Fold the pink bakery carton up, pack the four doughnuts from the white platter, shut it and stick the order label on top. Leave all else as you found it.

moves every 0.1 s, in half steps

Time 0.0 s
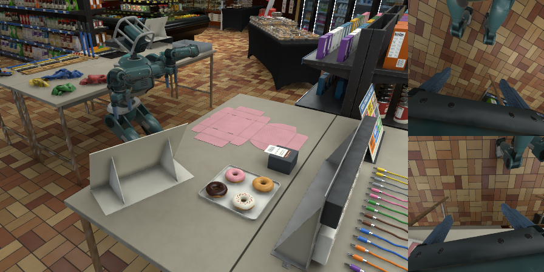C529 R388665613500600499539500592110e430620675 L443666741500600499538501593110e479622806

R500500500500500500460 L500500500500500500460
R501494483494498509460 L521502504500500500460
R505486457482492520460 L556508508499500498460
R508476432470488535460 L583512513499500498460
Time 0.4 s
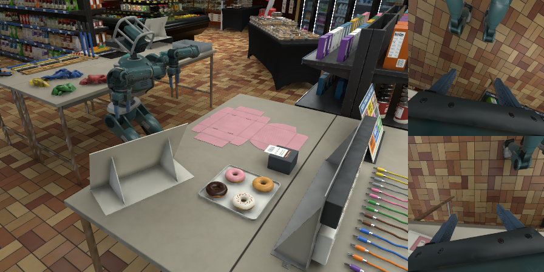C529 R389663607491599491535512593084e431622675 L450667742501600499538501593082e479623809

R511470414461484543460 L588512514499500498460
R519462404456482550460 L587510515499500498460
R531456401452478555460 L588510514501500497460
R548454405451476558460 L588512514501500497460
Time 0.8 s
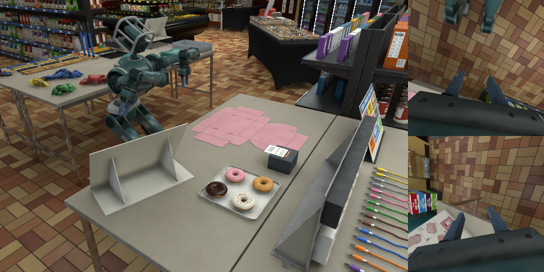C529 R394654588461582458511550586048e435634678 L469669746501600499538501592046e480629818

R560452410450474561460 L587512512500500496460
R570454420450474561460 L586512513498500497460
R581456429451472558465 L586510513499500498467
R591460442451470558500 L588512514499500498500e498506513
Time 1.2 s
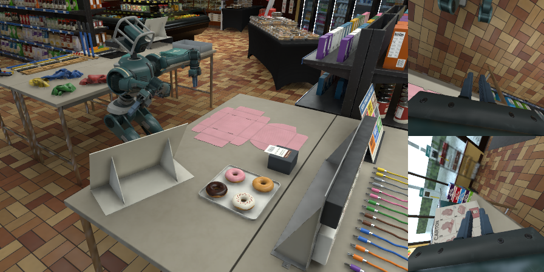C529 R407646574446547430476571566017e436653680 L484672748503600498538501592015e480633822

R597466455450470556500 L588510514500500496500
R603470470447468556500 L588510514
R609472483447466556500 L587512512
R613476497449464555500 L587512512498502497500
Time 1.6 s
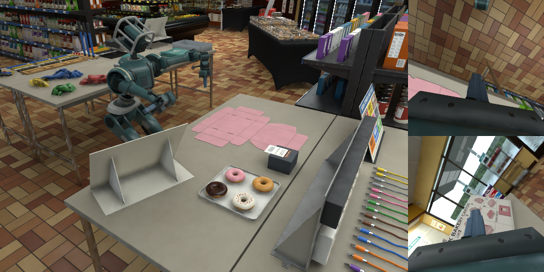C529 R431639567458490410431569524000e432674680 L505674752504600498538500592000e480634823

R614478510450464552500 L586510513
R613478525449462550500 L586510513500500496500
R613482536449460550500 L587510512
R612488549451458551500 L566508509
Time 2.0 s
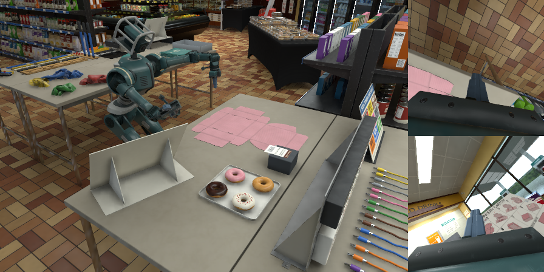C529 R455635573494449414411541482000e420693676 L523677755506600498539500592000e481636820

R611490563451456551500 L531504505499500498500
R607494575452456552500
R603500585452458552500
R597508593453460554500
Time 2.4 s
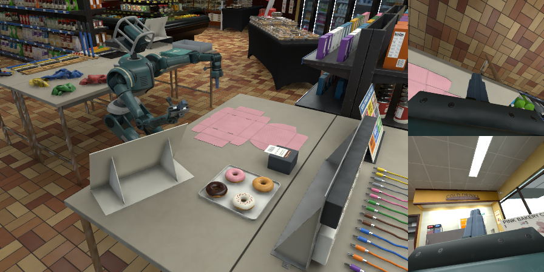C529 R477635589540430440414496448000e402704665 L524677756506600497539500592000e481637819

R589518600454462556500
R578526605453464557500
R569532606451468558500
R557538601449472559500
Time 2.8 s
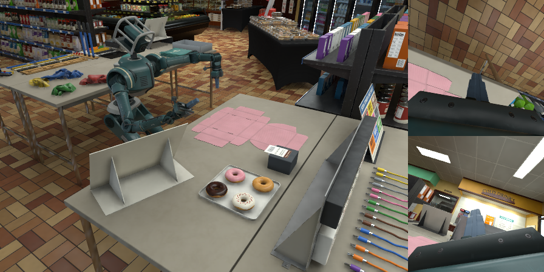C529 R491641608573438471436452440000e385701649 L524677756506600497539500592000e481637819

R545542597448478560500
R533544585445484559500
R524544574443488556500
R515540559442494554500
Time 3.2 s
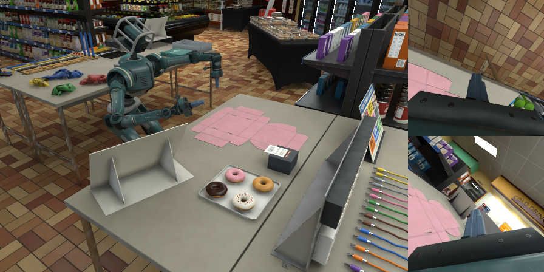C529 R500652627596474501476409465000e374685632 L524677756506600497539500592000e481637819

R506534545440498551500
R501528532439500546500
R498524520440502544500
R498522515439502542500
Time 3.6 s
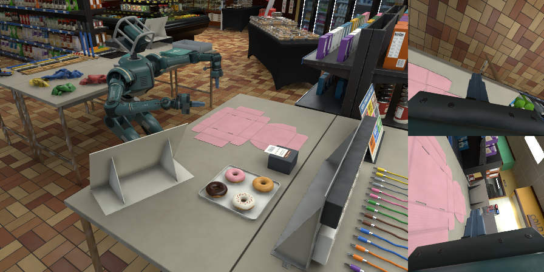C529 R500658632600508504507401507000e371661623 L524677756506600497539500592000e481637819

R499522514437500546500e514412492
R501526518437496550500e527428498
R503528524440492551500e538436505 Le500500500
R499532526445486552500
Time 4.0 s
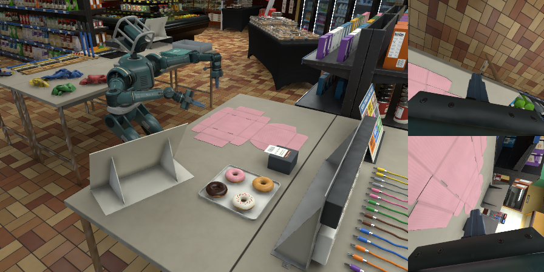C529 R500664636591541496537421549000e375645623 L524677756506600497539500592000e481636819

R496536528450480556500
R489538532456474562500
R481540535460472564500
R470540535468468566500
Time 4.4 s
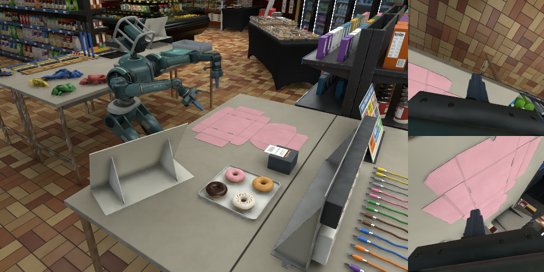C529 R497672643567574493552461576000e387636627 L524677756506600497539500592000e481637819

R459538532477466570500
R448530527486468569500
R442520524491472566500
R442508517496478559500
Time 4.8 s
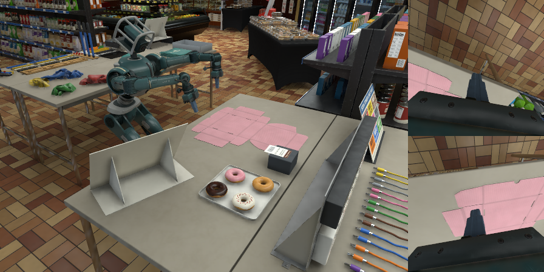C529 R488677648531595495545490589000e398631633 L524677756506600497539500592000e481637819

R449500512502482550500e536480528
R465498507505488535500 Le498494501
R483498503
hold
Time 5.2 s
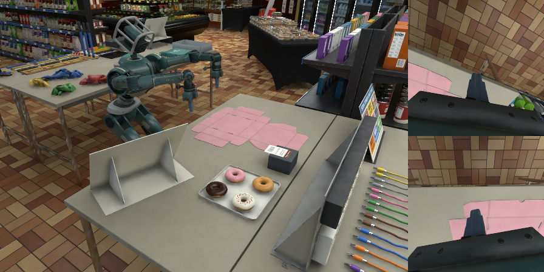C529 R480677649507600498538499592000e403628637 L524677756506600497539500592000e481636819

hold
R500502500498500501500
R500500500
B501500500
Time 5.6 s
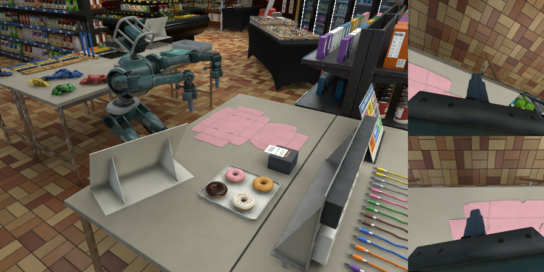C529 R480677649506600497538500592000e403628637 L524677756506600497539500592000e481636819

B506500498
B516501494
B529502490
B540503487
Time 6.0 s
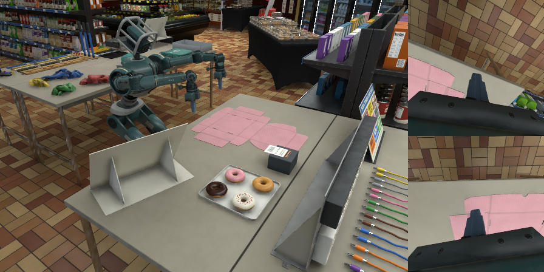C529 R485676645507600497540500592000e407628634 L532677750506600497540500591000e488636815

B549503484
R502502499 B557503481
B563503478
B567504477
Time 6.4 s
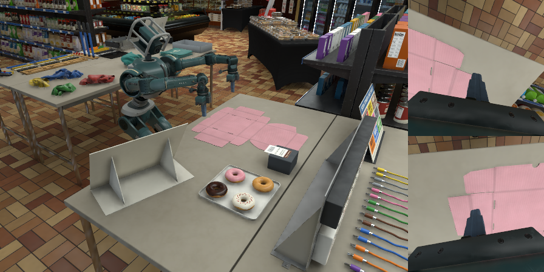C529 R502677630506600497545500589000e422628625 L554677732506600497546500589000e512636801

B569504476
B570504477
B568503477
B564503478
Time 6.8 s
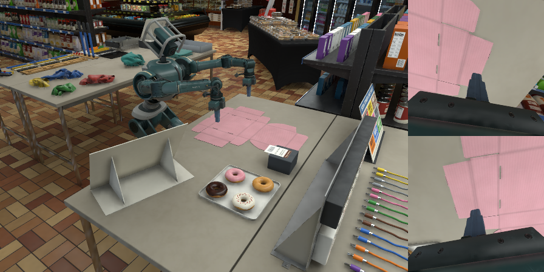C529 R520677611506600496551500586000e440628612 L579677710506600496551500586000e542636781

B558503480
B551503483
B542503486
B531502489
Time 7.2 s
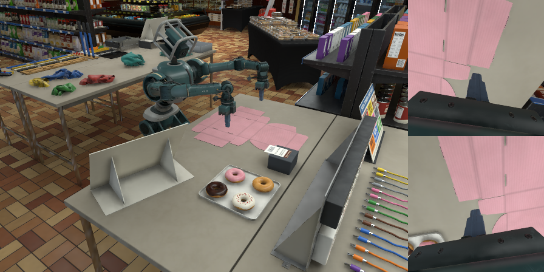C529 R532677598506600496555500583000e453628601 L596677693505600496555500583000e564636765

B520501493
B509501497
hold
hold
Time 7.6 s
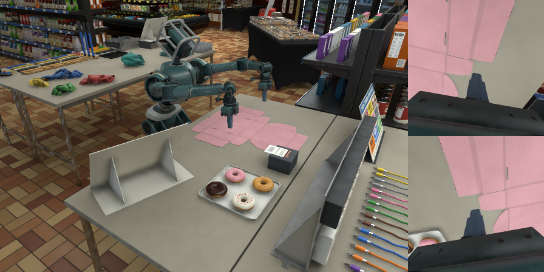C529 R534677595506600496556500583000e456628598 L599677691506600496556500583000e569636761

hold
hold
hold
hold
R517534490 L517534490
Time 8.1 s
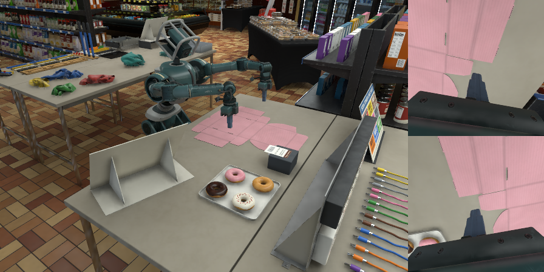C529 R534677595506600496556500583000e456628598 L598677691506600496556500583000e569636761

R532564480 L531562481
R527556483 L526554484
hold
L500498500
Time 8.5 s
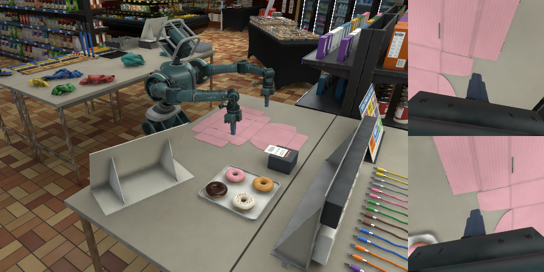C529 R538686593506600496556500583000e461632599 L603685688505600496556500583000e569640758

hold
R502508499 L503508501
R498538492503500505500 L507538500503500505500
R496570486507502507500 L513570499505500509500
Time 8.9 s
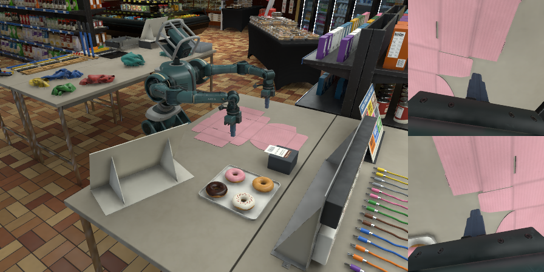C529 R538690592503600497556500583000e461634599 L604690688503600497556500583000e569641757

R496578486507502507500 L514580496505502509500
R497562490503500505500e513524502 L510564497503502505500
R498538497502500503500 L504540500
R499524498 L503526501
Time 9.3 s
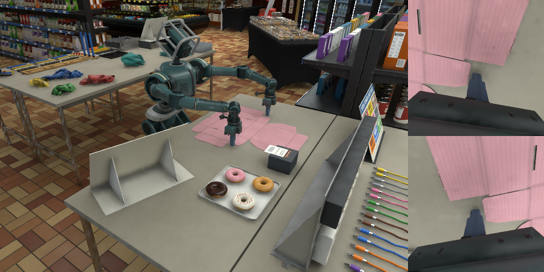C529 R538702590500600500557500582000e464640600 L606702688500600499557501582000e569647753

R500516500 L500516500
R500510500 L499508498
L499510498501500502500
hold
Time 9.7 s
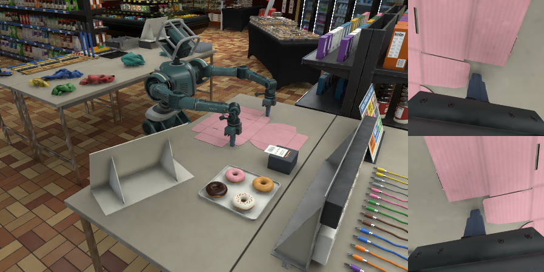C529 R538703590500600500557500582000e464640600 L606703688500600500557500582000e569648753

hold
R507506507 L495506491
R514502515 L491504485
R518500517 L489500481500500500500
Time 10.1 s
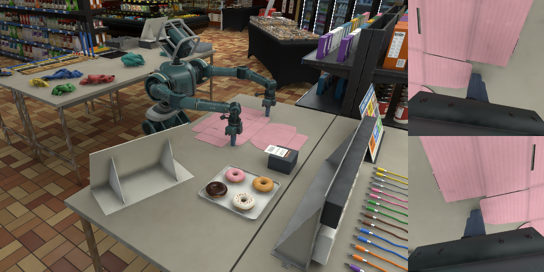C529 R539703592500600500557500582000e465640600 L605703686500600500557500582000e569648752

R511494510500500500500 L492494486
R507478507e504496502 L495480491e500482496
R506462510e502480503 L493464488
R508456514e503474505 L489454486
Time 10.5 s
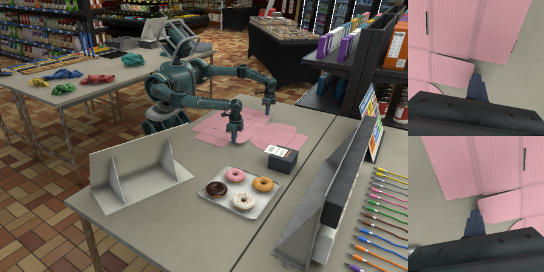C529 R540698592499600499557501582000e466639601 L604699685500600501556499583000e569645751

R512456516 L487454482
R517452525 L483452475
R523450533 L477450467
R535452549 L465452451
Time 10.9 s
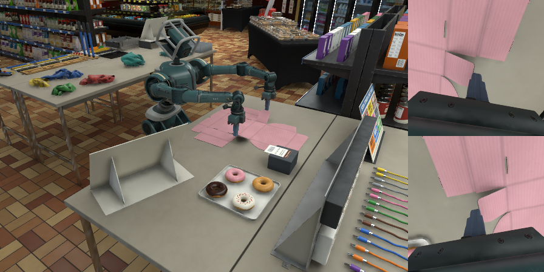C529 R543687596499600499557501582000e468634603 L602688682501600501556499583000e568641748

R546464568505498497500 L452462433495502503500
R558486584512498493500 L441486419488502507500
R560510583515500491500e537508526 L442510416486500511500
R555518579518500487500e529512520 L444518419482500513500
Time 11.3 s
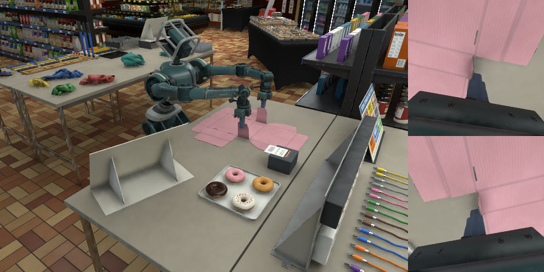C529 R552685610503600505557494582000e476633608 L592685668496600495556506582000e566640739

R550530575519500486500e524520516 L445530426481500514500
R543554563518500487500e519538507 L455554438482500513500e493532481
R534568547514500489500e514546503 L466568453486500511500
R519560528e508538502 L481560472491500505500
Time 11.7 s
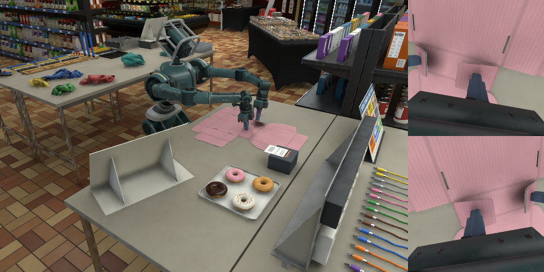C529 R562696624512598518555478580000e480640611 L582696654487598482555522581000e564646734

R508538509503500498500e504518502 L494538490
R499502498e499502498 L501502502
R494470490498500501500e493484497 L508470509
R480440470491500505500 L522440529507500493500
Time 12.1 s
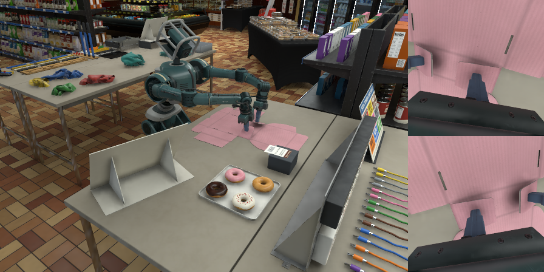C529 R561695623512598517555479580000e480641611 L583695654488598482555522580000e564647734

R465422451485500509519 L533422550514500489519
R454410448486500511500 L532410560515500491500
R454412463491498508532 L519412561510500494523
R468438498493486504500 L475440555509500495500
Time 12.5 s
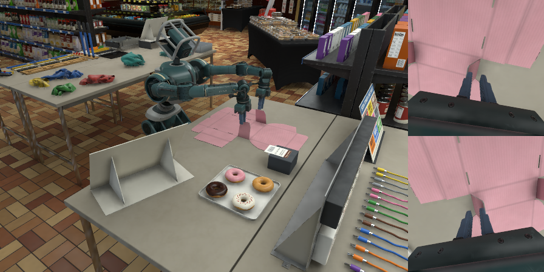C529 R553677614506599509555489582022e475631609 L588678666494599491556511582023e565638739

R483472534492472502528e495474503 L431472552507500496510e514480562
R492492556493464504500 L404494549507500496500
R493496561495464503523 L397498551508500498504
R494498560494464501500 L394500548508500498500
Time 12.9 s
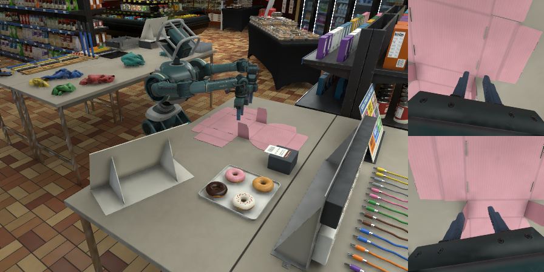C529 R550675625503600505534494594058e475628610 L568675676498600496557505582032e568635751

R494500560494464501518 L394500548506500499503
R495500561495462503500 L392504549506502499500e501490525
R495506561495464503513 L393512547506502499500
R499526559496468500500 L394524541504502500500
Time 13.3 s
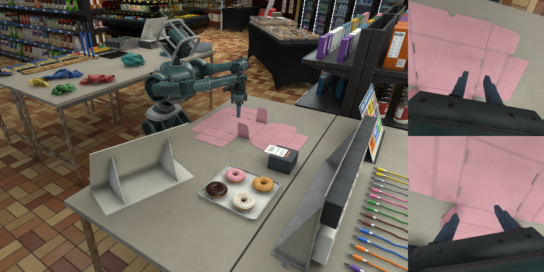C529 R549676638500600501508499600080e478627613 L546677686500600499557500582035e568634756

R500550554496476500500 L396536537503504501500
R505570539498486501500e521524511 L397546535501506502500
R508580528e520530509 L398550532501506502500
R508584521e515536505 L399552531501506502500
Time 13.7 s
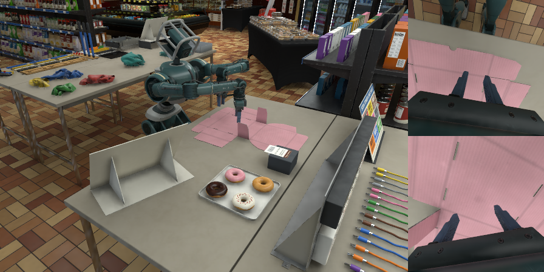C529 R550688645500600500499500600080e482631615 L528685692501600500560500580035e568636754

R507580519 L406552529501506502500
R505556511 L427546523501506502500
R502530503 L456540513
R502516499 L480538505
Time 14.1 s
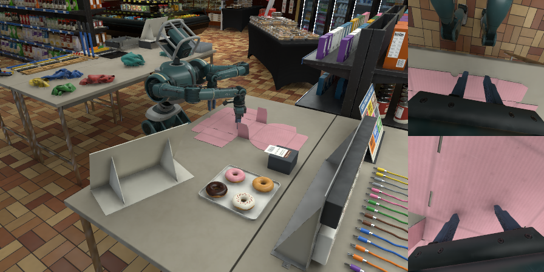C529 R551701648500600500499500600080e484637616 L512695696500600500563499578035e568640747

R500514500 L492538502
R500512500 L498530501
R500510500 L498522501e500504500
R500518500 L500520500e500504500
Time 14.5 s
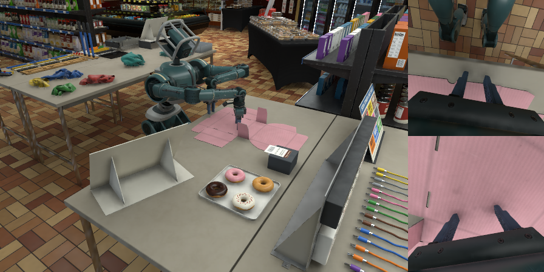C529 R551702648500600500499500600080e484639616 L512701697500600500563500578035e568643746

R500526500 L502522499
R500528500 L502516499
hold
hold
L507506496
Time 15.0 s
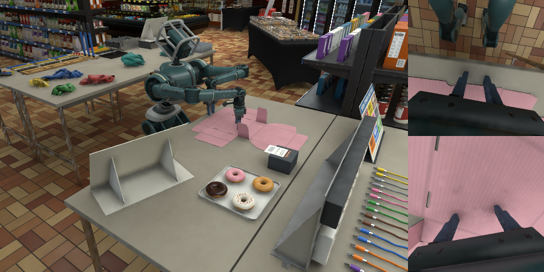C529 R551702648501600500499500600080e484639616 L512703697500600500563500578035e568644746

L514504492
L519502489500500500500
L519500486
L513498490503500498500
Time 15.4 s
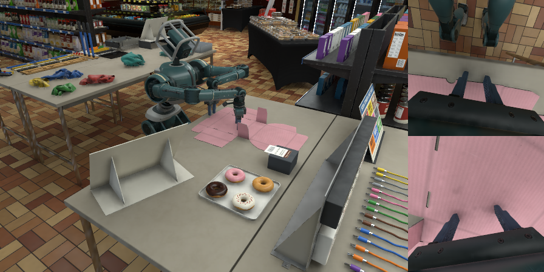C529 R552702648501600500499500600080e484639616 L513703696499600500563500577035e568645747

L513496490506500494500
L511496491508500490500
L509496492505498490500
L510496489502492492500
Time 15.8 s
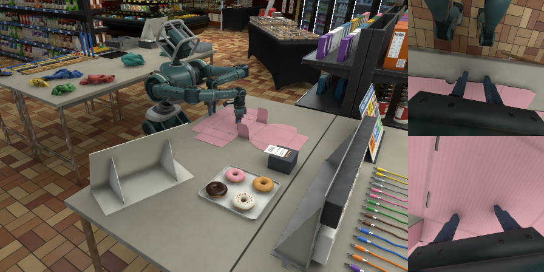C529 R552702648501600500500500600080e484639616 L514702696503600506562493578036e567643743

L510498489500486496500
L508498490499482498500
L506496491498482497500
L506488491495486491500
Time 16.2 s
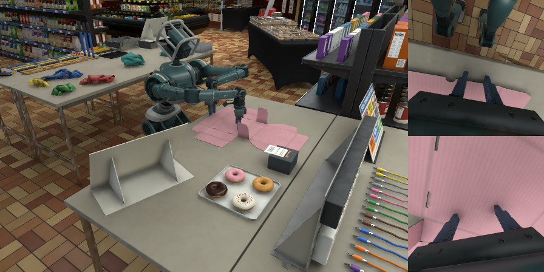C529 R552702648501600500500500600080e484639616 L514702695503600508555492583035e567643742

L508478490491492489500
L513468490488498491500
L516460488488504496500
L523454484489508502500
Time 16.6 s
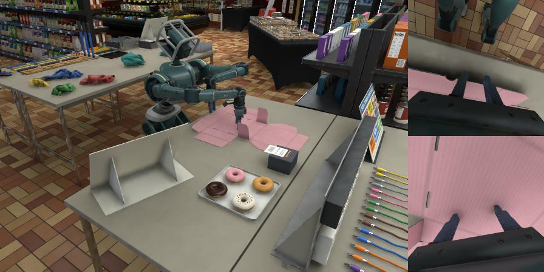C529 R552702648501600500500500600080e484639616 L514698695508600503551493585035e566639743

L530452477489510505500
L548456468489508502500
L567466459492504498500
L584484453494500494500
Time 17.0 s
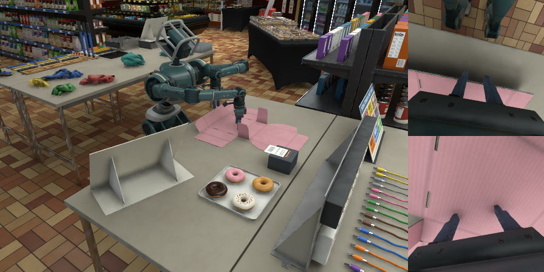C529 R552702648501600500500500600080e484639616 L521688691506600496557500582035e567636749

L588502456493498493500e504500518
L583520463492498491500
R496528500 L570528469494500490500
L548528478496500493500
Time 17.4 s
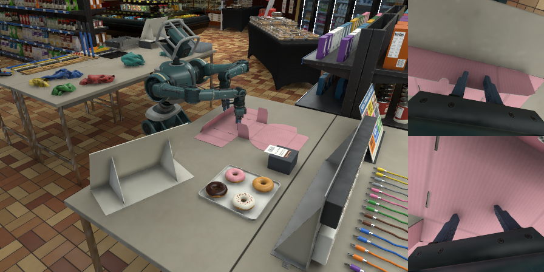C529 R552702648501600500500500600080e484639616 L537689683511599492557500582035e568638752

L528524485
L519522489498500497500
L515522491
L515526491
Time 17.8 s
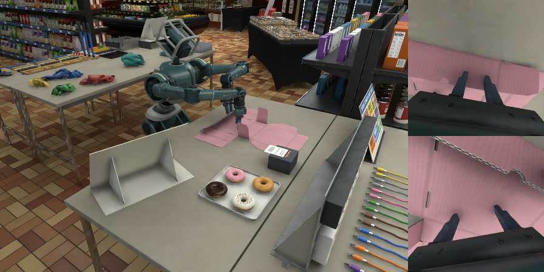C529 R552702648501600500500500600080e484639616 L542693680514599490557500582036e568640752

L517530490
L517536490500498500500
L517540490
L515540491
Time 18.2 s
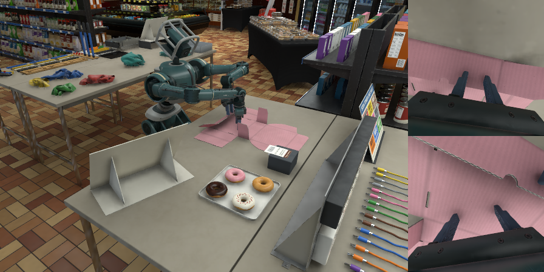C529 R552702648502600500500500600080e484639616 L543695680514598490557500582036e569641752

L515538491
L514536492
L512532493
L508520498
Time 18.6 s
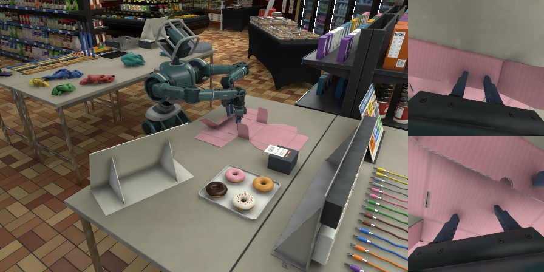C529 R552702648502600500500500600080e484639615 L543696679515598490557500582036e569642752

L499500503
L482472513502498503500
L462452526504500507497
R496528500 L435454540508500509500e497470499
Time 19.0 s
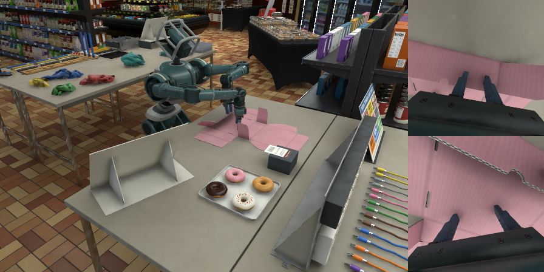C529 R552702648501600500500500600080e484639615 L540691681512599491557501582033e569640752

L422470552510500513481e497472502
L438498575512500516500e503494531
L468524594513500518476
L496552594510500513500
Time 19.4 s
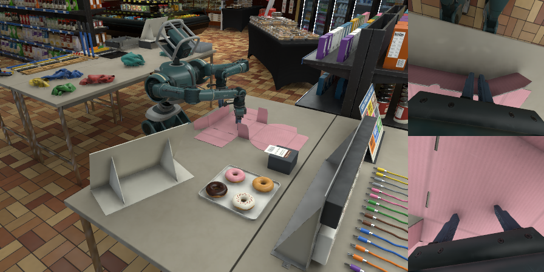C529 R552702648501600500500500600080e484639616 L528690696503600498557500582006e569638759

L510566578505500509500
L510548548502500503500
L504518518
hold
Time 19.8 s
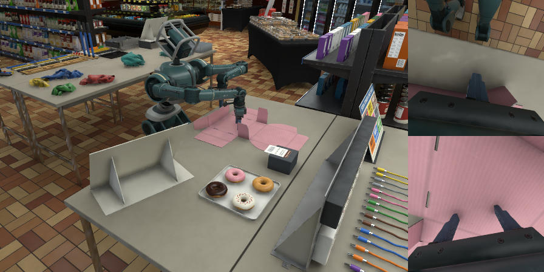C529 R552702648501600500500500600080e484639615 L529699707500600499557500582000e569644770

hold
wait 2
L503502498
L503504498
hold
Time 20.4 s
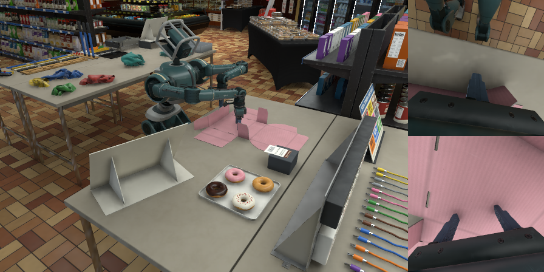C529 R552702648501600500500500600080e484639616 L530699707500600500557500582000e569644770

hold
hold
L524508513
L547514527
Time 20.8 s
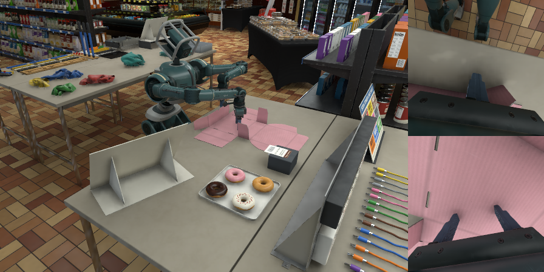C529 R552702648501600500500500600080e484639616 L533700708500600500557500582000e569645772

L567512529
L575506515
L582502492
L585502470498502501500
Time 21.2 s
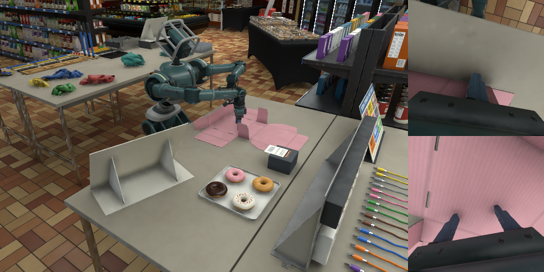C529 R552702648501600500500500600080e484639616 L548701710500600500557500582000e567646783

L573500444489502509500e503500486
L556498423479500515500
L528498411474498518500
L498500405472498519500
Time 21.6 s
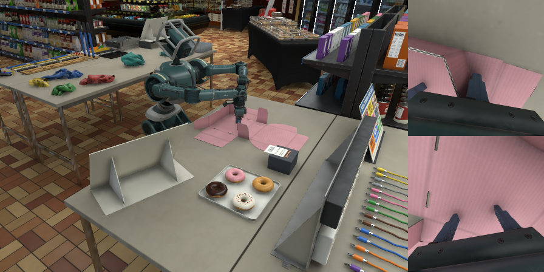C529 R552702648501600500500500600080e484639616 L557701695489598485556518581000e568648778

L466500410477500516500
L444500424481500511500
L428498450486500508500
L423500474490500506500e502500485
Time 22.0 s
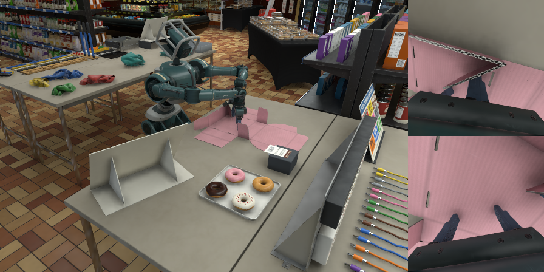C529 R552702648501600500500500600080e484639616 L545700681481595474554532578000e569651770

L441500491e501496490
L469500500
L513498502
L549490503503500501500
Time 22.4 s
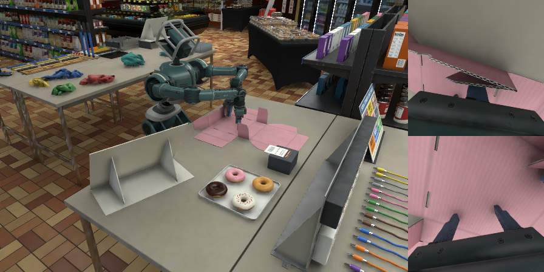C529 R552702648501600500500500600080e484639616 L542699681481594472554534577000e569651769

L570464518510500494500
L571434532516500488500
L563412527519500486500
R496522500 L557410512519502486511
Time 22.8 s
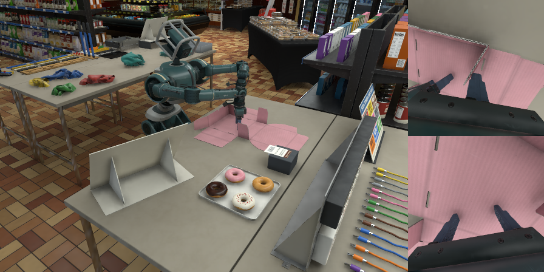C529 R552702648501600500500500600080e484639616 L555685686488598483556521580000e569644770

R491494494 L540434492516510488500
R485462483501502502488e483474487 L526466477513520490525
R468430466500510500500e462454472 L511494468509528492500
R444420454500518500478 L505506462505532492540
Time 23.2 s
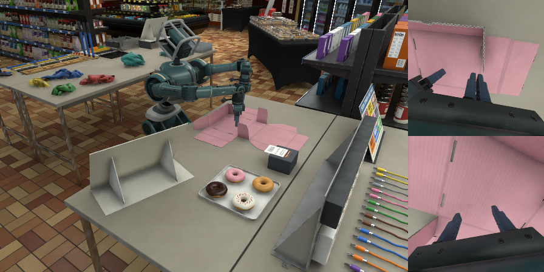C529 R547693643500600500504500600064e481634613 L560679682493599492569511572008e569638761

R426428447500524500500 L503514458505534492500
R420436446500526500482 L503516458505534492540
R414440454501526502500 L501516460505532492532e492496449
R407446470501528502484 L503516458503532493537e490494450
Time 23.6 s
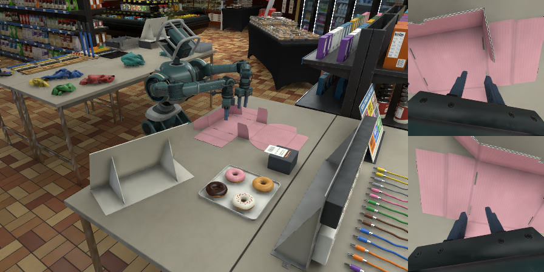C529 R532681634501600500520500598042e464627602 L561681674496600496583505556040e568637750

R403462505501530502500 L502518457503534493500
R401478541499530503487e437478482 L500526458503532493523
R402488562499530503500e447476490 L495546461504524495500
R402492567500530500488e455478495 L490562469501514497500
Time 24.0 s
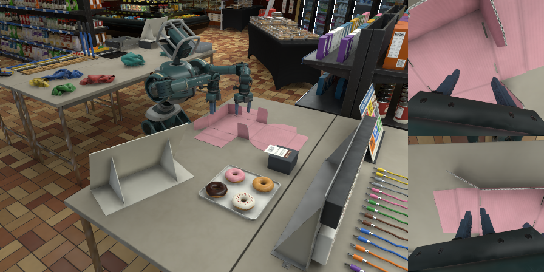C529 R510675641501600500543500591016e450623598 L560689665499600500594500535072e566639740

R404500565501528502500e459484494 L488570477
R409508562501526502497 L489566481
R435522547501518502500 L494548490500500500500
R466536528501510502500 L498524497
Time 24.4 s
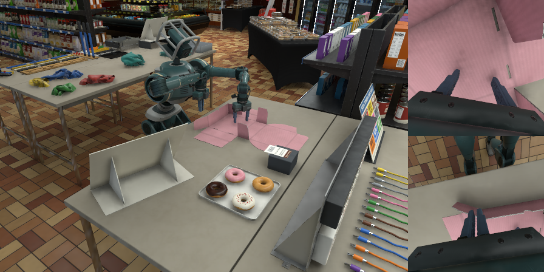C529 R494678652501600499556500583006e443620597 L558700661500600500594500534072e565645736

R488552514 L500514500
R496560509501502502500 L500514500
R499548505 L500512500
R498536504500500500493 L500510500
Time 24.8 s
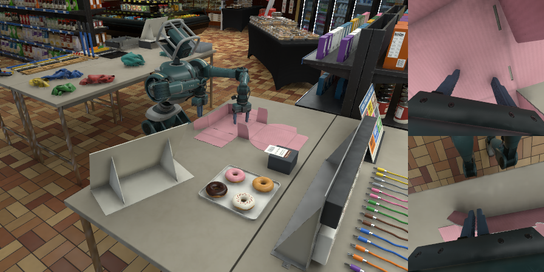C529 R493688653500600500557500582006e446625596 L558702661500600500594500534072e565646736

R500552504 L500518500
R500574504e520528497 L500526500
R500558504 L500528500
hold
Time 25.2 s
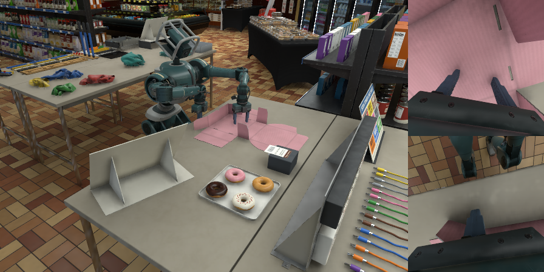C529 R493699654500600500557501582000e449629596 L558702661500600499594500534072e565646736

hold
hold
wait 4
R504502495
hold
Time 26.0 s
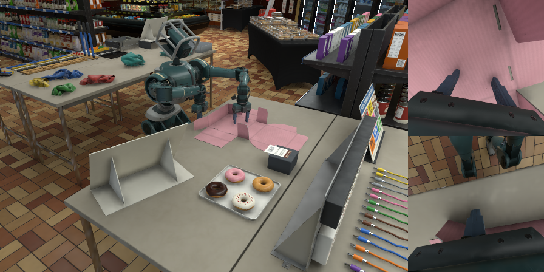C529 R493699654500600500557500582000e449629595 L558702661500600499594500534072e565646736

hold
hold
R493508474
R488514446
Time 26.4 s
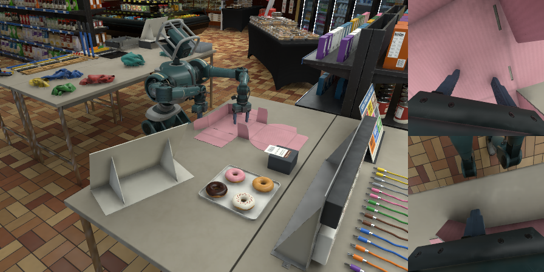C529 R493699653500600499557500582000e447630595 L558702661500600499594500534072e565646736

R494512429
R511506425
R535502427
R556502431502500499500
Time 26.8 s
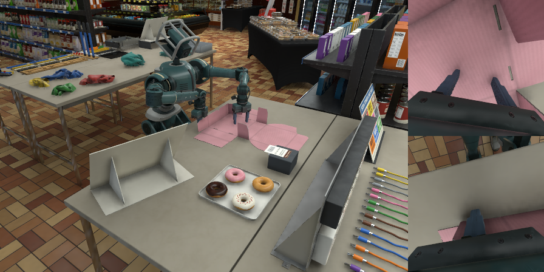C529 R494701638500600500557500582000e437634592 L558702661500600499594500534072e565647736

R576500449511500491500e510504501
R587498470521500485500
R593498502526500482500
R589498530526500482500
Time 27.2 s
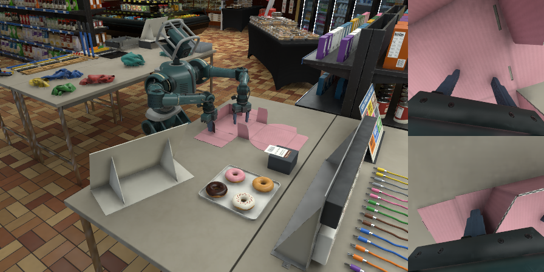C529 R511700632508599513556485581000e440636592 L558702661500600499594500534072e565646736

R575500557523500484500
R555500574518502487500
R528500584514502489500e533500508
R503500582509500492500
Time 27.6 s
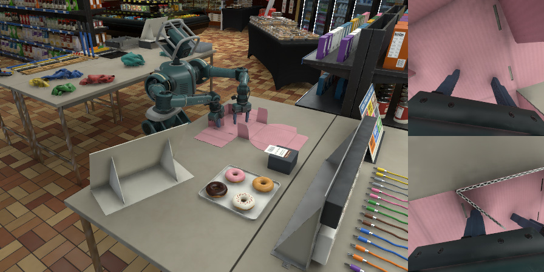C529 R522700646518595526555469578000e449638594 L558702661500600499594500534072e565646736

R490500560
R489502535503500498500
R501502497
R511496465501500502500
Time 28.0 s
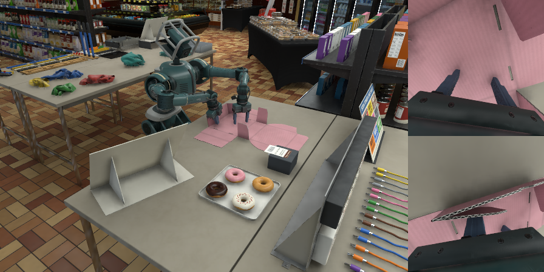C529 R520700655520594528554466577000e450638594 L558702661500600499594500534072e565646736

R506472438493500507500
R495444423486500511500
R496420428481500514500
R505412436481500514511e506444513
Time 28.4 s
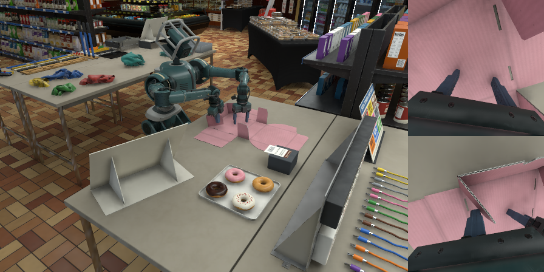C529 R520689640514597520556476579000e447633594 L558702661500600499594500534072e565646736

R527418441478500511500
R549432442475500506530
R573452439473502502500
R590468436473502498520
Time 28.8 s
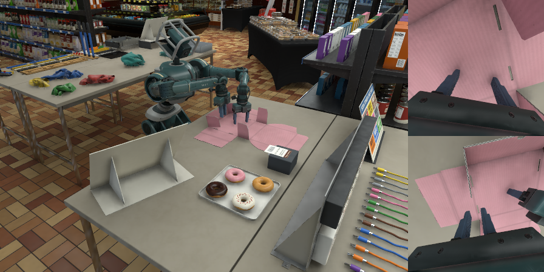C529 R529674629510599503557492582027e455624599 L558702661500600499594500534072e565646736

R596486435479502496500e567486537
R596496435486500497500e568494538
R594506431492500498500
R589518434497500499496
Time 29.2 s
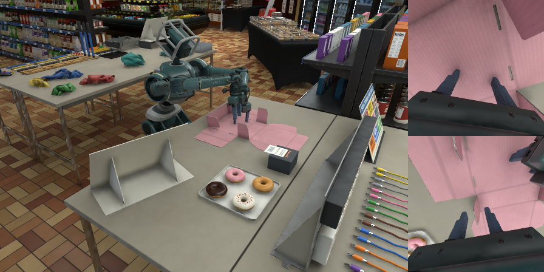C529 R548672615511599493557500582038e469623607 L558702661500600499594500534072e565646736

R568544449
R544566468499500498486
R528572488
R521560499
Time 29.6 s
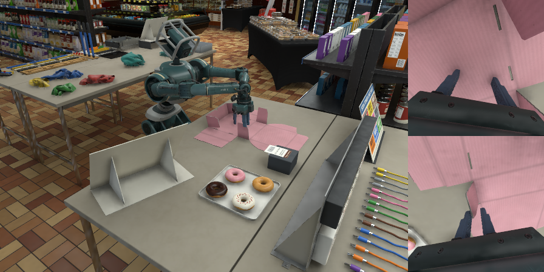C529 R559682608511599492557500582020e478630611 L558702661500600499594500534072e565646736

R514536503
R504516500
hold
R502504499500500500480
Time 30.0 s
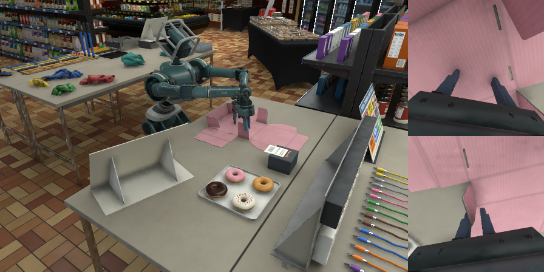C529 R560687609512599492557500582020e479633611 L558702661500600499594500534072e565646736

hold
hold
hold
hold
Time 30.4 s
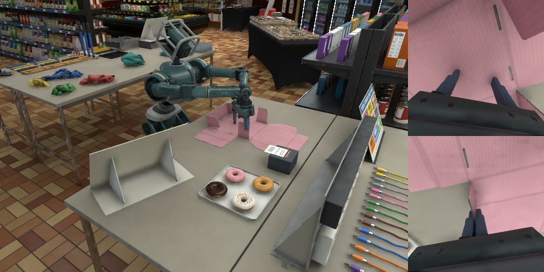C529 R560687609512599492557500582003e479633611 L558702661500600499594500534072e565646736

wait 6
R503504501
hold
hold
R496496505493498488504e470480481
R486488511482498474500
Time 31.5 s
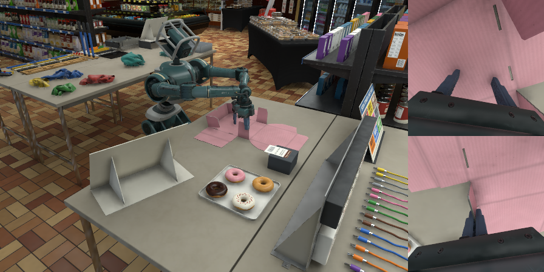C529 R560686609514598489558501582002e477631610 L558702661500600499594500534072e565646736

R477486516477498467500
R474486518480498468500
R470490520481498472500
R468494524482498474500
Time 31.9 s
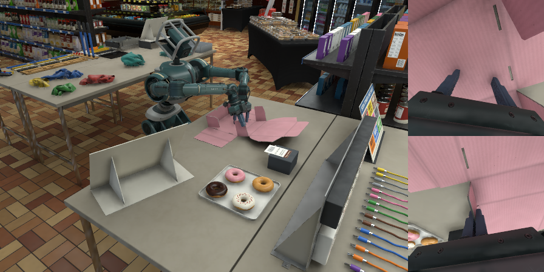C529 R555683613539588472558500582003e464625603 L558702661500600500594500534072e565646736

R459498532486498481500
R450506537495498491500e465488489
R445518541504498507504
R444530543514498519500
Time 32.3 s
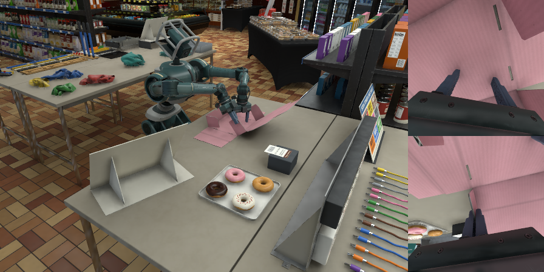C529 R546682619548581466558500582002e456623600 L558702661500600499594500534072e565646736

R445542541519498528500
R448554538521498531500
R459560529518498526500
R473562521515498521500e511518498
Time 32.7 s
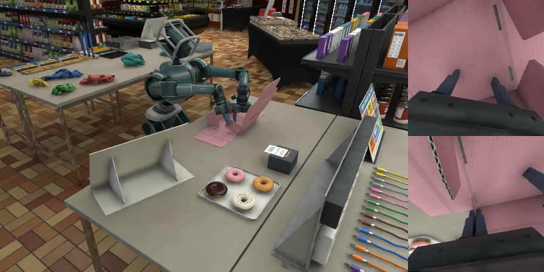C529 R537688625537589474558500582003e455625599 L558702661500600499594500534072e565647736

R489562509511498514500
R500560500
R507550496506498506500
R506538494505498509500
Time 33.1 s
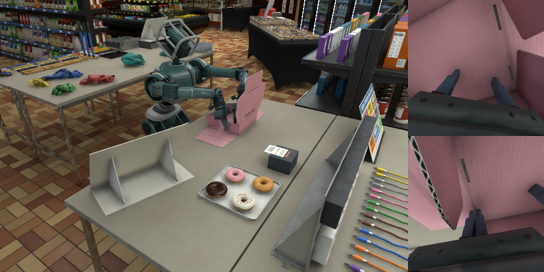C529 R533697628530593479557500582003e457628599 L558702661500600499594500535072e565646736

R509532492506500510500
R509536492508500509500
R507546493511500514500 L498526504
R511546491511498514500 L498516504503504501493
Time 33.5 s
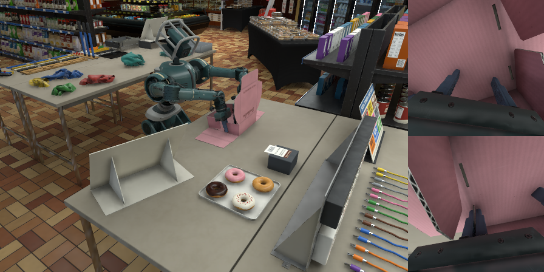C529 R534700628527595481557500582003e459630599 L559702661500600499594500535072e565646736

R508538490 L498488504
L499454505503502501493
L508418514502500499493
L515406528e505448527
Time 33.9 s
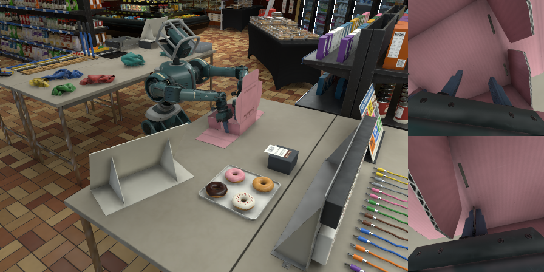C529 R535701628524596484557500582003e460631599 L558693663500600500594500535058e565642737

L525406545501498502493e508448544
L533416557501494502500
L544444569501480502493
L553474575501468502500
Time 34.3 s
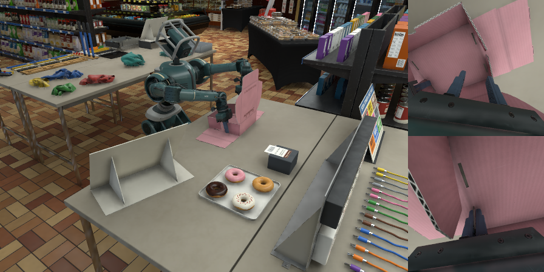C529 R535701628523596484557499582003e460631599 L564676675500600499591500540044e567634748

L557494578501462502493
L556500576500460500500
L556504576502460499493e502500576
L557508575503460501500
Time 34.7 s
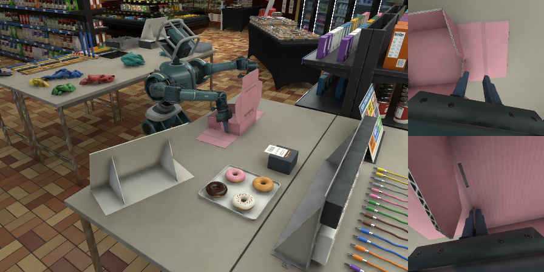C529 R535701628523596484557500582003e460631599 L574675690500600499579500562033e569635765

L558516577501462502493
L561532580501466502500
L557554575500476500493
L551574565502486499500
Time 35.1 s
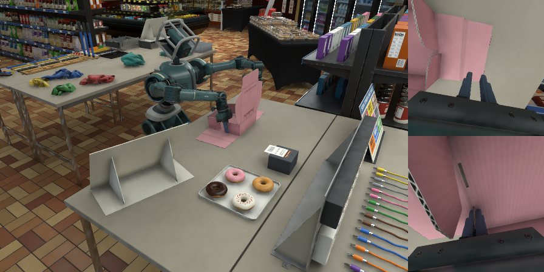C529 R535701628523596484557500582003e460631599 L587680708500600499559501581016e567639779

L540588550503496501494
L531588535501500502500e492526533
L518576517500500500497
L508558505
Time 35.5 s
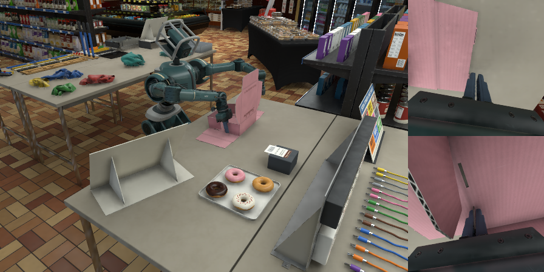C529 R535701628523596484557500582003e460631599 L593697717500600500557500582003e566645786

L502542499500500500497
L501530497
L502518496
L502508496
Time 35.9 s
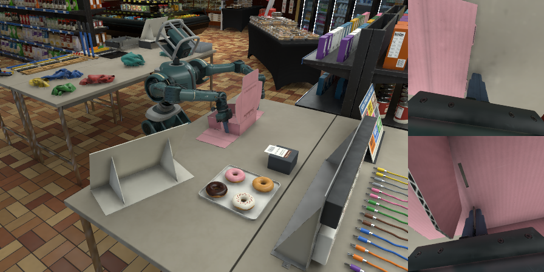C529 R535701628523596484557500582003e460631599 L593703717500600500557500582000e566647787

hold
hold
R500534493503502505506 L492504498501494502500
L480502498501490502500
R502536492 L478500490
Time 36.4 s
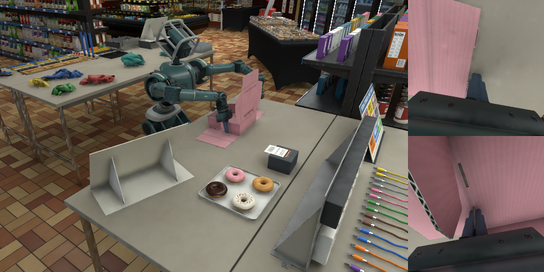C529 R535701628523596484557500582003e460631599 L591703717500600500555500583000e566647787

L482500483500498500500
L492502484
L496500486
L497490488
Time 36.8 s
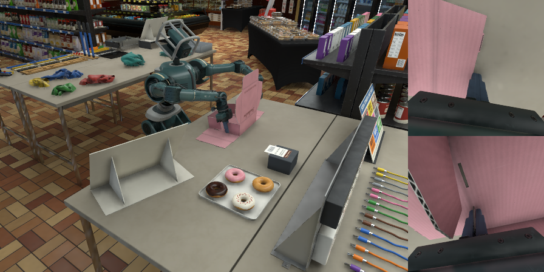C529 R535701627523596484557500582003e460631599 L589703716501600501553499585000e566647786

L496476486
L491460482
L488452477493500504500
R501536495 L483450468486500508500
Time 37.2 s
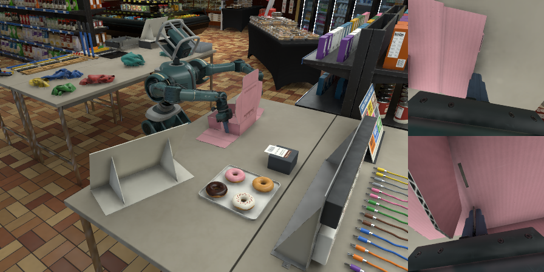C529 R535701627523596484557500582003e460631599 L588697715501600501553499585000e566645786

L481454460479502515500
L473468451474502518500e500494500
L468486444470502520500
R501536495502500503500 L464504437474500518500
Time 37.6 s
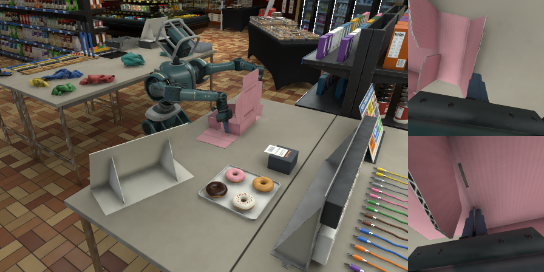C529 R535701627523596484557500582003e460631599 L583686708490598484552519583000e566643786

L466522441479502515500
L482524462486500508500
L496536486495500503500
L505552501505500497500
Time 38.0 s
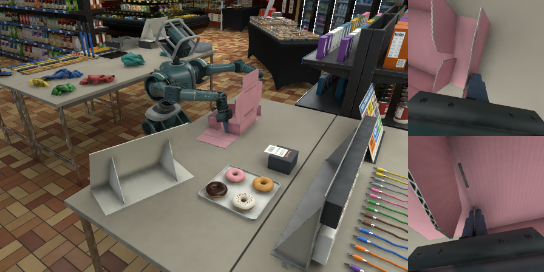C529 R535701627523596485557500582003e460631599 L579690700484595474551530581000e566647785

L508560509510500494500
L506548506510500494500
L505532501507500496500
L500520493505502497500
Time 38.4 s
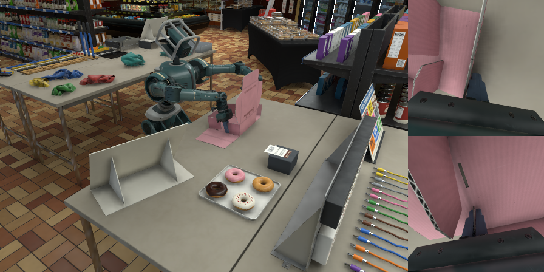C529 R535701627523596484557500582003e460631599 L580699702488597480551524582000e566649784

L496518486506500499500
L492512484504500500500
L492506484
L493498485
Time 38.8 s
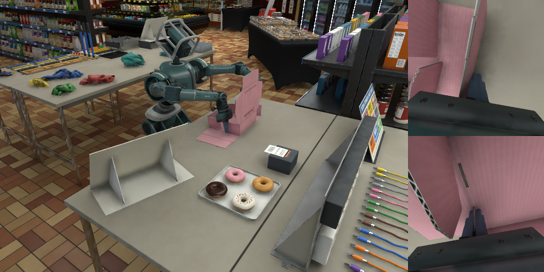C529 R535701627523596484557500582003e460631599 L579702700489598483552520583000e567649782

L493490485e503488493
L492480484497502502500
L491470482495502503500
L487460475489502502500
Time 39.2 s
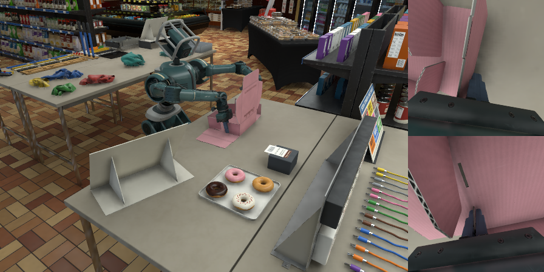C529 R535701627523596485557500582003e460631599 L579698700489598483552521583000e567647781

L483456468483502499500
L478456460475502497500
L473460451470504493500
L467470443467504488500
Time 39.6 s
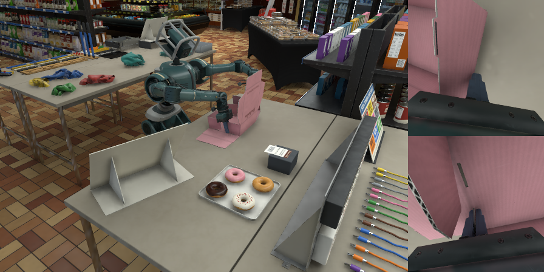C529 R535701627523596484557500582003e460631599 L575688694493595469553530579000e567645784

L465480439466504486500
L465494439468506486500
L467506443474506488500
L479516461484504493500
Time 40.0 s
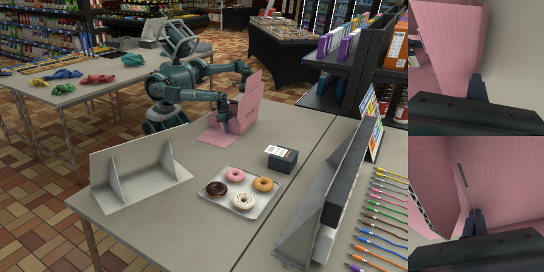C529 R535701627523596484557500582003e460631599 L569681683502585448560541569000e566646785

hold
hold
hold
L510516505503500498510
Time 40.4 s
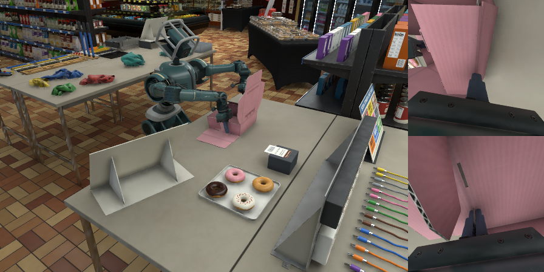C529 R535701627523596484557500582003e460631599 L567681681503583444560543567000e566647785

L514504512500500496522e494496518
L514492508496502498500e494494518
L506480499495504499523e496488509
L504478491e501494502
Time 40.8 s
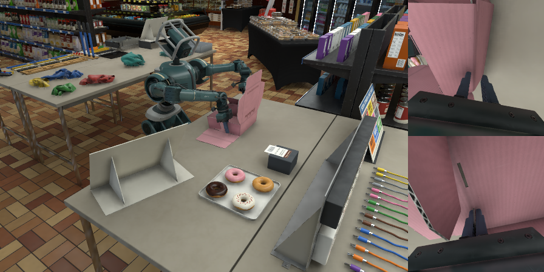C529 R535701627523596484557500582003e460631599 L569680683504582443562543566024e565646788

L501486486497500499517e503496489
L496500482e504496484
Re508510502 L495514480503498498509
L493526481512496493500
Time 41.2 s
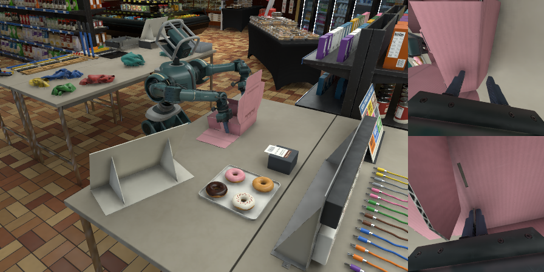C529 R535701627523596484557500582003e460631599 L568678680505581442562543565051e566645786

L492532484519492489500
L493536488524488485500
L493534493529486482500
L494530494531486481500
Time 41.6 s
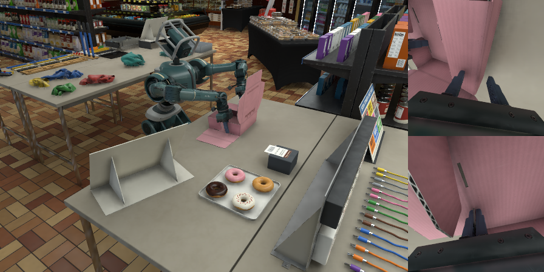C529 R535701627523596484557500582003e460630599 L566683678517588455560526575051e568642775

L496530498533484482497
L497536499532486483500
L498544501528488485500
L500554500519492493500
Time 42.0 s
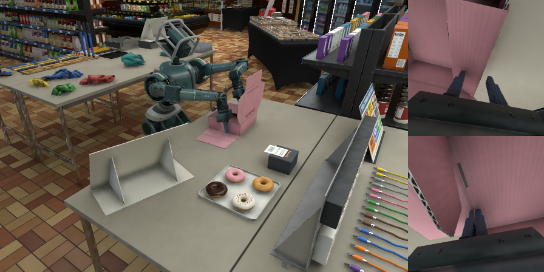C529 R535701627523596484557500582003e460630599 L565684677533591473554505584047e569638763

L501566502
L502576503511500503500
L503584505
L505590509516500504497
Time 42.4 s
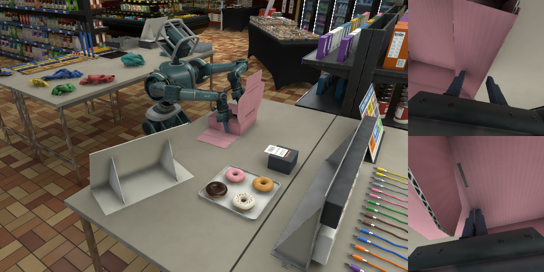C529 R535701627523596484557500582003e460630599 L565686676535590472553506585048e569639762

L506590510518500503490
R507506496501500502500 L507506496501500502500
L510502501503498501508
hold
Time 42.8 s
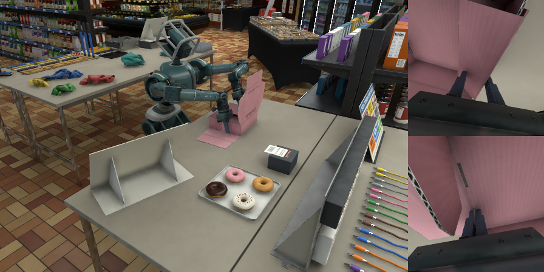C529 R536701627523596485557500582003e460630599 L565686675533589469553509584041e569640763

hold
R499508498
L501502502
R499514498 L498490501
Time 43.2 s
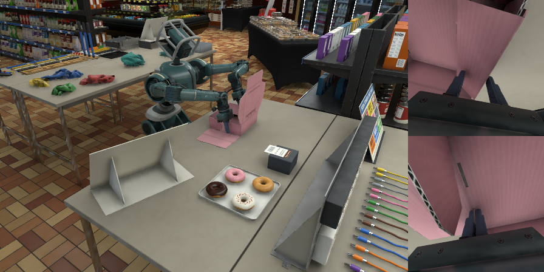C529 R536701627523596484557500582003e460630600 L565686676534590472553507585048e569640762

R499518498 L497478502503502501506
R499526498 L497470502
R499530498 L489468502504504502512
R499534498 L468472498510514505500
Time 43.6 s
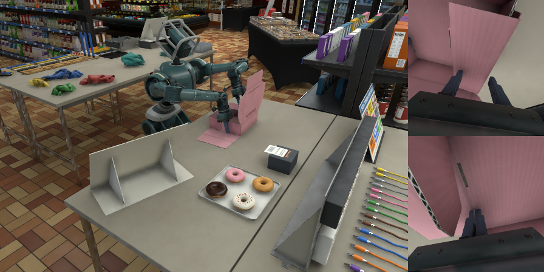C529 R536701627523596484557500582003e460630599 L564680676533590472554506584063e569637762

L450482495518524510508e496476474
L440492494520530514500
L440500494520530514508
L438504494520530514500
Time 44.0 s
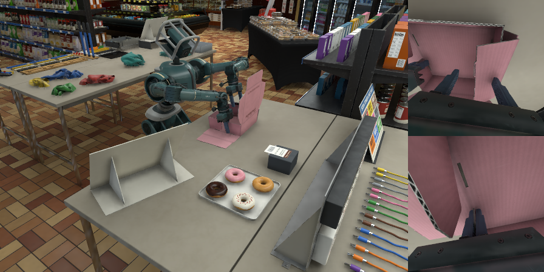C529 R536701627523596484557500582003e460630599 L552677675521595479569501572079e568633756

L440504494522530513508
L440502494522530513500
L440502494520530514508
L439502495520530514500
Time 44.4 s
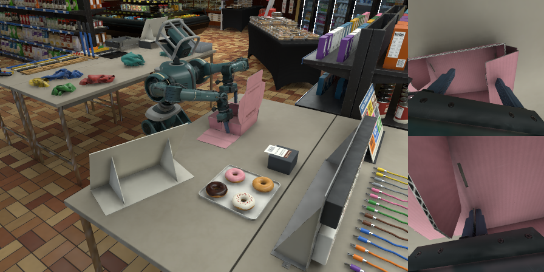C529 R536701627523596484557500582003e460630599 L539677674509599490583498555095e566632746

L444508497520528514505
L451520497518524510500
L466534497512518509500
L485544498506510506500e497514488
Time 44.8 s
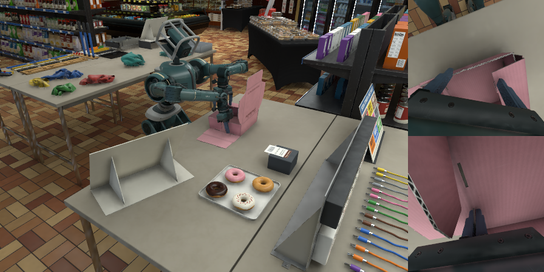C529 R536701627523596484557500582003e460630599 L529680674501600501592498540100e564634738

L501544497e502516499
L514528492
L522516486
L526514484
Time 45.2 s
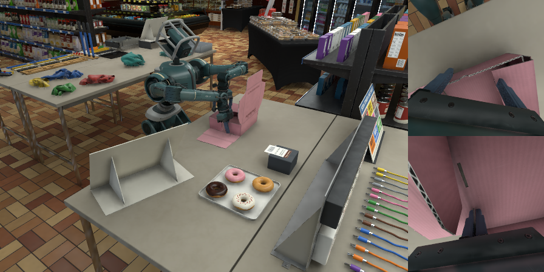C529 R536701627523596484557500582003e460630599 L530686673500600502592499538099e565636737

L522516489
L514520496
L510522501
L513528506
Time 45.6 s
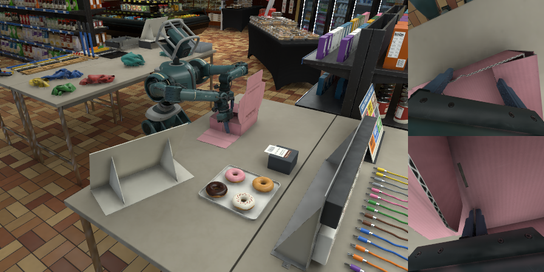C529 R536701627523596484557500582003e461630599 L532688672500600502592499538099e565638738

L514530508
hold
L513528506
hold
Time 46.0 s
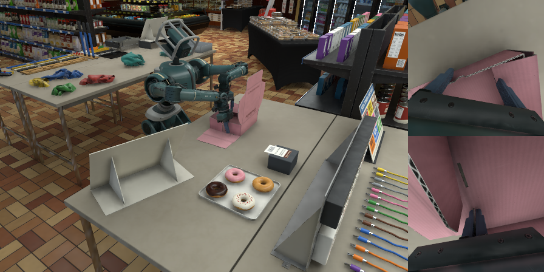C529 R536701627523596484557500582003e461631600 L532688672502600501593497537098e565638738

hold
L507494503
L504464502500496504500
L510442501497490502500
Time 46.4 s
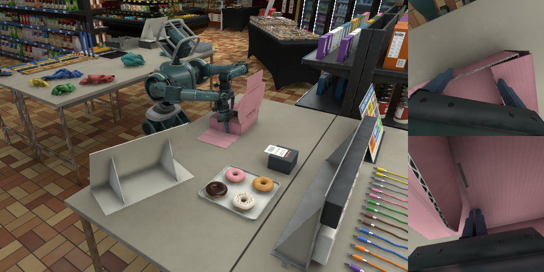C529 R536701627523596484557500582003e460630599 L532685673502600502592497538100e565636738

L521440499492486498488
L542462500486478492500
L559486504484470489485
L567498506483468487500
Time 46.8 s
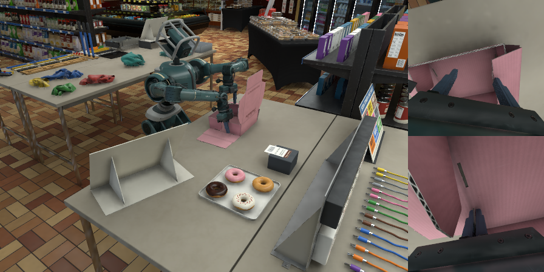C529 R536701627523596484557500582003e460630599 L541676674509599493584497555081e566632744

L569500505483468484493e508492544
L569500505483468484500e506492541
L570500504483466484492e506496541
L571500506482466485500
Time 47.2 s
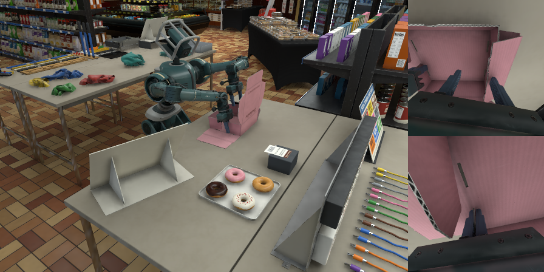C529 R536701627523596484557500582003e460630599 L555676676523596485568496573066e567631753

L567504506483470487496
L555520506487474489500
L543538505490480492495
L522544498494490494500
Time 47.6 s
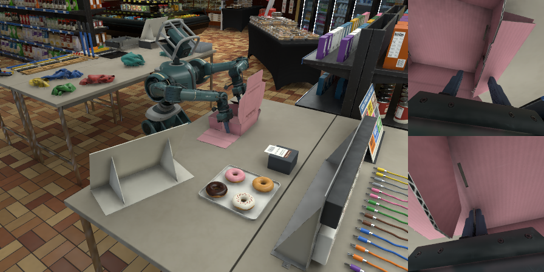C529 R536701627523596484557500582003e460630599 L565680677533593481554499584057e568634759

L506538494498498497489
L497528488500500500500
L492520484501500502495
L493526485
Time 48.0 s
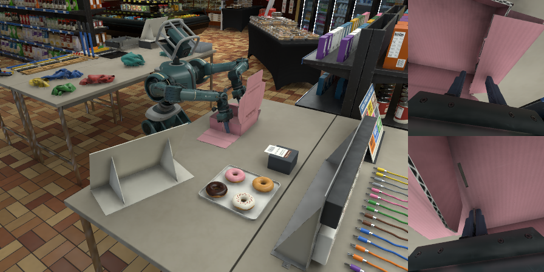C529 R536701627523596484557500582003e461630599 L565683676535592481553497585045e569636758

L495536489499502503497
L499546494
L499556494500502507497
L499564494
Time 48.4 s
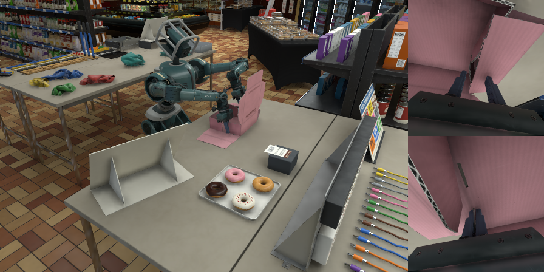C529 R536701627523596484557500582003e461631600 L565683676537591482553495585043e569636757

L499572494
L499574494
R505506497501500502500 L507506496501500502500
hold
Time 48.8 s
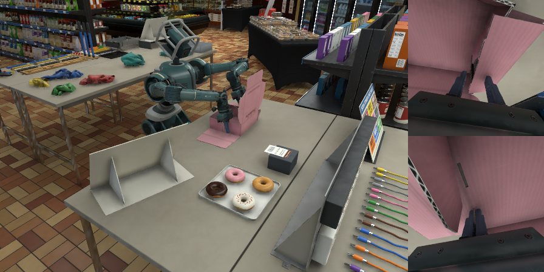C529 R536701627523596484557500582003e461631600 L565683677539591484552492585042e568635756

L505506492
hold
R502508499
L499508498
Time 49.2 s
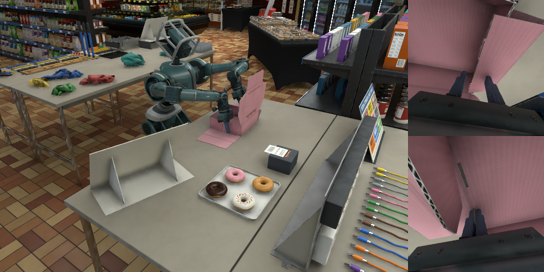C529 R537701626523596484557500582003e461631600 L566683676539590483552494585042e568636756

R502512499 L500498500499500503503
R500518500 L501486502499500503504
R500524500 L503472505497502502500
R500530500 L505466509495504503503
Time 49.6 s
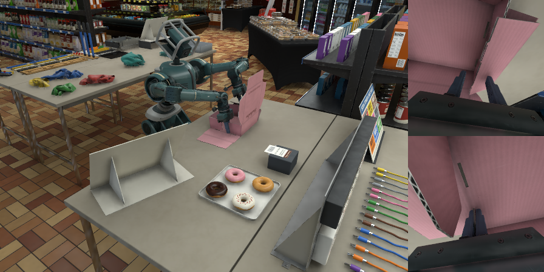C529 R537701626523596484557500582003e461631600 L566678677538591481553496585049e568634757

R500532500 L513478518486508511500
R500534500 L521494527476512519500
L524506535472514524500
L523510533472514524504
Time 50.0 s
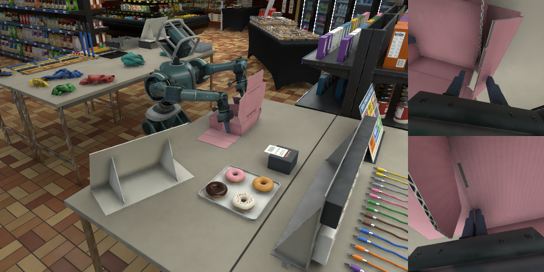C529 R537701626523596484557500582003e461631599 L570677683524590464559516579052e568639773

L523512533471514522500
L523514530471516522500e476528592
L517522525471516522500
L512534516471514522500
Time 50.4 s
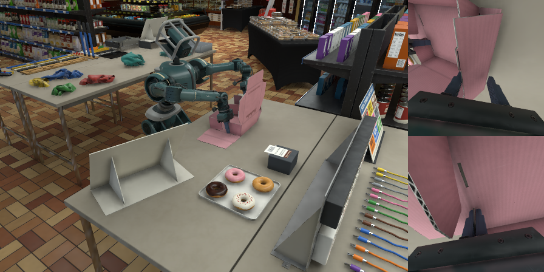C529 R537701626523596484557500582003e461631599 L573680689506583444563541566053e564645792

L503544505475512517500
L498544492482508513500
L489530478491504508500
L479514466
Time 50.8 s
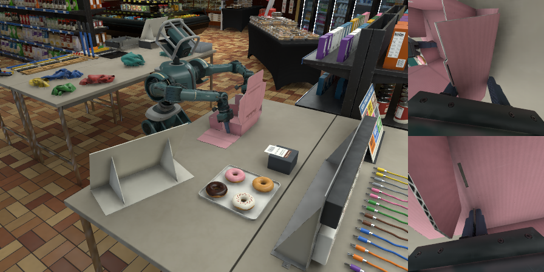C529 R537701626523596484557500582003e461631599 L573685689498576435562552559055e561650798

L471502457503502501500
L468498456506500499500
L475494459507498496500
L478496460509498495500
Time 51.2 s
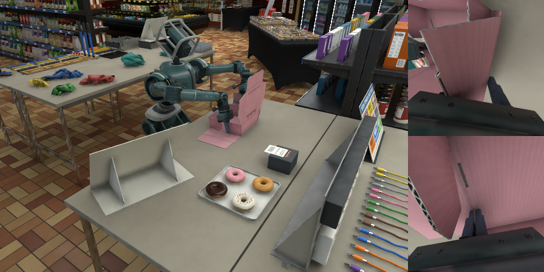C529 R536701626523596484557500582003e461631599 L569683682501579439562547562056e564649790

L478502460510496494500
L480508463511496491496
L486514469514494489500
L490520476518492487504
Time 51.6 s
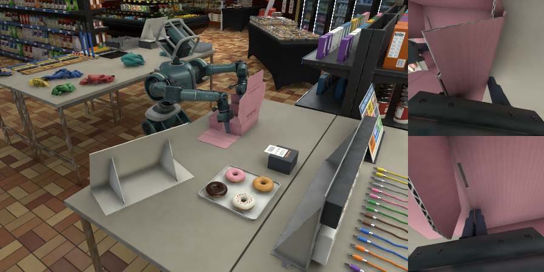C529 R536701626523596484557500582003e461631599 L565681676509585448562536569055e568646780

L496524482524488485500
L500528488527484483490e507476435
L505532492529482482500e503472432
L509534492528484481500
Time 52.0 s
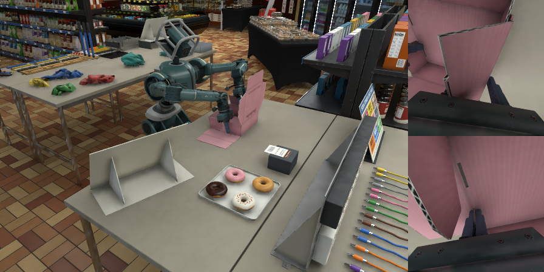C529 R536701626523596484557500582003e461631600 L564683675522591464559517579052e569640767

L510534494524486485500
L511532495517488490500
L511528495510492497504
hold
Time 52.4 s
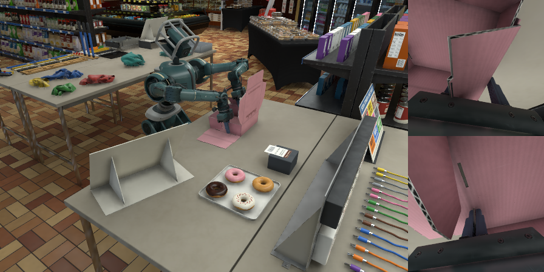C529 R536701626523596484557500582003e461631600 L564684675532592478555501583052e569637758

hold
L510524494499496503500
hold
hold
hold
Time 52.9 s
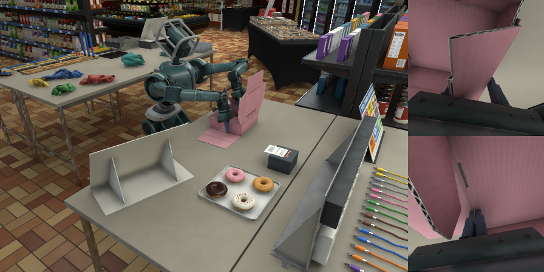C529 R536701626523596484557500582003e461631600 L564684675533592478555500583052e569637757

L508520490496498505510
L505518485493500507520
L498500485491502508500
L492492486490504506512
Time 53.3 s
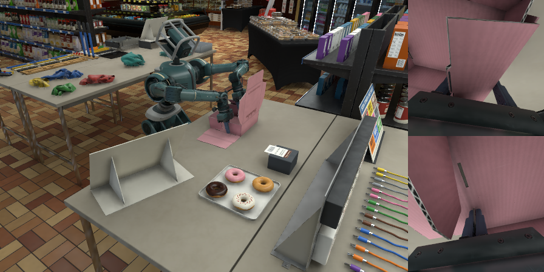C529 R536701626523596484557500582003e461631599 L564686673529592475555505583073e569638758

L493492488485506509500
L492492491480510512507
L495490496475512517500
L495490499472516519506
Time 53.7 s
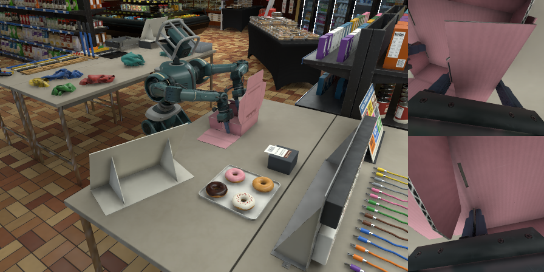C529 R536701626523596484557500582003e461631599 L562684671520590461559521578089e569641765

L497490502469516521500
L497490502469516521505
L497490502469514521500
L496490500469514521506
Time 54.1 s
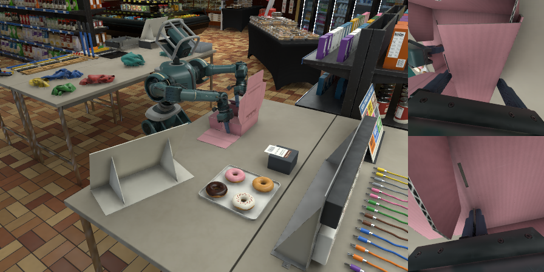C529 R536701626523596484557500582003e461631599 L561681672502580440563545563100e568648778

L497490502469516521500
L497490502472516519500
L500494500482510513500
L501498497
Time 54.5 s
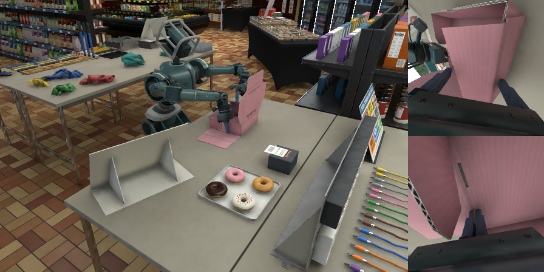C529 R536701626523596484557500582003e461631599 L560678673487567427561563547107e565653787

Le500496500
hold
hold
L504500502487506510500
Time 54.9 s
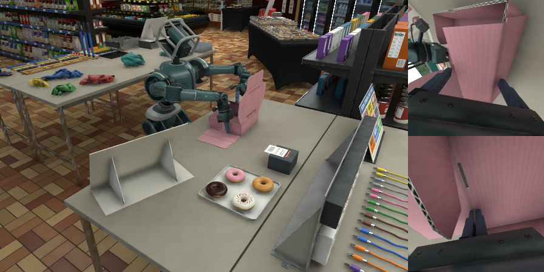C529 R536701626523596484557500582003e461630599 L560678673487567427561564547107e565653787

L505498509477512516491
L509500511474512516500
L509502506480510512485
L509508504
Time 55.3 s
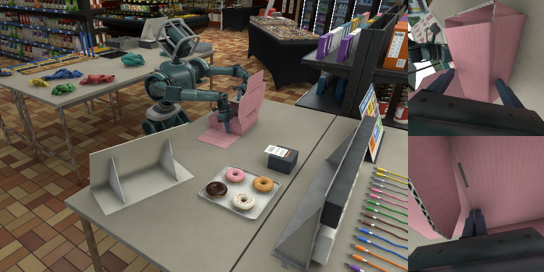C529 R536701626523596484557500582003e461630599 L561678675476554419558574533094e562658793

L507510500496502505484
L507514500501500502500
L506514499503498498486
L505516497512494493500
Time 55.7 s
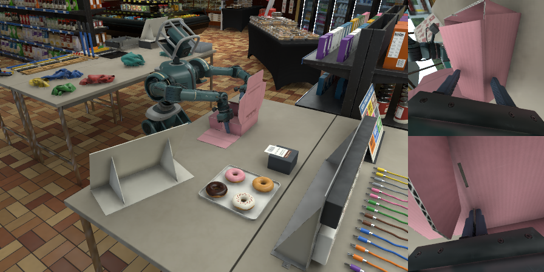C529 R536701626523596484557500582003e461630599 L563680677475552419557576531065e562659794

L503516493519492489493
L504518491526488484500
L503518489529486482496
L504516491532486480500e518464461
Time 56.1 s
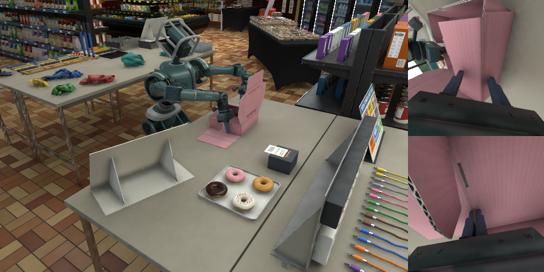C529 R536701626523596484557500582003e461630599 L564682676487567427561563547055e564654790

L504514491532484480497
L505514492531484481500
L505514492530484480500
L506514494530484480500
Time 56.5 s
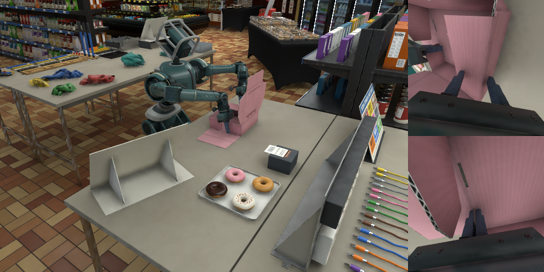C529 R536701626523596484557500582003e461631599 L564684675504582443563542565052e568648780

L506514494532484480497
L507514496532484480500
L509516495531484479500
L510520497532484480500
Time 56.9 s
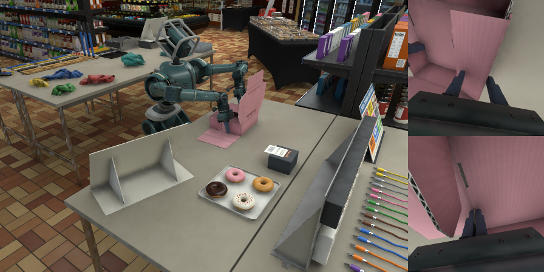C529 R536701626523596484557500582003e461631599 L564685674521590462559519578050e569642767

L510522497531484481500
L510522497522488486500
L511520498
L511520498
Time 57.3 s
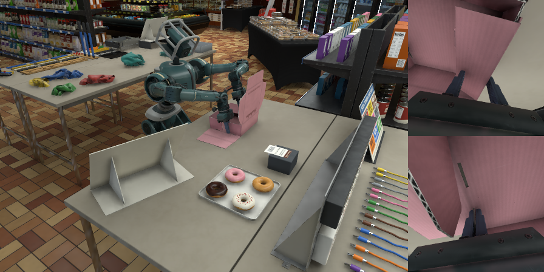C529 R536701626523596484557500582003e461631599 L564685674531592477555503584049e569639758

hold
hold
hold
hold
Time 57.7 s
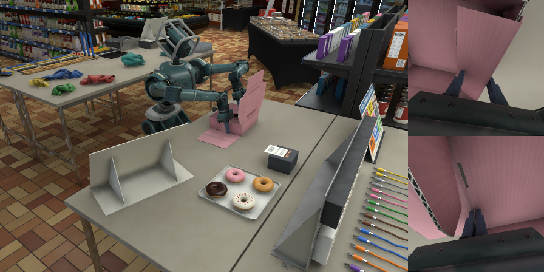C529 R536701626523596484557500582003e461631599 L564686674531592477554503584049e569639758

hold
L508514498502498499497
L506516499
L506522499502500499500
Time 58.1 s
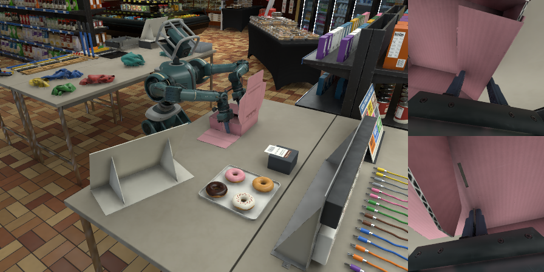C529 R536701626523596484557500582003e461631599 L565686674531592477554502584048e569639758

L506524499
L506528499
L506530499e501504502
L507534500
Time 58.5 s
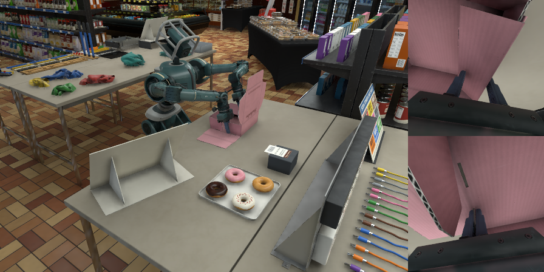C529 R536701626523596484557500582003e461631599 L565687674532592476555503584047e569640758

L507536500503498501497
L505538501
L505540501
L505542501505500501497
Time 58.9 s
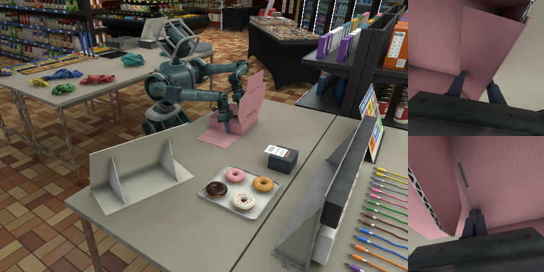C529 R536701626523596484557500582003e461631600 L565689674532591475554504584046e569640759

hold
hold
hold
hold
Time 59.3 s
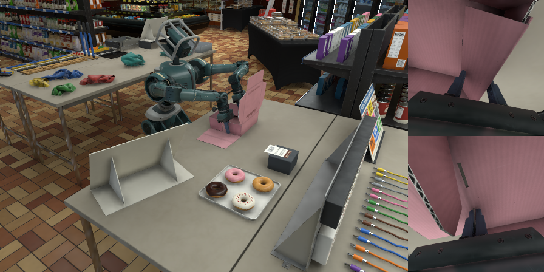C529 R536701626523596484557500582003e461631599 L565690674532592476555503584045e569641759

hold
hold
hold
hold
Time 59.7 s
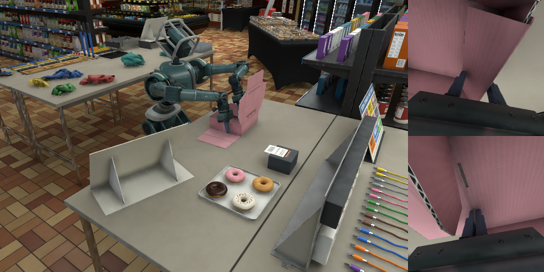C529 R536701626523596484557500582003e461631599 L565691674532592476555503584045e569641759

hold
hold
hold
hold
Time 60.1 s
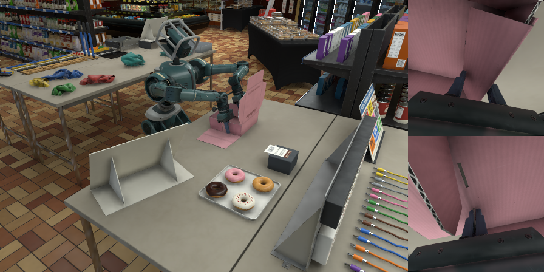C529 R536701626523596484557500582003e461631599 L565692674532592477554502584044e569641759

hold
L504516500503498501497
L504518500
L505522501503500501493
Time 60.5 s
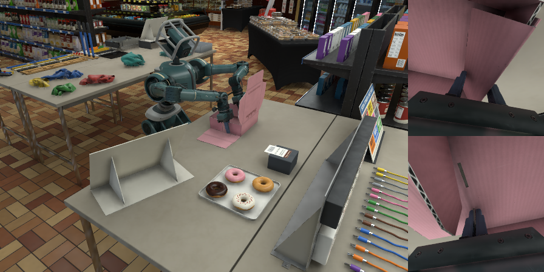C529 R536701626523596484557500582003e461631599 L565693675532592477554502584043e569642758

L505524501
L504526500
L504530502
L504532502
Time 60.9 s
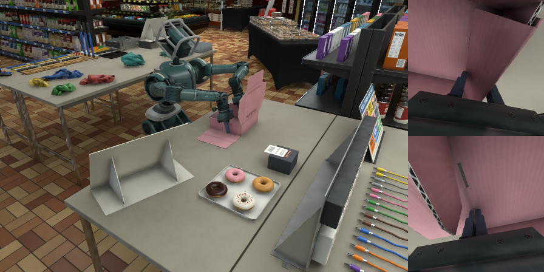C529 R536701626523596484557500582003e461631599 L566694675532592477554502584039e569642759

L504532502501500502497
L505528504
L504524502
hold
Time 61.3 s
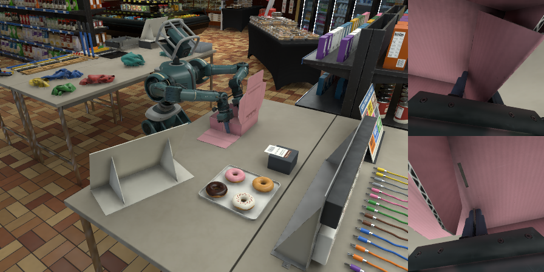C529 R536701626523596484557500582003e461631599 L566697675532592476555503584037e569644760

hold
hold
L505510501
L507508503503498501494
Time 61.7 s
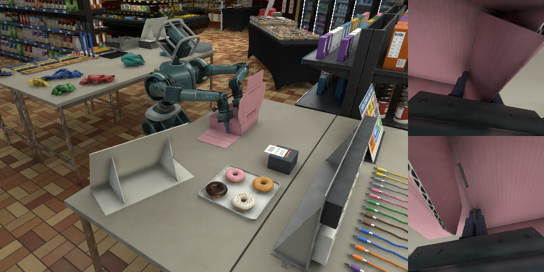C529 R536701626523596484557500582003e461631599 L566698675532592477555502584036e569644760

L511508510
L514508515503500501490
L512502512502500499491
L509494506502498499488
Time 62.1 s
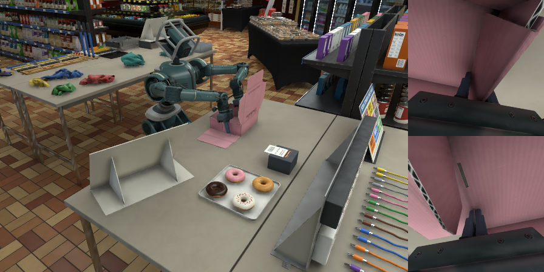C529 R537701626524596484557500582003e461631599 L567698677531592478555502584023e570645761

L509490504
L507490503
L507492503500500500496
hold
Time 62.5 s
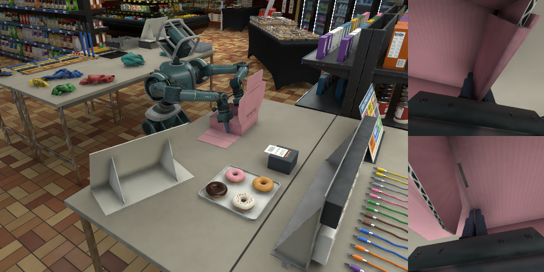C529 R537701626524596485557498582003e460631599 L567697678531592478554502584015e569644762

R499536498
L505498501501500497493
L505498501501500497493
L505496497500500500494
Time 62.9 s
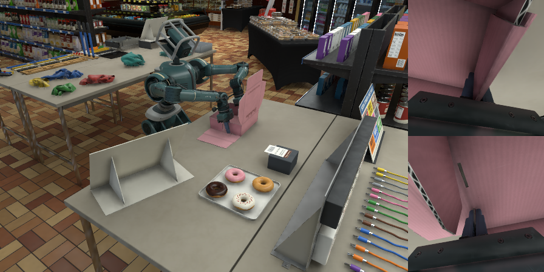C529 R537701626524596485557498582003e460631599 L567697678532592479554501584011e569644762

L505496497498500501495
L502496496497500502495
hold
hold
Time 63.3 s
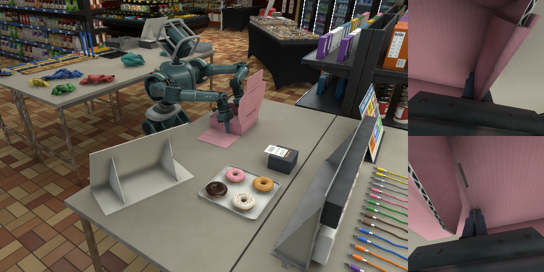C529 R537701627524596485557498582003e460631599 L568697678533592481554499584009e569644761

hold
hold
L501512497495502503506
L501526497
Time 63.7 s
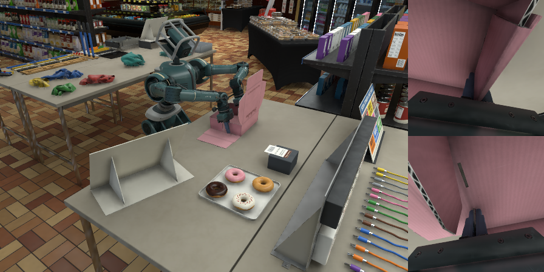C529 R537701627524596485557498582003e460631599 L568697678533592480554499584009e569644761

L501528497
L500522496498500501500
L500530496
L500540496
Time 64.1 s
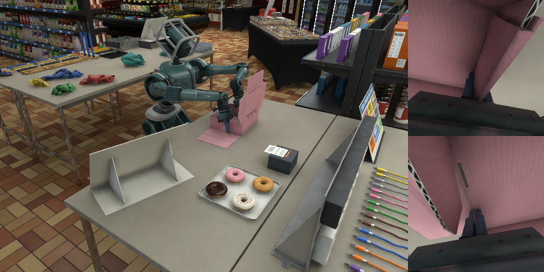C529 R537701627524596484557500582003e461631600 L568699678533592478554501584009e570645762

L498548497499502503506e500516500
L498556497500502504500e500518500
L498560497
L497562495
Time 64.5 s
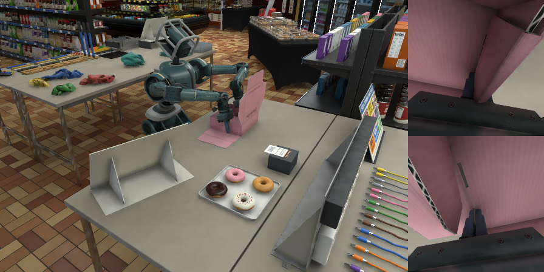C529 R537701627524596484557500582003e461631600 L568700678533592479553500585010e570645762

L500560496
R501534497501498502510
R501524495500496500509 L500554496
R502514492498494497518 L500550496
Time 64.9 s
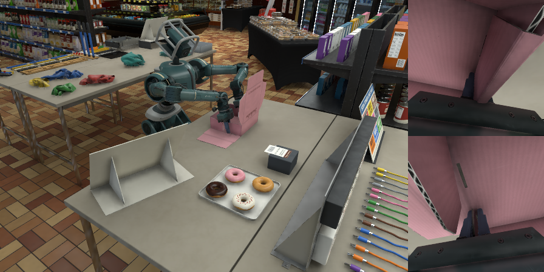C529 R537701627525596484556499583011e461631600 L568701679532592479553501584010e570645762

R501494483496496498500 L500544496
R502472480497496499500 L500540496
R504434488503496505500e488466503
R498410497507498512500e495454510
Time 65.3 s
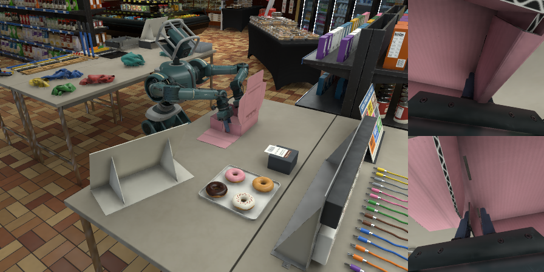C529 R537697625527595483554500584021e458628599 L568701678532592479554501584010e570645762

R496398498510500517500e496454512
R489406490511500519497e495464510
R472436461511500519500e476484496
R450472430511500519497e456502482
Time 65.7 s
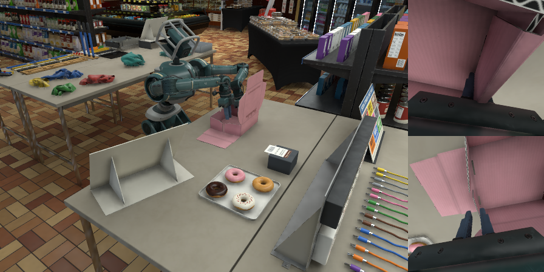C529 R533675622514599491553500585018e456621600 L568701678531593478554501584010e570645762

R437500407511500519500e443512476
R436512403510500517497
R438530406508500514500
R441550412506500510497
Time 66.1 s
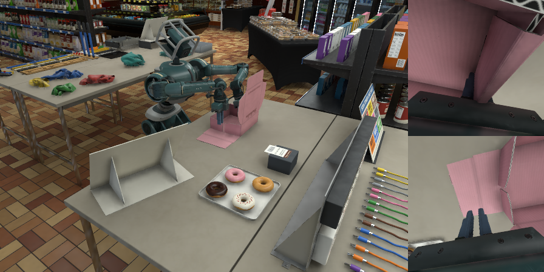C529 R520677603503600499553499585013e444625595 L568701678531593479554501584010e570645762

R449572421504500507500
R459584433500500504497e464532487
R474588453
R485580472500500500497
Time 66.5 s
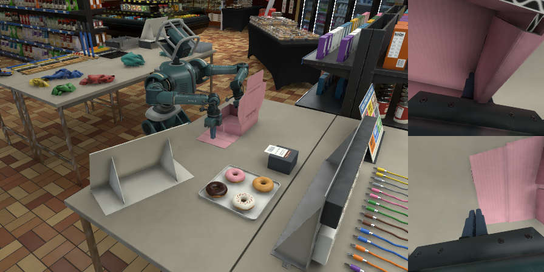C529 R511690591500600500553500585003e437632592 L568701678531593479554501584009e570645762

R495562484
R500542496
R503532498
R502530499
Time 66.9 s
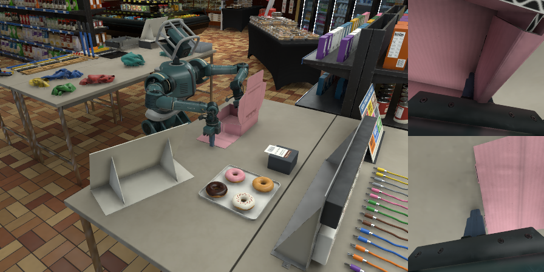C529 R510702588500600500553499585000e436636591 L568701678531593479554501584009e570645762

R503522498
hold
hold
R508512509
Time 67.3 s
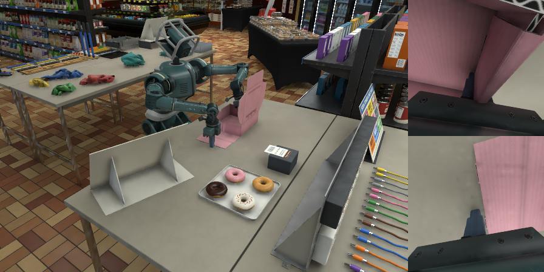C529 R510703588500600500553500585000e436637591 L568701678531593479554501584009e570645762

R515508517
R518508522
R514506515
R508500509
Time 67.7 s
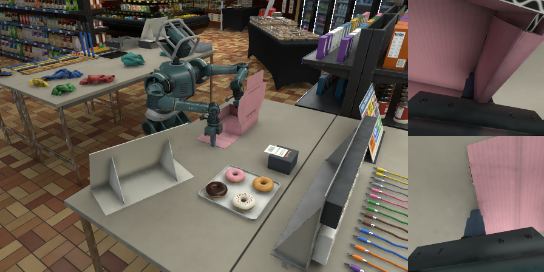C529 R511703590500600500553500584000e438637592 L568701678531593479554501584010e570645762

R509488511
R510470513
R513454518504500500500e505478504
R521448527512500493500e502478503
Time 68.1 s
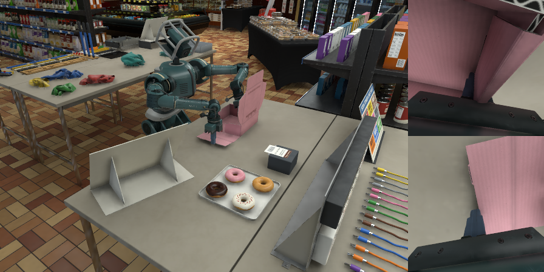C529 R512697591499600499554501584000e438634592 L568701678531593479554501584010e570645762

R526448535520498488500
R534462547529498482500
R540480558532498480500
R544500565531498481500
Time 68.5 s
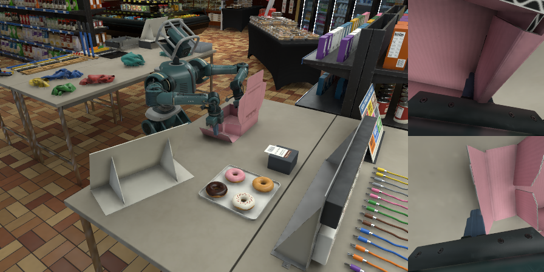C529 R517688599510598515553482583000e437633592 L568701678531593479554501584010e570645762

R539512556524500485500
R525522534514500492500
R510536513
R500552496498498504500e504508500
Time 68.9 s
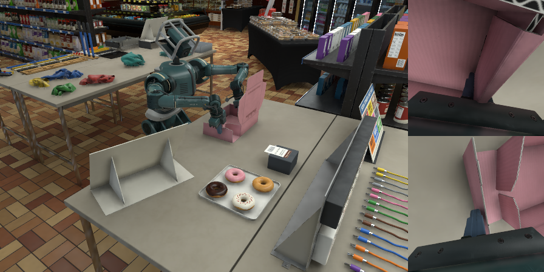C529 R522692606516595525551470580000e438637592 L568701678531593479554501584009e570645762

R495560489491500508500
R497548490490500506500
R500532496493500504500
R505520501495500503500
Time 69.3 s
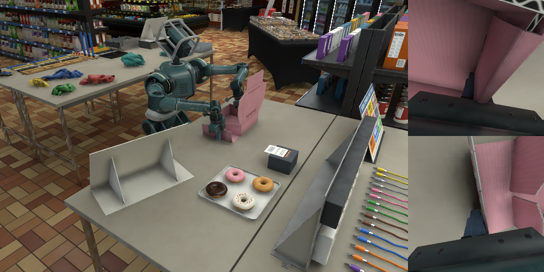C529 R520701605513597520552476582000e439638592 L568701678531593479554501584009e570645762

R511518510496500505500
R513512513
R513506513
R512500512
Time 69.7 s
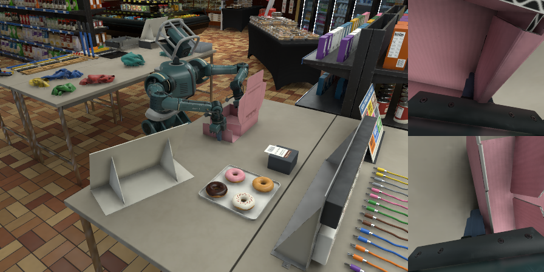C529 R521702606511598517553480582000e442638592 L568701678531593479554501584010e570645762

R510492513
R510480513503498498500
R514470515505498497500
R517462520506498491500
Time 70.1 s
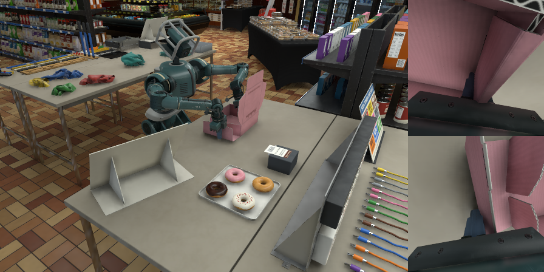C529 R522699607511598518553479582000e442637592 L568701678531593479554501584010e570645762

R521458527505498485500
R527456537506496475500
R534460547505496469500e476490498
R539470553504494465500
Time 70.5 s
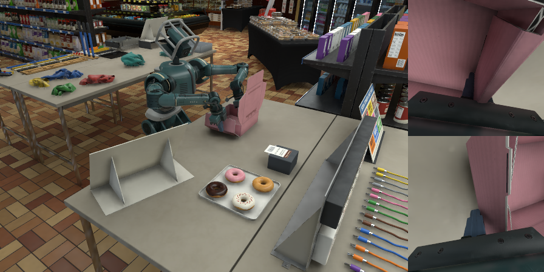C529 R524690610523595519550472582000e437635592 L568701678531593479554501584010e570645762

R543484558501494464500
R541498559501494467500
R538498552500496469500
R523496530500496481500
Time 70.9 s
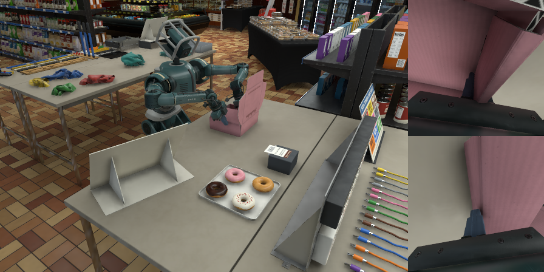C529 R532685622545587520539461583000e435636591 L568701678531593479554501584009e570645762

hold
R505502504
hold
R503502501502500499510
R495496491501500497508
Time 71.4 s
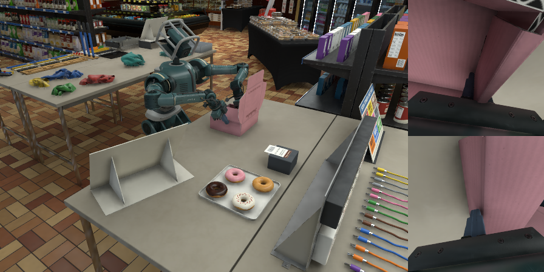C529 R533685624549585520536459584000e435636591 L568701678531593479554501584009e570645762

R491488485500500496518
R493480485500500493500
R501474490500500493519
R506476499501498495500
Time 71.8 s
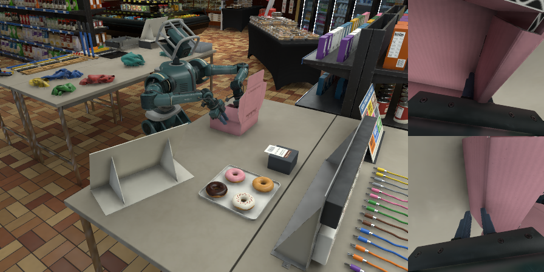C529 R531681622553582520534458584022e430636591 L567701678530593478555502584009e570646762

R509482504502498496515
R513494506
R516504511500500500512e515490502
R514518515498502504500
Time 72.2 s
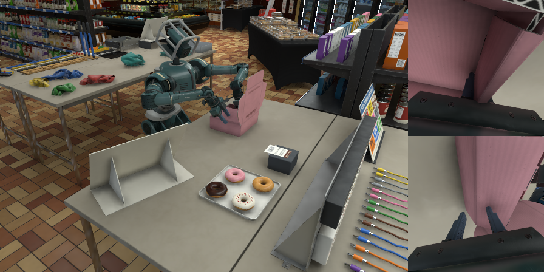C529 R533678624555581521532456584050e432635591 L567701678531593478554501584009e570645762

R511526519493504507500
R508528521489506509500
R506526525486508511500
R506526525482508513500
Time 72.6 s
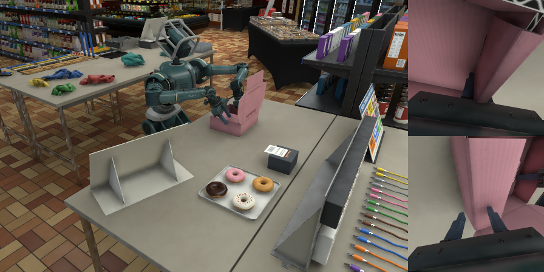C529 R535682628552585513538464585050e438633592 L567701678531593479554501584009e570645762

R510524520479510515500
R510522513475512517500
R509522506473514521497
R506522499471514522500
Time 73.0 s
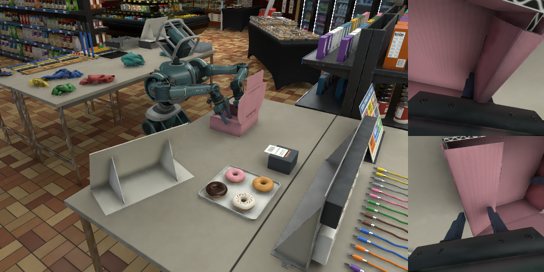C529 R536685631544590497547480586050e450627596 L567701678531593479554501584010e570645762

R506522494472514519500
R506518494481510511500
Re519488512
hold
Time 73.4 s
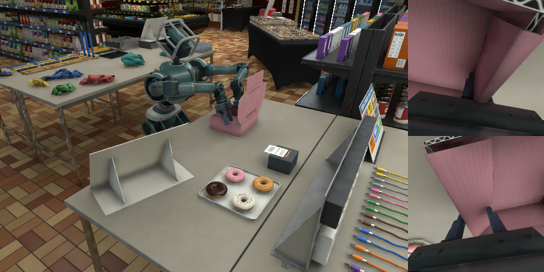C529 R536688631533592479555499584047e458623600 L567701678531593479554501584010e570645762

hold
hold
hold
R502508496
R502512496
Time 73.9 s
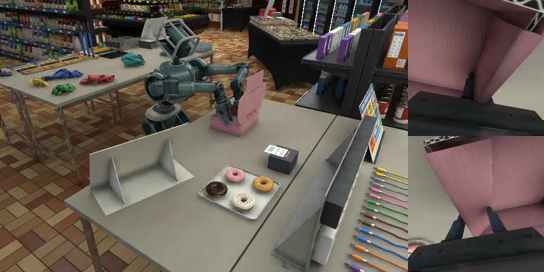C529 R536688631533592479555499584047e458623600 L567701678531593479554501584010e570645762

R502516496
R502518496
R500518496499500503497
R500518496
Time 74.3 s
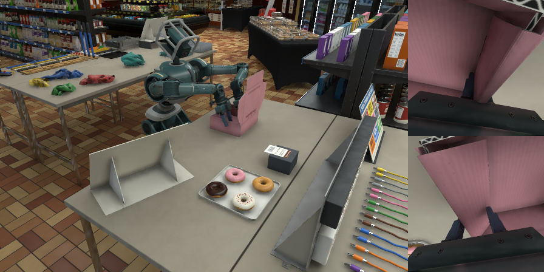C529 R536690631533592479555500584047e458624600 L567701678531593479554501584010e570645762

R501518497
R502518496
R502518496501500502496
R501518495
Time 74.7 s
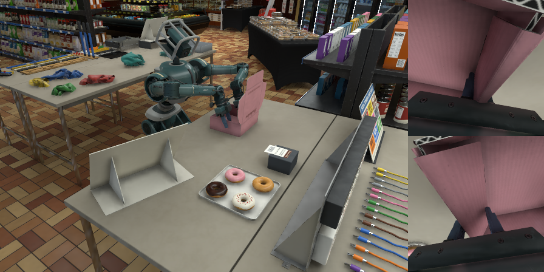C529 R536693630533592479555500584041e459625600 L567701678531593479554501584010e570645762

R501518497
R500518496
R500516496500500500497
R501516495500500500496
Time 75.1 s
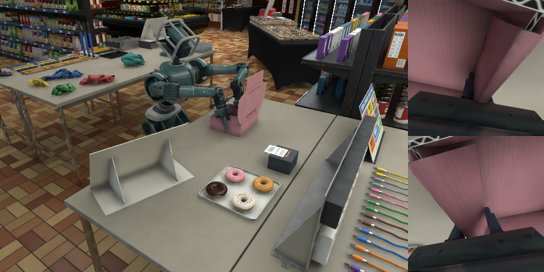C529 R536695630533592479555500584037e459627600 L567701678530593479554501584010e570645762

R501516495
R501516495
R499516494
R500512496
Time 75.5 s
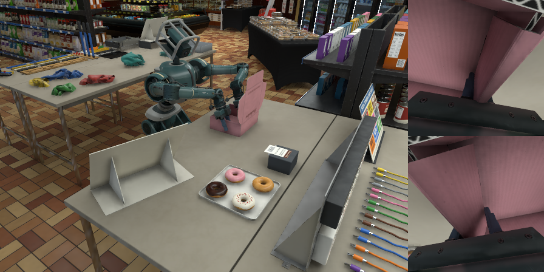C529 R535697630533592479555499584037e458628599 L567701678530593479554501584010e570645762

hold
hold
hold
R495508489499500503493
R492510484499500503485
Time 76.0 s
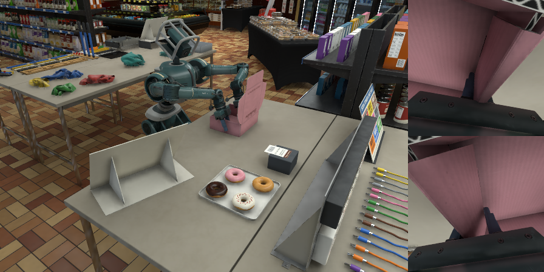C529 R535698629533592479555499584032e458628599 L567701678530593479555501584010e570645762

R493504481
R496496486498500501486
R499492487
R499490491
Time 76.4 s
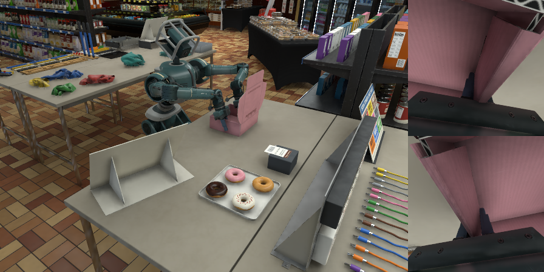C529 R534697628533592479555499584017e456628598 L567701678530593478555502584009e570645762

hold
R500498493500500500491 L504540502
R500500493501500502492
R502500496499500503493
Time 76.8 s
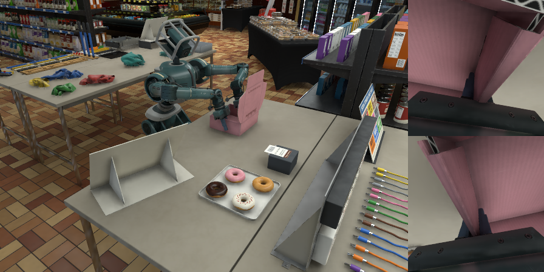C529 R534696627533592479555499584013e455628598 L567701677529593478555503583009e570646762

R502498496498500501494
R502498496500500500494
R503498498502498499495
R503498498502498499495
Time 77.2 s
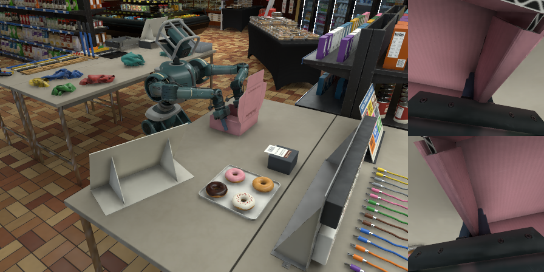C529 R534696627532592478556501583010e456628598 L567701677529593478555503583009e570646762

R503498498502498499495
hold
hold
hold
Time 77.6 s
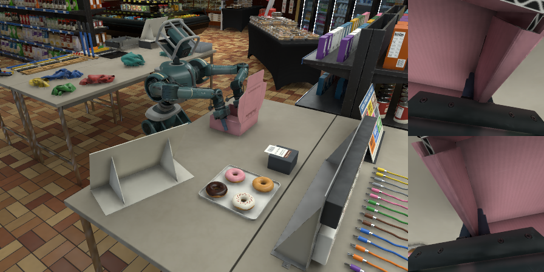C529 R534697627531592477556502583009e457628598 L567701677530593478555503584009e570645762

hold
hold
hold
R504510500505496497506
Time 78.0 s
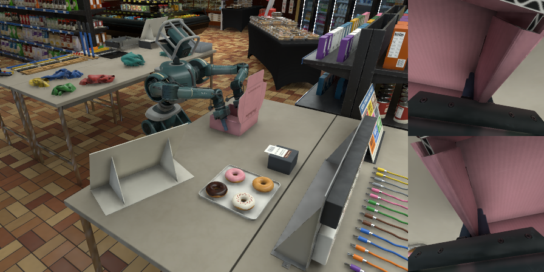C529 R534697627531592477556502583009e457628598 L567701677530593478555503584009e570645762

R504522500e496506498
R503526501e499508498
R504524502501498502506
R503530501
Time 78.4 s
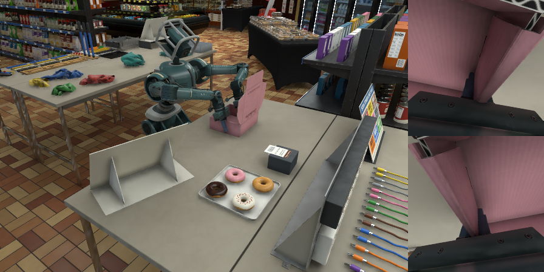C529 R534699626533592477556500583010e456628598 L567701677530593479555501584010e570645761

R504536502
R504540502
R504546502
R504552502
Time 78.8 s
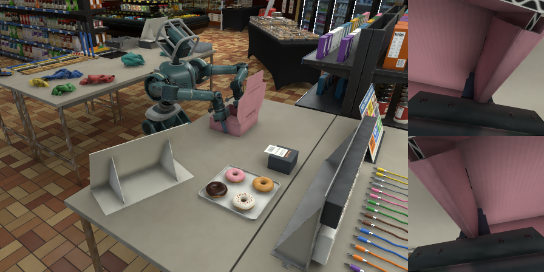C529 R534700626532592477556501583009e457629598 L567701677530593479555501584009e570645761

R504554502
R504554502
R505556501
hold
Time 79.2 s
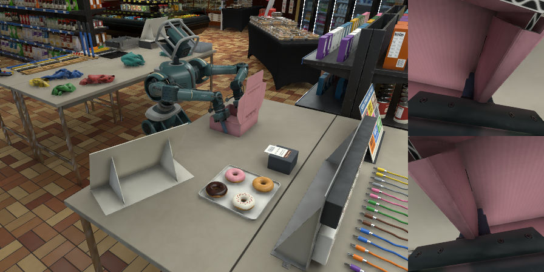C529 R533701626531592478556500583010e457630598 L567701677530593479555501584009e570645761

hold
R505554501
R505554501501496497500
hold
hold
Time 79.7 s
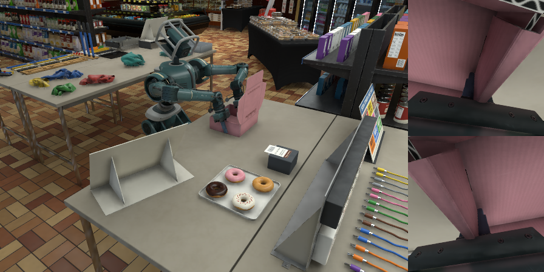C529 R533701627531593479556500583010e457630598 L567701677530593479555501584009e570646761

R504538500501496497510 L505530501498500497510
R503524498501496497516 L504520500498500497516
R500508493498498497500 L505508497498502497500
R501490490495500496500 L506494494
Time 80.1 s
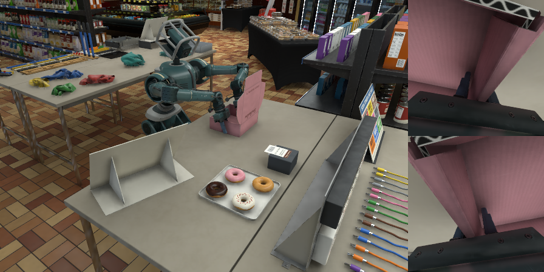C529 R533701627531593481555499584026e456630598 L567700677530593479555501583025e569645761

R502456492e490472503 L507460496
R501420495e483454506 L503426501
R500402500 L499406503
R500404500 L499408503499500498506
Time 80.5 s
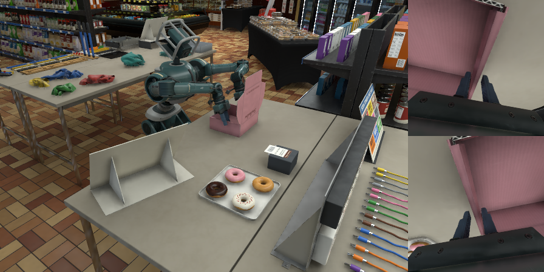C529 R533684626533592479555499583026e453623598 L568685677531592477555502583025e569639761

R494412501501500502500 L497410507e494454506
R484422508503500505500 L492412517498500497523e492452514
R467440518507500512500 L479418534495500491500
R450458526511500519500 L466424551492500486531
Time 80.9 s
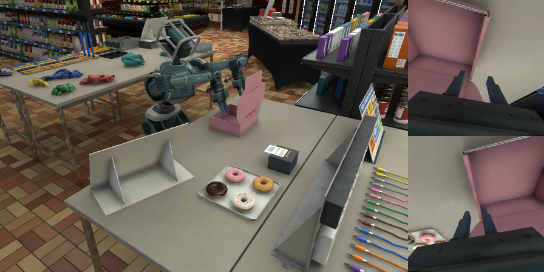C529 R528669628527595483555499583026e449617600 L565666682535590475556502583054e568630765

R439466530514500522500 L458428558490500483500
R437466531515500524500 L457428559490500483532
R437466531515500524500e483482503 L458428558491500485500
R439466530514502522500e482482504 L459426560489500486534
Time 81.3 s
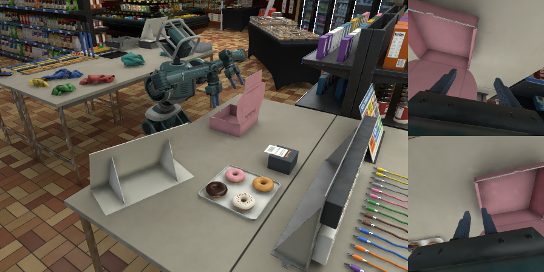C529 R515662635512599493555500584026e445613600 L556651694546583468556501583090e565623775

R437466531515500521500e483486503 L459426560489500486500
R443468530515500521500 L462432556492500486500
R464478517508500514500 L474458534495500491500
hold
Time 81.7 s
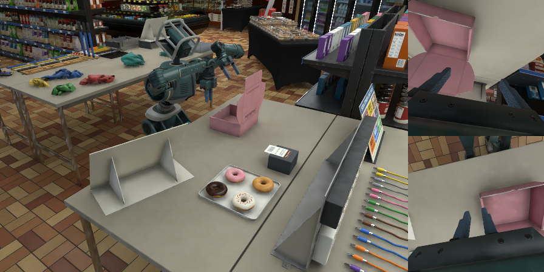C529 R506656639500600500555500583026e442611600 L549639703552577463556502583110e561618783

R498502501501500502500
L502502499
hold
B500499500
B501497499
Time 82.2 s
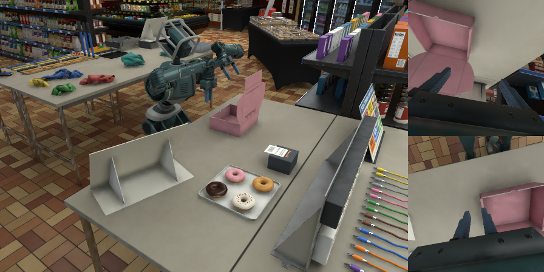C529 R506656639500600500555500583026e442611600 L549639703552577463556502583110e561618783

B502494497
B503492496
B503490495
B504488494
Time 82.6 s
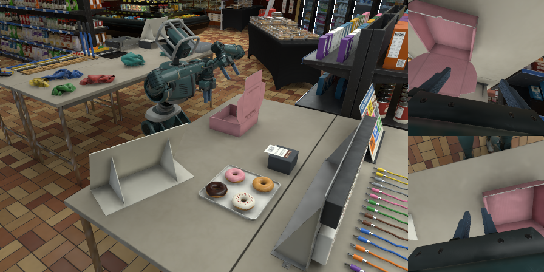C529 R504656636500600500556500583026e440611597 L548639699552577463557502582110e561618778

B504485493
B505483492
B506481491
B507480490
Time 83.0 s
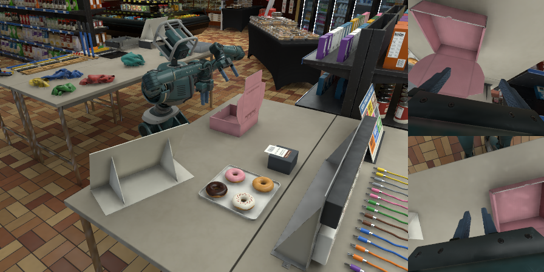C529 R500656628500600500558500582026e435611591 L545639690551577461559502581110e560618769

B507477490
B507475489
R500500500 B508473487
B509472486
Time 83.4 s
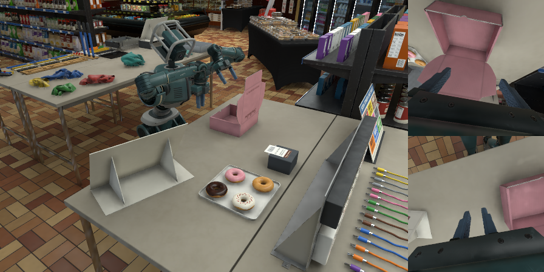C529 R493656616500600500561500580026e428611581 L541639677549577460562502579110e558618755

B509470486
B509468485
B510467484
B511465484
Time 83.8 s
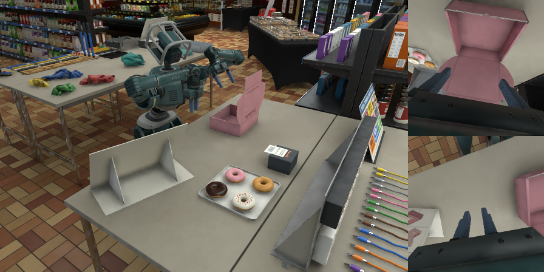C529 R485656601500600500564500577026e417611569 L535639660548577458565502576110e555618737

B511464483
B511463482
B511462482
B512461482
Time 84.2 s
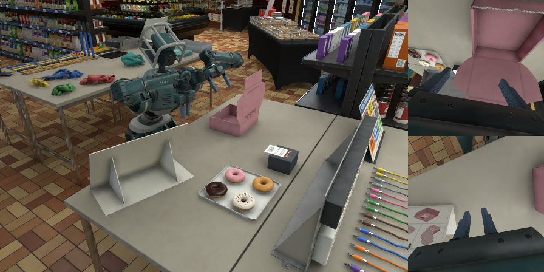C529 R474656584500600500568500574026e405611556 L527639640545577455569502573110e551618717

B512459481
B512459480
B512458480
B513458481
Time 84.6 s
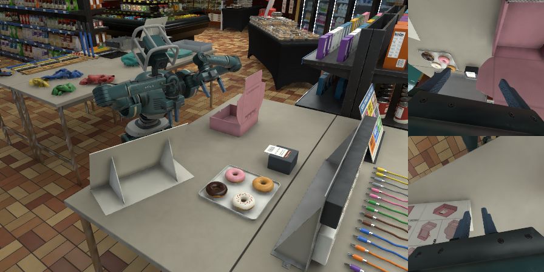C529 R462656569500600500571500570026e390611542 L518639622543577453572502569110e545618694

B513458481
B513458480
B512457479
B512457480
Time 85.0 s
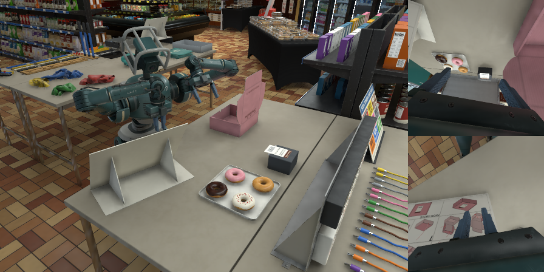C529 R445656548500600500576500565026e374611528 L505639598540577450576502564110e538618671

B513457480
B513458480
B513458480
B512459481
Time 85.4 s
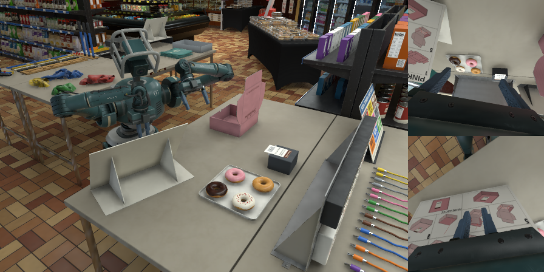C529 R430656531500600500579500561026e357611515 L491639577537577448580502560110e529618649

B512459481
B512460481
B512461482
B511463482
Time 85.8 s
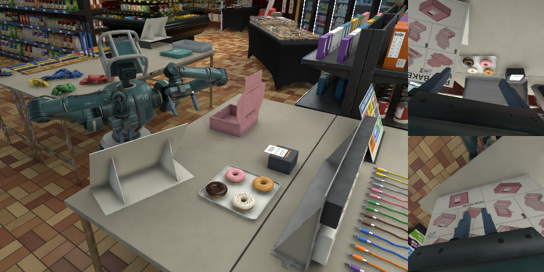C529 R414656516500600500583500556026e340611504 L478639559534577446583502555110e519618628

B511464483
B510465483
B510466484
B510467484
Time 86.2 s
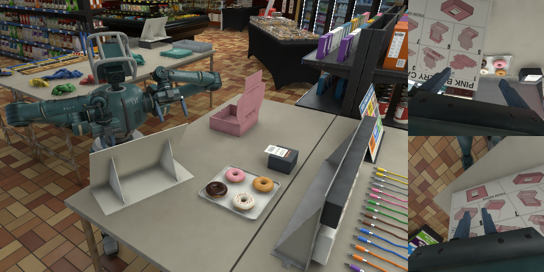C529 R399656504500600500585500552026e325611495 L465639543532577445586502551110e510618610

B510469485
B509470486
B508472487
B508474488
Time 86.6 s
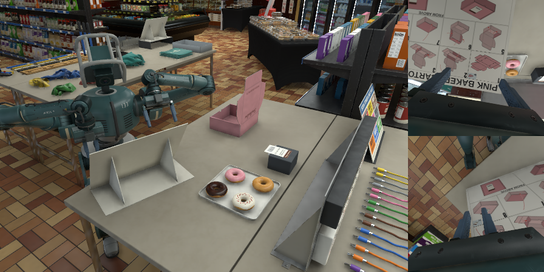C529 R386656493500600500587500549026e312611488 L454639530529577443588502548110e501618595

B507476489
B507478490
B506480491
B506483492
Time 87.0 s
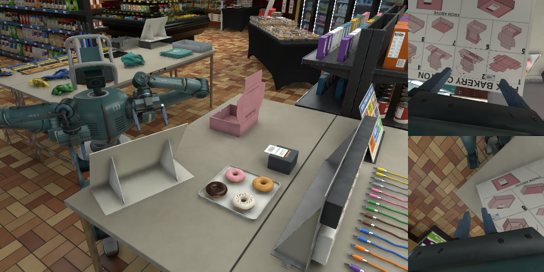C529 R376656486500600500589500546026e302611483 L445639521528577443589502545110e494618584

B505485492
B504487493
B503488495
B503491496
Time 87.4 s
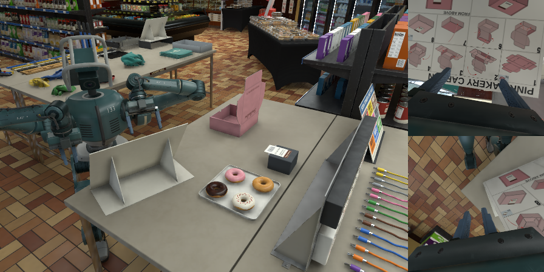C529 R370656482500600500590500544026e295611480 L439639515526577442590502543110e490618578

B502493497
B501496498
hold
hold
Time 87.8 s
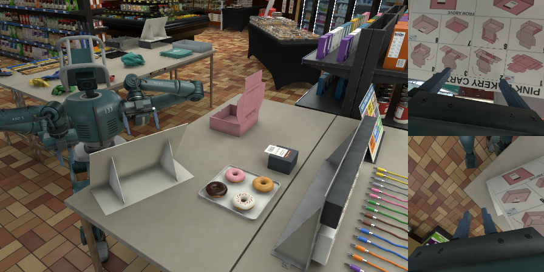C529 R367656480500600500590500544026e293611479 L437639513526577442590502543110e488618576

hold
hold
L539476495500490500500
L582456488502478499500e507498535
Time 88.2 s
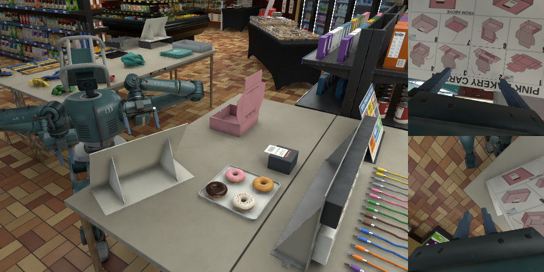C529 R368656480500600500590500544026e293611479 L440638513528577443589501545110e488618577

L605452480503472501500e503490540
L605460473503470501500e503496524
L606474466502470499500e502504508
L607490461502470499500e503510498
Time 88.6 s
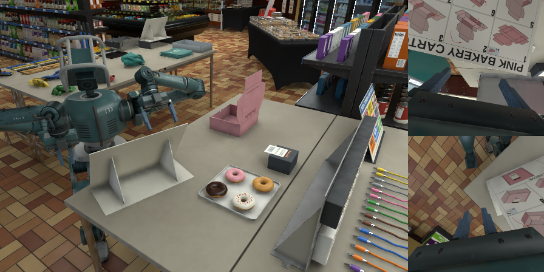C529 R368656480500600500590500544026e293611479 L462629508538579451578501562110e489618582

L608506458502470499500e503512493
L605520457503472501500e504514491
L603532461503474501500
L600540465500476500500
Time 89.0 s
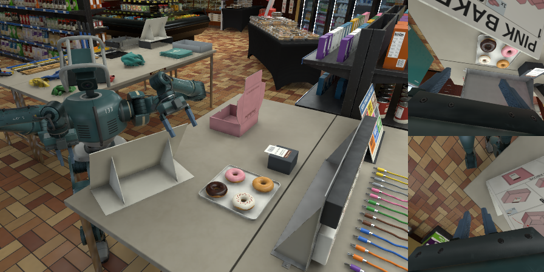C529 R368656480500600500590500544026e293611479 L484633500546580462564500577110e490621581

L601548469500476500500
L598554473500478500500
L597558478500480500500
L595560482500482500500
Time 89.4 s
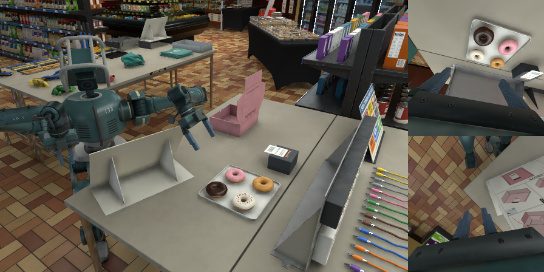C529 R368656480500600500590500544026e293611479 L504643495551581470551500586110e492626579

L595562487501484502500
L595564491499484503500
L594566497498484501500
L593566499500486500500
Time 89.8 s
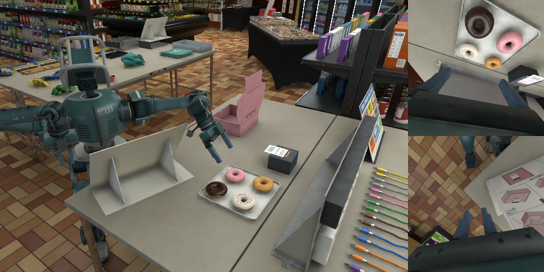C529 R368656480500600500590500544026e293611479 L524656494553582477540500591110e493632578

L593566502500488500500
L592566505498488501500
L592566509498488501500
L592564512500488500500e498520485
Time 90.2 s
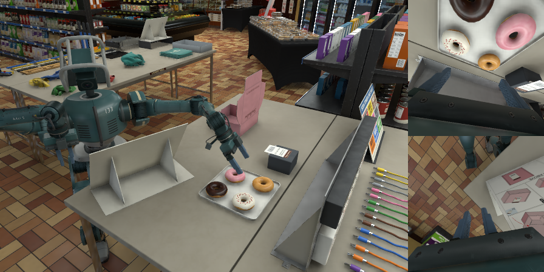C529 R368656480500600500590500544026e293611479 L543670495554582482532500595110e493638576

L580558512500490500500e497516483
L567548511498492501500e496516482
L557542510498494501500e495514480
L553538510500494500500
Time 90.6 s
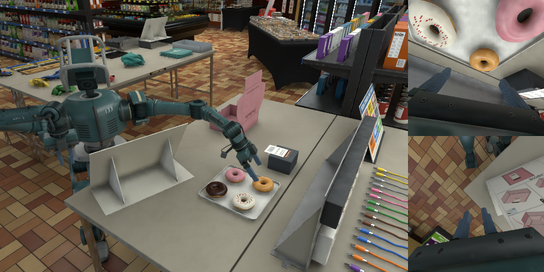C529 R368656480500600500590500544026e293611479 L557679498554583485526501597110e493641572

L548532510499494498500
L544530511
L527520507500498500500
L510508501
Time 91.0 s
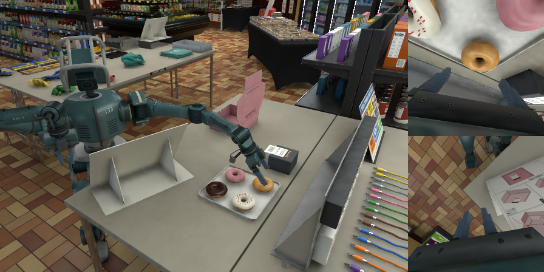C529 R368656480500600500590500544026e293611479 L567687501554583487523501597110e491643567

hold
hold
hold
hold
L501498502
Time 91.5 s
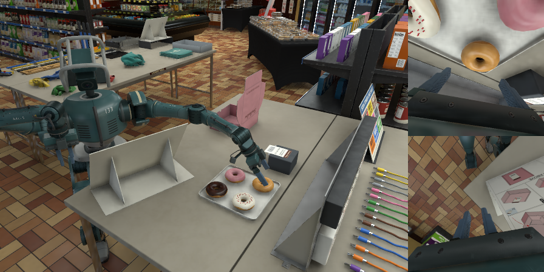C529 R368656480500600500590500544026e293611479 L567687500554583487523501597110e491644567

hold
hold
hold
L491520501499498498500
L483540503501498497500
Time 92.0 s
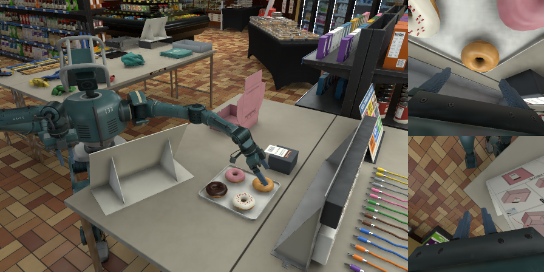C529 R368656480500600500590500544026e293611479 L567688501555583487522501598110e492644568

L488550503
L497542502
L500532500
L500522500
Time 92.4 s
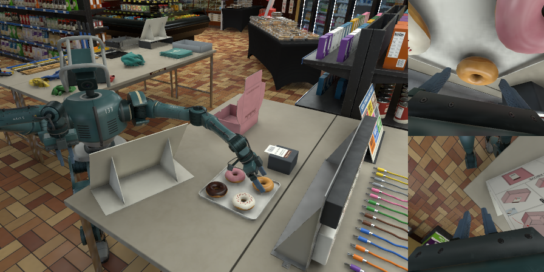C529 R368656480500600500590500544026e293611479 L565696501556582488522500598110e492648570

hold
hold
hold
L500500500500500500470
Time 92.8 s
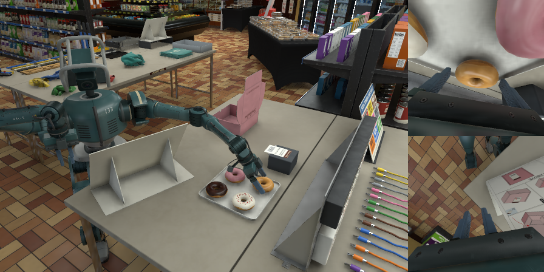C529 R368656480500600500590500544026e293611479 L565698501556582488522500598110e492648570

hold
hold
hold
hold
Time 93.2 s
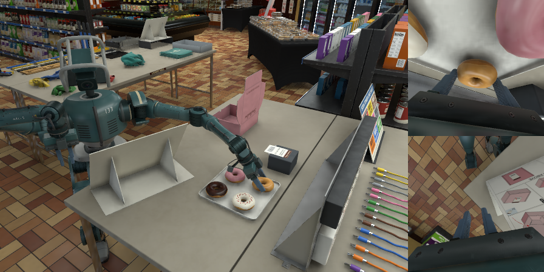C529 R368656480500600500590500544026e293611479 L565698501556582488522500598081e492648570

hold
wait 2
L500488500
L500462500
L494442509499500498500
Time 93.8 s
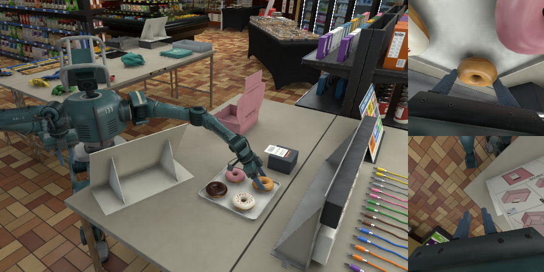C529 R368656480500600500590500544026e293611479 L565695501556582488522500598080e492647570

L485434525
L473444552499500498500e519474577
L459462574496500498500e518482613
L448474592496500498500
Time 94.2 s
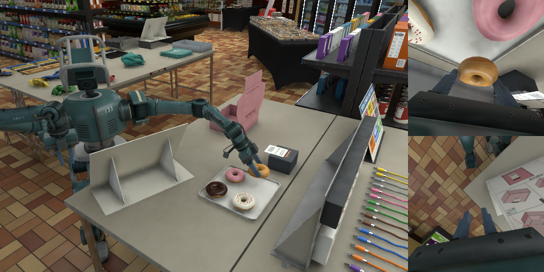C529 R368656480500600500590500544026e293611479 L559683510557581486522501598080e495642585

L445480599496500498500
L447476598496500498500
L449476597
L450476598497498499500
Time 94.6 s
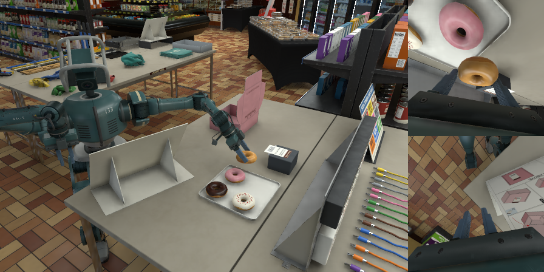C529 R368656480500600500590500544026e293611479 L548678530559579484522503597080e494644610

L451476600497498499500
L454476601497498499500
L456476601499498498500
L459478602499498498500
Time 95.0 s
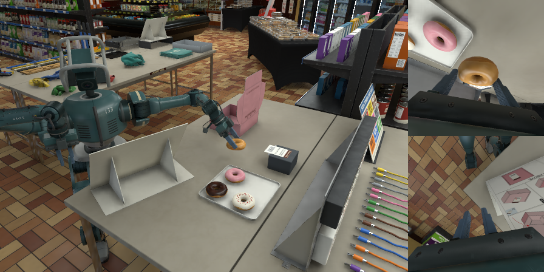C529 R368656480500600500590500544026e293611479 L538673551561578483521505598080e487648631

L460478604e442530589
L463478605499500498500e436536583
L468480606497498499500e430536578
L473482610e426534571
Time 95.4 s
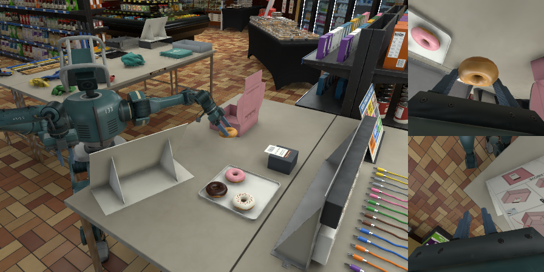C529 R368656480500600500590500544026e293611479 L530669572562576482520506598080e473654648

L478480610500498500500e426534559
L483482611500496500500e427534549
L492486613e427530542
L503490613501496502500e431526537
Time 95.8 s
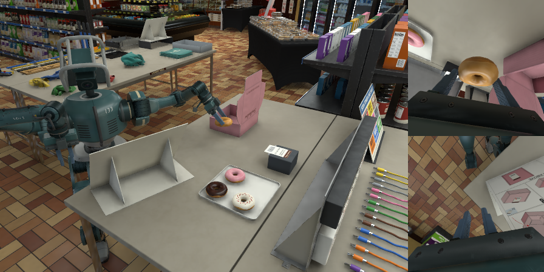C529 R368656480500600500590500544026e293611479 L526665593562576483518507598080e458661659

L512494612503496501500e441522526
L521498611503496501500e451514520
L532502610502494503500e464510515
L541508606502494503500e479504508
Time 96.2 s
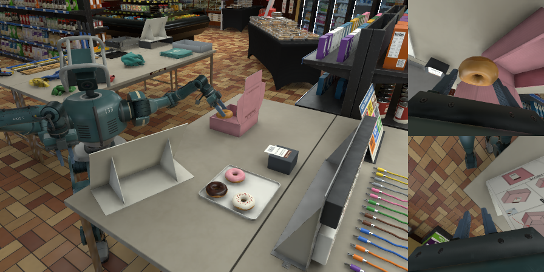C529 R368656480500600500590500544026e293611479 L530664619562578486515505599080e447665663

L551512600504494502500e492500502
L560518595504494502500
L567520588504494502500
L574524584505494504500
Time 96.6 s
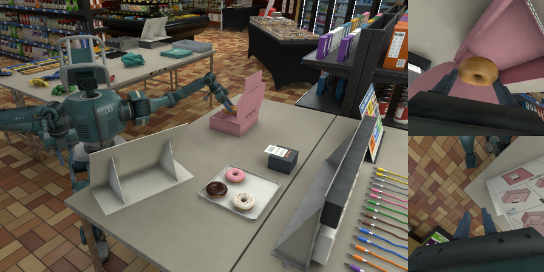C529 R368656480500600500590500544026e293611479 L541668639560579490512504599080e448664663

L580526578505494504500
L577526565505494504500
L563522550
L553518538504496500500
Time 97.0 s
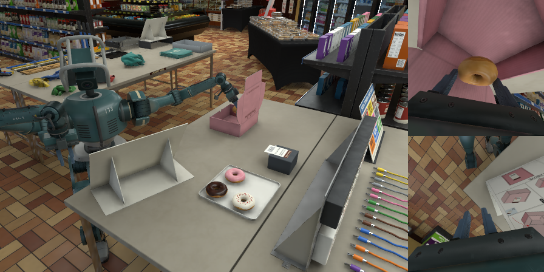C529 R368656480500600500590500544026e293611479 L556673653558581493509502600080e456659660

L550518533504496500500
L540514523
L521506511
hold
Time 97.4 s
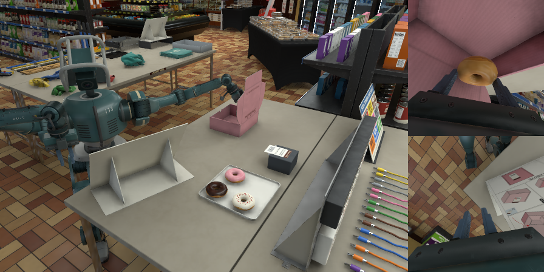C529 R368656480500600500590500544026e293611479 L563676659557582495507501600080e462657657

hold
L499500498501500502500
hold
L500500500500500500500
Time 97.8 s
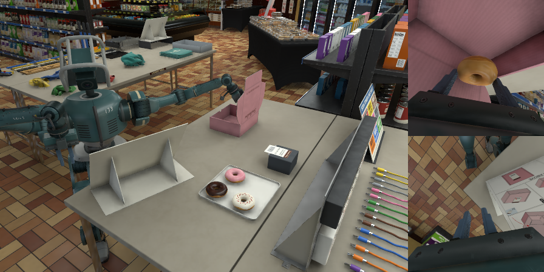C529 R368656480500600500590500544026e293611479 L563676659557582496507500600080e462657657

hold
hold
hold
L501504497
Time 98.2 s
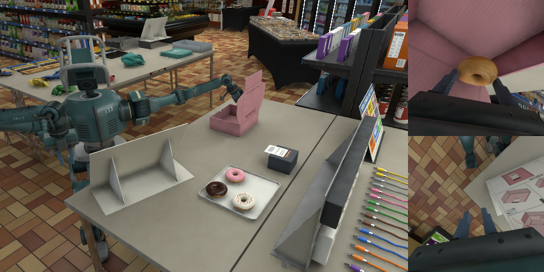C529 R368656480500600500590500544026e293611479 L563676659557582496507500600080e462657657

L502526496e501518497
L505552492
L506564494
L504562495
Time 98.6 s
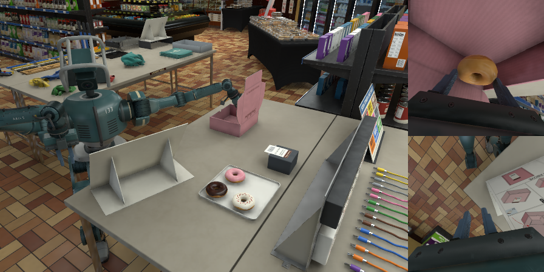C529 R368656480500600500590500544026e293611479 L564685658557582496507500600080e461661657

L502556496
L504548495
L503534498
L502522499500500500515
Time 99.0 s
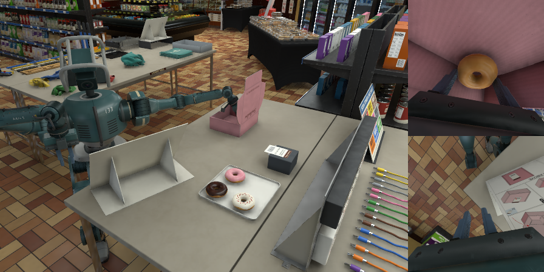C529 R368656480500600500590500544026e293611479 L565695657557582496507500600080e460665656

L500512500
hold
hold
L500494500
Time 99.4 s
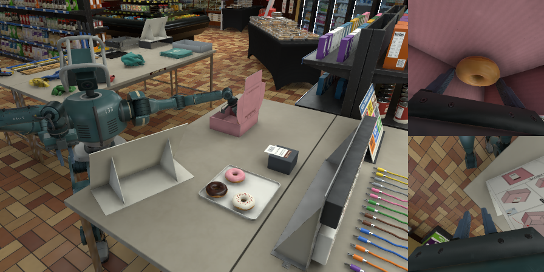C529 R368656480500600500590500544026e293611479 L565697657557582496507500600095e460665656

L498472501
L495444503
L493420504
L490412499500500500513
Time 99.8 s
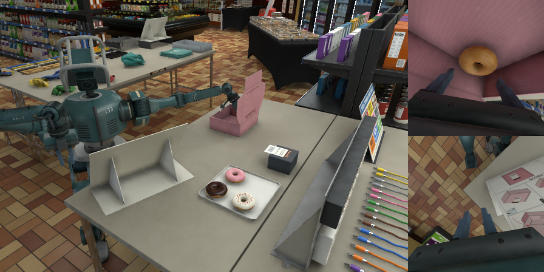C529 R368656480500600500590500544026e293611479 L564687658557582496507500600095e461661657

L473432472500502500500
L453460442501506502515e476504515
L439484420501508502500e468516517
L437494407501508502500e467518515
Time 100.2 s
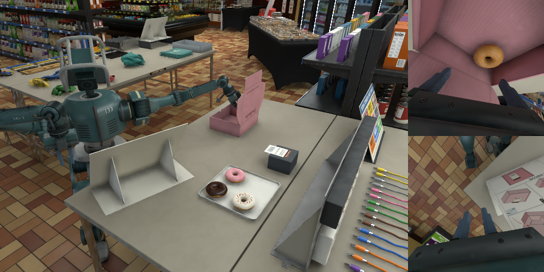C529 R368656480500600500590500544026e293611479 L558676650557582495509500600110e457660659

L438500402501510502500e474514511
L440500398501510502500e484508508
L444500396501510502500e494506501
L445502395501510502500
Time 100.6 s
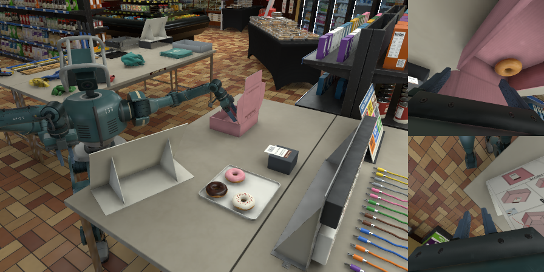C529 R368656480500600500590500544026e293611479 L544676627556582493516498599110e453662661

L451502392499512503500
L453504393499512503500
L458502389501512502500e535494481
L461504390502512503500
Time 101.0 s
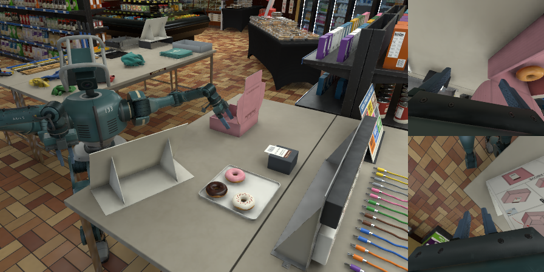C529 R368656480500600500590500544026e293611479 L535676604555583489524497597110e457661659

L467504389501512502500
L470506389499512503500
L475506386499512503500
L480506386502512503500e568476442
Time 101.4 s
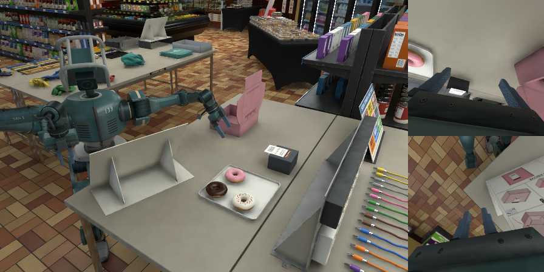C529 R368656480500600500590500544026e293611479 L529677581552584485532497595110e469656652

L484506386501512502500e566478436
L487506386501512502500
L491508386499512503500
L496508385499512503500
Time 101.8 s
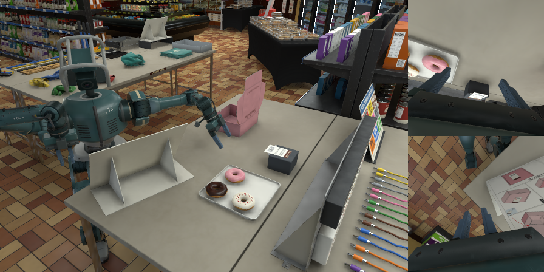C529 R368656480500600500590500544026e293611479 L527678557550585481540497592110e482651637

L500508385501512502500
L503508386501514502500
L506508386499514503500
L510508386499512503500
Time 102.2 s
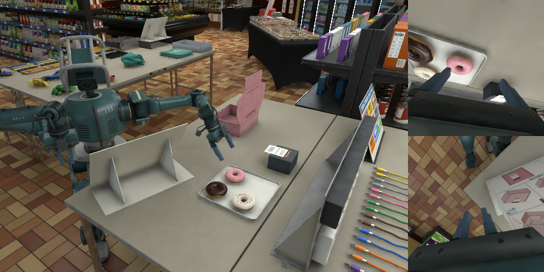C529 R368656480500600500590500544026e293611479 L528680533546586478548497588110e492645618

L515508386498512501500
L516506385500514500500e515480402
L518506388501514502500e508476397
L520504387499514503500
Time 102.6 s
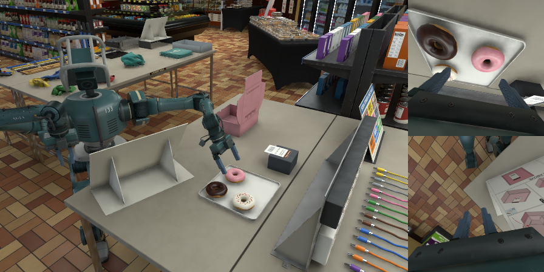C529 R368656480500600500590500544026e293611479 L531682509542587474556498583110e496641597

L525504387499512503500
L526504388499512503500
L527502395498514501500
L526502404498512501500
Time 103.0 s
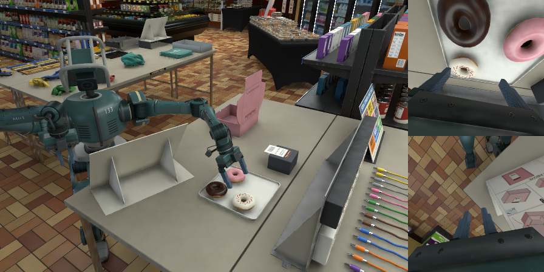C529 R368656480500600500590500544026e293611479 L536683486537588471563499578110e493640573

L523500418498510501500
L519500435498508501500
L513498464
L507498489499502498500
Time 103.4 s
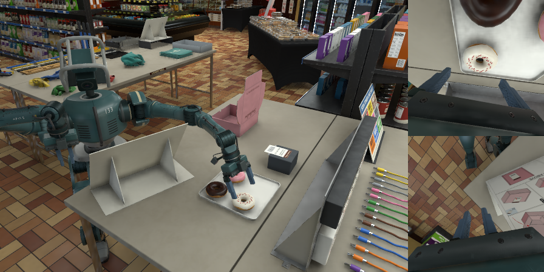C529 R368656480500600500590500544026e293611479 L539684473534589468567501574110e486641556

hold
hold
hold
hold
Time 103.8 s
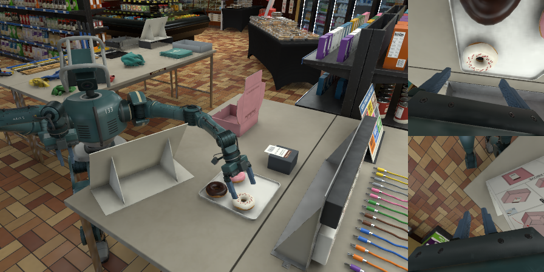C529 R368656480500600500590500544026e293611479 L540684473535588468568500574110e486641557

L501526502
L500554504
L500564504e506524510
L500554504e505516504
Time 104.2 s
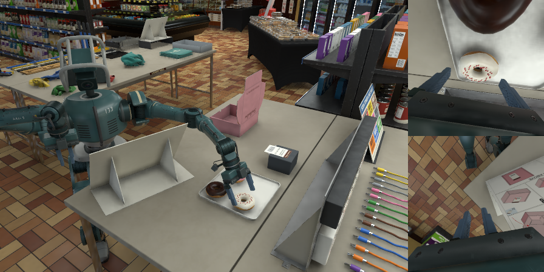C529 R368656480500600500590500544026e293611479 L540693473535588468568500574110e487644558

L501538502
L501528502
hold
hold
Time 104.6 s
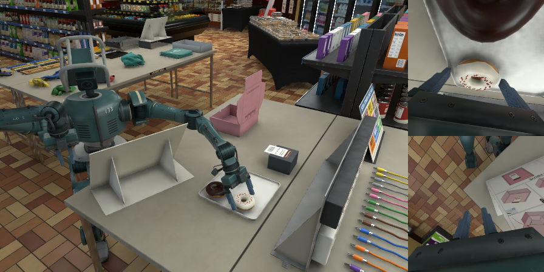C529 R368656480500600500590500544026e293611479 L540698473535588468567500574110e487646558

L500500500
L500500500501500502470
hold
L499500498500500500500
hold
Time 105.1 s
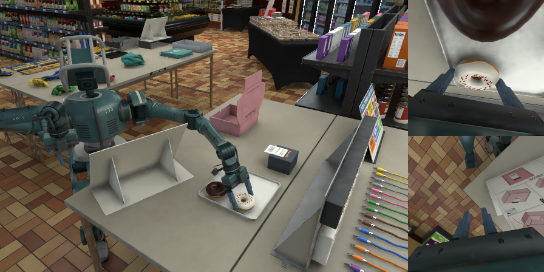C529 R368656480500600500590500544026e293611479 L540698473534588468567500574094e487646558

hold
hold
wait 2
L501486502
L501462502
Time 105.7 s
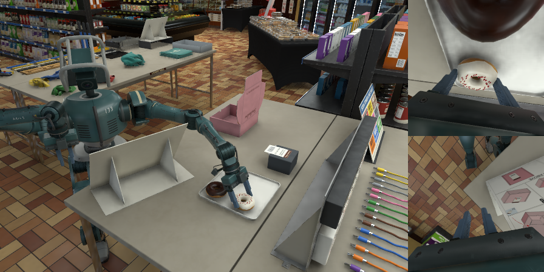C529 R368656480500600500590500544026e293611479 L540697473535588468567500574081e487646558

L496440512
L488434531500502500500
L482444558500504500500
L475462586498506501500
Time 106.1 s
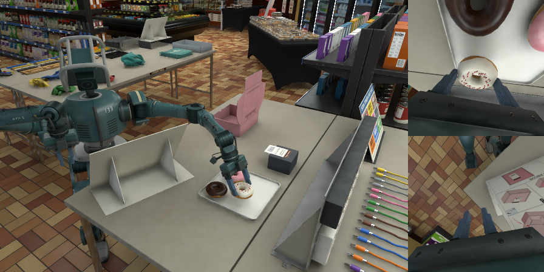C529 R368656480500600500590500544026e293611479 L538686478534588468568500573081e491641567

L469474603499508503500e532490626
L469476610499508503500e521496627
L468476609499508503500e510498620
L469476610499508503500
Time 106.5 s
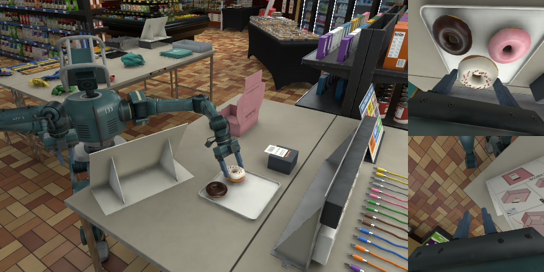C529 R368656480500600500590500544026e293611479 L531679501532588465572501569081e496640593

L469476610499510503500
L472476611501510502500
L474476612501510502500
L476476611500510504500
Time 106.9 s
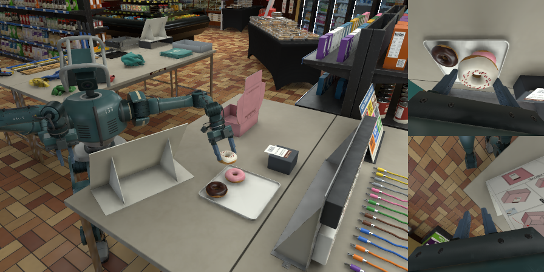C529 R368656480500600500590500544026e293611479 L526675521530588463576502565081e493644615

L479476611499510503500
L482476612501510502500
L484476613501510502500
L487478613501510502500e451534577
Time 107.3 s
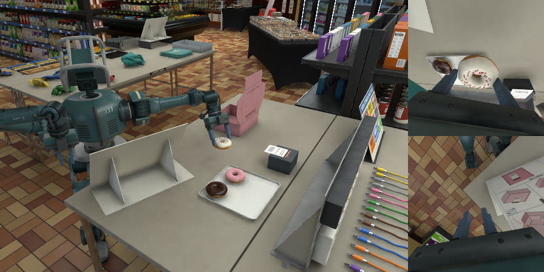C529 R368656480500600500590500544026e293611479 L521669547526588460581503559081e484649634

L492478613501510502500e450538568
L494480614501510502500e449538559
L499482613501512502500e450534552
L504484615500512500500e452530544
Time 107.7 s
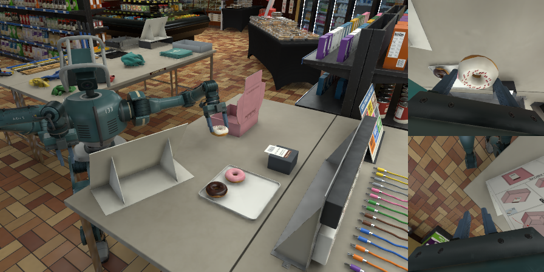C529 R368656480500600500590500544026e293611479 L519665571522588459585503553081e474657647

L510488613500512500500e456526536
L516492614500512500500e456512536
L522498613501512502500e454488540
L530502611500512500500e456478536
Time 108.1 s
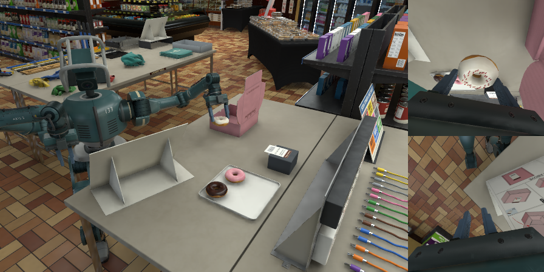C529 R368656480500600500590500544026e293611479 L522664594519588457589504545081e464659655

L539508607502512499500e467472527
L547514605502512499500e478472518
L556520599501512497500
L561526592501512497500
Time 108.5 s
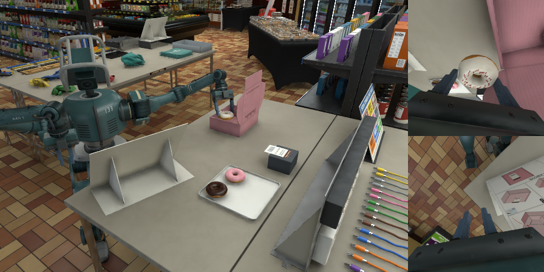C529 R368656480500600500590500544026e293611479 L531666616515588455593503537081e459654659

L567534583502512496500
L567538572502510496500
L562538560502508496500
L553532545502506496500
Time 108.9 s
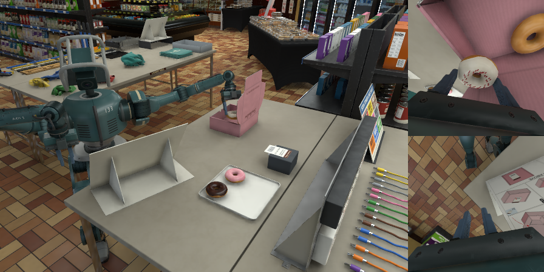C529 R368656480500600500590500544026e293611479 L542672631513588454595501530081e466651654

L538522528
L519510512
L505502501502500499500
hold
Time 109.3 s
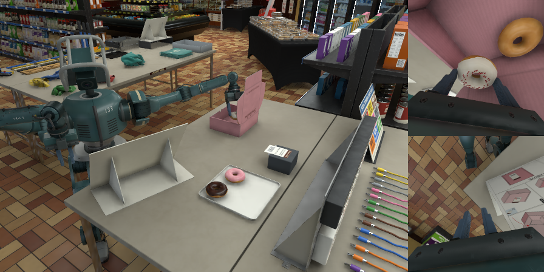C529 R368656480500600500590500544026e293611479 L548676636513588454596500528081e470650651

hold
hold
L504528502
L508556505
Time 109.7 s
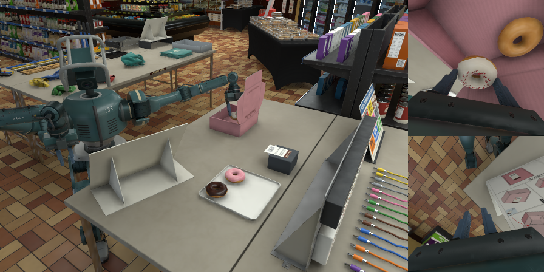C529 R368656480500600500590500544026e293611479 L548678636513588455596500528081e470650651

L509570504
L506564499
L503556498
L503548498
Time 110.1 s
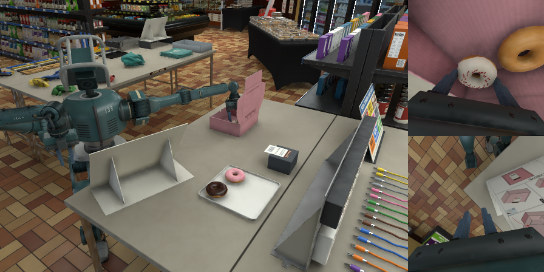C529 R368656480500600500590500544026e293611479 L550690636513588455596500528081e469655651

L502536499
L502524499500500500515
L500512500
hold
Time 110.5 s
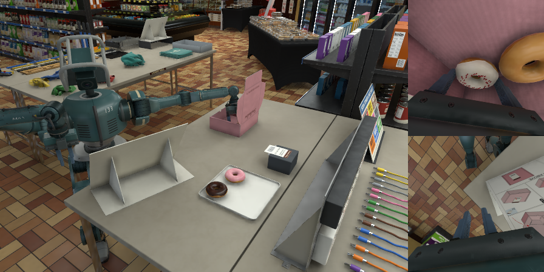C529 R368656480500600500590500544026e293611479 L550698636513588455596500528092e469657651

hold
L500496500
L498472501
L497446502
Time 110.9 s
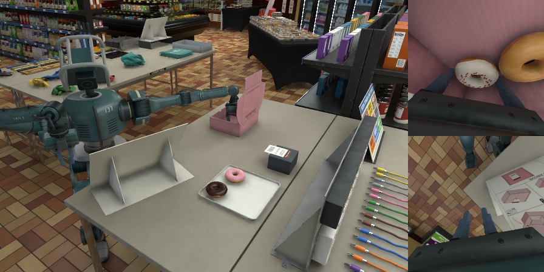C529 R368656480500600500590500544026e293611479 L550697636513588455596500528096e469656651

L493420504
L488412500501500502514
L468430478501494506500
L446456451503486510500
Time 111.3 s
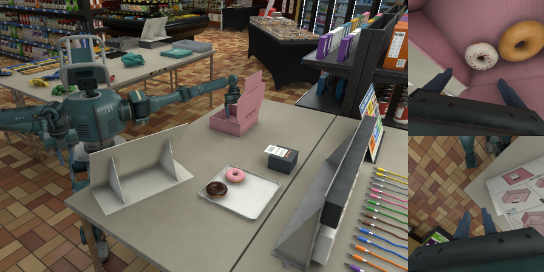C529 R368656480500600500590500544026e293611479 L547679635513589456596501529107e468651653

L431476429503482512500
L430484416504480514500
L436490406505478516500
L441494400504476514500e491508505
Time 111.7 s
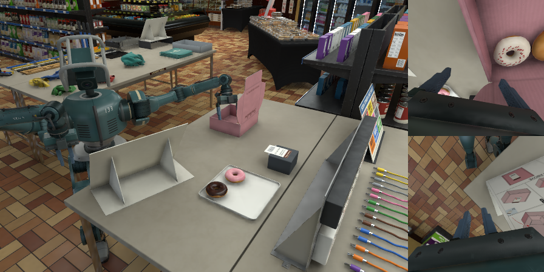C529 R368656480500600500590500544026e293611479 L534675619511591461590508543110e461653658

L449496397502476515500
L457496395501476513500
L466496390503476512500
L472498388505476511500
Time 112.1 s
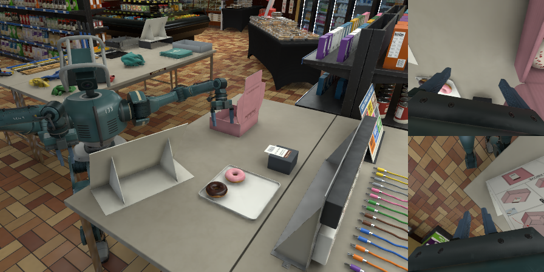C529 R368656480500600500590500544026e293611479 L525674597510593465580514559110e464652656

L477500390503474510500
L482502389503474510500e552490454
L486502389503474510500
L491502389504476507500
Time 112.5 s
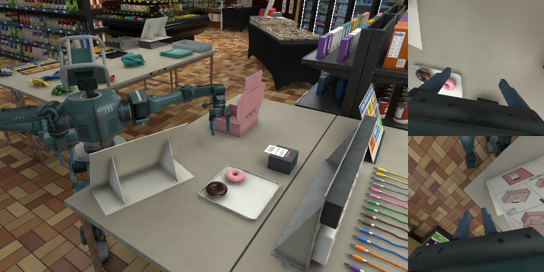C529 R368656480500600500590500544026e293611479 L522674574509595470566517573110e475649647

L493506389504476507500
L493506389505474504500
L495508388505474504500
L496508390507474503500
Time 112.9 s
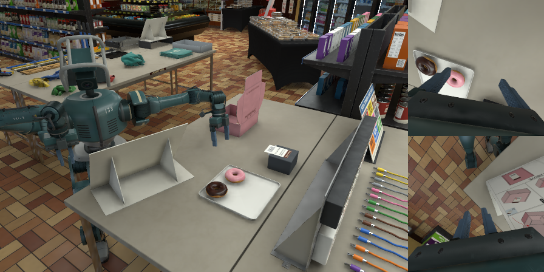C529 R368656480500600500590500544026e293611479 L521676550511596475551516584110e487645630

L494512391507474503500
L494512391507474503500
L493514392508474502500
L490514391508474502500
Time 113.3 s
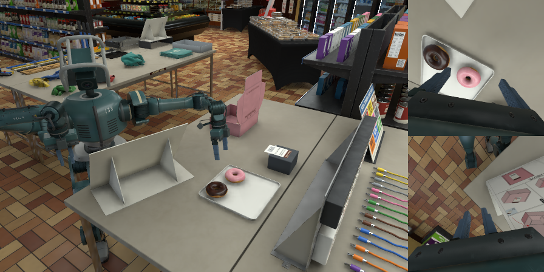C529 R368656480500600500590500544026e293611479 L520678528512598483534512593110e495645606

L486516392510472501500e506492379
L483518395510472501500e497490380
L481516404510476501500e489492385
L478516415510478501500e481496397
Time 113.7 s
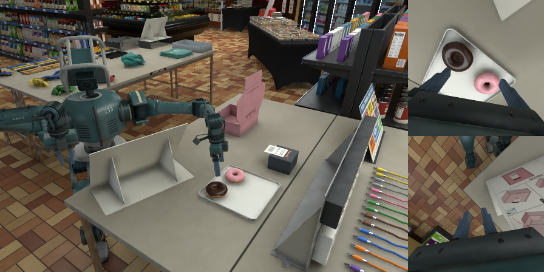C529 R368656480500600500590500544026e293611479 L517682506512599493515505599110e495644581

L478514429507482500500e479496412
L480512444507486500500
L490506469504492500500
hold
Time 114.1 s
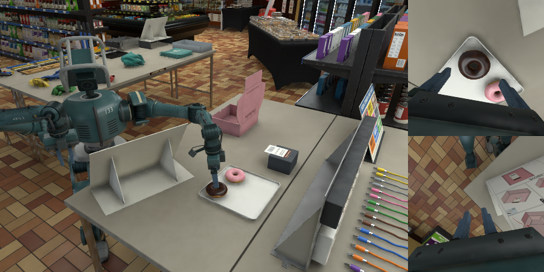C529 R368656480500600500590500544026e293611479 L513684494512599500505500600110e491643566

L500500500
hold
L499506498
L501526495
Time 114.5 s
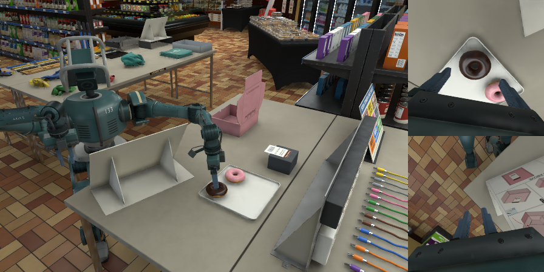C529 R368656480500600500590500544026e293611479 L513685494513599499505500600110e491643566

L503548489
L502558492
L500556496
L500542500
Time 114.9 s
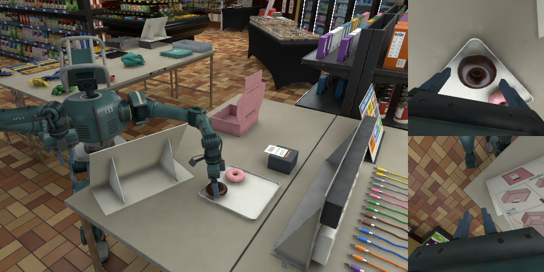C529 R368656480500600500590500544026e293611479 L513695492513599500505500600110e491648565

L500528500
hold
L500504500
hold
L500500500500500500470
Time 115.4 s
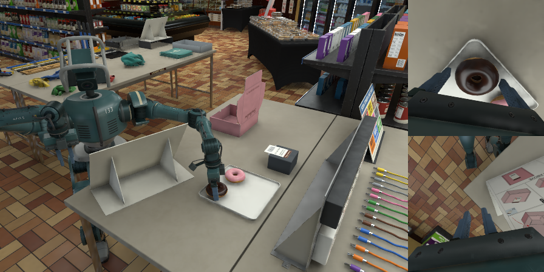C529 R368656480500600500590500544026e293611479 L513699492513599499505500600110e491649565

hold
hold
hold
hold
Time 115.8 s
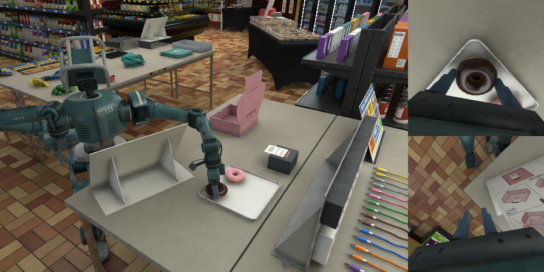C529 R368656480500600500590500544026e293611479 L513699492513599499505500600082e491649565

hold
hold
hold
L500486500
L500462500
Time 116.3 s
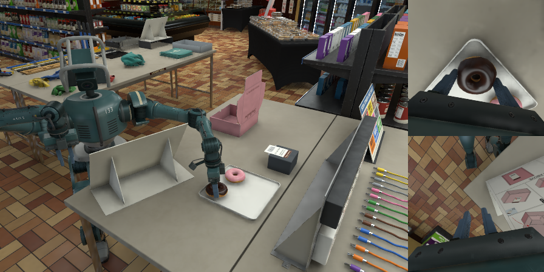C529 R368656480500600500590500544026e293611479 L513698492513599500505500600080e491649565

L502442508498500501500
L508434525494500501500e512470530
L515440552490500503500
L525454579486502504500
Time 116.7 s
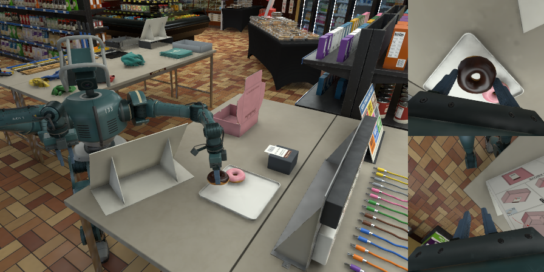C529 R368656480500600500590500544026e293611479 L515684499511599494505505600080e493644572

L528466596483502503500
L527470603483502503500
L521472604484502505500
L519472603484502505500
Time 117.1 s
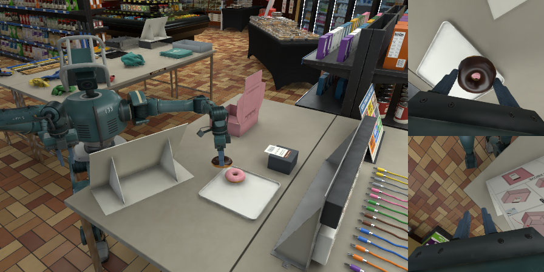C529 R368656480500600500590500544026e293611479 L520678521509598482506518598080e496645597

L517474605486502504500
L515476606488502503500
L513480607488502503500
L512482608489502505500
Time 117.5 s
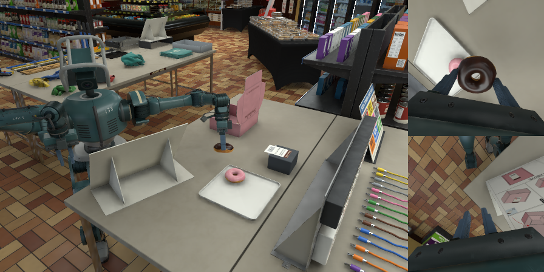C529 R368656480500600500590500544026e293611479 L523673543507596472507527596080e491645620

L510484609490502503500
L507484608492502502500e456510585
L506486609492502502500e454514577
L504488610494502501500e449514571
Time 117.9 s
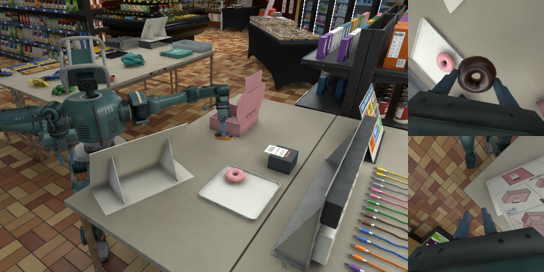C529 R368656480500600500590500544026e293612479 L524670566506594466508534594080e481647639

L505490612497502502500e449510562
L505492612497500502500e448512557
L505496612e452512548
L503498613e453514543
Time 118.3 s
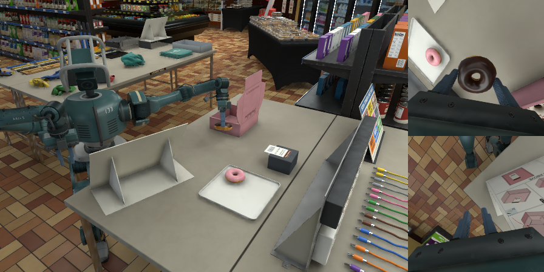C529 R368656480500600500590500544026e293611479 L525669586505593464508536593080e471649651

L503498613
L506500613503502501500e455496534
L509504614504500500500e457476533
Re502504499 L509506614506500499500e453462531
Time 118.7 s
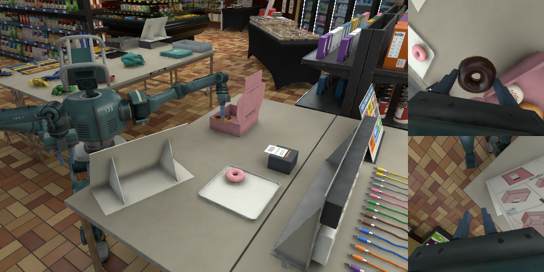C529 R368656480500600500590500544026e293611479 L526670613505594465509534594080e461648658

L511506615508500498500e462470523
L516506614510500497500
L520512614512498497500
L525512614517498497500
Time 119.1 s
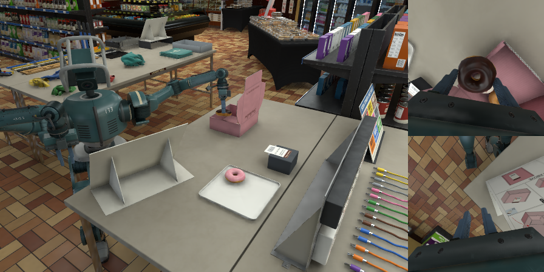C529 R368656480500600500590500544026e293612479 L528671634506595470509529595080e455644662

L530514611520498497500
L536518609521498496500
L546520606523498495500
L552520602525496494500
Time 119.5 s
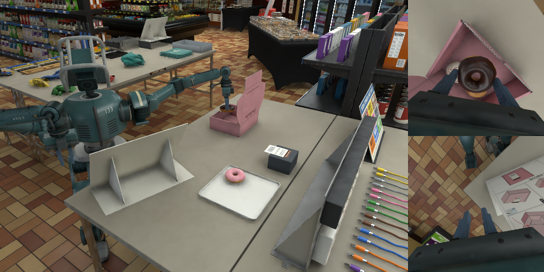C529 R368656480500600500590500544026e293612479 L535674657508598484508515598080e458640660

L552518585524496493500
L546514568522498494500
L533510543517498497500
L519504519
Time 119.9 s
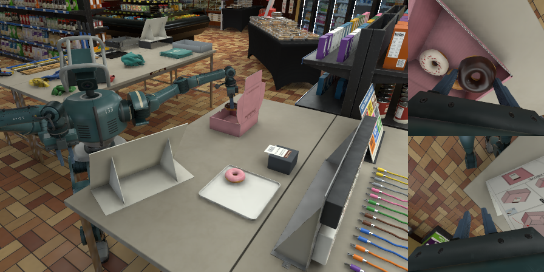C529 R368656480500600500590500544026e293612479 L543677672511599498507501600080e466638654

hold
hold
hold
hold
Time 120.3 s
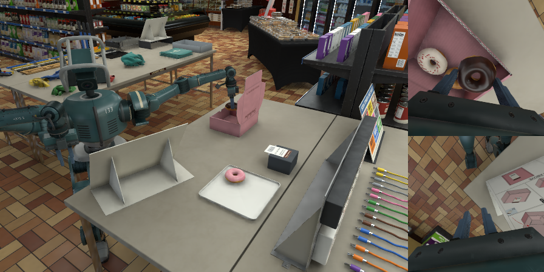C529 R368656480500600500590500544026e293612479 L544677672512599499507500600080e467638653

hold
hold
hold
hold
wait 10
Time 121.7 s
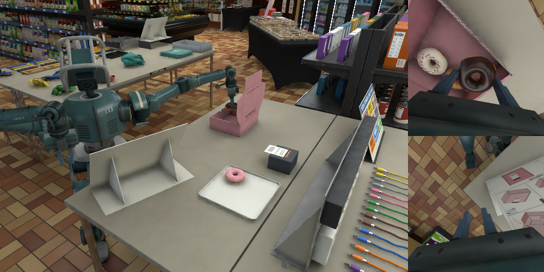C529 R368656480500600500590500544026e293612479 L544677672512599499506500600080e467638653

hold
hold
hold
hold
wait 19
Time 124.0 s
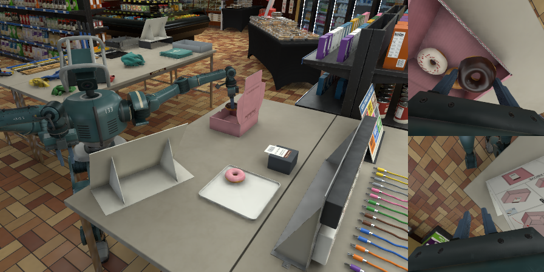C529 R368656480500600500590500544026e293612479 L544677672512599499506500600080e467638653

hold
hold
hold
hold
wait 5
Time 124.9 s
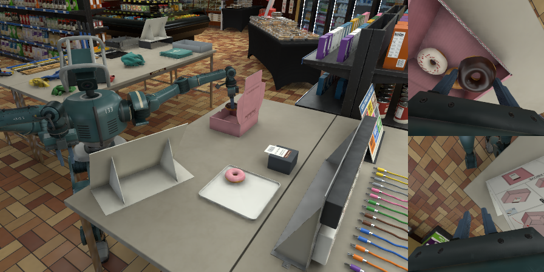C529 R368656480500600500590500544026e293612479 L544677672512599499506500600080e467638653

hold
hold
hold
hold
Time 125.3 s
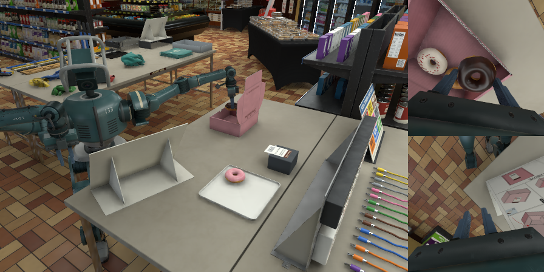C529 R368656480500600500590500544026e293612479 L544677672512599499506500600080e467638653

L502528496
L506554494501502497500
L506566494
L501562497
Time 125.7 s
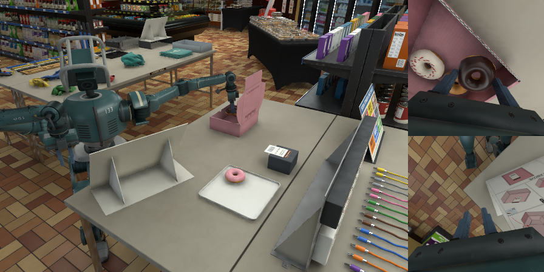C529 R368656480500600500590500544026e293612479 L545684672513599500507500600080e466642655

L499554498
L500546500
L500532500
L500520500500500500515
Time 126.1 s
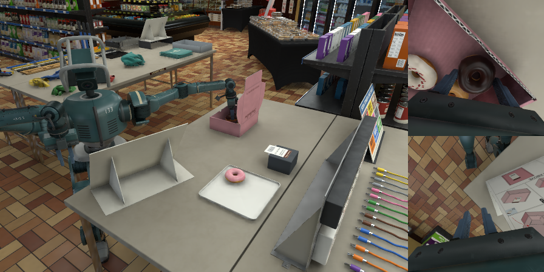C529 R368656480500600500590500544026e293612479 L545695671513599499507500600080e465646656

L500510500
hold
hold
L500496500
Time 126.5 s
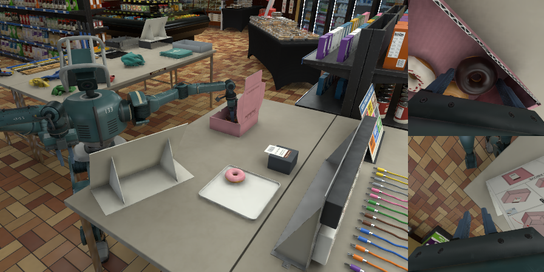C529 R368656480500600500590500544026e293612479 L545697671513599499507500600095e465647656

L498472501
L500444500
L500418500
L499410494498500501515
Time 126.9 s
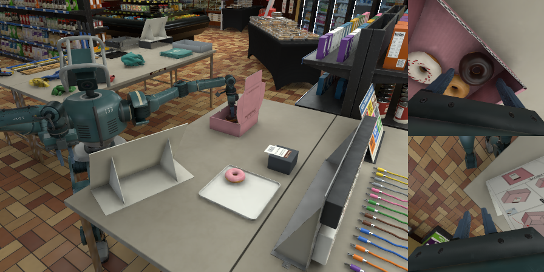C529 R368656480500600500590500544026e293612479 L545690671513599499507500600095e465643655

L490426461491500496500
L483450422483500492500
L475466398478498490500
L474474387476498491500
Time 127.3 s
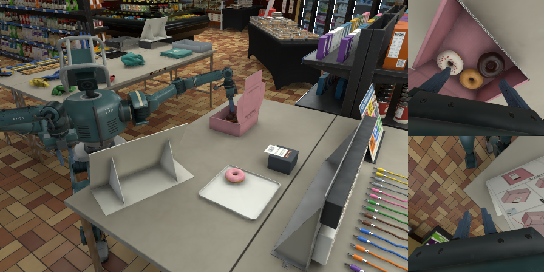C529 R368656480500600500590500544026e293612479 L542675658518598490507509599110e460641658

L473480383478498490500e467514523
L473482383479498492500e473514517
L473486383480498494500e483520510
L477490381482500494500
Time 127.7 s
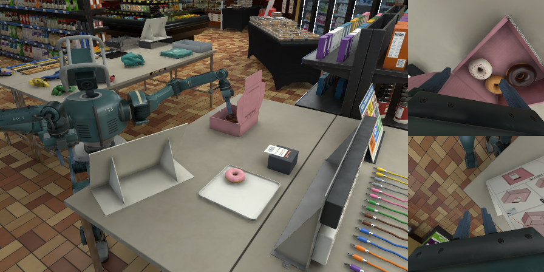C529 R368656480500600500590500544026e293611479 L537671635524594477506522597110e455644662

L477492381485498495500
L477494381485498495500
L478496383486498497500
L480500383490498499500
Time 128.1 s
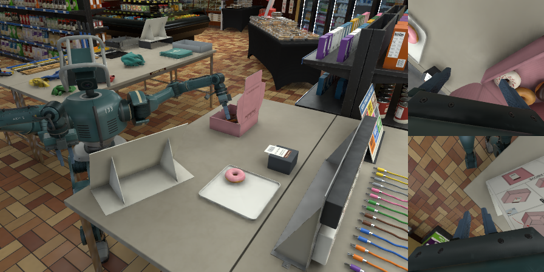C529 R368656480500600500590500544026e293611479 L533670610528591469506531595110e456647661

L483504384493496500500e536498478
L483506384e545498470
L485508387498496501500e551498464
L489510385499496503500
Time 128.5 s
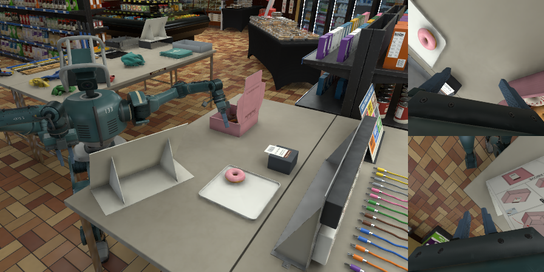C529 R368656480500600500590500544026e293611479 L530670589529590467504534594110e465646656

L491512386503496505500
L492516388504496507500
L496516390507496507500
L499518391510496508500
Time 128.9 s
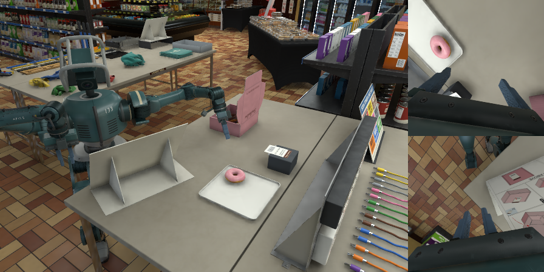C529 R368656480500600500590500544026e293611479 L529674563526592471499531595110e479644641

L502522391512496512500
L504524392516496514500
L510524393517494516500
L513526394519494516500
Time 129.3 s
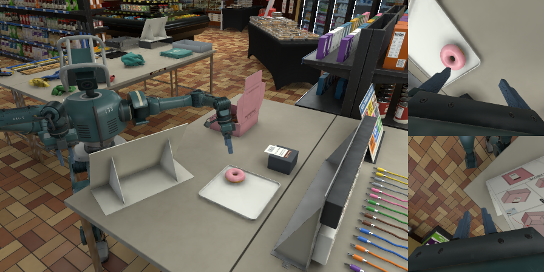C529 R368656480500600500590500544026e293611479 L530678540517597481493520598110e492646616

L517526401520496518500
L519524409522496517500e512500354
L518520426519496516500
L517514443514498512500
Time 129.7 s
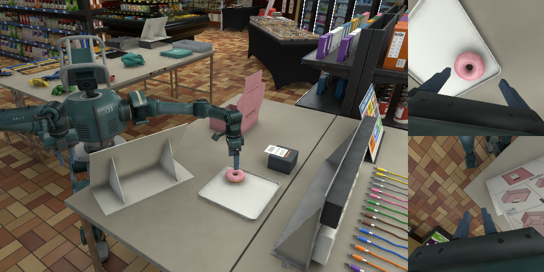C529 R368656480500600500590500544026e293611479 L533684521504600496488504599110e496647586

L510508470509500506500
L505502490
hold
hold
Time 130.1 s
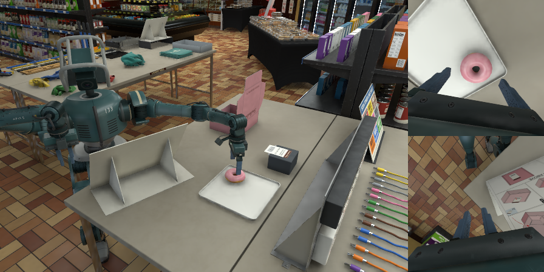C529 R368656480500600500590500544026e293611479 L535685517500600500487500599110e494646578

hold
hold
L500526500
L500552500500498500500
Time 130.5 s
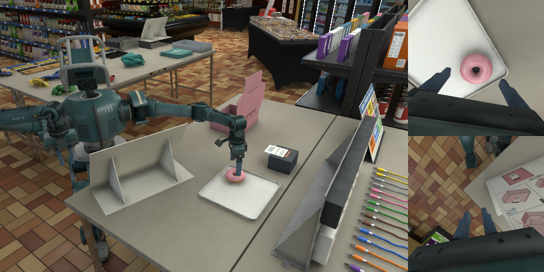C529 R368656480500600500590500544026e293611479 L535688517501600500487500599110e495647579

L501562502
L503552501498500501500
L500538500
L500524500
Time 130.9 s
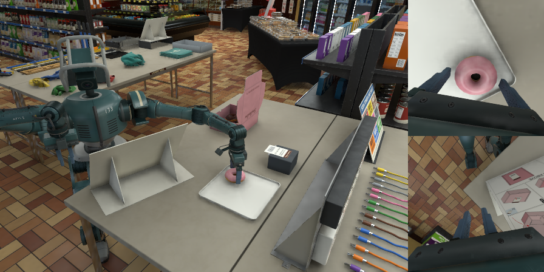C529 R368656480500600500590500544026e293611479 L535698518500600500487500599110e495651580

L499510498
L500504500
hold
L500500500501500502470
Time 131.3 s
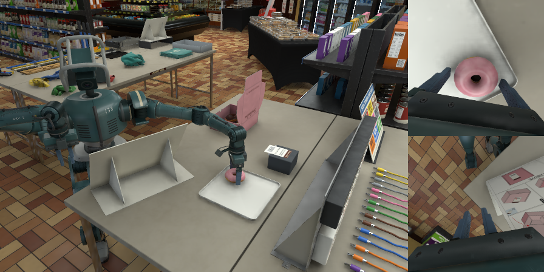C529 R368656480500600500590500544026e293611479 L535699517500600500487500599110e495652580

hold
L500500500500500500500
L500500500
hold
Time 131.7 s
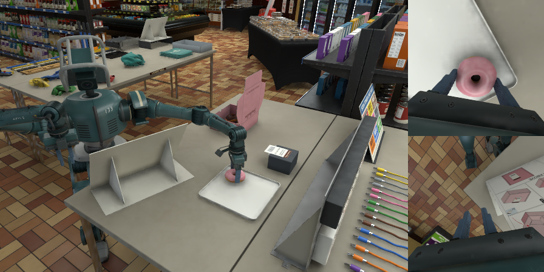C529 R368656480500600500590500544026e293611479 L535699517500600500487500599081e495652580

hold
L500486500
L500462500
L499442510499500498500
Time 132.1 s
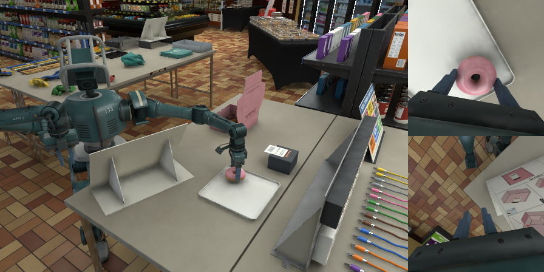C529 R368656480500600500590500544026e293611479 L535694518500600500487500599081e495651580

L495436526500500496500
L491444555499500491500e510480566
L484456582499500487500e509484602
L481468600498500485500
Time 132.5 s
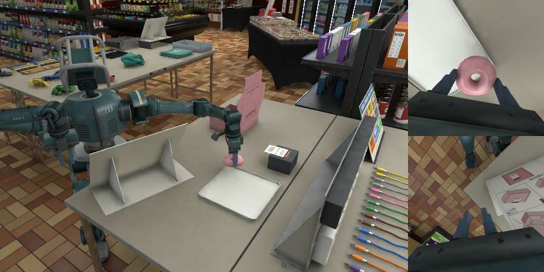C529 R368656480500600500590500544026e293611479 L532683530508600499487502599081e496647593

L481474607498500485500
L482476609497500488500
L484476608497500488500
L486476607497500488500
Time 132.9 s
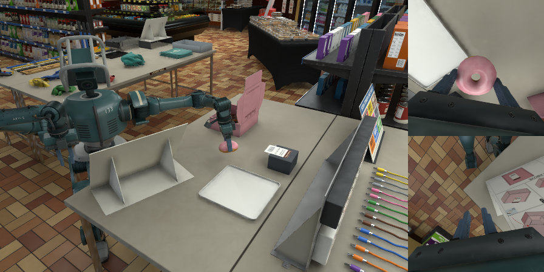C529 R368656480500600500590500544026e293611479 L529679550517598497488505599081e492646618

L487476609500500488500
L488478611501500490500
L488478608499500491500e443502595
L489480609498500492500
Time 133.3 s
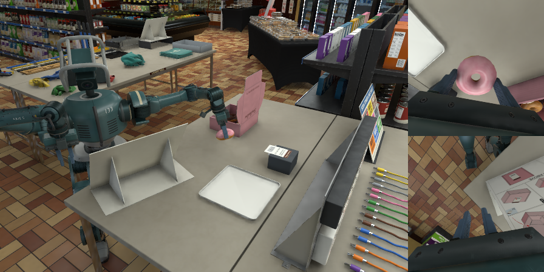C529 R368656480500600500590500544026e293611479 L526673575527596496488508599081e482644639

L491480608498500492500
L494482609500502493500
L494484609501502495500e431508563
L497486610500500496500e431514556
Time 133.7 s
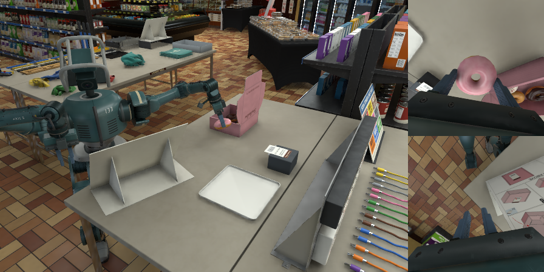C529 R368656480500600500590500544026e293612479 L524670598531595495490509599081e467645654

L499488610e433514548
L502492611501500502500e438508540
L505494612500500504500e449510528
L508500612502500508500
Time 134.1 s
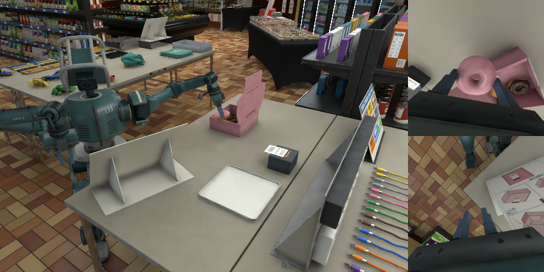C529 R368656480500600500590500544026e293611479 L524668621530595494490509599081e454648663

L509506611503500512500
L513514607504500518500
L519524603506500525500
L521534588507502531500e527460486
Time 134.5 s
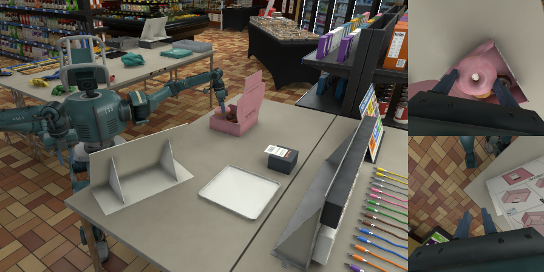C529 R368656480500600500590500544026e293611479 L527672643515599497489505599081e451646664

L522540566507502535500e539446476
L518530541507500526500e537448475
L509516518
hold
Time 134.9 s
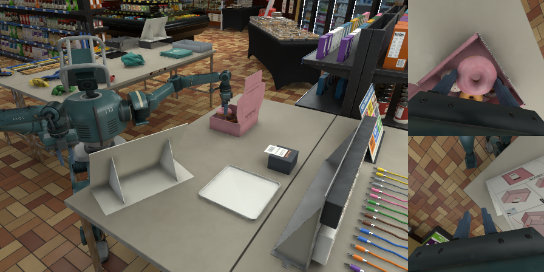C529 R368656480500600500590500544026e293612479 L530677651500600499489501599081e457637660

hold
hold
hold
L500500500501500502500
L502504499
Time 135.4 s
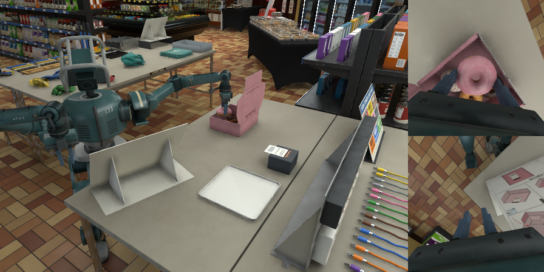C529 R368656480500600500590500544026e293612479 L530677651500600500489500599081e457637660

L506528499
L511552498
L509568499
L504568500
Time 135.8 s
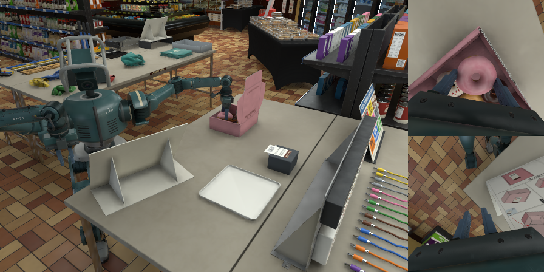C529 R368656480500600500590500544026e293612479 L531686650500600500489500599081e458640660

L500560500
L499550498
L500538500
L500526500500500500515
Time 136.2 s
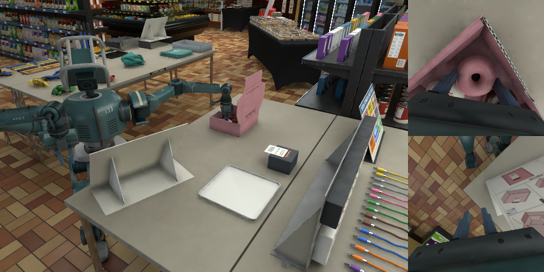C529 R368656480500600500590500544026e293612479 L531697650500600500489500599081e457643660

hold
L500504500
hold
L500496500
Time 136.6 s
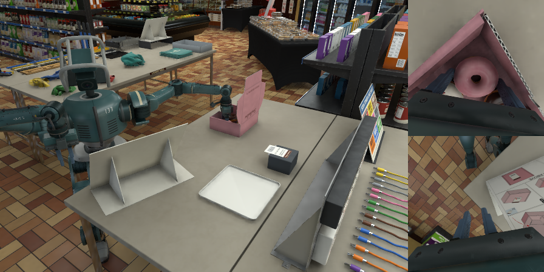C529 R368656480500600500590500544026e293612479 L531699650500600500489500599096e457644660

L500472500
L500444500
L500418500
R500500500500500500503 L497408495500502500500
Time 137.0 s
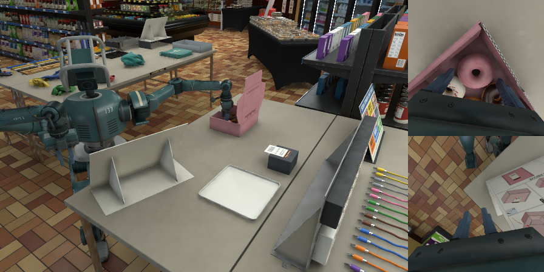C529 R368656480500600500590500544026e293612479 L531689650500600500489500599096e458640660

L484424465498514497500
R500500500500500500504 L467450431497526495503
L457466409496534493500
L454472402495536491503e481510511
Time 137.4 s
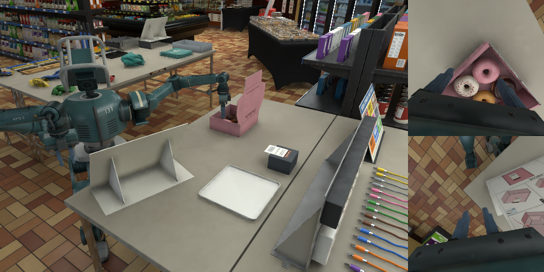C529 R368656480500600500590500544030e293612479 L526676639503600498505502600099e455637662

L452474398495538491500e486512508
R500500500500500500504 L449476397493540493500e498514504
L449476397493540493500
L452474398493538493503
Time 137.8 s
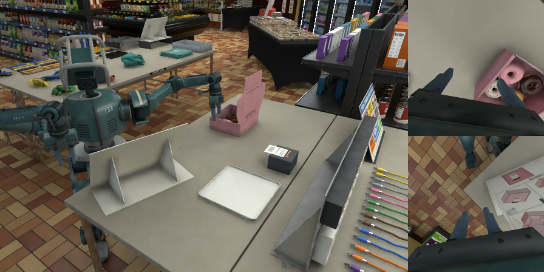C529 R368656480500600500590500544034e293611479 L516671618509599493532504595100e453640663

L451476396493538493500e514494492
R500500500500500500504 L451474396493538493500e518480487
L449474397493540493500
L449474397493540493504
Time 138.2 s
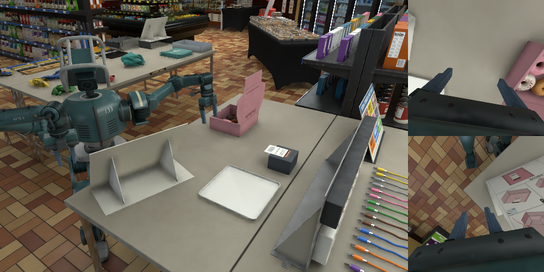C529 R368656480500600500590500544038e293611479 L506666596512598487557504582103e457637660

L449476397493538493500
R500500500500500500504 L449474397493538493500
L450474399493538493500
L450474399495538491503
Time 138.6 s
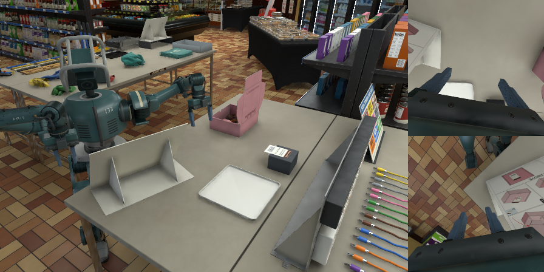C529 R368656480500600500590500544042e293611479 L496660575513597479577503563107e469638652

L450474399495538491500
L453476404493536493500
L470486439495524496500
R500500500500500500503
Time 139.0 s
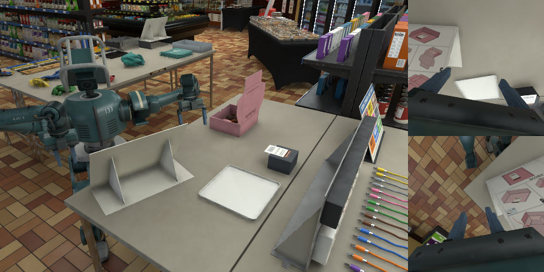C529 R368656480500600500590500544042e293611479 L487656557513595473590500543110e482640637

hold
hold
hold
hold
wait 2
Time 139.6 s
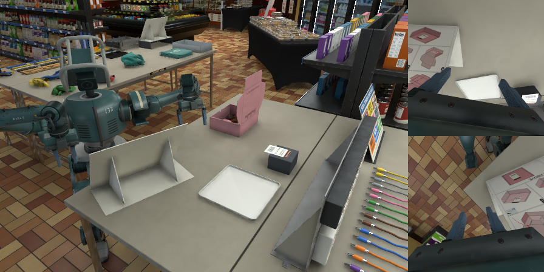C529 R368656480500600500590500544045e293611479 L487656557512595473590500543110e482640637

R498498501
hold
hold
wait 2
B500501501
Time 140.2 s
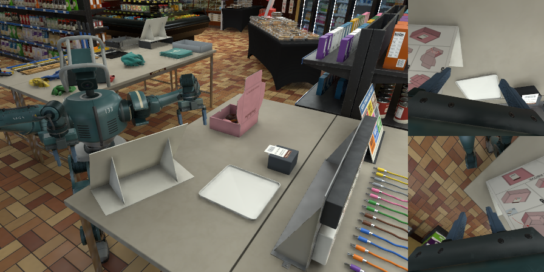C529 R367656481500600500590500544045e293611479 L487656557512595473590500543110e482640637

B499504502
B498506503
B497509505
B496511506
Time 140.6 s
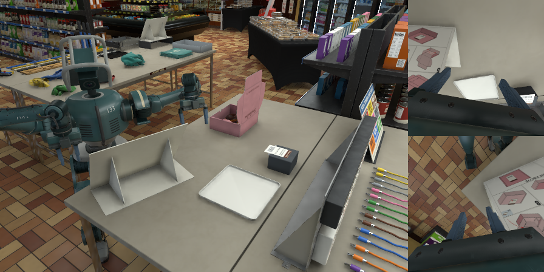C529 R370656482500600500589500545045e296611480 L489656559513595473590500544110e483640640

B495514508
L500500500 B494517509
B493519511
B493521512
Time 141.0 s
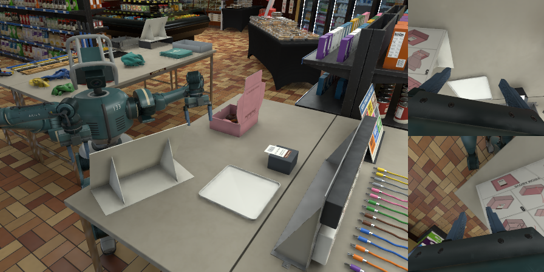C529 R379656488500600500588500547045e303611483 L496656569514595473589500546110e487640648

B492523513
B491526514
B490528515
B490529516
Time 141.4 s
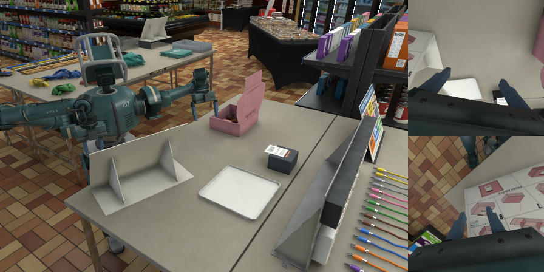C529 R391656497500600500586500551045e315611489 L504656583515595474587500550110e492640661

B489531517
B488533518
B487535519
B487536520
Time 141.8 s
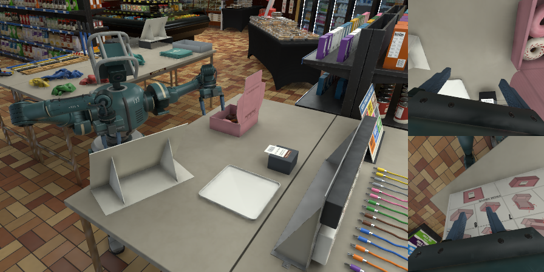C529 R405656510500600500583500555045e330611497 L514656601516595475584500555110e498640678

B487537521
B487538521
B486539522
B485540522
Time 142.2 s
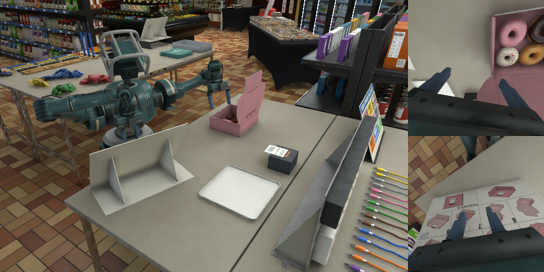C529 R422656525500600500580500561045e347611507 L524656623518595476580500560110e503640698

B485541523
B485541523
B485541523
B485542523
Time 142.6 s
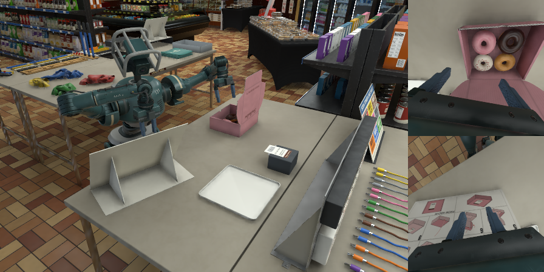C529 R438656542500600500575500566045e365611519 L534656647519595477576500565110e508640720

B485542523
B485542523
B486541523
B486541523
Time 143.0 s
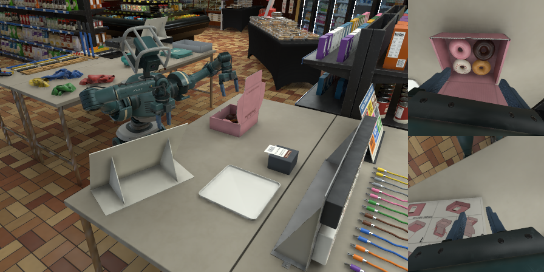C529 R451656558500600500571500570045e382611533 L541656668520595478572501569110e511640743

B486540522
B485539522
B486538521
B487537521
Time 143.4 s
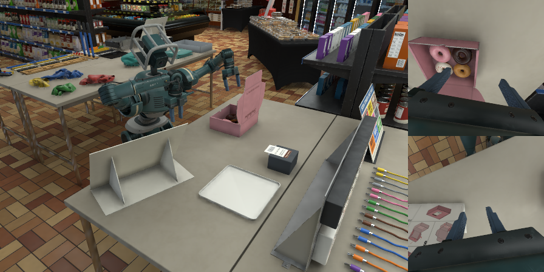C529 R466656579500600500566500575045e397611547 L548656695522595479567501574110e512640765

B487536520
B487535519
B488533518
B489532518
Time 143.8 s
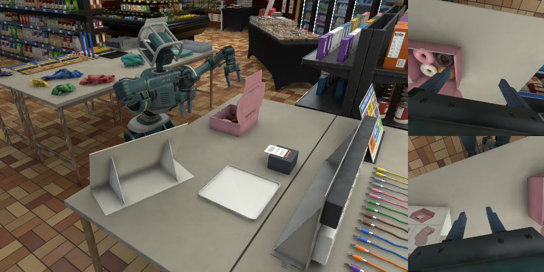C529 R477656595500600500562500578045e409611560 L552656716523595481563501578110e513640784

B490530517
B490528515
B491525514
B492523513
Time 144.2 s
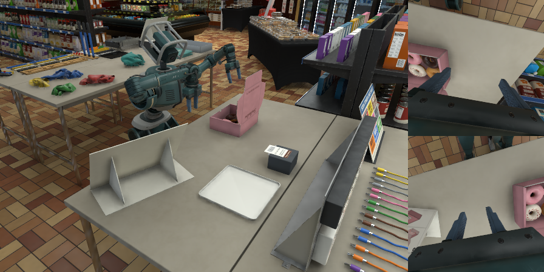C529 R485656609500600500558500581045e419611571 L554656733524595482559501581110e512640799

B493521512
B494519510
B494517509
B495514508
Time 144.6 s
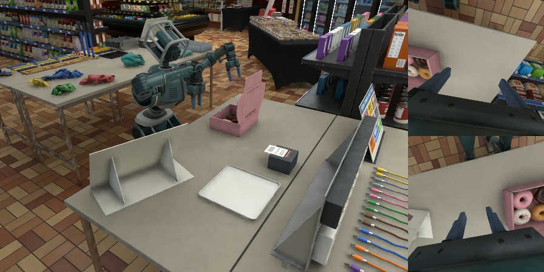C529 R490656618500600500556500583045e425611579 L555656744524595483557501582110e511640810

B496512507
B497509505
B498507503
B499504502
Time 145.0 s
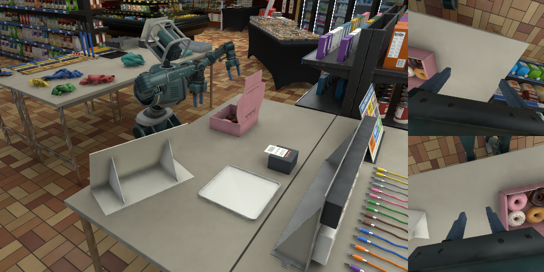C529 R492656622500600500555500584045e429611583 L556656749525595483556501583110e511640815

R500500500
hold
hold
hold
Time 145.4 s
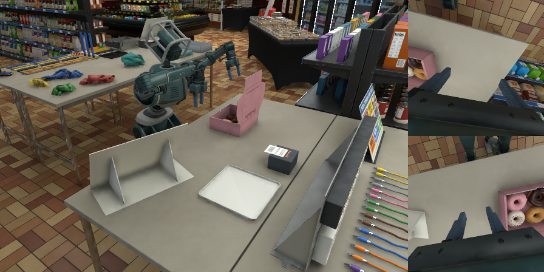C529 R492656623500600500555500584045e429611583 L556656749525595483556500583110e511640816

R513484499511510503500 L513498487498500497500
R527470498521522504500 L526496473495500491500
R536464497526528505500 L532494464494500490500
R536464497526526505500 L532494464494500490500
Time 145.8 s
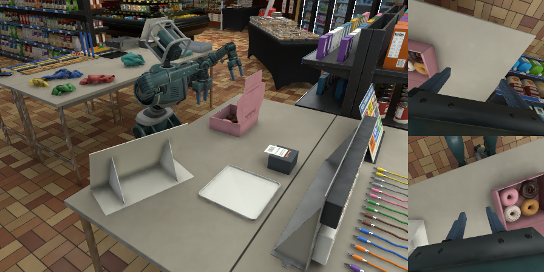C529 R496651622498599512565492576045e431612584 L560655745529594480556500583110e515641814

R535462495526526505500 L533492466492500491500
R535464495525526506500 L531494467493500493500
R536466494525528506500 L531494467495500491500
R536466494526528505500 L530494465494500490500
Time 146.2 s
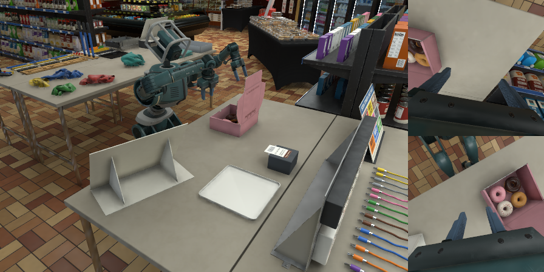C529 R505642621499594533580481557045e436612585 L568653737535590476556500583110e522643809

R535468493526528505500 L533494466494500490500
R535468493525526503500 L531494467494500490500
R538470493525526503500 L531494467494500490500
R538470493526526505500e516500507 L530494465492500491500
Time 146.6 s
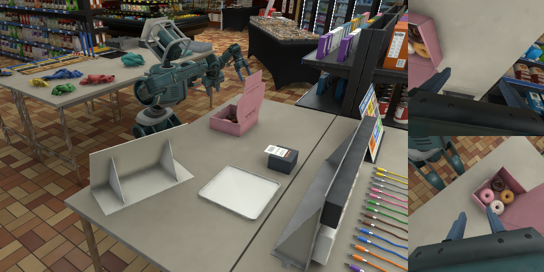C529 R512636620504586550590475536045e439613585 L574652730542586472556500583110e528645805

R537470492526528505500 L530492465492500491500
R538470493525528506500 L531494467494500490500
R538472493525526506500 L531494467494500490500
R540474492525526503500 L533494466494500490500
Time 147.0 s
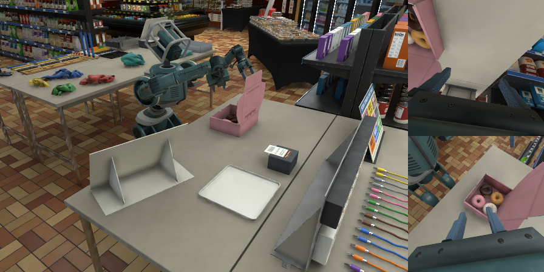C529 R520629618511576564596475514045e444614587 L581651723547582468556500583110e533647800

R540476492525528503500e520524497 L531494467494500490500
R541476491526528505500e522530498 L531492467494500490500
R542476493526526505500e525528499 L531492467494500490500
R542476493526526505500e519526500 L531492467492500491500
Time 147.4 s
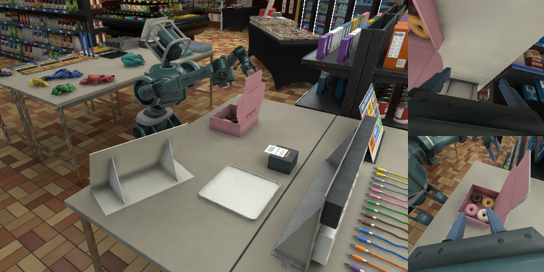C529 R529624617522564574597478490045e448619587 L588649716553577465556500583110e538649795

R542478493526528505500e521526499 L530494465492500491500
R545480494526528505500e519526500 L531494467495500491500
R546482495525526503500e519526500 L531494467494500490500
R545482494525528503500e518526499 L531494467494500490500
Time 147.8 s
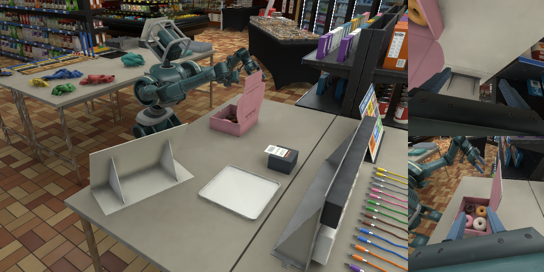C529 R538620615535551579594485468045e452624587 L595648709558572461556500583110e542651790

R548484494525528506500e518526503 L531494467494500490500
R549484496526528505500e517524501 L530492465494500490500
R550486498526526505500e514524503 L531492467494500490500
R546488495524526504500e513520502 L528494469495500491500
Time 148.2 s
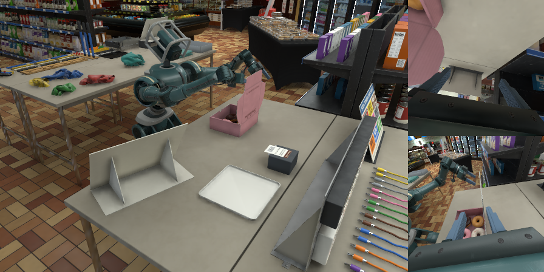C529 R548617614548538579586497449045e456629588 L601647702563566458556500583110e545652784

R531494497515516502500e505512501 L518496480
L507498493496500498500
hold
hold
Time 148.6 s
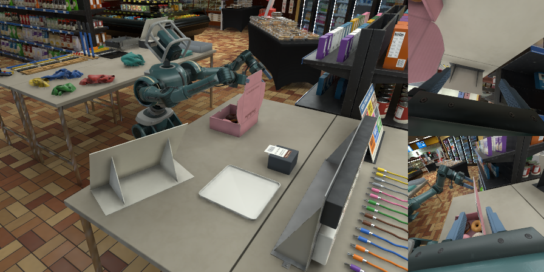C529 R551617614552534578583500445045e457630588 L603646701564564457556500583110e546653782

R500500500
L500502500e497492507
Re495496496 Le495486508
R500502500e492492491 Le495482510
R500502500e491490489 L500502500e493478511
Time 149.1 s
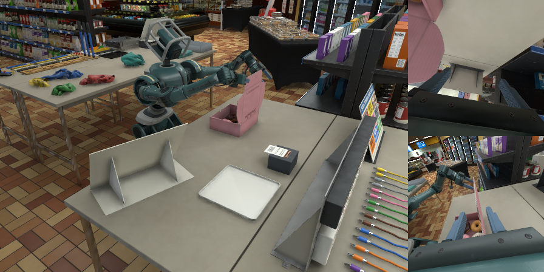C529 R551616614552534578583500445045e456629587 L603646701564564457556500583110e545651784

Re491488489 Le490472515
Re489486490 Le490470515
Re490484492 Le493472511
R500500500e491486494 L500500500e494476509
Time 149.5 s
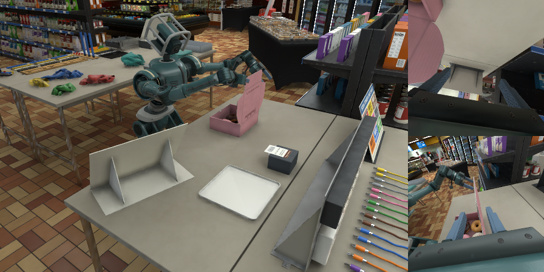C529 R551617614552534578583500445045e454626585 L603647701564564457556500583110e543645787

Re494490494 Le497480507
L498498501
hold
L500498500
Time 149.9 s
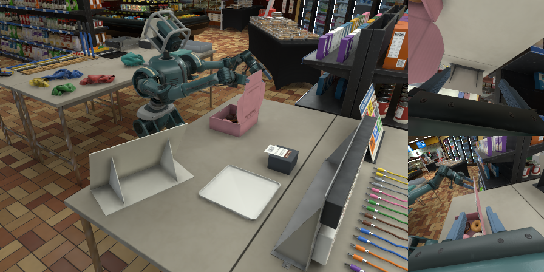C529 R551617614552534578583500445045e454625584 L603647701564564457556500583110e543642788

hold
hold
R503502505500502500497
R517512527
R529522548501502502490
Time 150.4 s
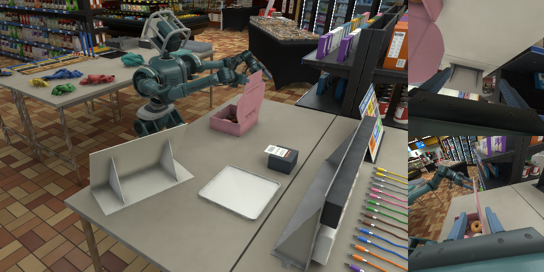C529 R552617616553534578583500444042e454626585 L603646701564564457556500583110e543642788

R534524556
R532520548500502500489
R529520543
R527520540e522500513
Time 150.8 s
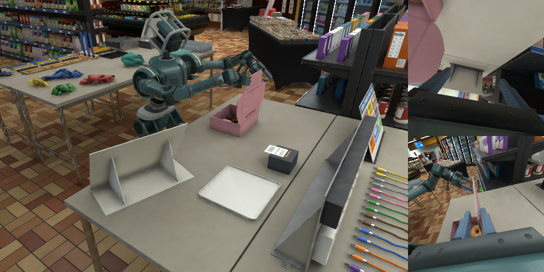C529 R559622627553534577582500443022e459628588 L603646701564564457556500583110e543642788

R518512526
hold
hold
R501500497500500500478
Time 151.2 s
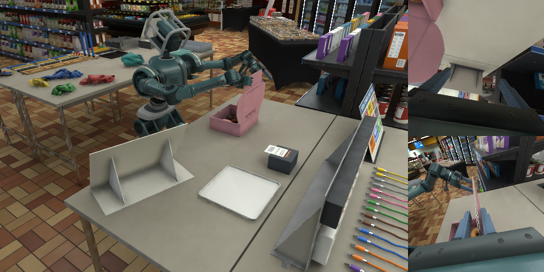C529 R561624630553534577582501443022e460628589 L603647701564564457556500583110e543642788

hold
hold
hold
R498500501499500498500
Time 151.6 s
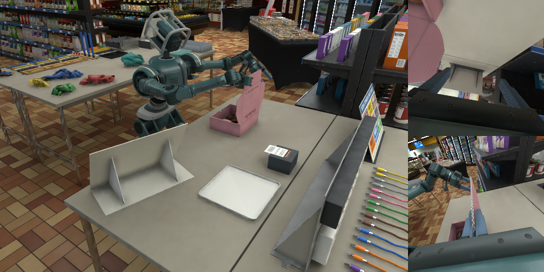C529 R561624630553534577582500443003e461628589 L603647701564564457556500583110e542642788

R491500505492500486500
R484502512482500474500
R481504514477500467500
R481506514477500467500
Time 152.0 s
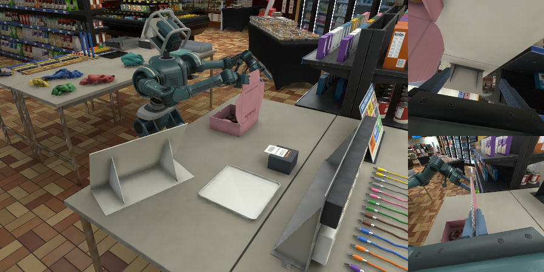C529 R559624632559534574581482444002e456629585 L603646701564564457556500583110e542642788

R481508511477500467500
R481508511476500465500
R483510510476498465500
R485510509476498465500
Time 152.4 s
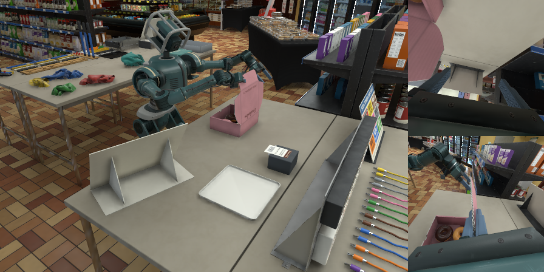C529 R555625635565531569575458448002e449633581 L603646701564564457556500583110e542642788

R488512507476500465500e477512488
R491512505476500465500
R493514504476498465500
R495514503477498467500
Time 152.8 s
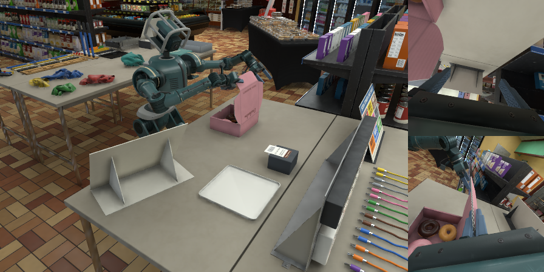C529 R552626636572526564562434457002e444635579 L603646701564564457556500583110e542642788

R495514503477498467500
R495516503477500467500
R495518503476500465500
R497518502477498467500
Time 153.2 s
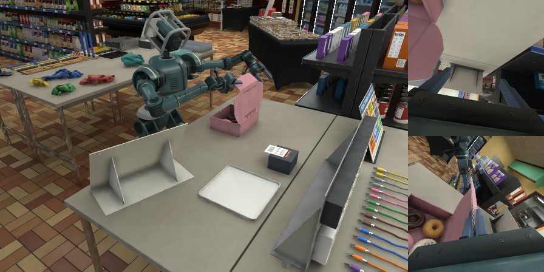C529 R551629637578517560540413472002e441640578 L603646701564564457556500583110e542642788

R498518501477498467500
R498520501477500467500
R498520501477500467500
R500520500479500469500
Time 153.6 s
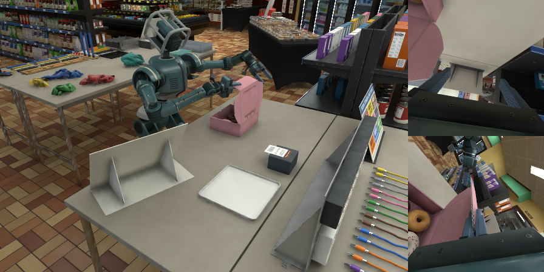C529 R550631638581507558518402488002e438648578 L603646701564564457556500583110e542642788

R502520499479500469500e496544509
R503522498479500469500
R503522498477500467500
R503522498479500469500
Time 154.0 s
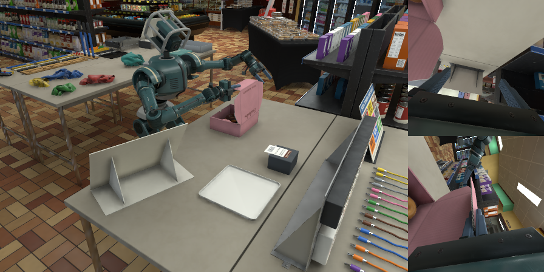C529 R550634638581497558494400504002e438658581 L603646701564564457556500583110e542642788

R505522497479500469500
R505522497480500470500
R505520497483502475500
R505518497489502486500
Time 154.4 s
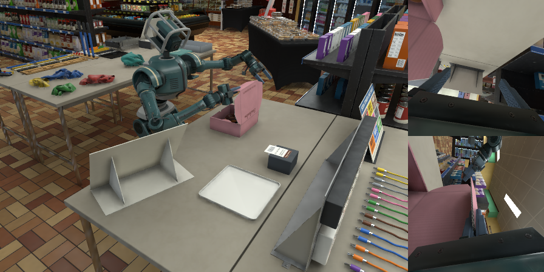C529 R550637638580489560474405518002e439671587 L603646701564564457556500583110e542642788

R505510497503502505500
R503502498516502523500
R502496499523500533500
R500496500525500537500e493430465
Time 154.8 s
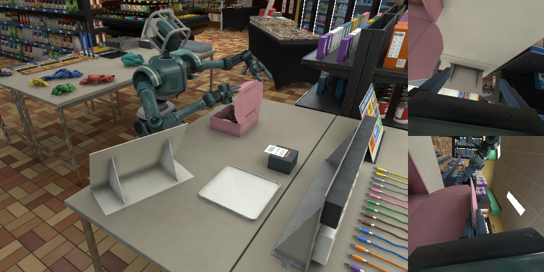C529 R550636638581492558481403513002e438666584 L603646701564564457556500583110e542642788

R500494500525500537500
R502494499525498537500
R502492499525498537500
R502492499525498537500
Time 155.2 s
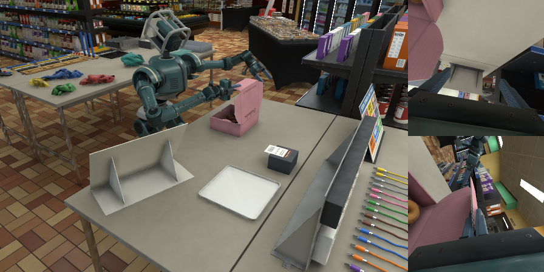C529 R550633638582502558506400496002e438652579 L603646701564564457556500583110e542642788

R503492498524500535500
R503492498524500535510
R505492497523500533504
R505490497520500530511
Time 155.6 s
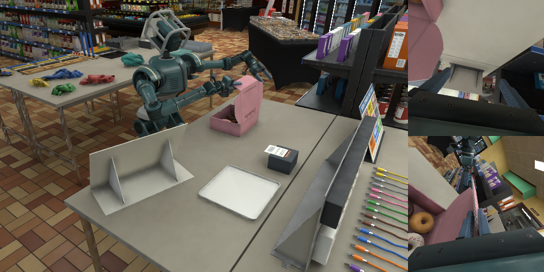C529 R551631637580512559529406480010e439644578 L603647701564564457556500583110e542642788

R504492500515500521500
R499494498508500514521
R486494488505500509500e484488493
R470490474504500507519e467488488
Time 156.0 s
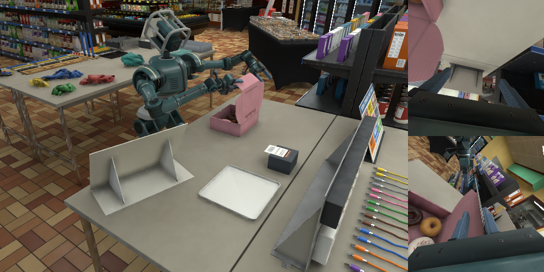C529 R550629636578517560540412473031e439641578 L603646701564564457556500583110e542642788

R457488463505500504500
R449488459502500503513
R454494460491500505500
R465504465480500505505
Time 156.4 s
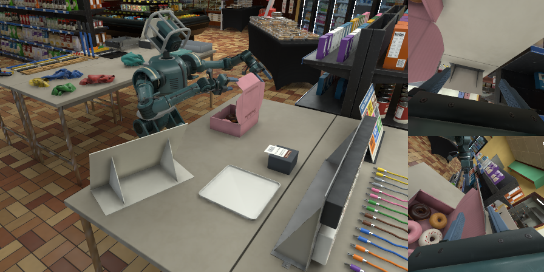C529 R540627628578520560543414473053e430640575 L603646701564564457556500583110e543642788

R479510469470500504500
R485518472464500506505
R488520472459500506500
R488520472459500506505
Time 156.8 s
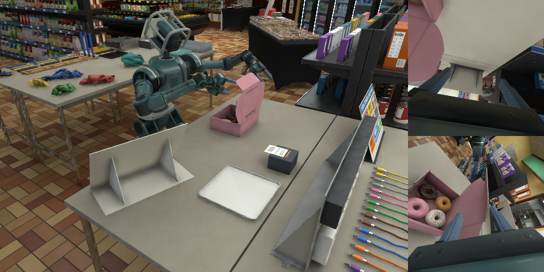C529 R537630623577534554546411491063e426635574 L603646701564564457556500583110e543642788

R487518471459500506500
R488518470459500506504
R488518470461500505500 L499500498499502498500
R487518471461500505505
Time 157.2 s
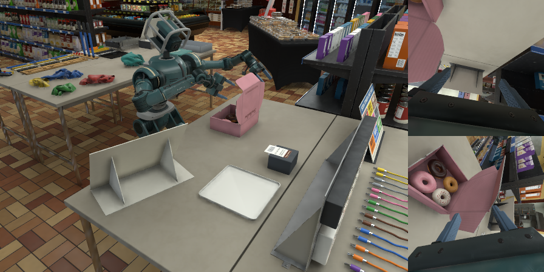C529 R534634616575553540549415520072e425630574 L603646701564564457556500583110e542642788

R486518469459500506500e493476500 L498500501
R486516469459500506505e494472501
R487516468461500505500
R487516468461500505505
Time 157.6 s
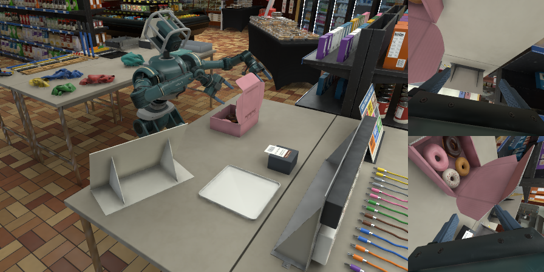C529 R531638609573565523552426543082e424626574 L602647701564563456557500582110e542642788

R487514468459500506500
R486514469459500506504
R486514469461500505500 L500502500499500498500
R487514468461500505505
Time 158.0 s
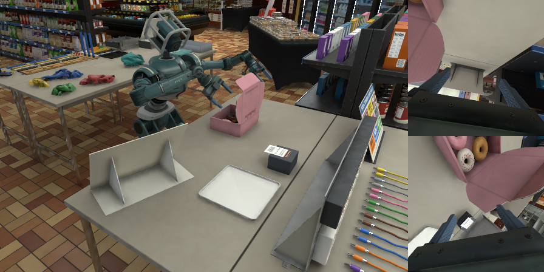C529 R529640603570571506554441560091e423623574 L602646701564563456557500582110e542642788

R487514468459500506500
R487514468459500506505
R487512468460500503500
R486510469460500503505 L497500499
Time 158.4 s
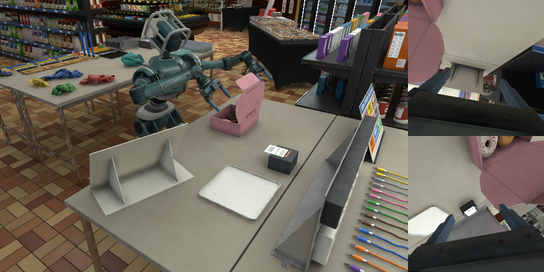C529 R526643596568571482556466576101e422622574 L602647701564563456557500582110e542642789

R486510469461500505500
R487510468461500505504e498492501
R487510468459500506500e498490501 L500500500499502498500
R487508471463500504500
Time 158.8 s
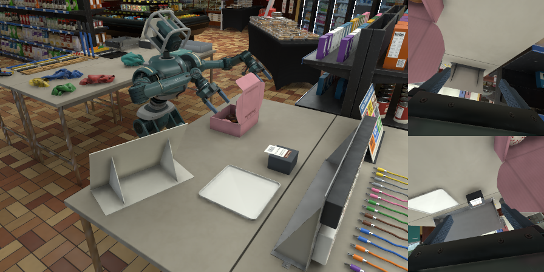C529 R523645589565566462556491582110e422620574 L602647701564562455557500582110e542642789

R491506482476500503500
hold
hold
hold
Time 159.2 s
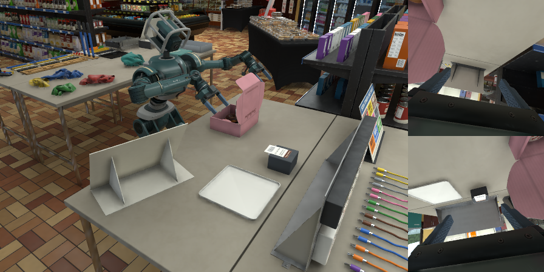C529 R522646587565562456556500583110e421620574 L602647701564562455557500582110e541642789

R528506488 L520504479
R554510474 L541508456
R572516468501502502500 L553514444501498502500
R568512470 L550512448
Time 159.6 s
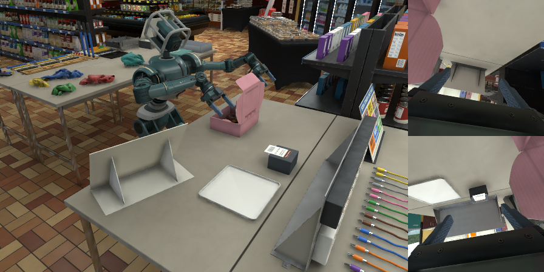C529 R531648582564562455557500582110e428621575 L609648694564563455557500582110e546645781

R558510483e546500510 L535508453
R548506494e540494511 L519504458
R529502508 L501502471
R509500518 L487502487
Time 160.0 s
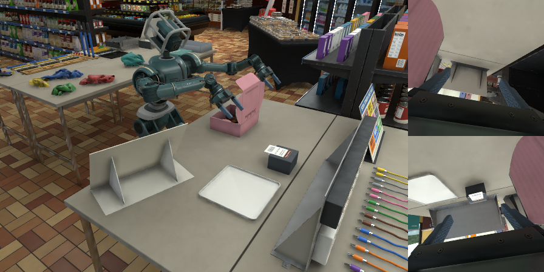C529 R541650581564563455557500582110e437621577 L614650685564563456556500583110e550646771

R495498522 L477500497
R491500527502498499500 L471500499
R491500531 L470500497498504501500
R490500534503496498500 L467502496497506502500
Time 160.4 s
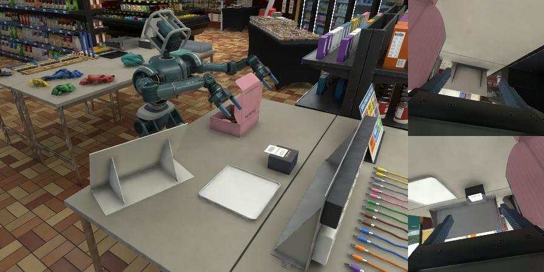C529 R539650584564563455557500582107e436621577 L610650686564563456557500582108e549646774

R489502544505492497500 L457504495495508503500
R491504555507490496500 L445504491494508506500
R494504560507490496500 L441506484493510507500
R502506557507490496500 L447508478491510505500
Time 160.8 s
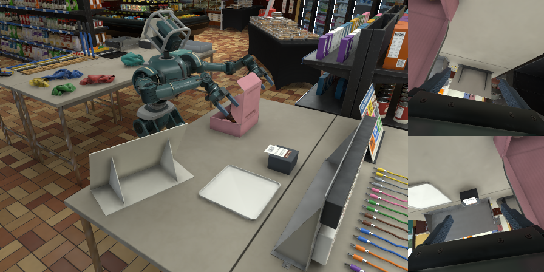C529 R537650593568563462552495585109e434622577 L601650685559563449562505578109e547647778

R509506558507492496500 L450506472493508504500
R514504554505494497500e526498508 L455504469498506504500
R520502544503494498500e527494509 L466504467498506504500
R518504533505492497500e518498506 L474504473497506502500e505500490
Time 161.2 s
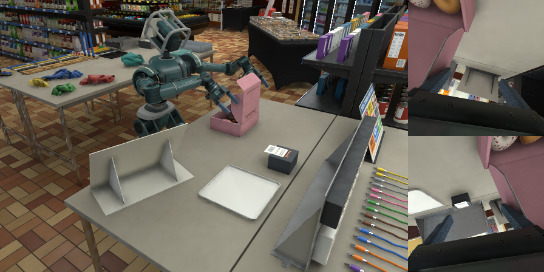C529 R539651603572562468547491588109e439622578 L592651679555562444566510575109e548649776

R504506526507494500500 L477506488497506507500
R487508524509494504500 L472508503502508511500
R469514530514492508500 L461516517503510517500
R459522537519490512500 L449524524505510520500
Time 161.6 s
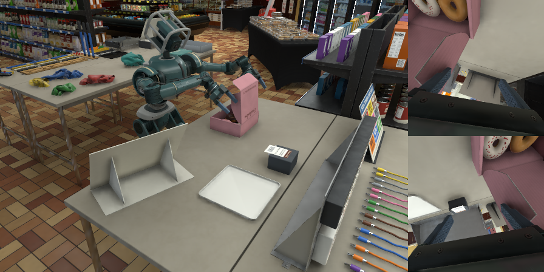C529 R537653608571565475544486589108e437623577 L587653680549565442567514573108e547647779

R453532543523488514500 L442536528506512525500
R452542544524488516500 L441544529506514529500
R452550544525488515500 L443554530507512531500
R457556540525488515500e471518492 L448558527506512529500
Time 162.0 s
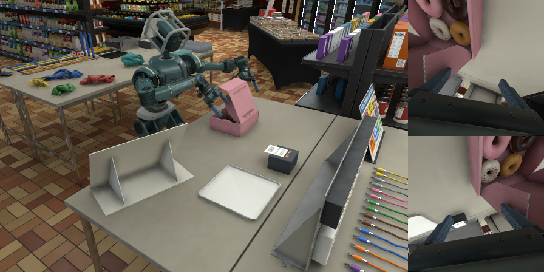C529 R527660615566575491540475588108e431626575 L577660686532574441569525568109e543647787

R461562536524488513500 L454564524508510528500
R466564532523490514500 L458566519507510526500
R471564529523492514500 L464566515506508525500
R478556521519494512500 L473558514505506523500
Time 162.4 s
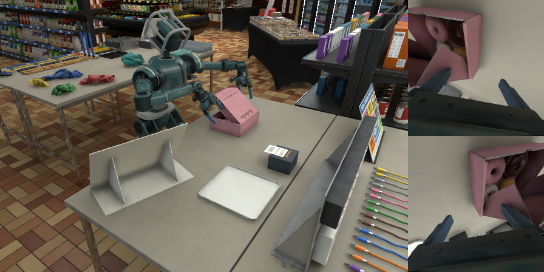C529 R520673621559581508537465586109e426631574 L568672691513580442567536565109e539647792

R477538505514496508500 L488542519505504516500
R476516487509498506500 L504518526505502511500
R473476472503500510500 L516478535509500506500
R473440463499502514500 L527440540516496504500
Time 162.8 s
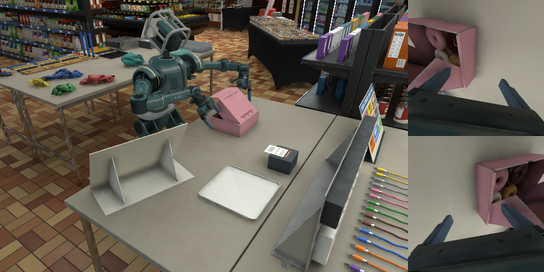C529 R515676620554583515538461584110e421633573 L568676696505583444565540565110e537646794

R475414463497504518500 L527416537520496502500
R477414470496506521500e508448505 L523414530521496504500
R487444482498504515500 L514442519514496503500
R496478493
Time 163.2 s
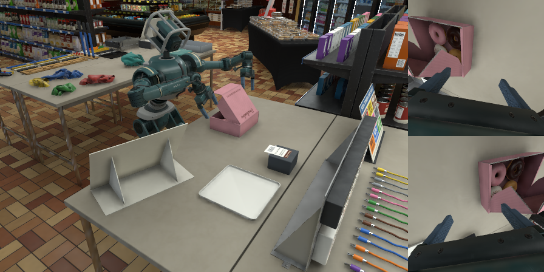C529 R511660614544589511545467583110e421624574 L573660702504589455562533571110e542643789

hold
R500500500 L500500500
R498494504498500501477 L504500495500502500500
R489466521491504512500 L523506469504510502500
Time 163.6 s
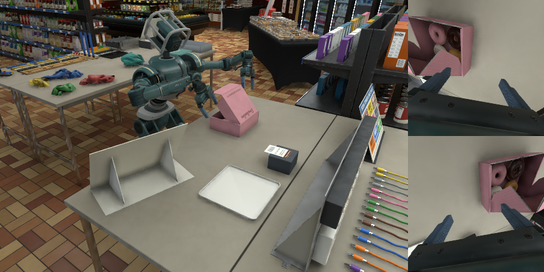C529 R510659614543590511545468583104e421624574 L573660702504589455562533571110e542643788

R479436543485508525460 L548512440505520504500
R477418554480510533500 L560516426506526506500
R477418558480510533464 L559516424506526506500e542498388
R493428570482508528500 L552514419506524506500
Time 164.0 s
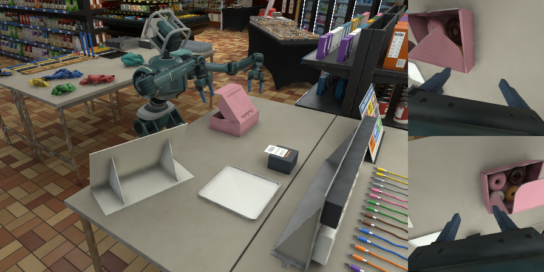C529 R506646622527596499554486583073e435610580 L582662691494591458570533563110e551646768

R515448582486506523500e592428566 L538514416505522504500
R542476592 L507518411504514502500
R557496594 L476518411503508501500
R565508591500500500500 L453518416
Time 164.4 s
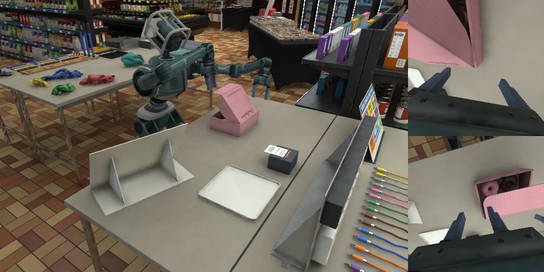C529 R512637642514599490558500581050e454599594 L586666671485592463577534554110e555644748

R567510590 L447516425
R561514580 L461512456
R552516569e552496562 L482508485
R547518562 L495506503
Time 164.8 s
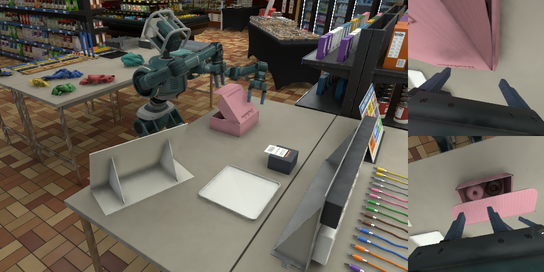C529 R525640659514599490558500581050e469598608 L578669661485592463577534554110e554647742

R545520559 L496506505
R528532546 L493508507
R509542530499500498500 L488510507
R493552516497500495500 L486512508
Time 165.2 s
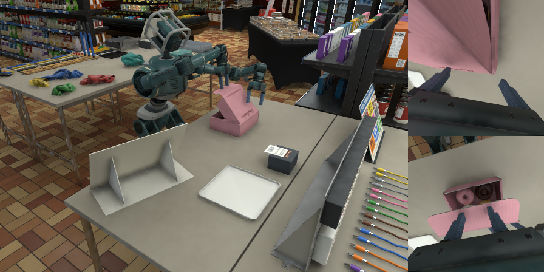C529 R531646669514598489558500581050e475600617 L577670662485592463577534554110e554648744

R490556511497498495500 L488514507
R493560507496498493500 L491514508
R497562502495500491500e504514495 L491514508
R500560500495500491500e504514495 L491514508
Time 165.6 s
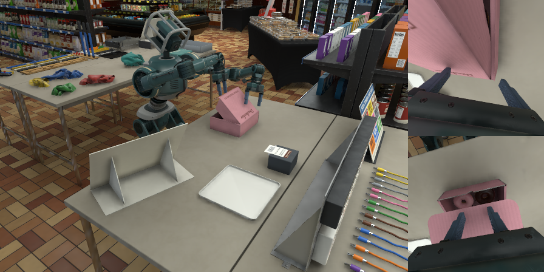C529 R529658670519597486558500582050e477604616 L575673664486592463577534554110e554650747

R502560496495500491500e506516499 L490516506
R507562493496500493500 L490518506
R509560492496500493500 L490522506
R505552497 L491522505
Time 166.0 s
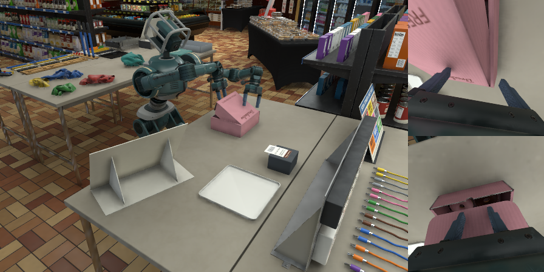C529 R530669670524596484558500582050e478608615 L573676665486592463577534554110e553652750

R498544501 L493520504
R497532502 L494522506
R497522502 L494524506
R496508505 L495524503
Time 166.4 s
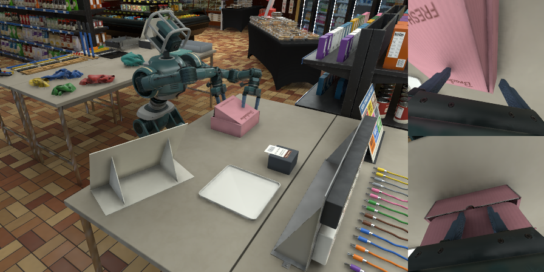C529 R529678670525595483557500582050e479611615 L571680666485592462577534554110e552654752

R490498506499500498496 L495524503
R481484507497498499500 L497524502e498502508
R478476502494496501487 L497526502
R497472469484488500500 L498524501
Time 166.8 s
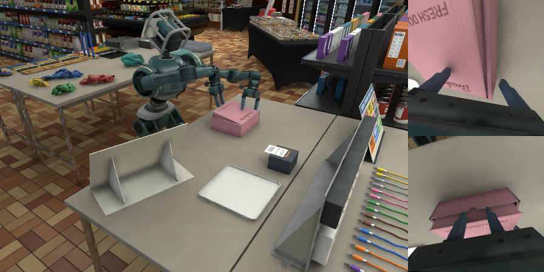C529 R526676671526595481556501583038e479609616 L570684666485591462577535554110e552655753

R520474434475478501500 L498526501
R533474412471474502500e477474481 L500524500
R534476409471474502500e477474481 L500520500
R535480411469474500500 L500514500
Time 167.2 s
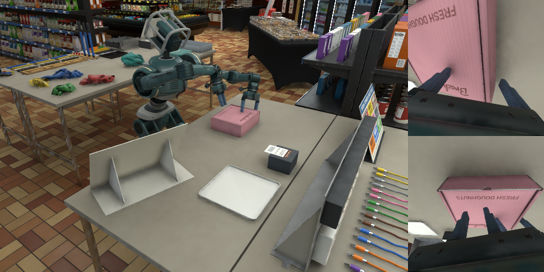C529 R531670656529590468542518589034e475604612 L570688667485592463577535554110e551657754

R533484412469474500500
R534486409469476500500
R534488409471476502500
R533492412471474502500
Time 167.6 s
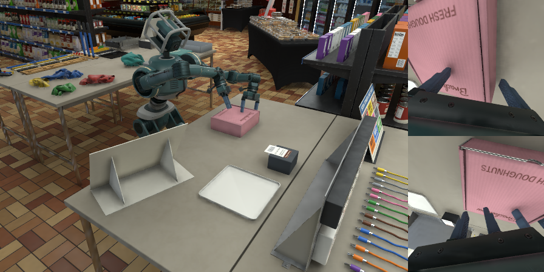C529 R538667637536582455525538589034e471602607 L570688666485591462577535553110e551657754

R533494412469474500500e480492482
R535496411469474500500e481492484
R535498411469474500500e481498481
R533502412469474500500e482504478
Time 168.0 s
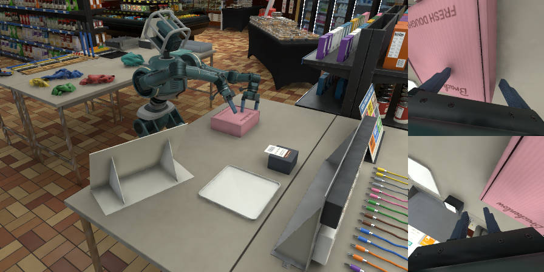C529 R545666618545571446509557582034e466601603 L570688666485591462577535553110e551657754

R534504414469474500500e483506480
R534508414471474502500e485510479
R534510414471474502500e486514478
R533514412469474500500
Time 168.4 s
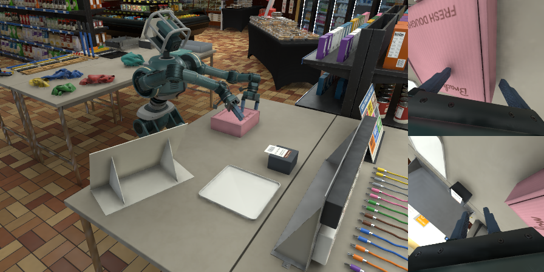C529 R552668600555559441494573568034e463603599 L570688666485591462577535554110e551657754

R533516412471474499500e485538467
R534520414471474499500e479556459
R533522412471474502500e479566459
R533524412469474500500e480568463
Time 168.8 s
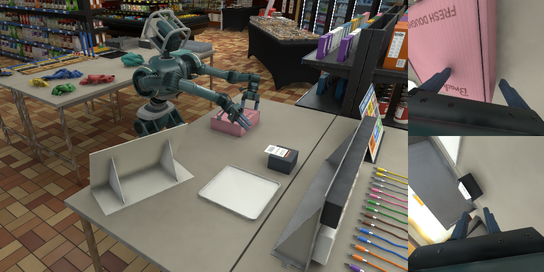C529 R558671584565548441484584551034e460613591 L570688666485591462577535553110e551657754

R532526415471476499500e484556474
R529528421474476499500e491552482
R529526428475478501500e491556485
R525524438478482499500
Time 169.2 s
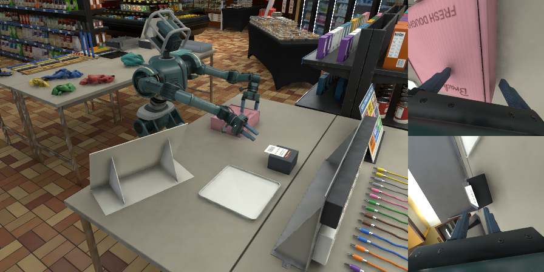C529 R566677565575536445475593527034e457625587 L570688666485591462577535553110e551657754

R520522448483484499500
R513512471490490499500
hold
R503500501
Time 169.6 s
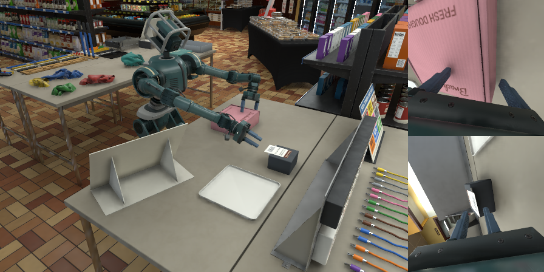C529 R568680558580531448474595517034e457630586 L570688666485591462577535553110e551657754

hold
R503502498
R520508488
R537514475500498500496
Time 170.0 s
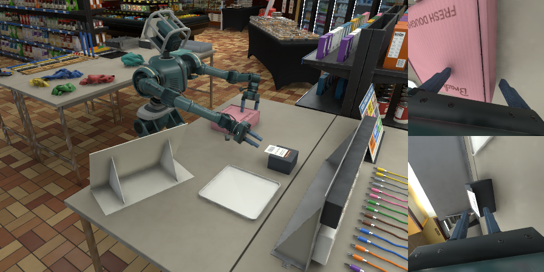C529 R569680558580531448474595517034e458631587 L570688666485591462577535554110e551657754

R538516474
R531512479500500500496
R526512484
R522510486
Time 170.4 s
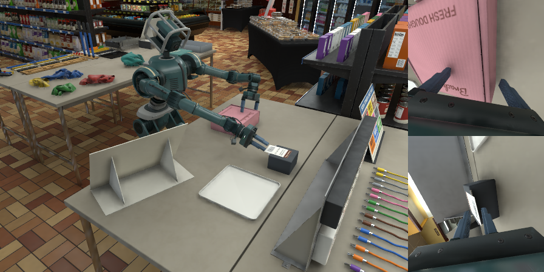C529 R577683553580531448474595517026e465636592 L570688666485591462577535554110e551657754

R514506492
hold
hold
R500502500500500500493
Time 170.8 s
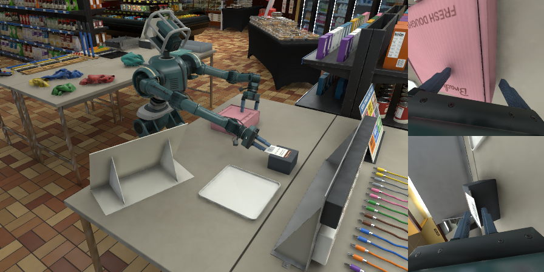C529 R578683552580531448474595517026e467638594 L570688666485591462577535553110e551657754

hold
R500502500500500500493
hold
R500500500500500500495
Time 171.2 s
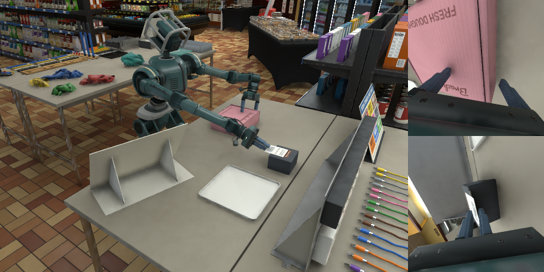C529 R578683552580531448474595517013e467638594 L570688666485591462577535553110e551657754

hold
R502500499500500500497
hold
R502500499
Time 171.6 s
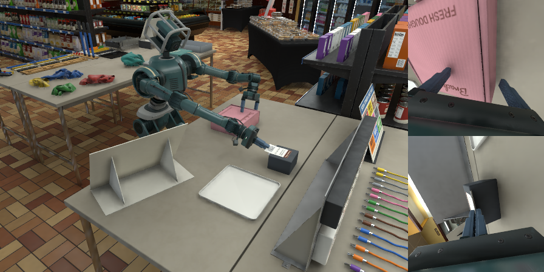C529 R578683552580530448474595516002e467638594 L570688667485591462577535554110e551657754

R502490499500500500497
R503474498
R509460495
R513440490
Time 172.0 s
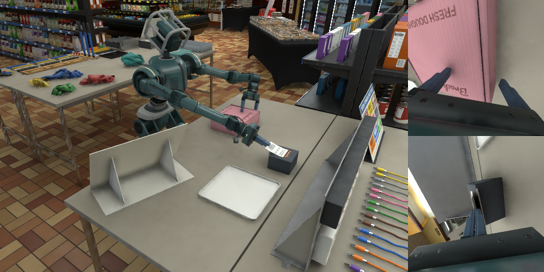C529 R579678551580530448475595516000e467635594 L570688666485591462577535553110e551657754

R516430488
R518424491e508464509
R512428504501500502500e499464503 L501498502
R502442522502500503500 L500486500503502498493
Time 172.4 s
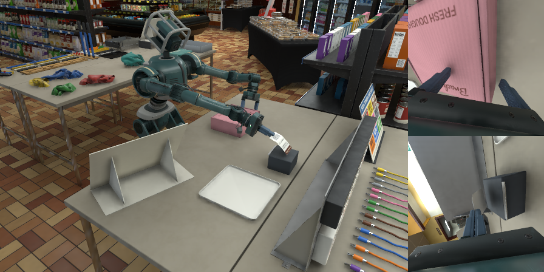C529 R582664550580530448475595516000e468627595 L570688667485591462577535554110e551657754

R486466558503500505500 L498468497505512497500
R471486588503500505500 L496452493507524496500
R464498602505500504500 L496452493510532494493
R463500605505502504500e479466492 L495458491513536494500
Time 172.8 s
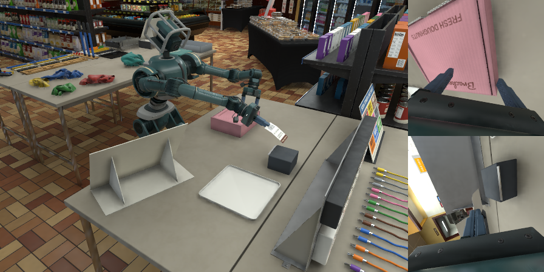C529 R577658566579535449471594519000e462618591 L570680666482593469585530544096e553652748

R462502607504502507500e489464502 L495462491513538494493
R462500607504502507500e494468506 L496464493511536495500
R463500605504500507500e501474509 L495472496510528497493
R463502605504500507500e506476513 L497480495506520499500e504470479
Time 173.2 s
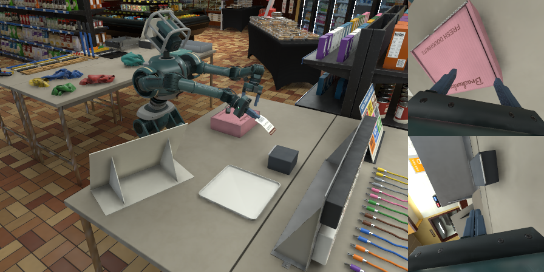C529 R569658588577540450467592522000e460612592 L568672664479596482594525524082e554646739

R462502607506502506500e511476519 L499490498503510498493
R462500607506502506500e517476525
R462500607504502507500 L500500500500500500493
R464500606504500507500
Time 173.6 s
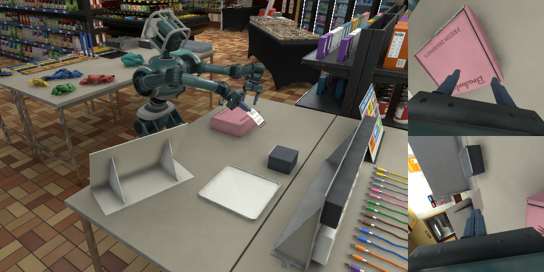C529 R561658610574545450463589525000e463607597 L568671664479596484595524519068e555643738

R464502606504502507500 L500500500500500500493
R464502606504502507500
R462502607504502507500e534482547 L500500500500500500493
R463500605505500504500
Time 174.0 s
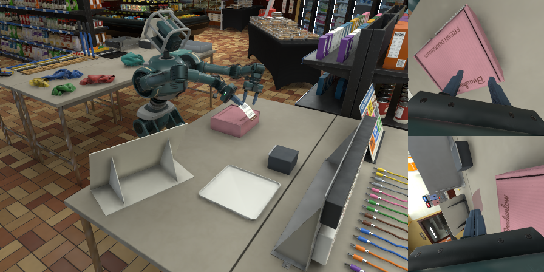C529 R553659632571550451459587528000e469604605 L568671664479596485595524519054e555643738

R466500598505500504500 L500500500500500500493
R469502587503502505500
R474500572503502505500 L500500500500500500493
R480500559502500503500
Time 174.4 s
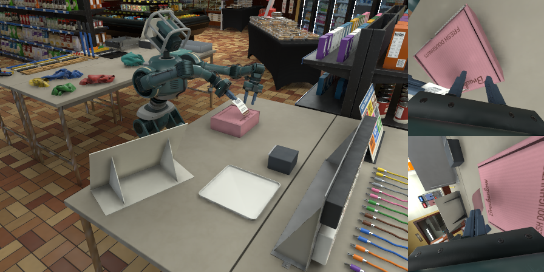C529 R546659650570553452457585531000e476603614 L568671664479596485595524519040e555643738

R488500533 L500500500500500500493
R496502512501500502500
L500500500500500500493
hold
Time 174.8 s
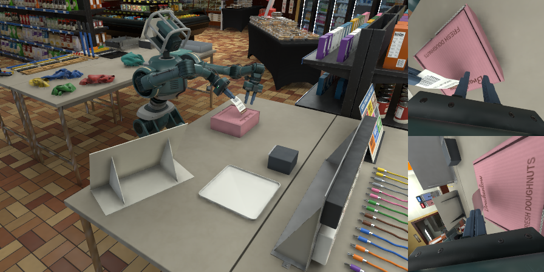C529 R545659654569554452456584531000e477603617 L568671664479596485595524519026e555643738

L500500500500500500493
hold
L500502500500500500493
hold
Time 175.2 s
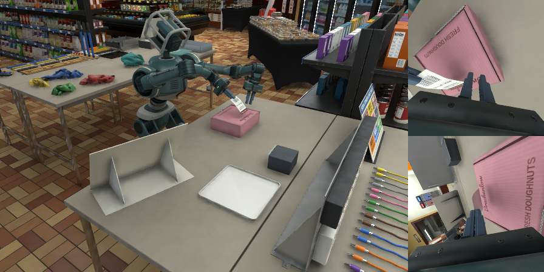C529 R545659654569554452456584531000e477603617 L568671664479596485595524519015e555643738

L500500500500500500496
hold
L500500500500500500497
hold
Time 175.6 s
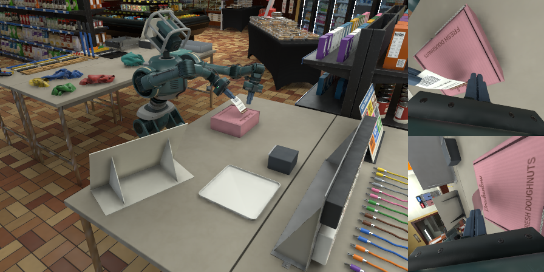C529 R545659654569554452456584531000e477603617 L568671664479596485595524519002e555643738

R500508500e500496504 L497502495
R499532498 L485504479
R493552500 L474508462
R484556505 L469510453500498500500
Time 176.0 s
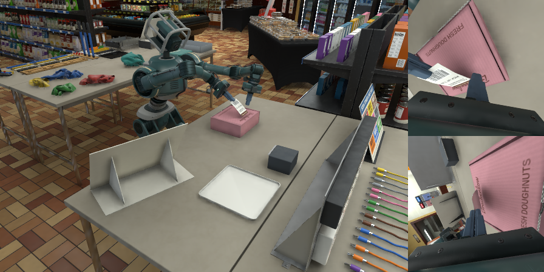C529 R544665654569554452455584531000e478605618 L566672660478596485595524519000e554643735

R480546512 L469512453
R479544515 L468512456
R482542513 L468516456
R486540508 L470524458
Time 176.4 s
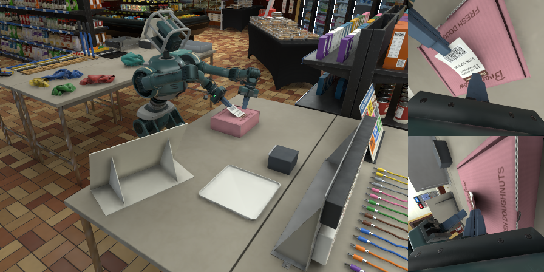C529 R540674657569554452456584531000e481610619 L559675650479596484595524520000e552645727

R491534508 L475528463
R495524503 L484528477
R498510501 L492528486
R498504501 L495526496
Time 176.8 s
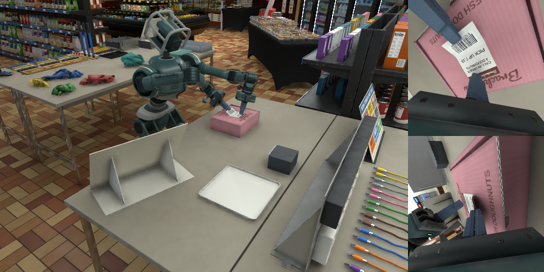C529 R539679657569554452456584531000e483613621 L556680645479596484595524520000e551647723

R498502501500500500510 L499520498
R498500501500500500507
hold
hold
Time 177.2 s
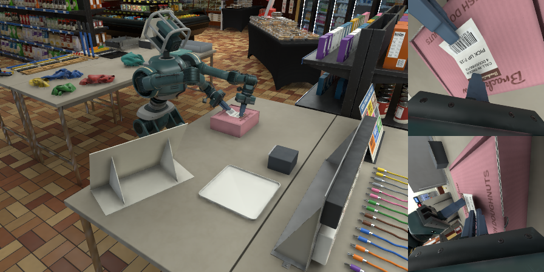C529 R539679658569554452456584531004e483614621 L555682645479596484595524520000e551649723

R500500500500498500505 L500504500
hold
hold
hold
R498498501
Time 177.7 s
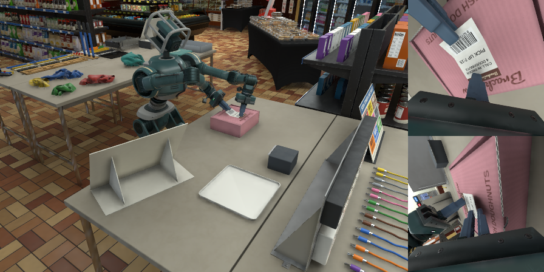C529 R539679658570554453456584531008e483614620 L555682645479596484595524520000e551649723

R490492506
R481484511500500500505e499484505
R475478508e495478503 L500502500
R469472495500502500517 L497498502
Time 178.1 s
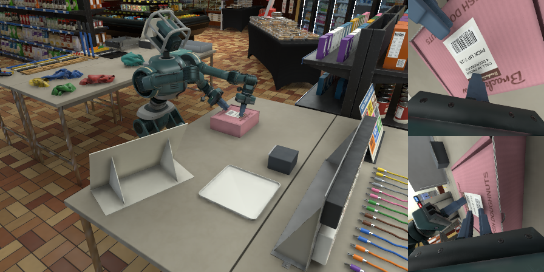C529 R536677659570554453456584531013e482611621 L555682645479596484595524520000e551648723

R462470465 L493490507
R457468437500500500518 L484488512
R456472424 L479490515
R457480421500500500516 L474498518
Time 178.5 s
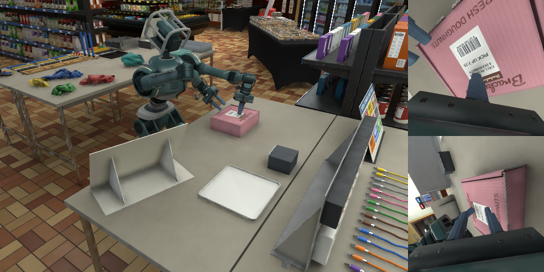C529 R528671651570554453456584531040e474606610 L553681646479596484595524520000e551649726

R457484421e432478431 L472500519
R456482419500500500517e422474433 L475504517
R456480419 L486508511
R460484426498502501509 L493512504
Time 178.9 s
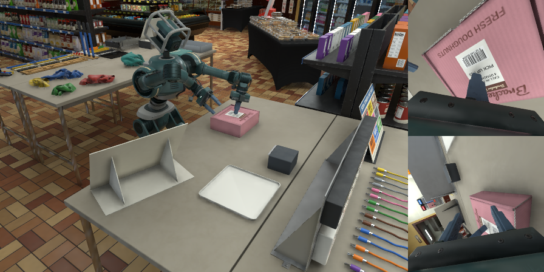C529 R518666632570554453456584531066e458601595 L548681650479596484595524520000e552651729

R470488443 L498512501
R482492467500500500500
R491496485
L498498504
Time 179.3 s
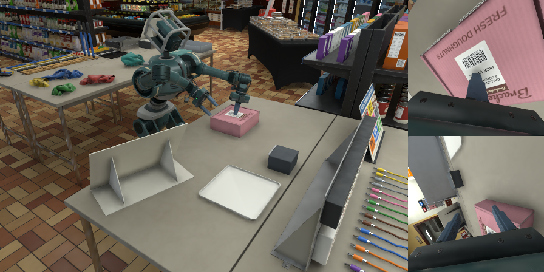C529 R513665624570554453456584531070e448601589 L547683650479596484595524520000e552651730

L487490510
L475486517
L465490524e505500523
L465500526e504504526
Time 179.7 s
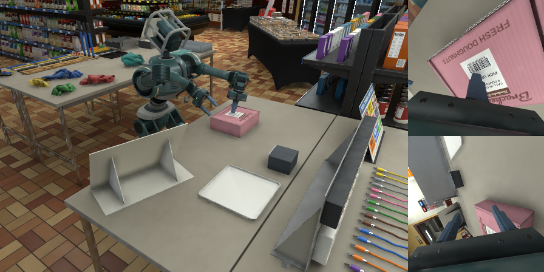C529 R513665624569554453456584531070e448601589 L543681653479596484595524520000e552651732

L475510517e501506518
L488516507
L498514501
L500504500
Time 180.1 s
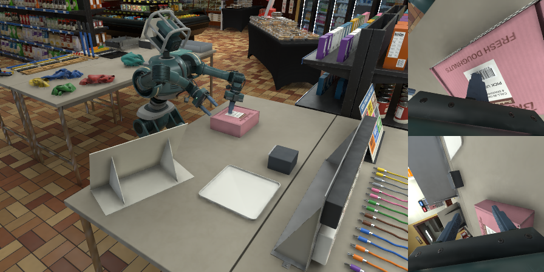C529 R513664624569554453456584531070e448601589 L540683655479596484595524520000e552653735

L500490500
L505476504500500500509
L515456517
L529446536500500500523e511466526
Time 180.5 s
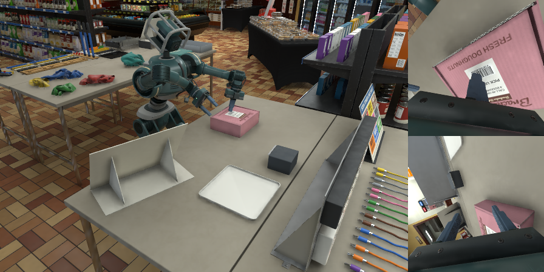C529 R513665624569554453456584531070e448601589 L541678657479596484595524520000e553651736

L544446557e514454554
L559454574500500500538e511460568
L565456580e506458576
L565456580501500502539e502456569
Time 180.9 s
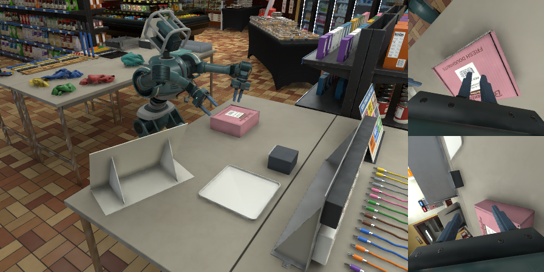C529 R513664624570554453456584531070e448601589 L552668671479596484595524520024e555642749

L563456581e498456567
L563458581500500500537e495456564
L564456583
L557460571e492470540
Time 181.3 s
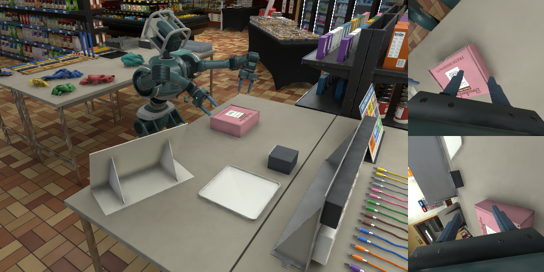C529 R513664624570554453456584531070e448601589 L565658688479596483595525520060e554633762

L532478541e495482522
L510494513
hold
hold
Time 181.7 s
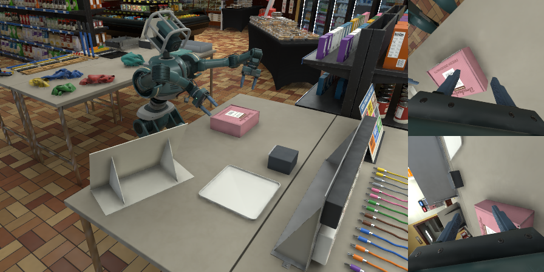C529 R513665624569554453456584531070e447601589 L569656693479596484595525520070e553631765

hold
hold
L501500497
hold
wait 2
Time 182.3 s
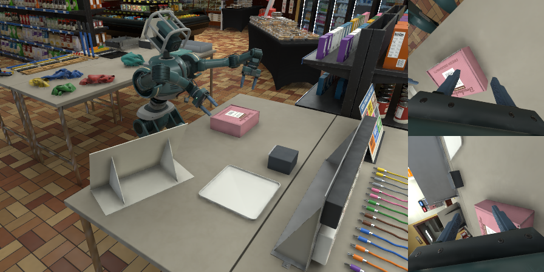C529 R513665624569554453456584531070e448601589 L569656693479596484595524520070e553631765

hold
hold
hold
hold
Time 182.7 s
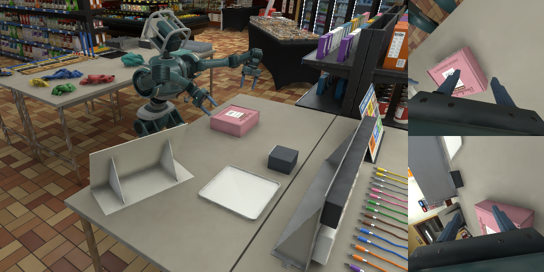C529 R513665624569554453456584531070e448601589 L569656693479596484595524520070e553631765

hold
hold
hold
hold
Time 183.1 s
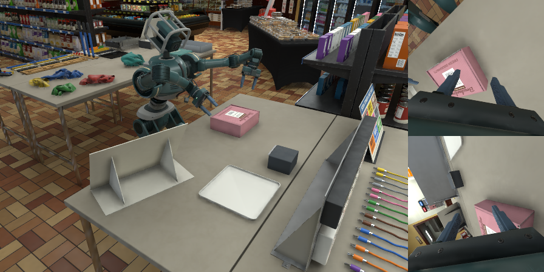C529 R513665624569554453456584531070e448601589 L569656693479596484595524520070e553631765

done
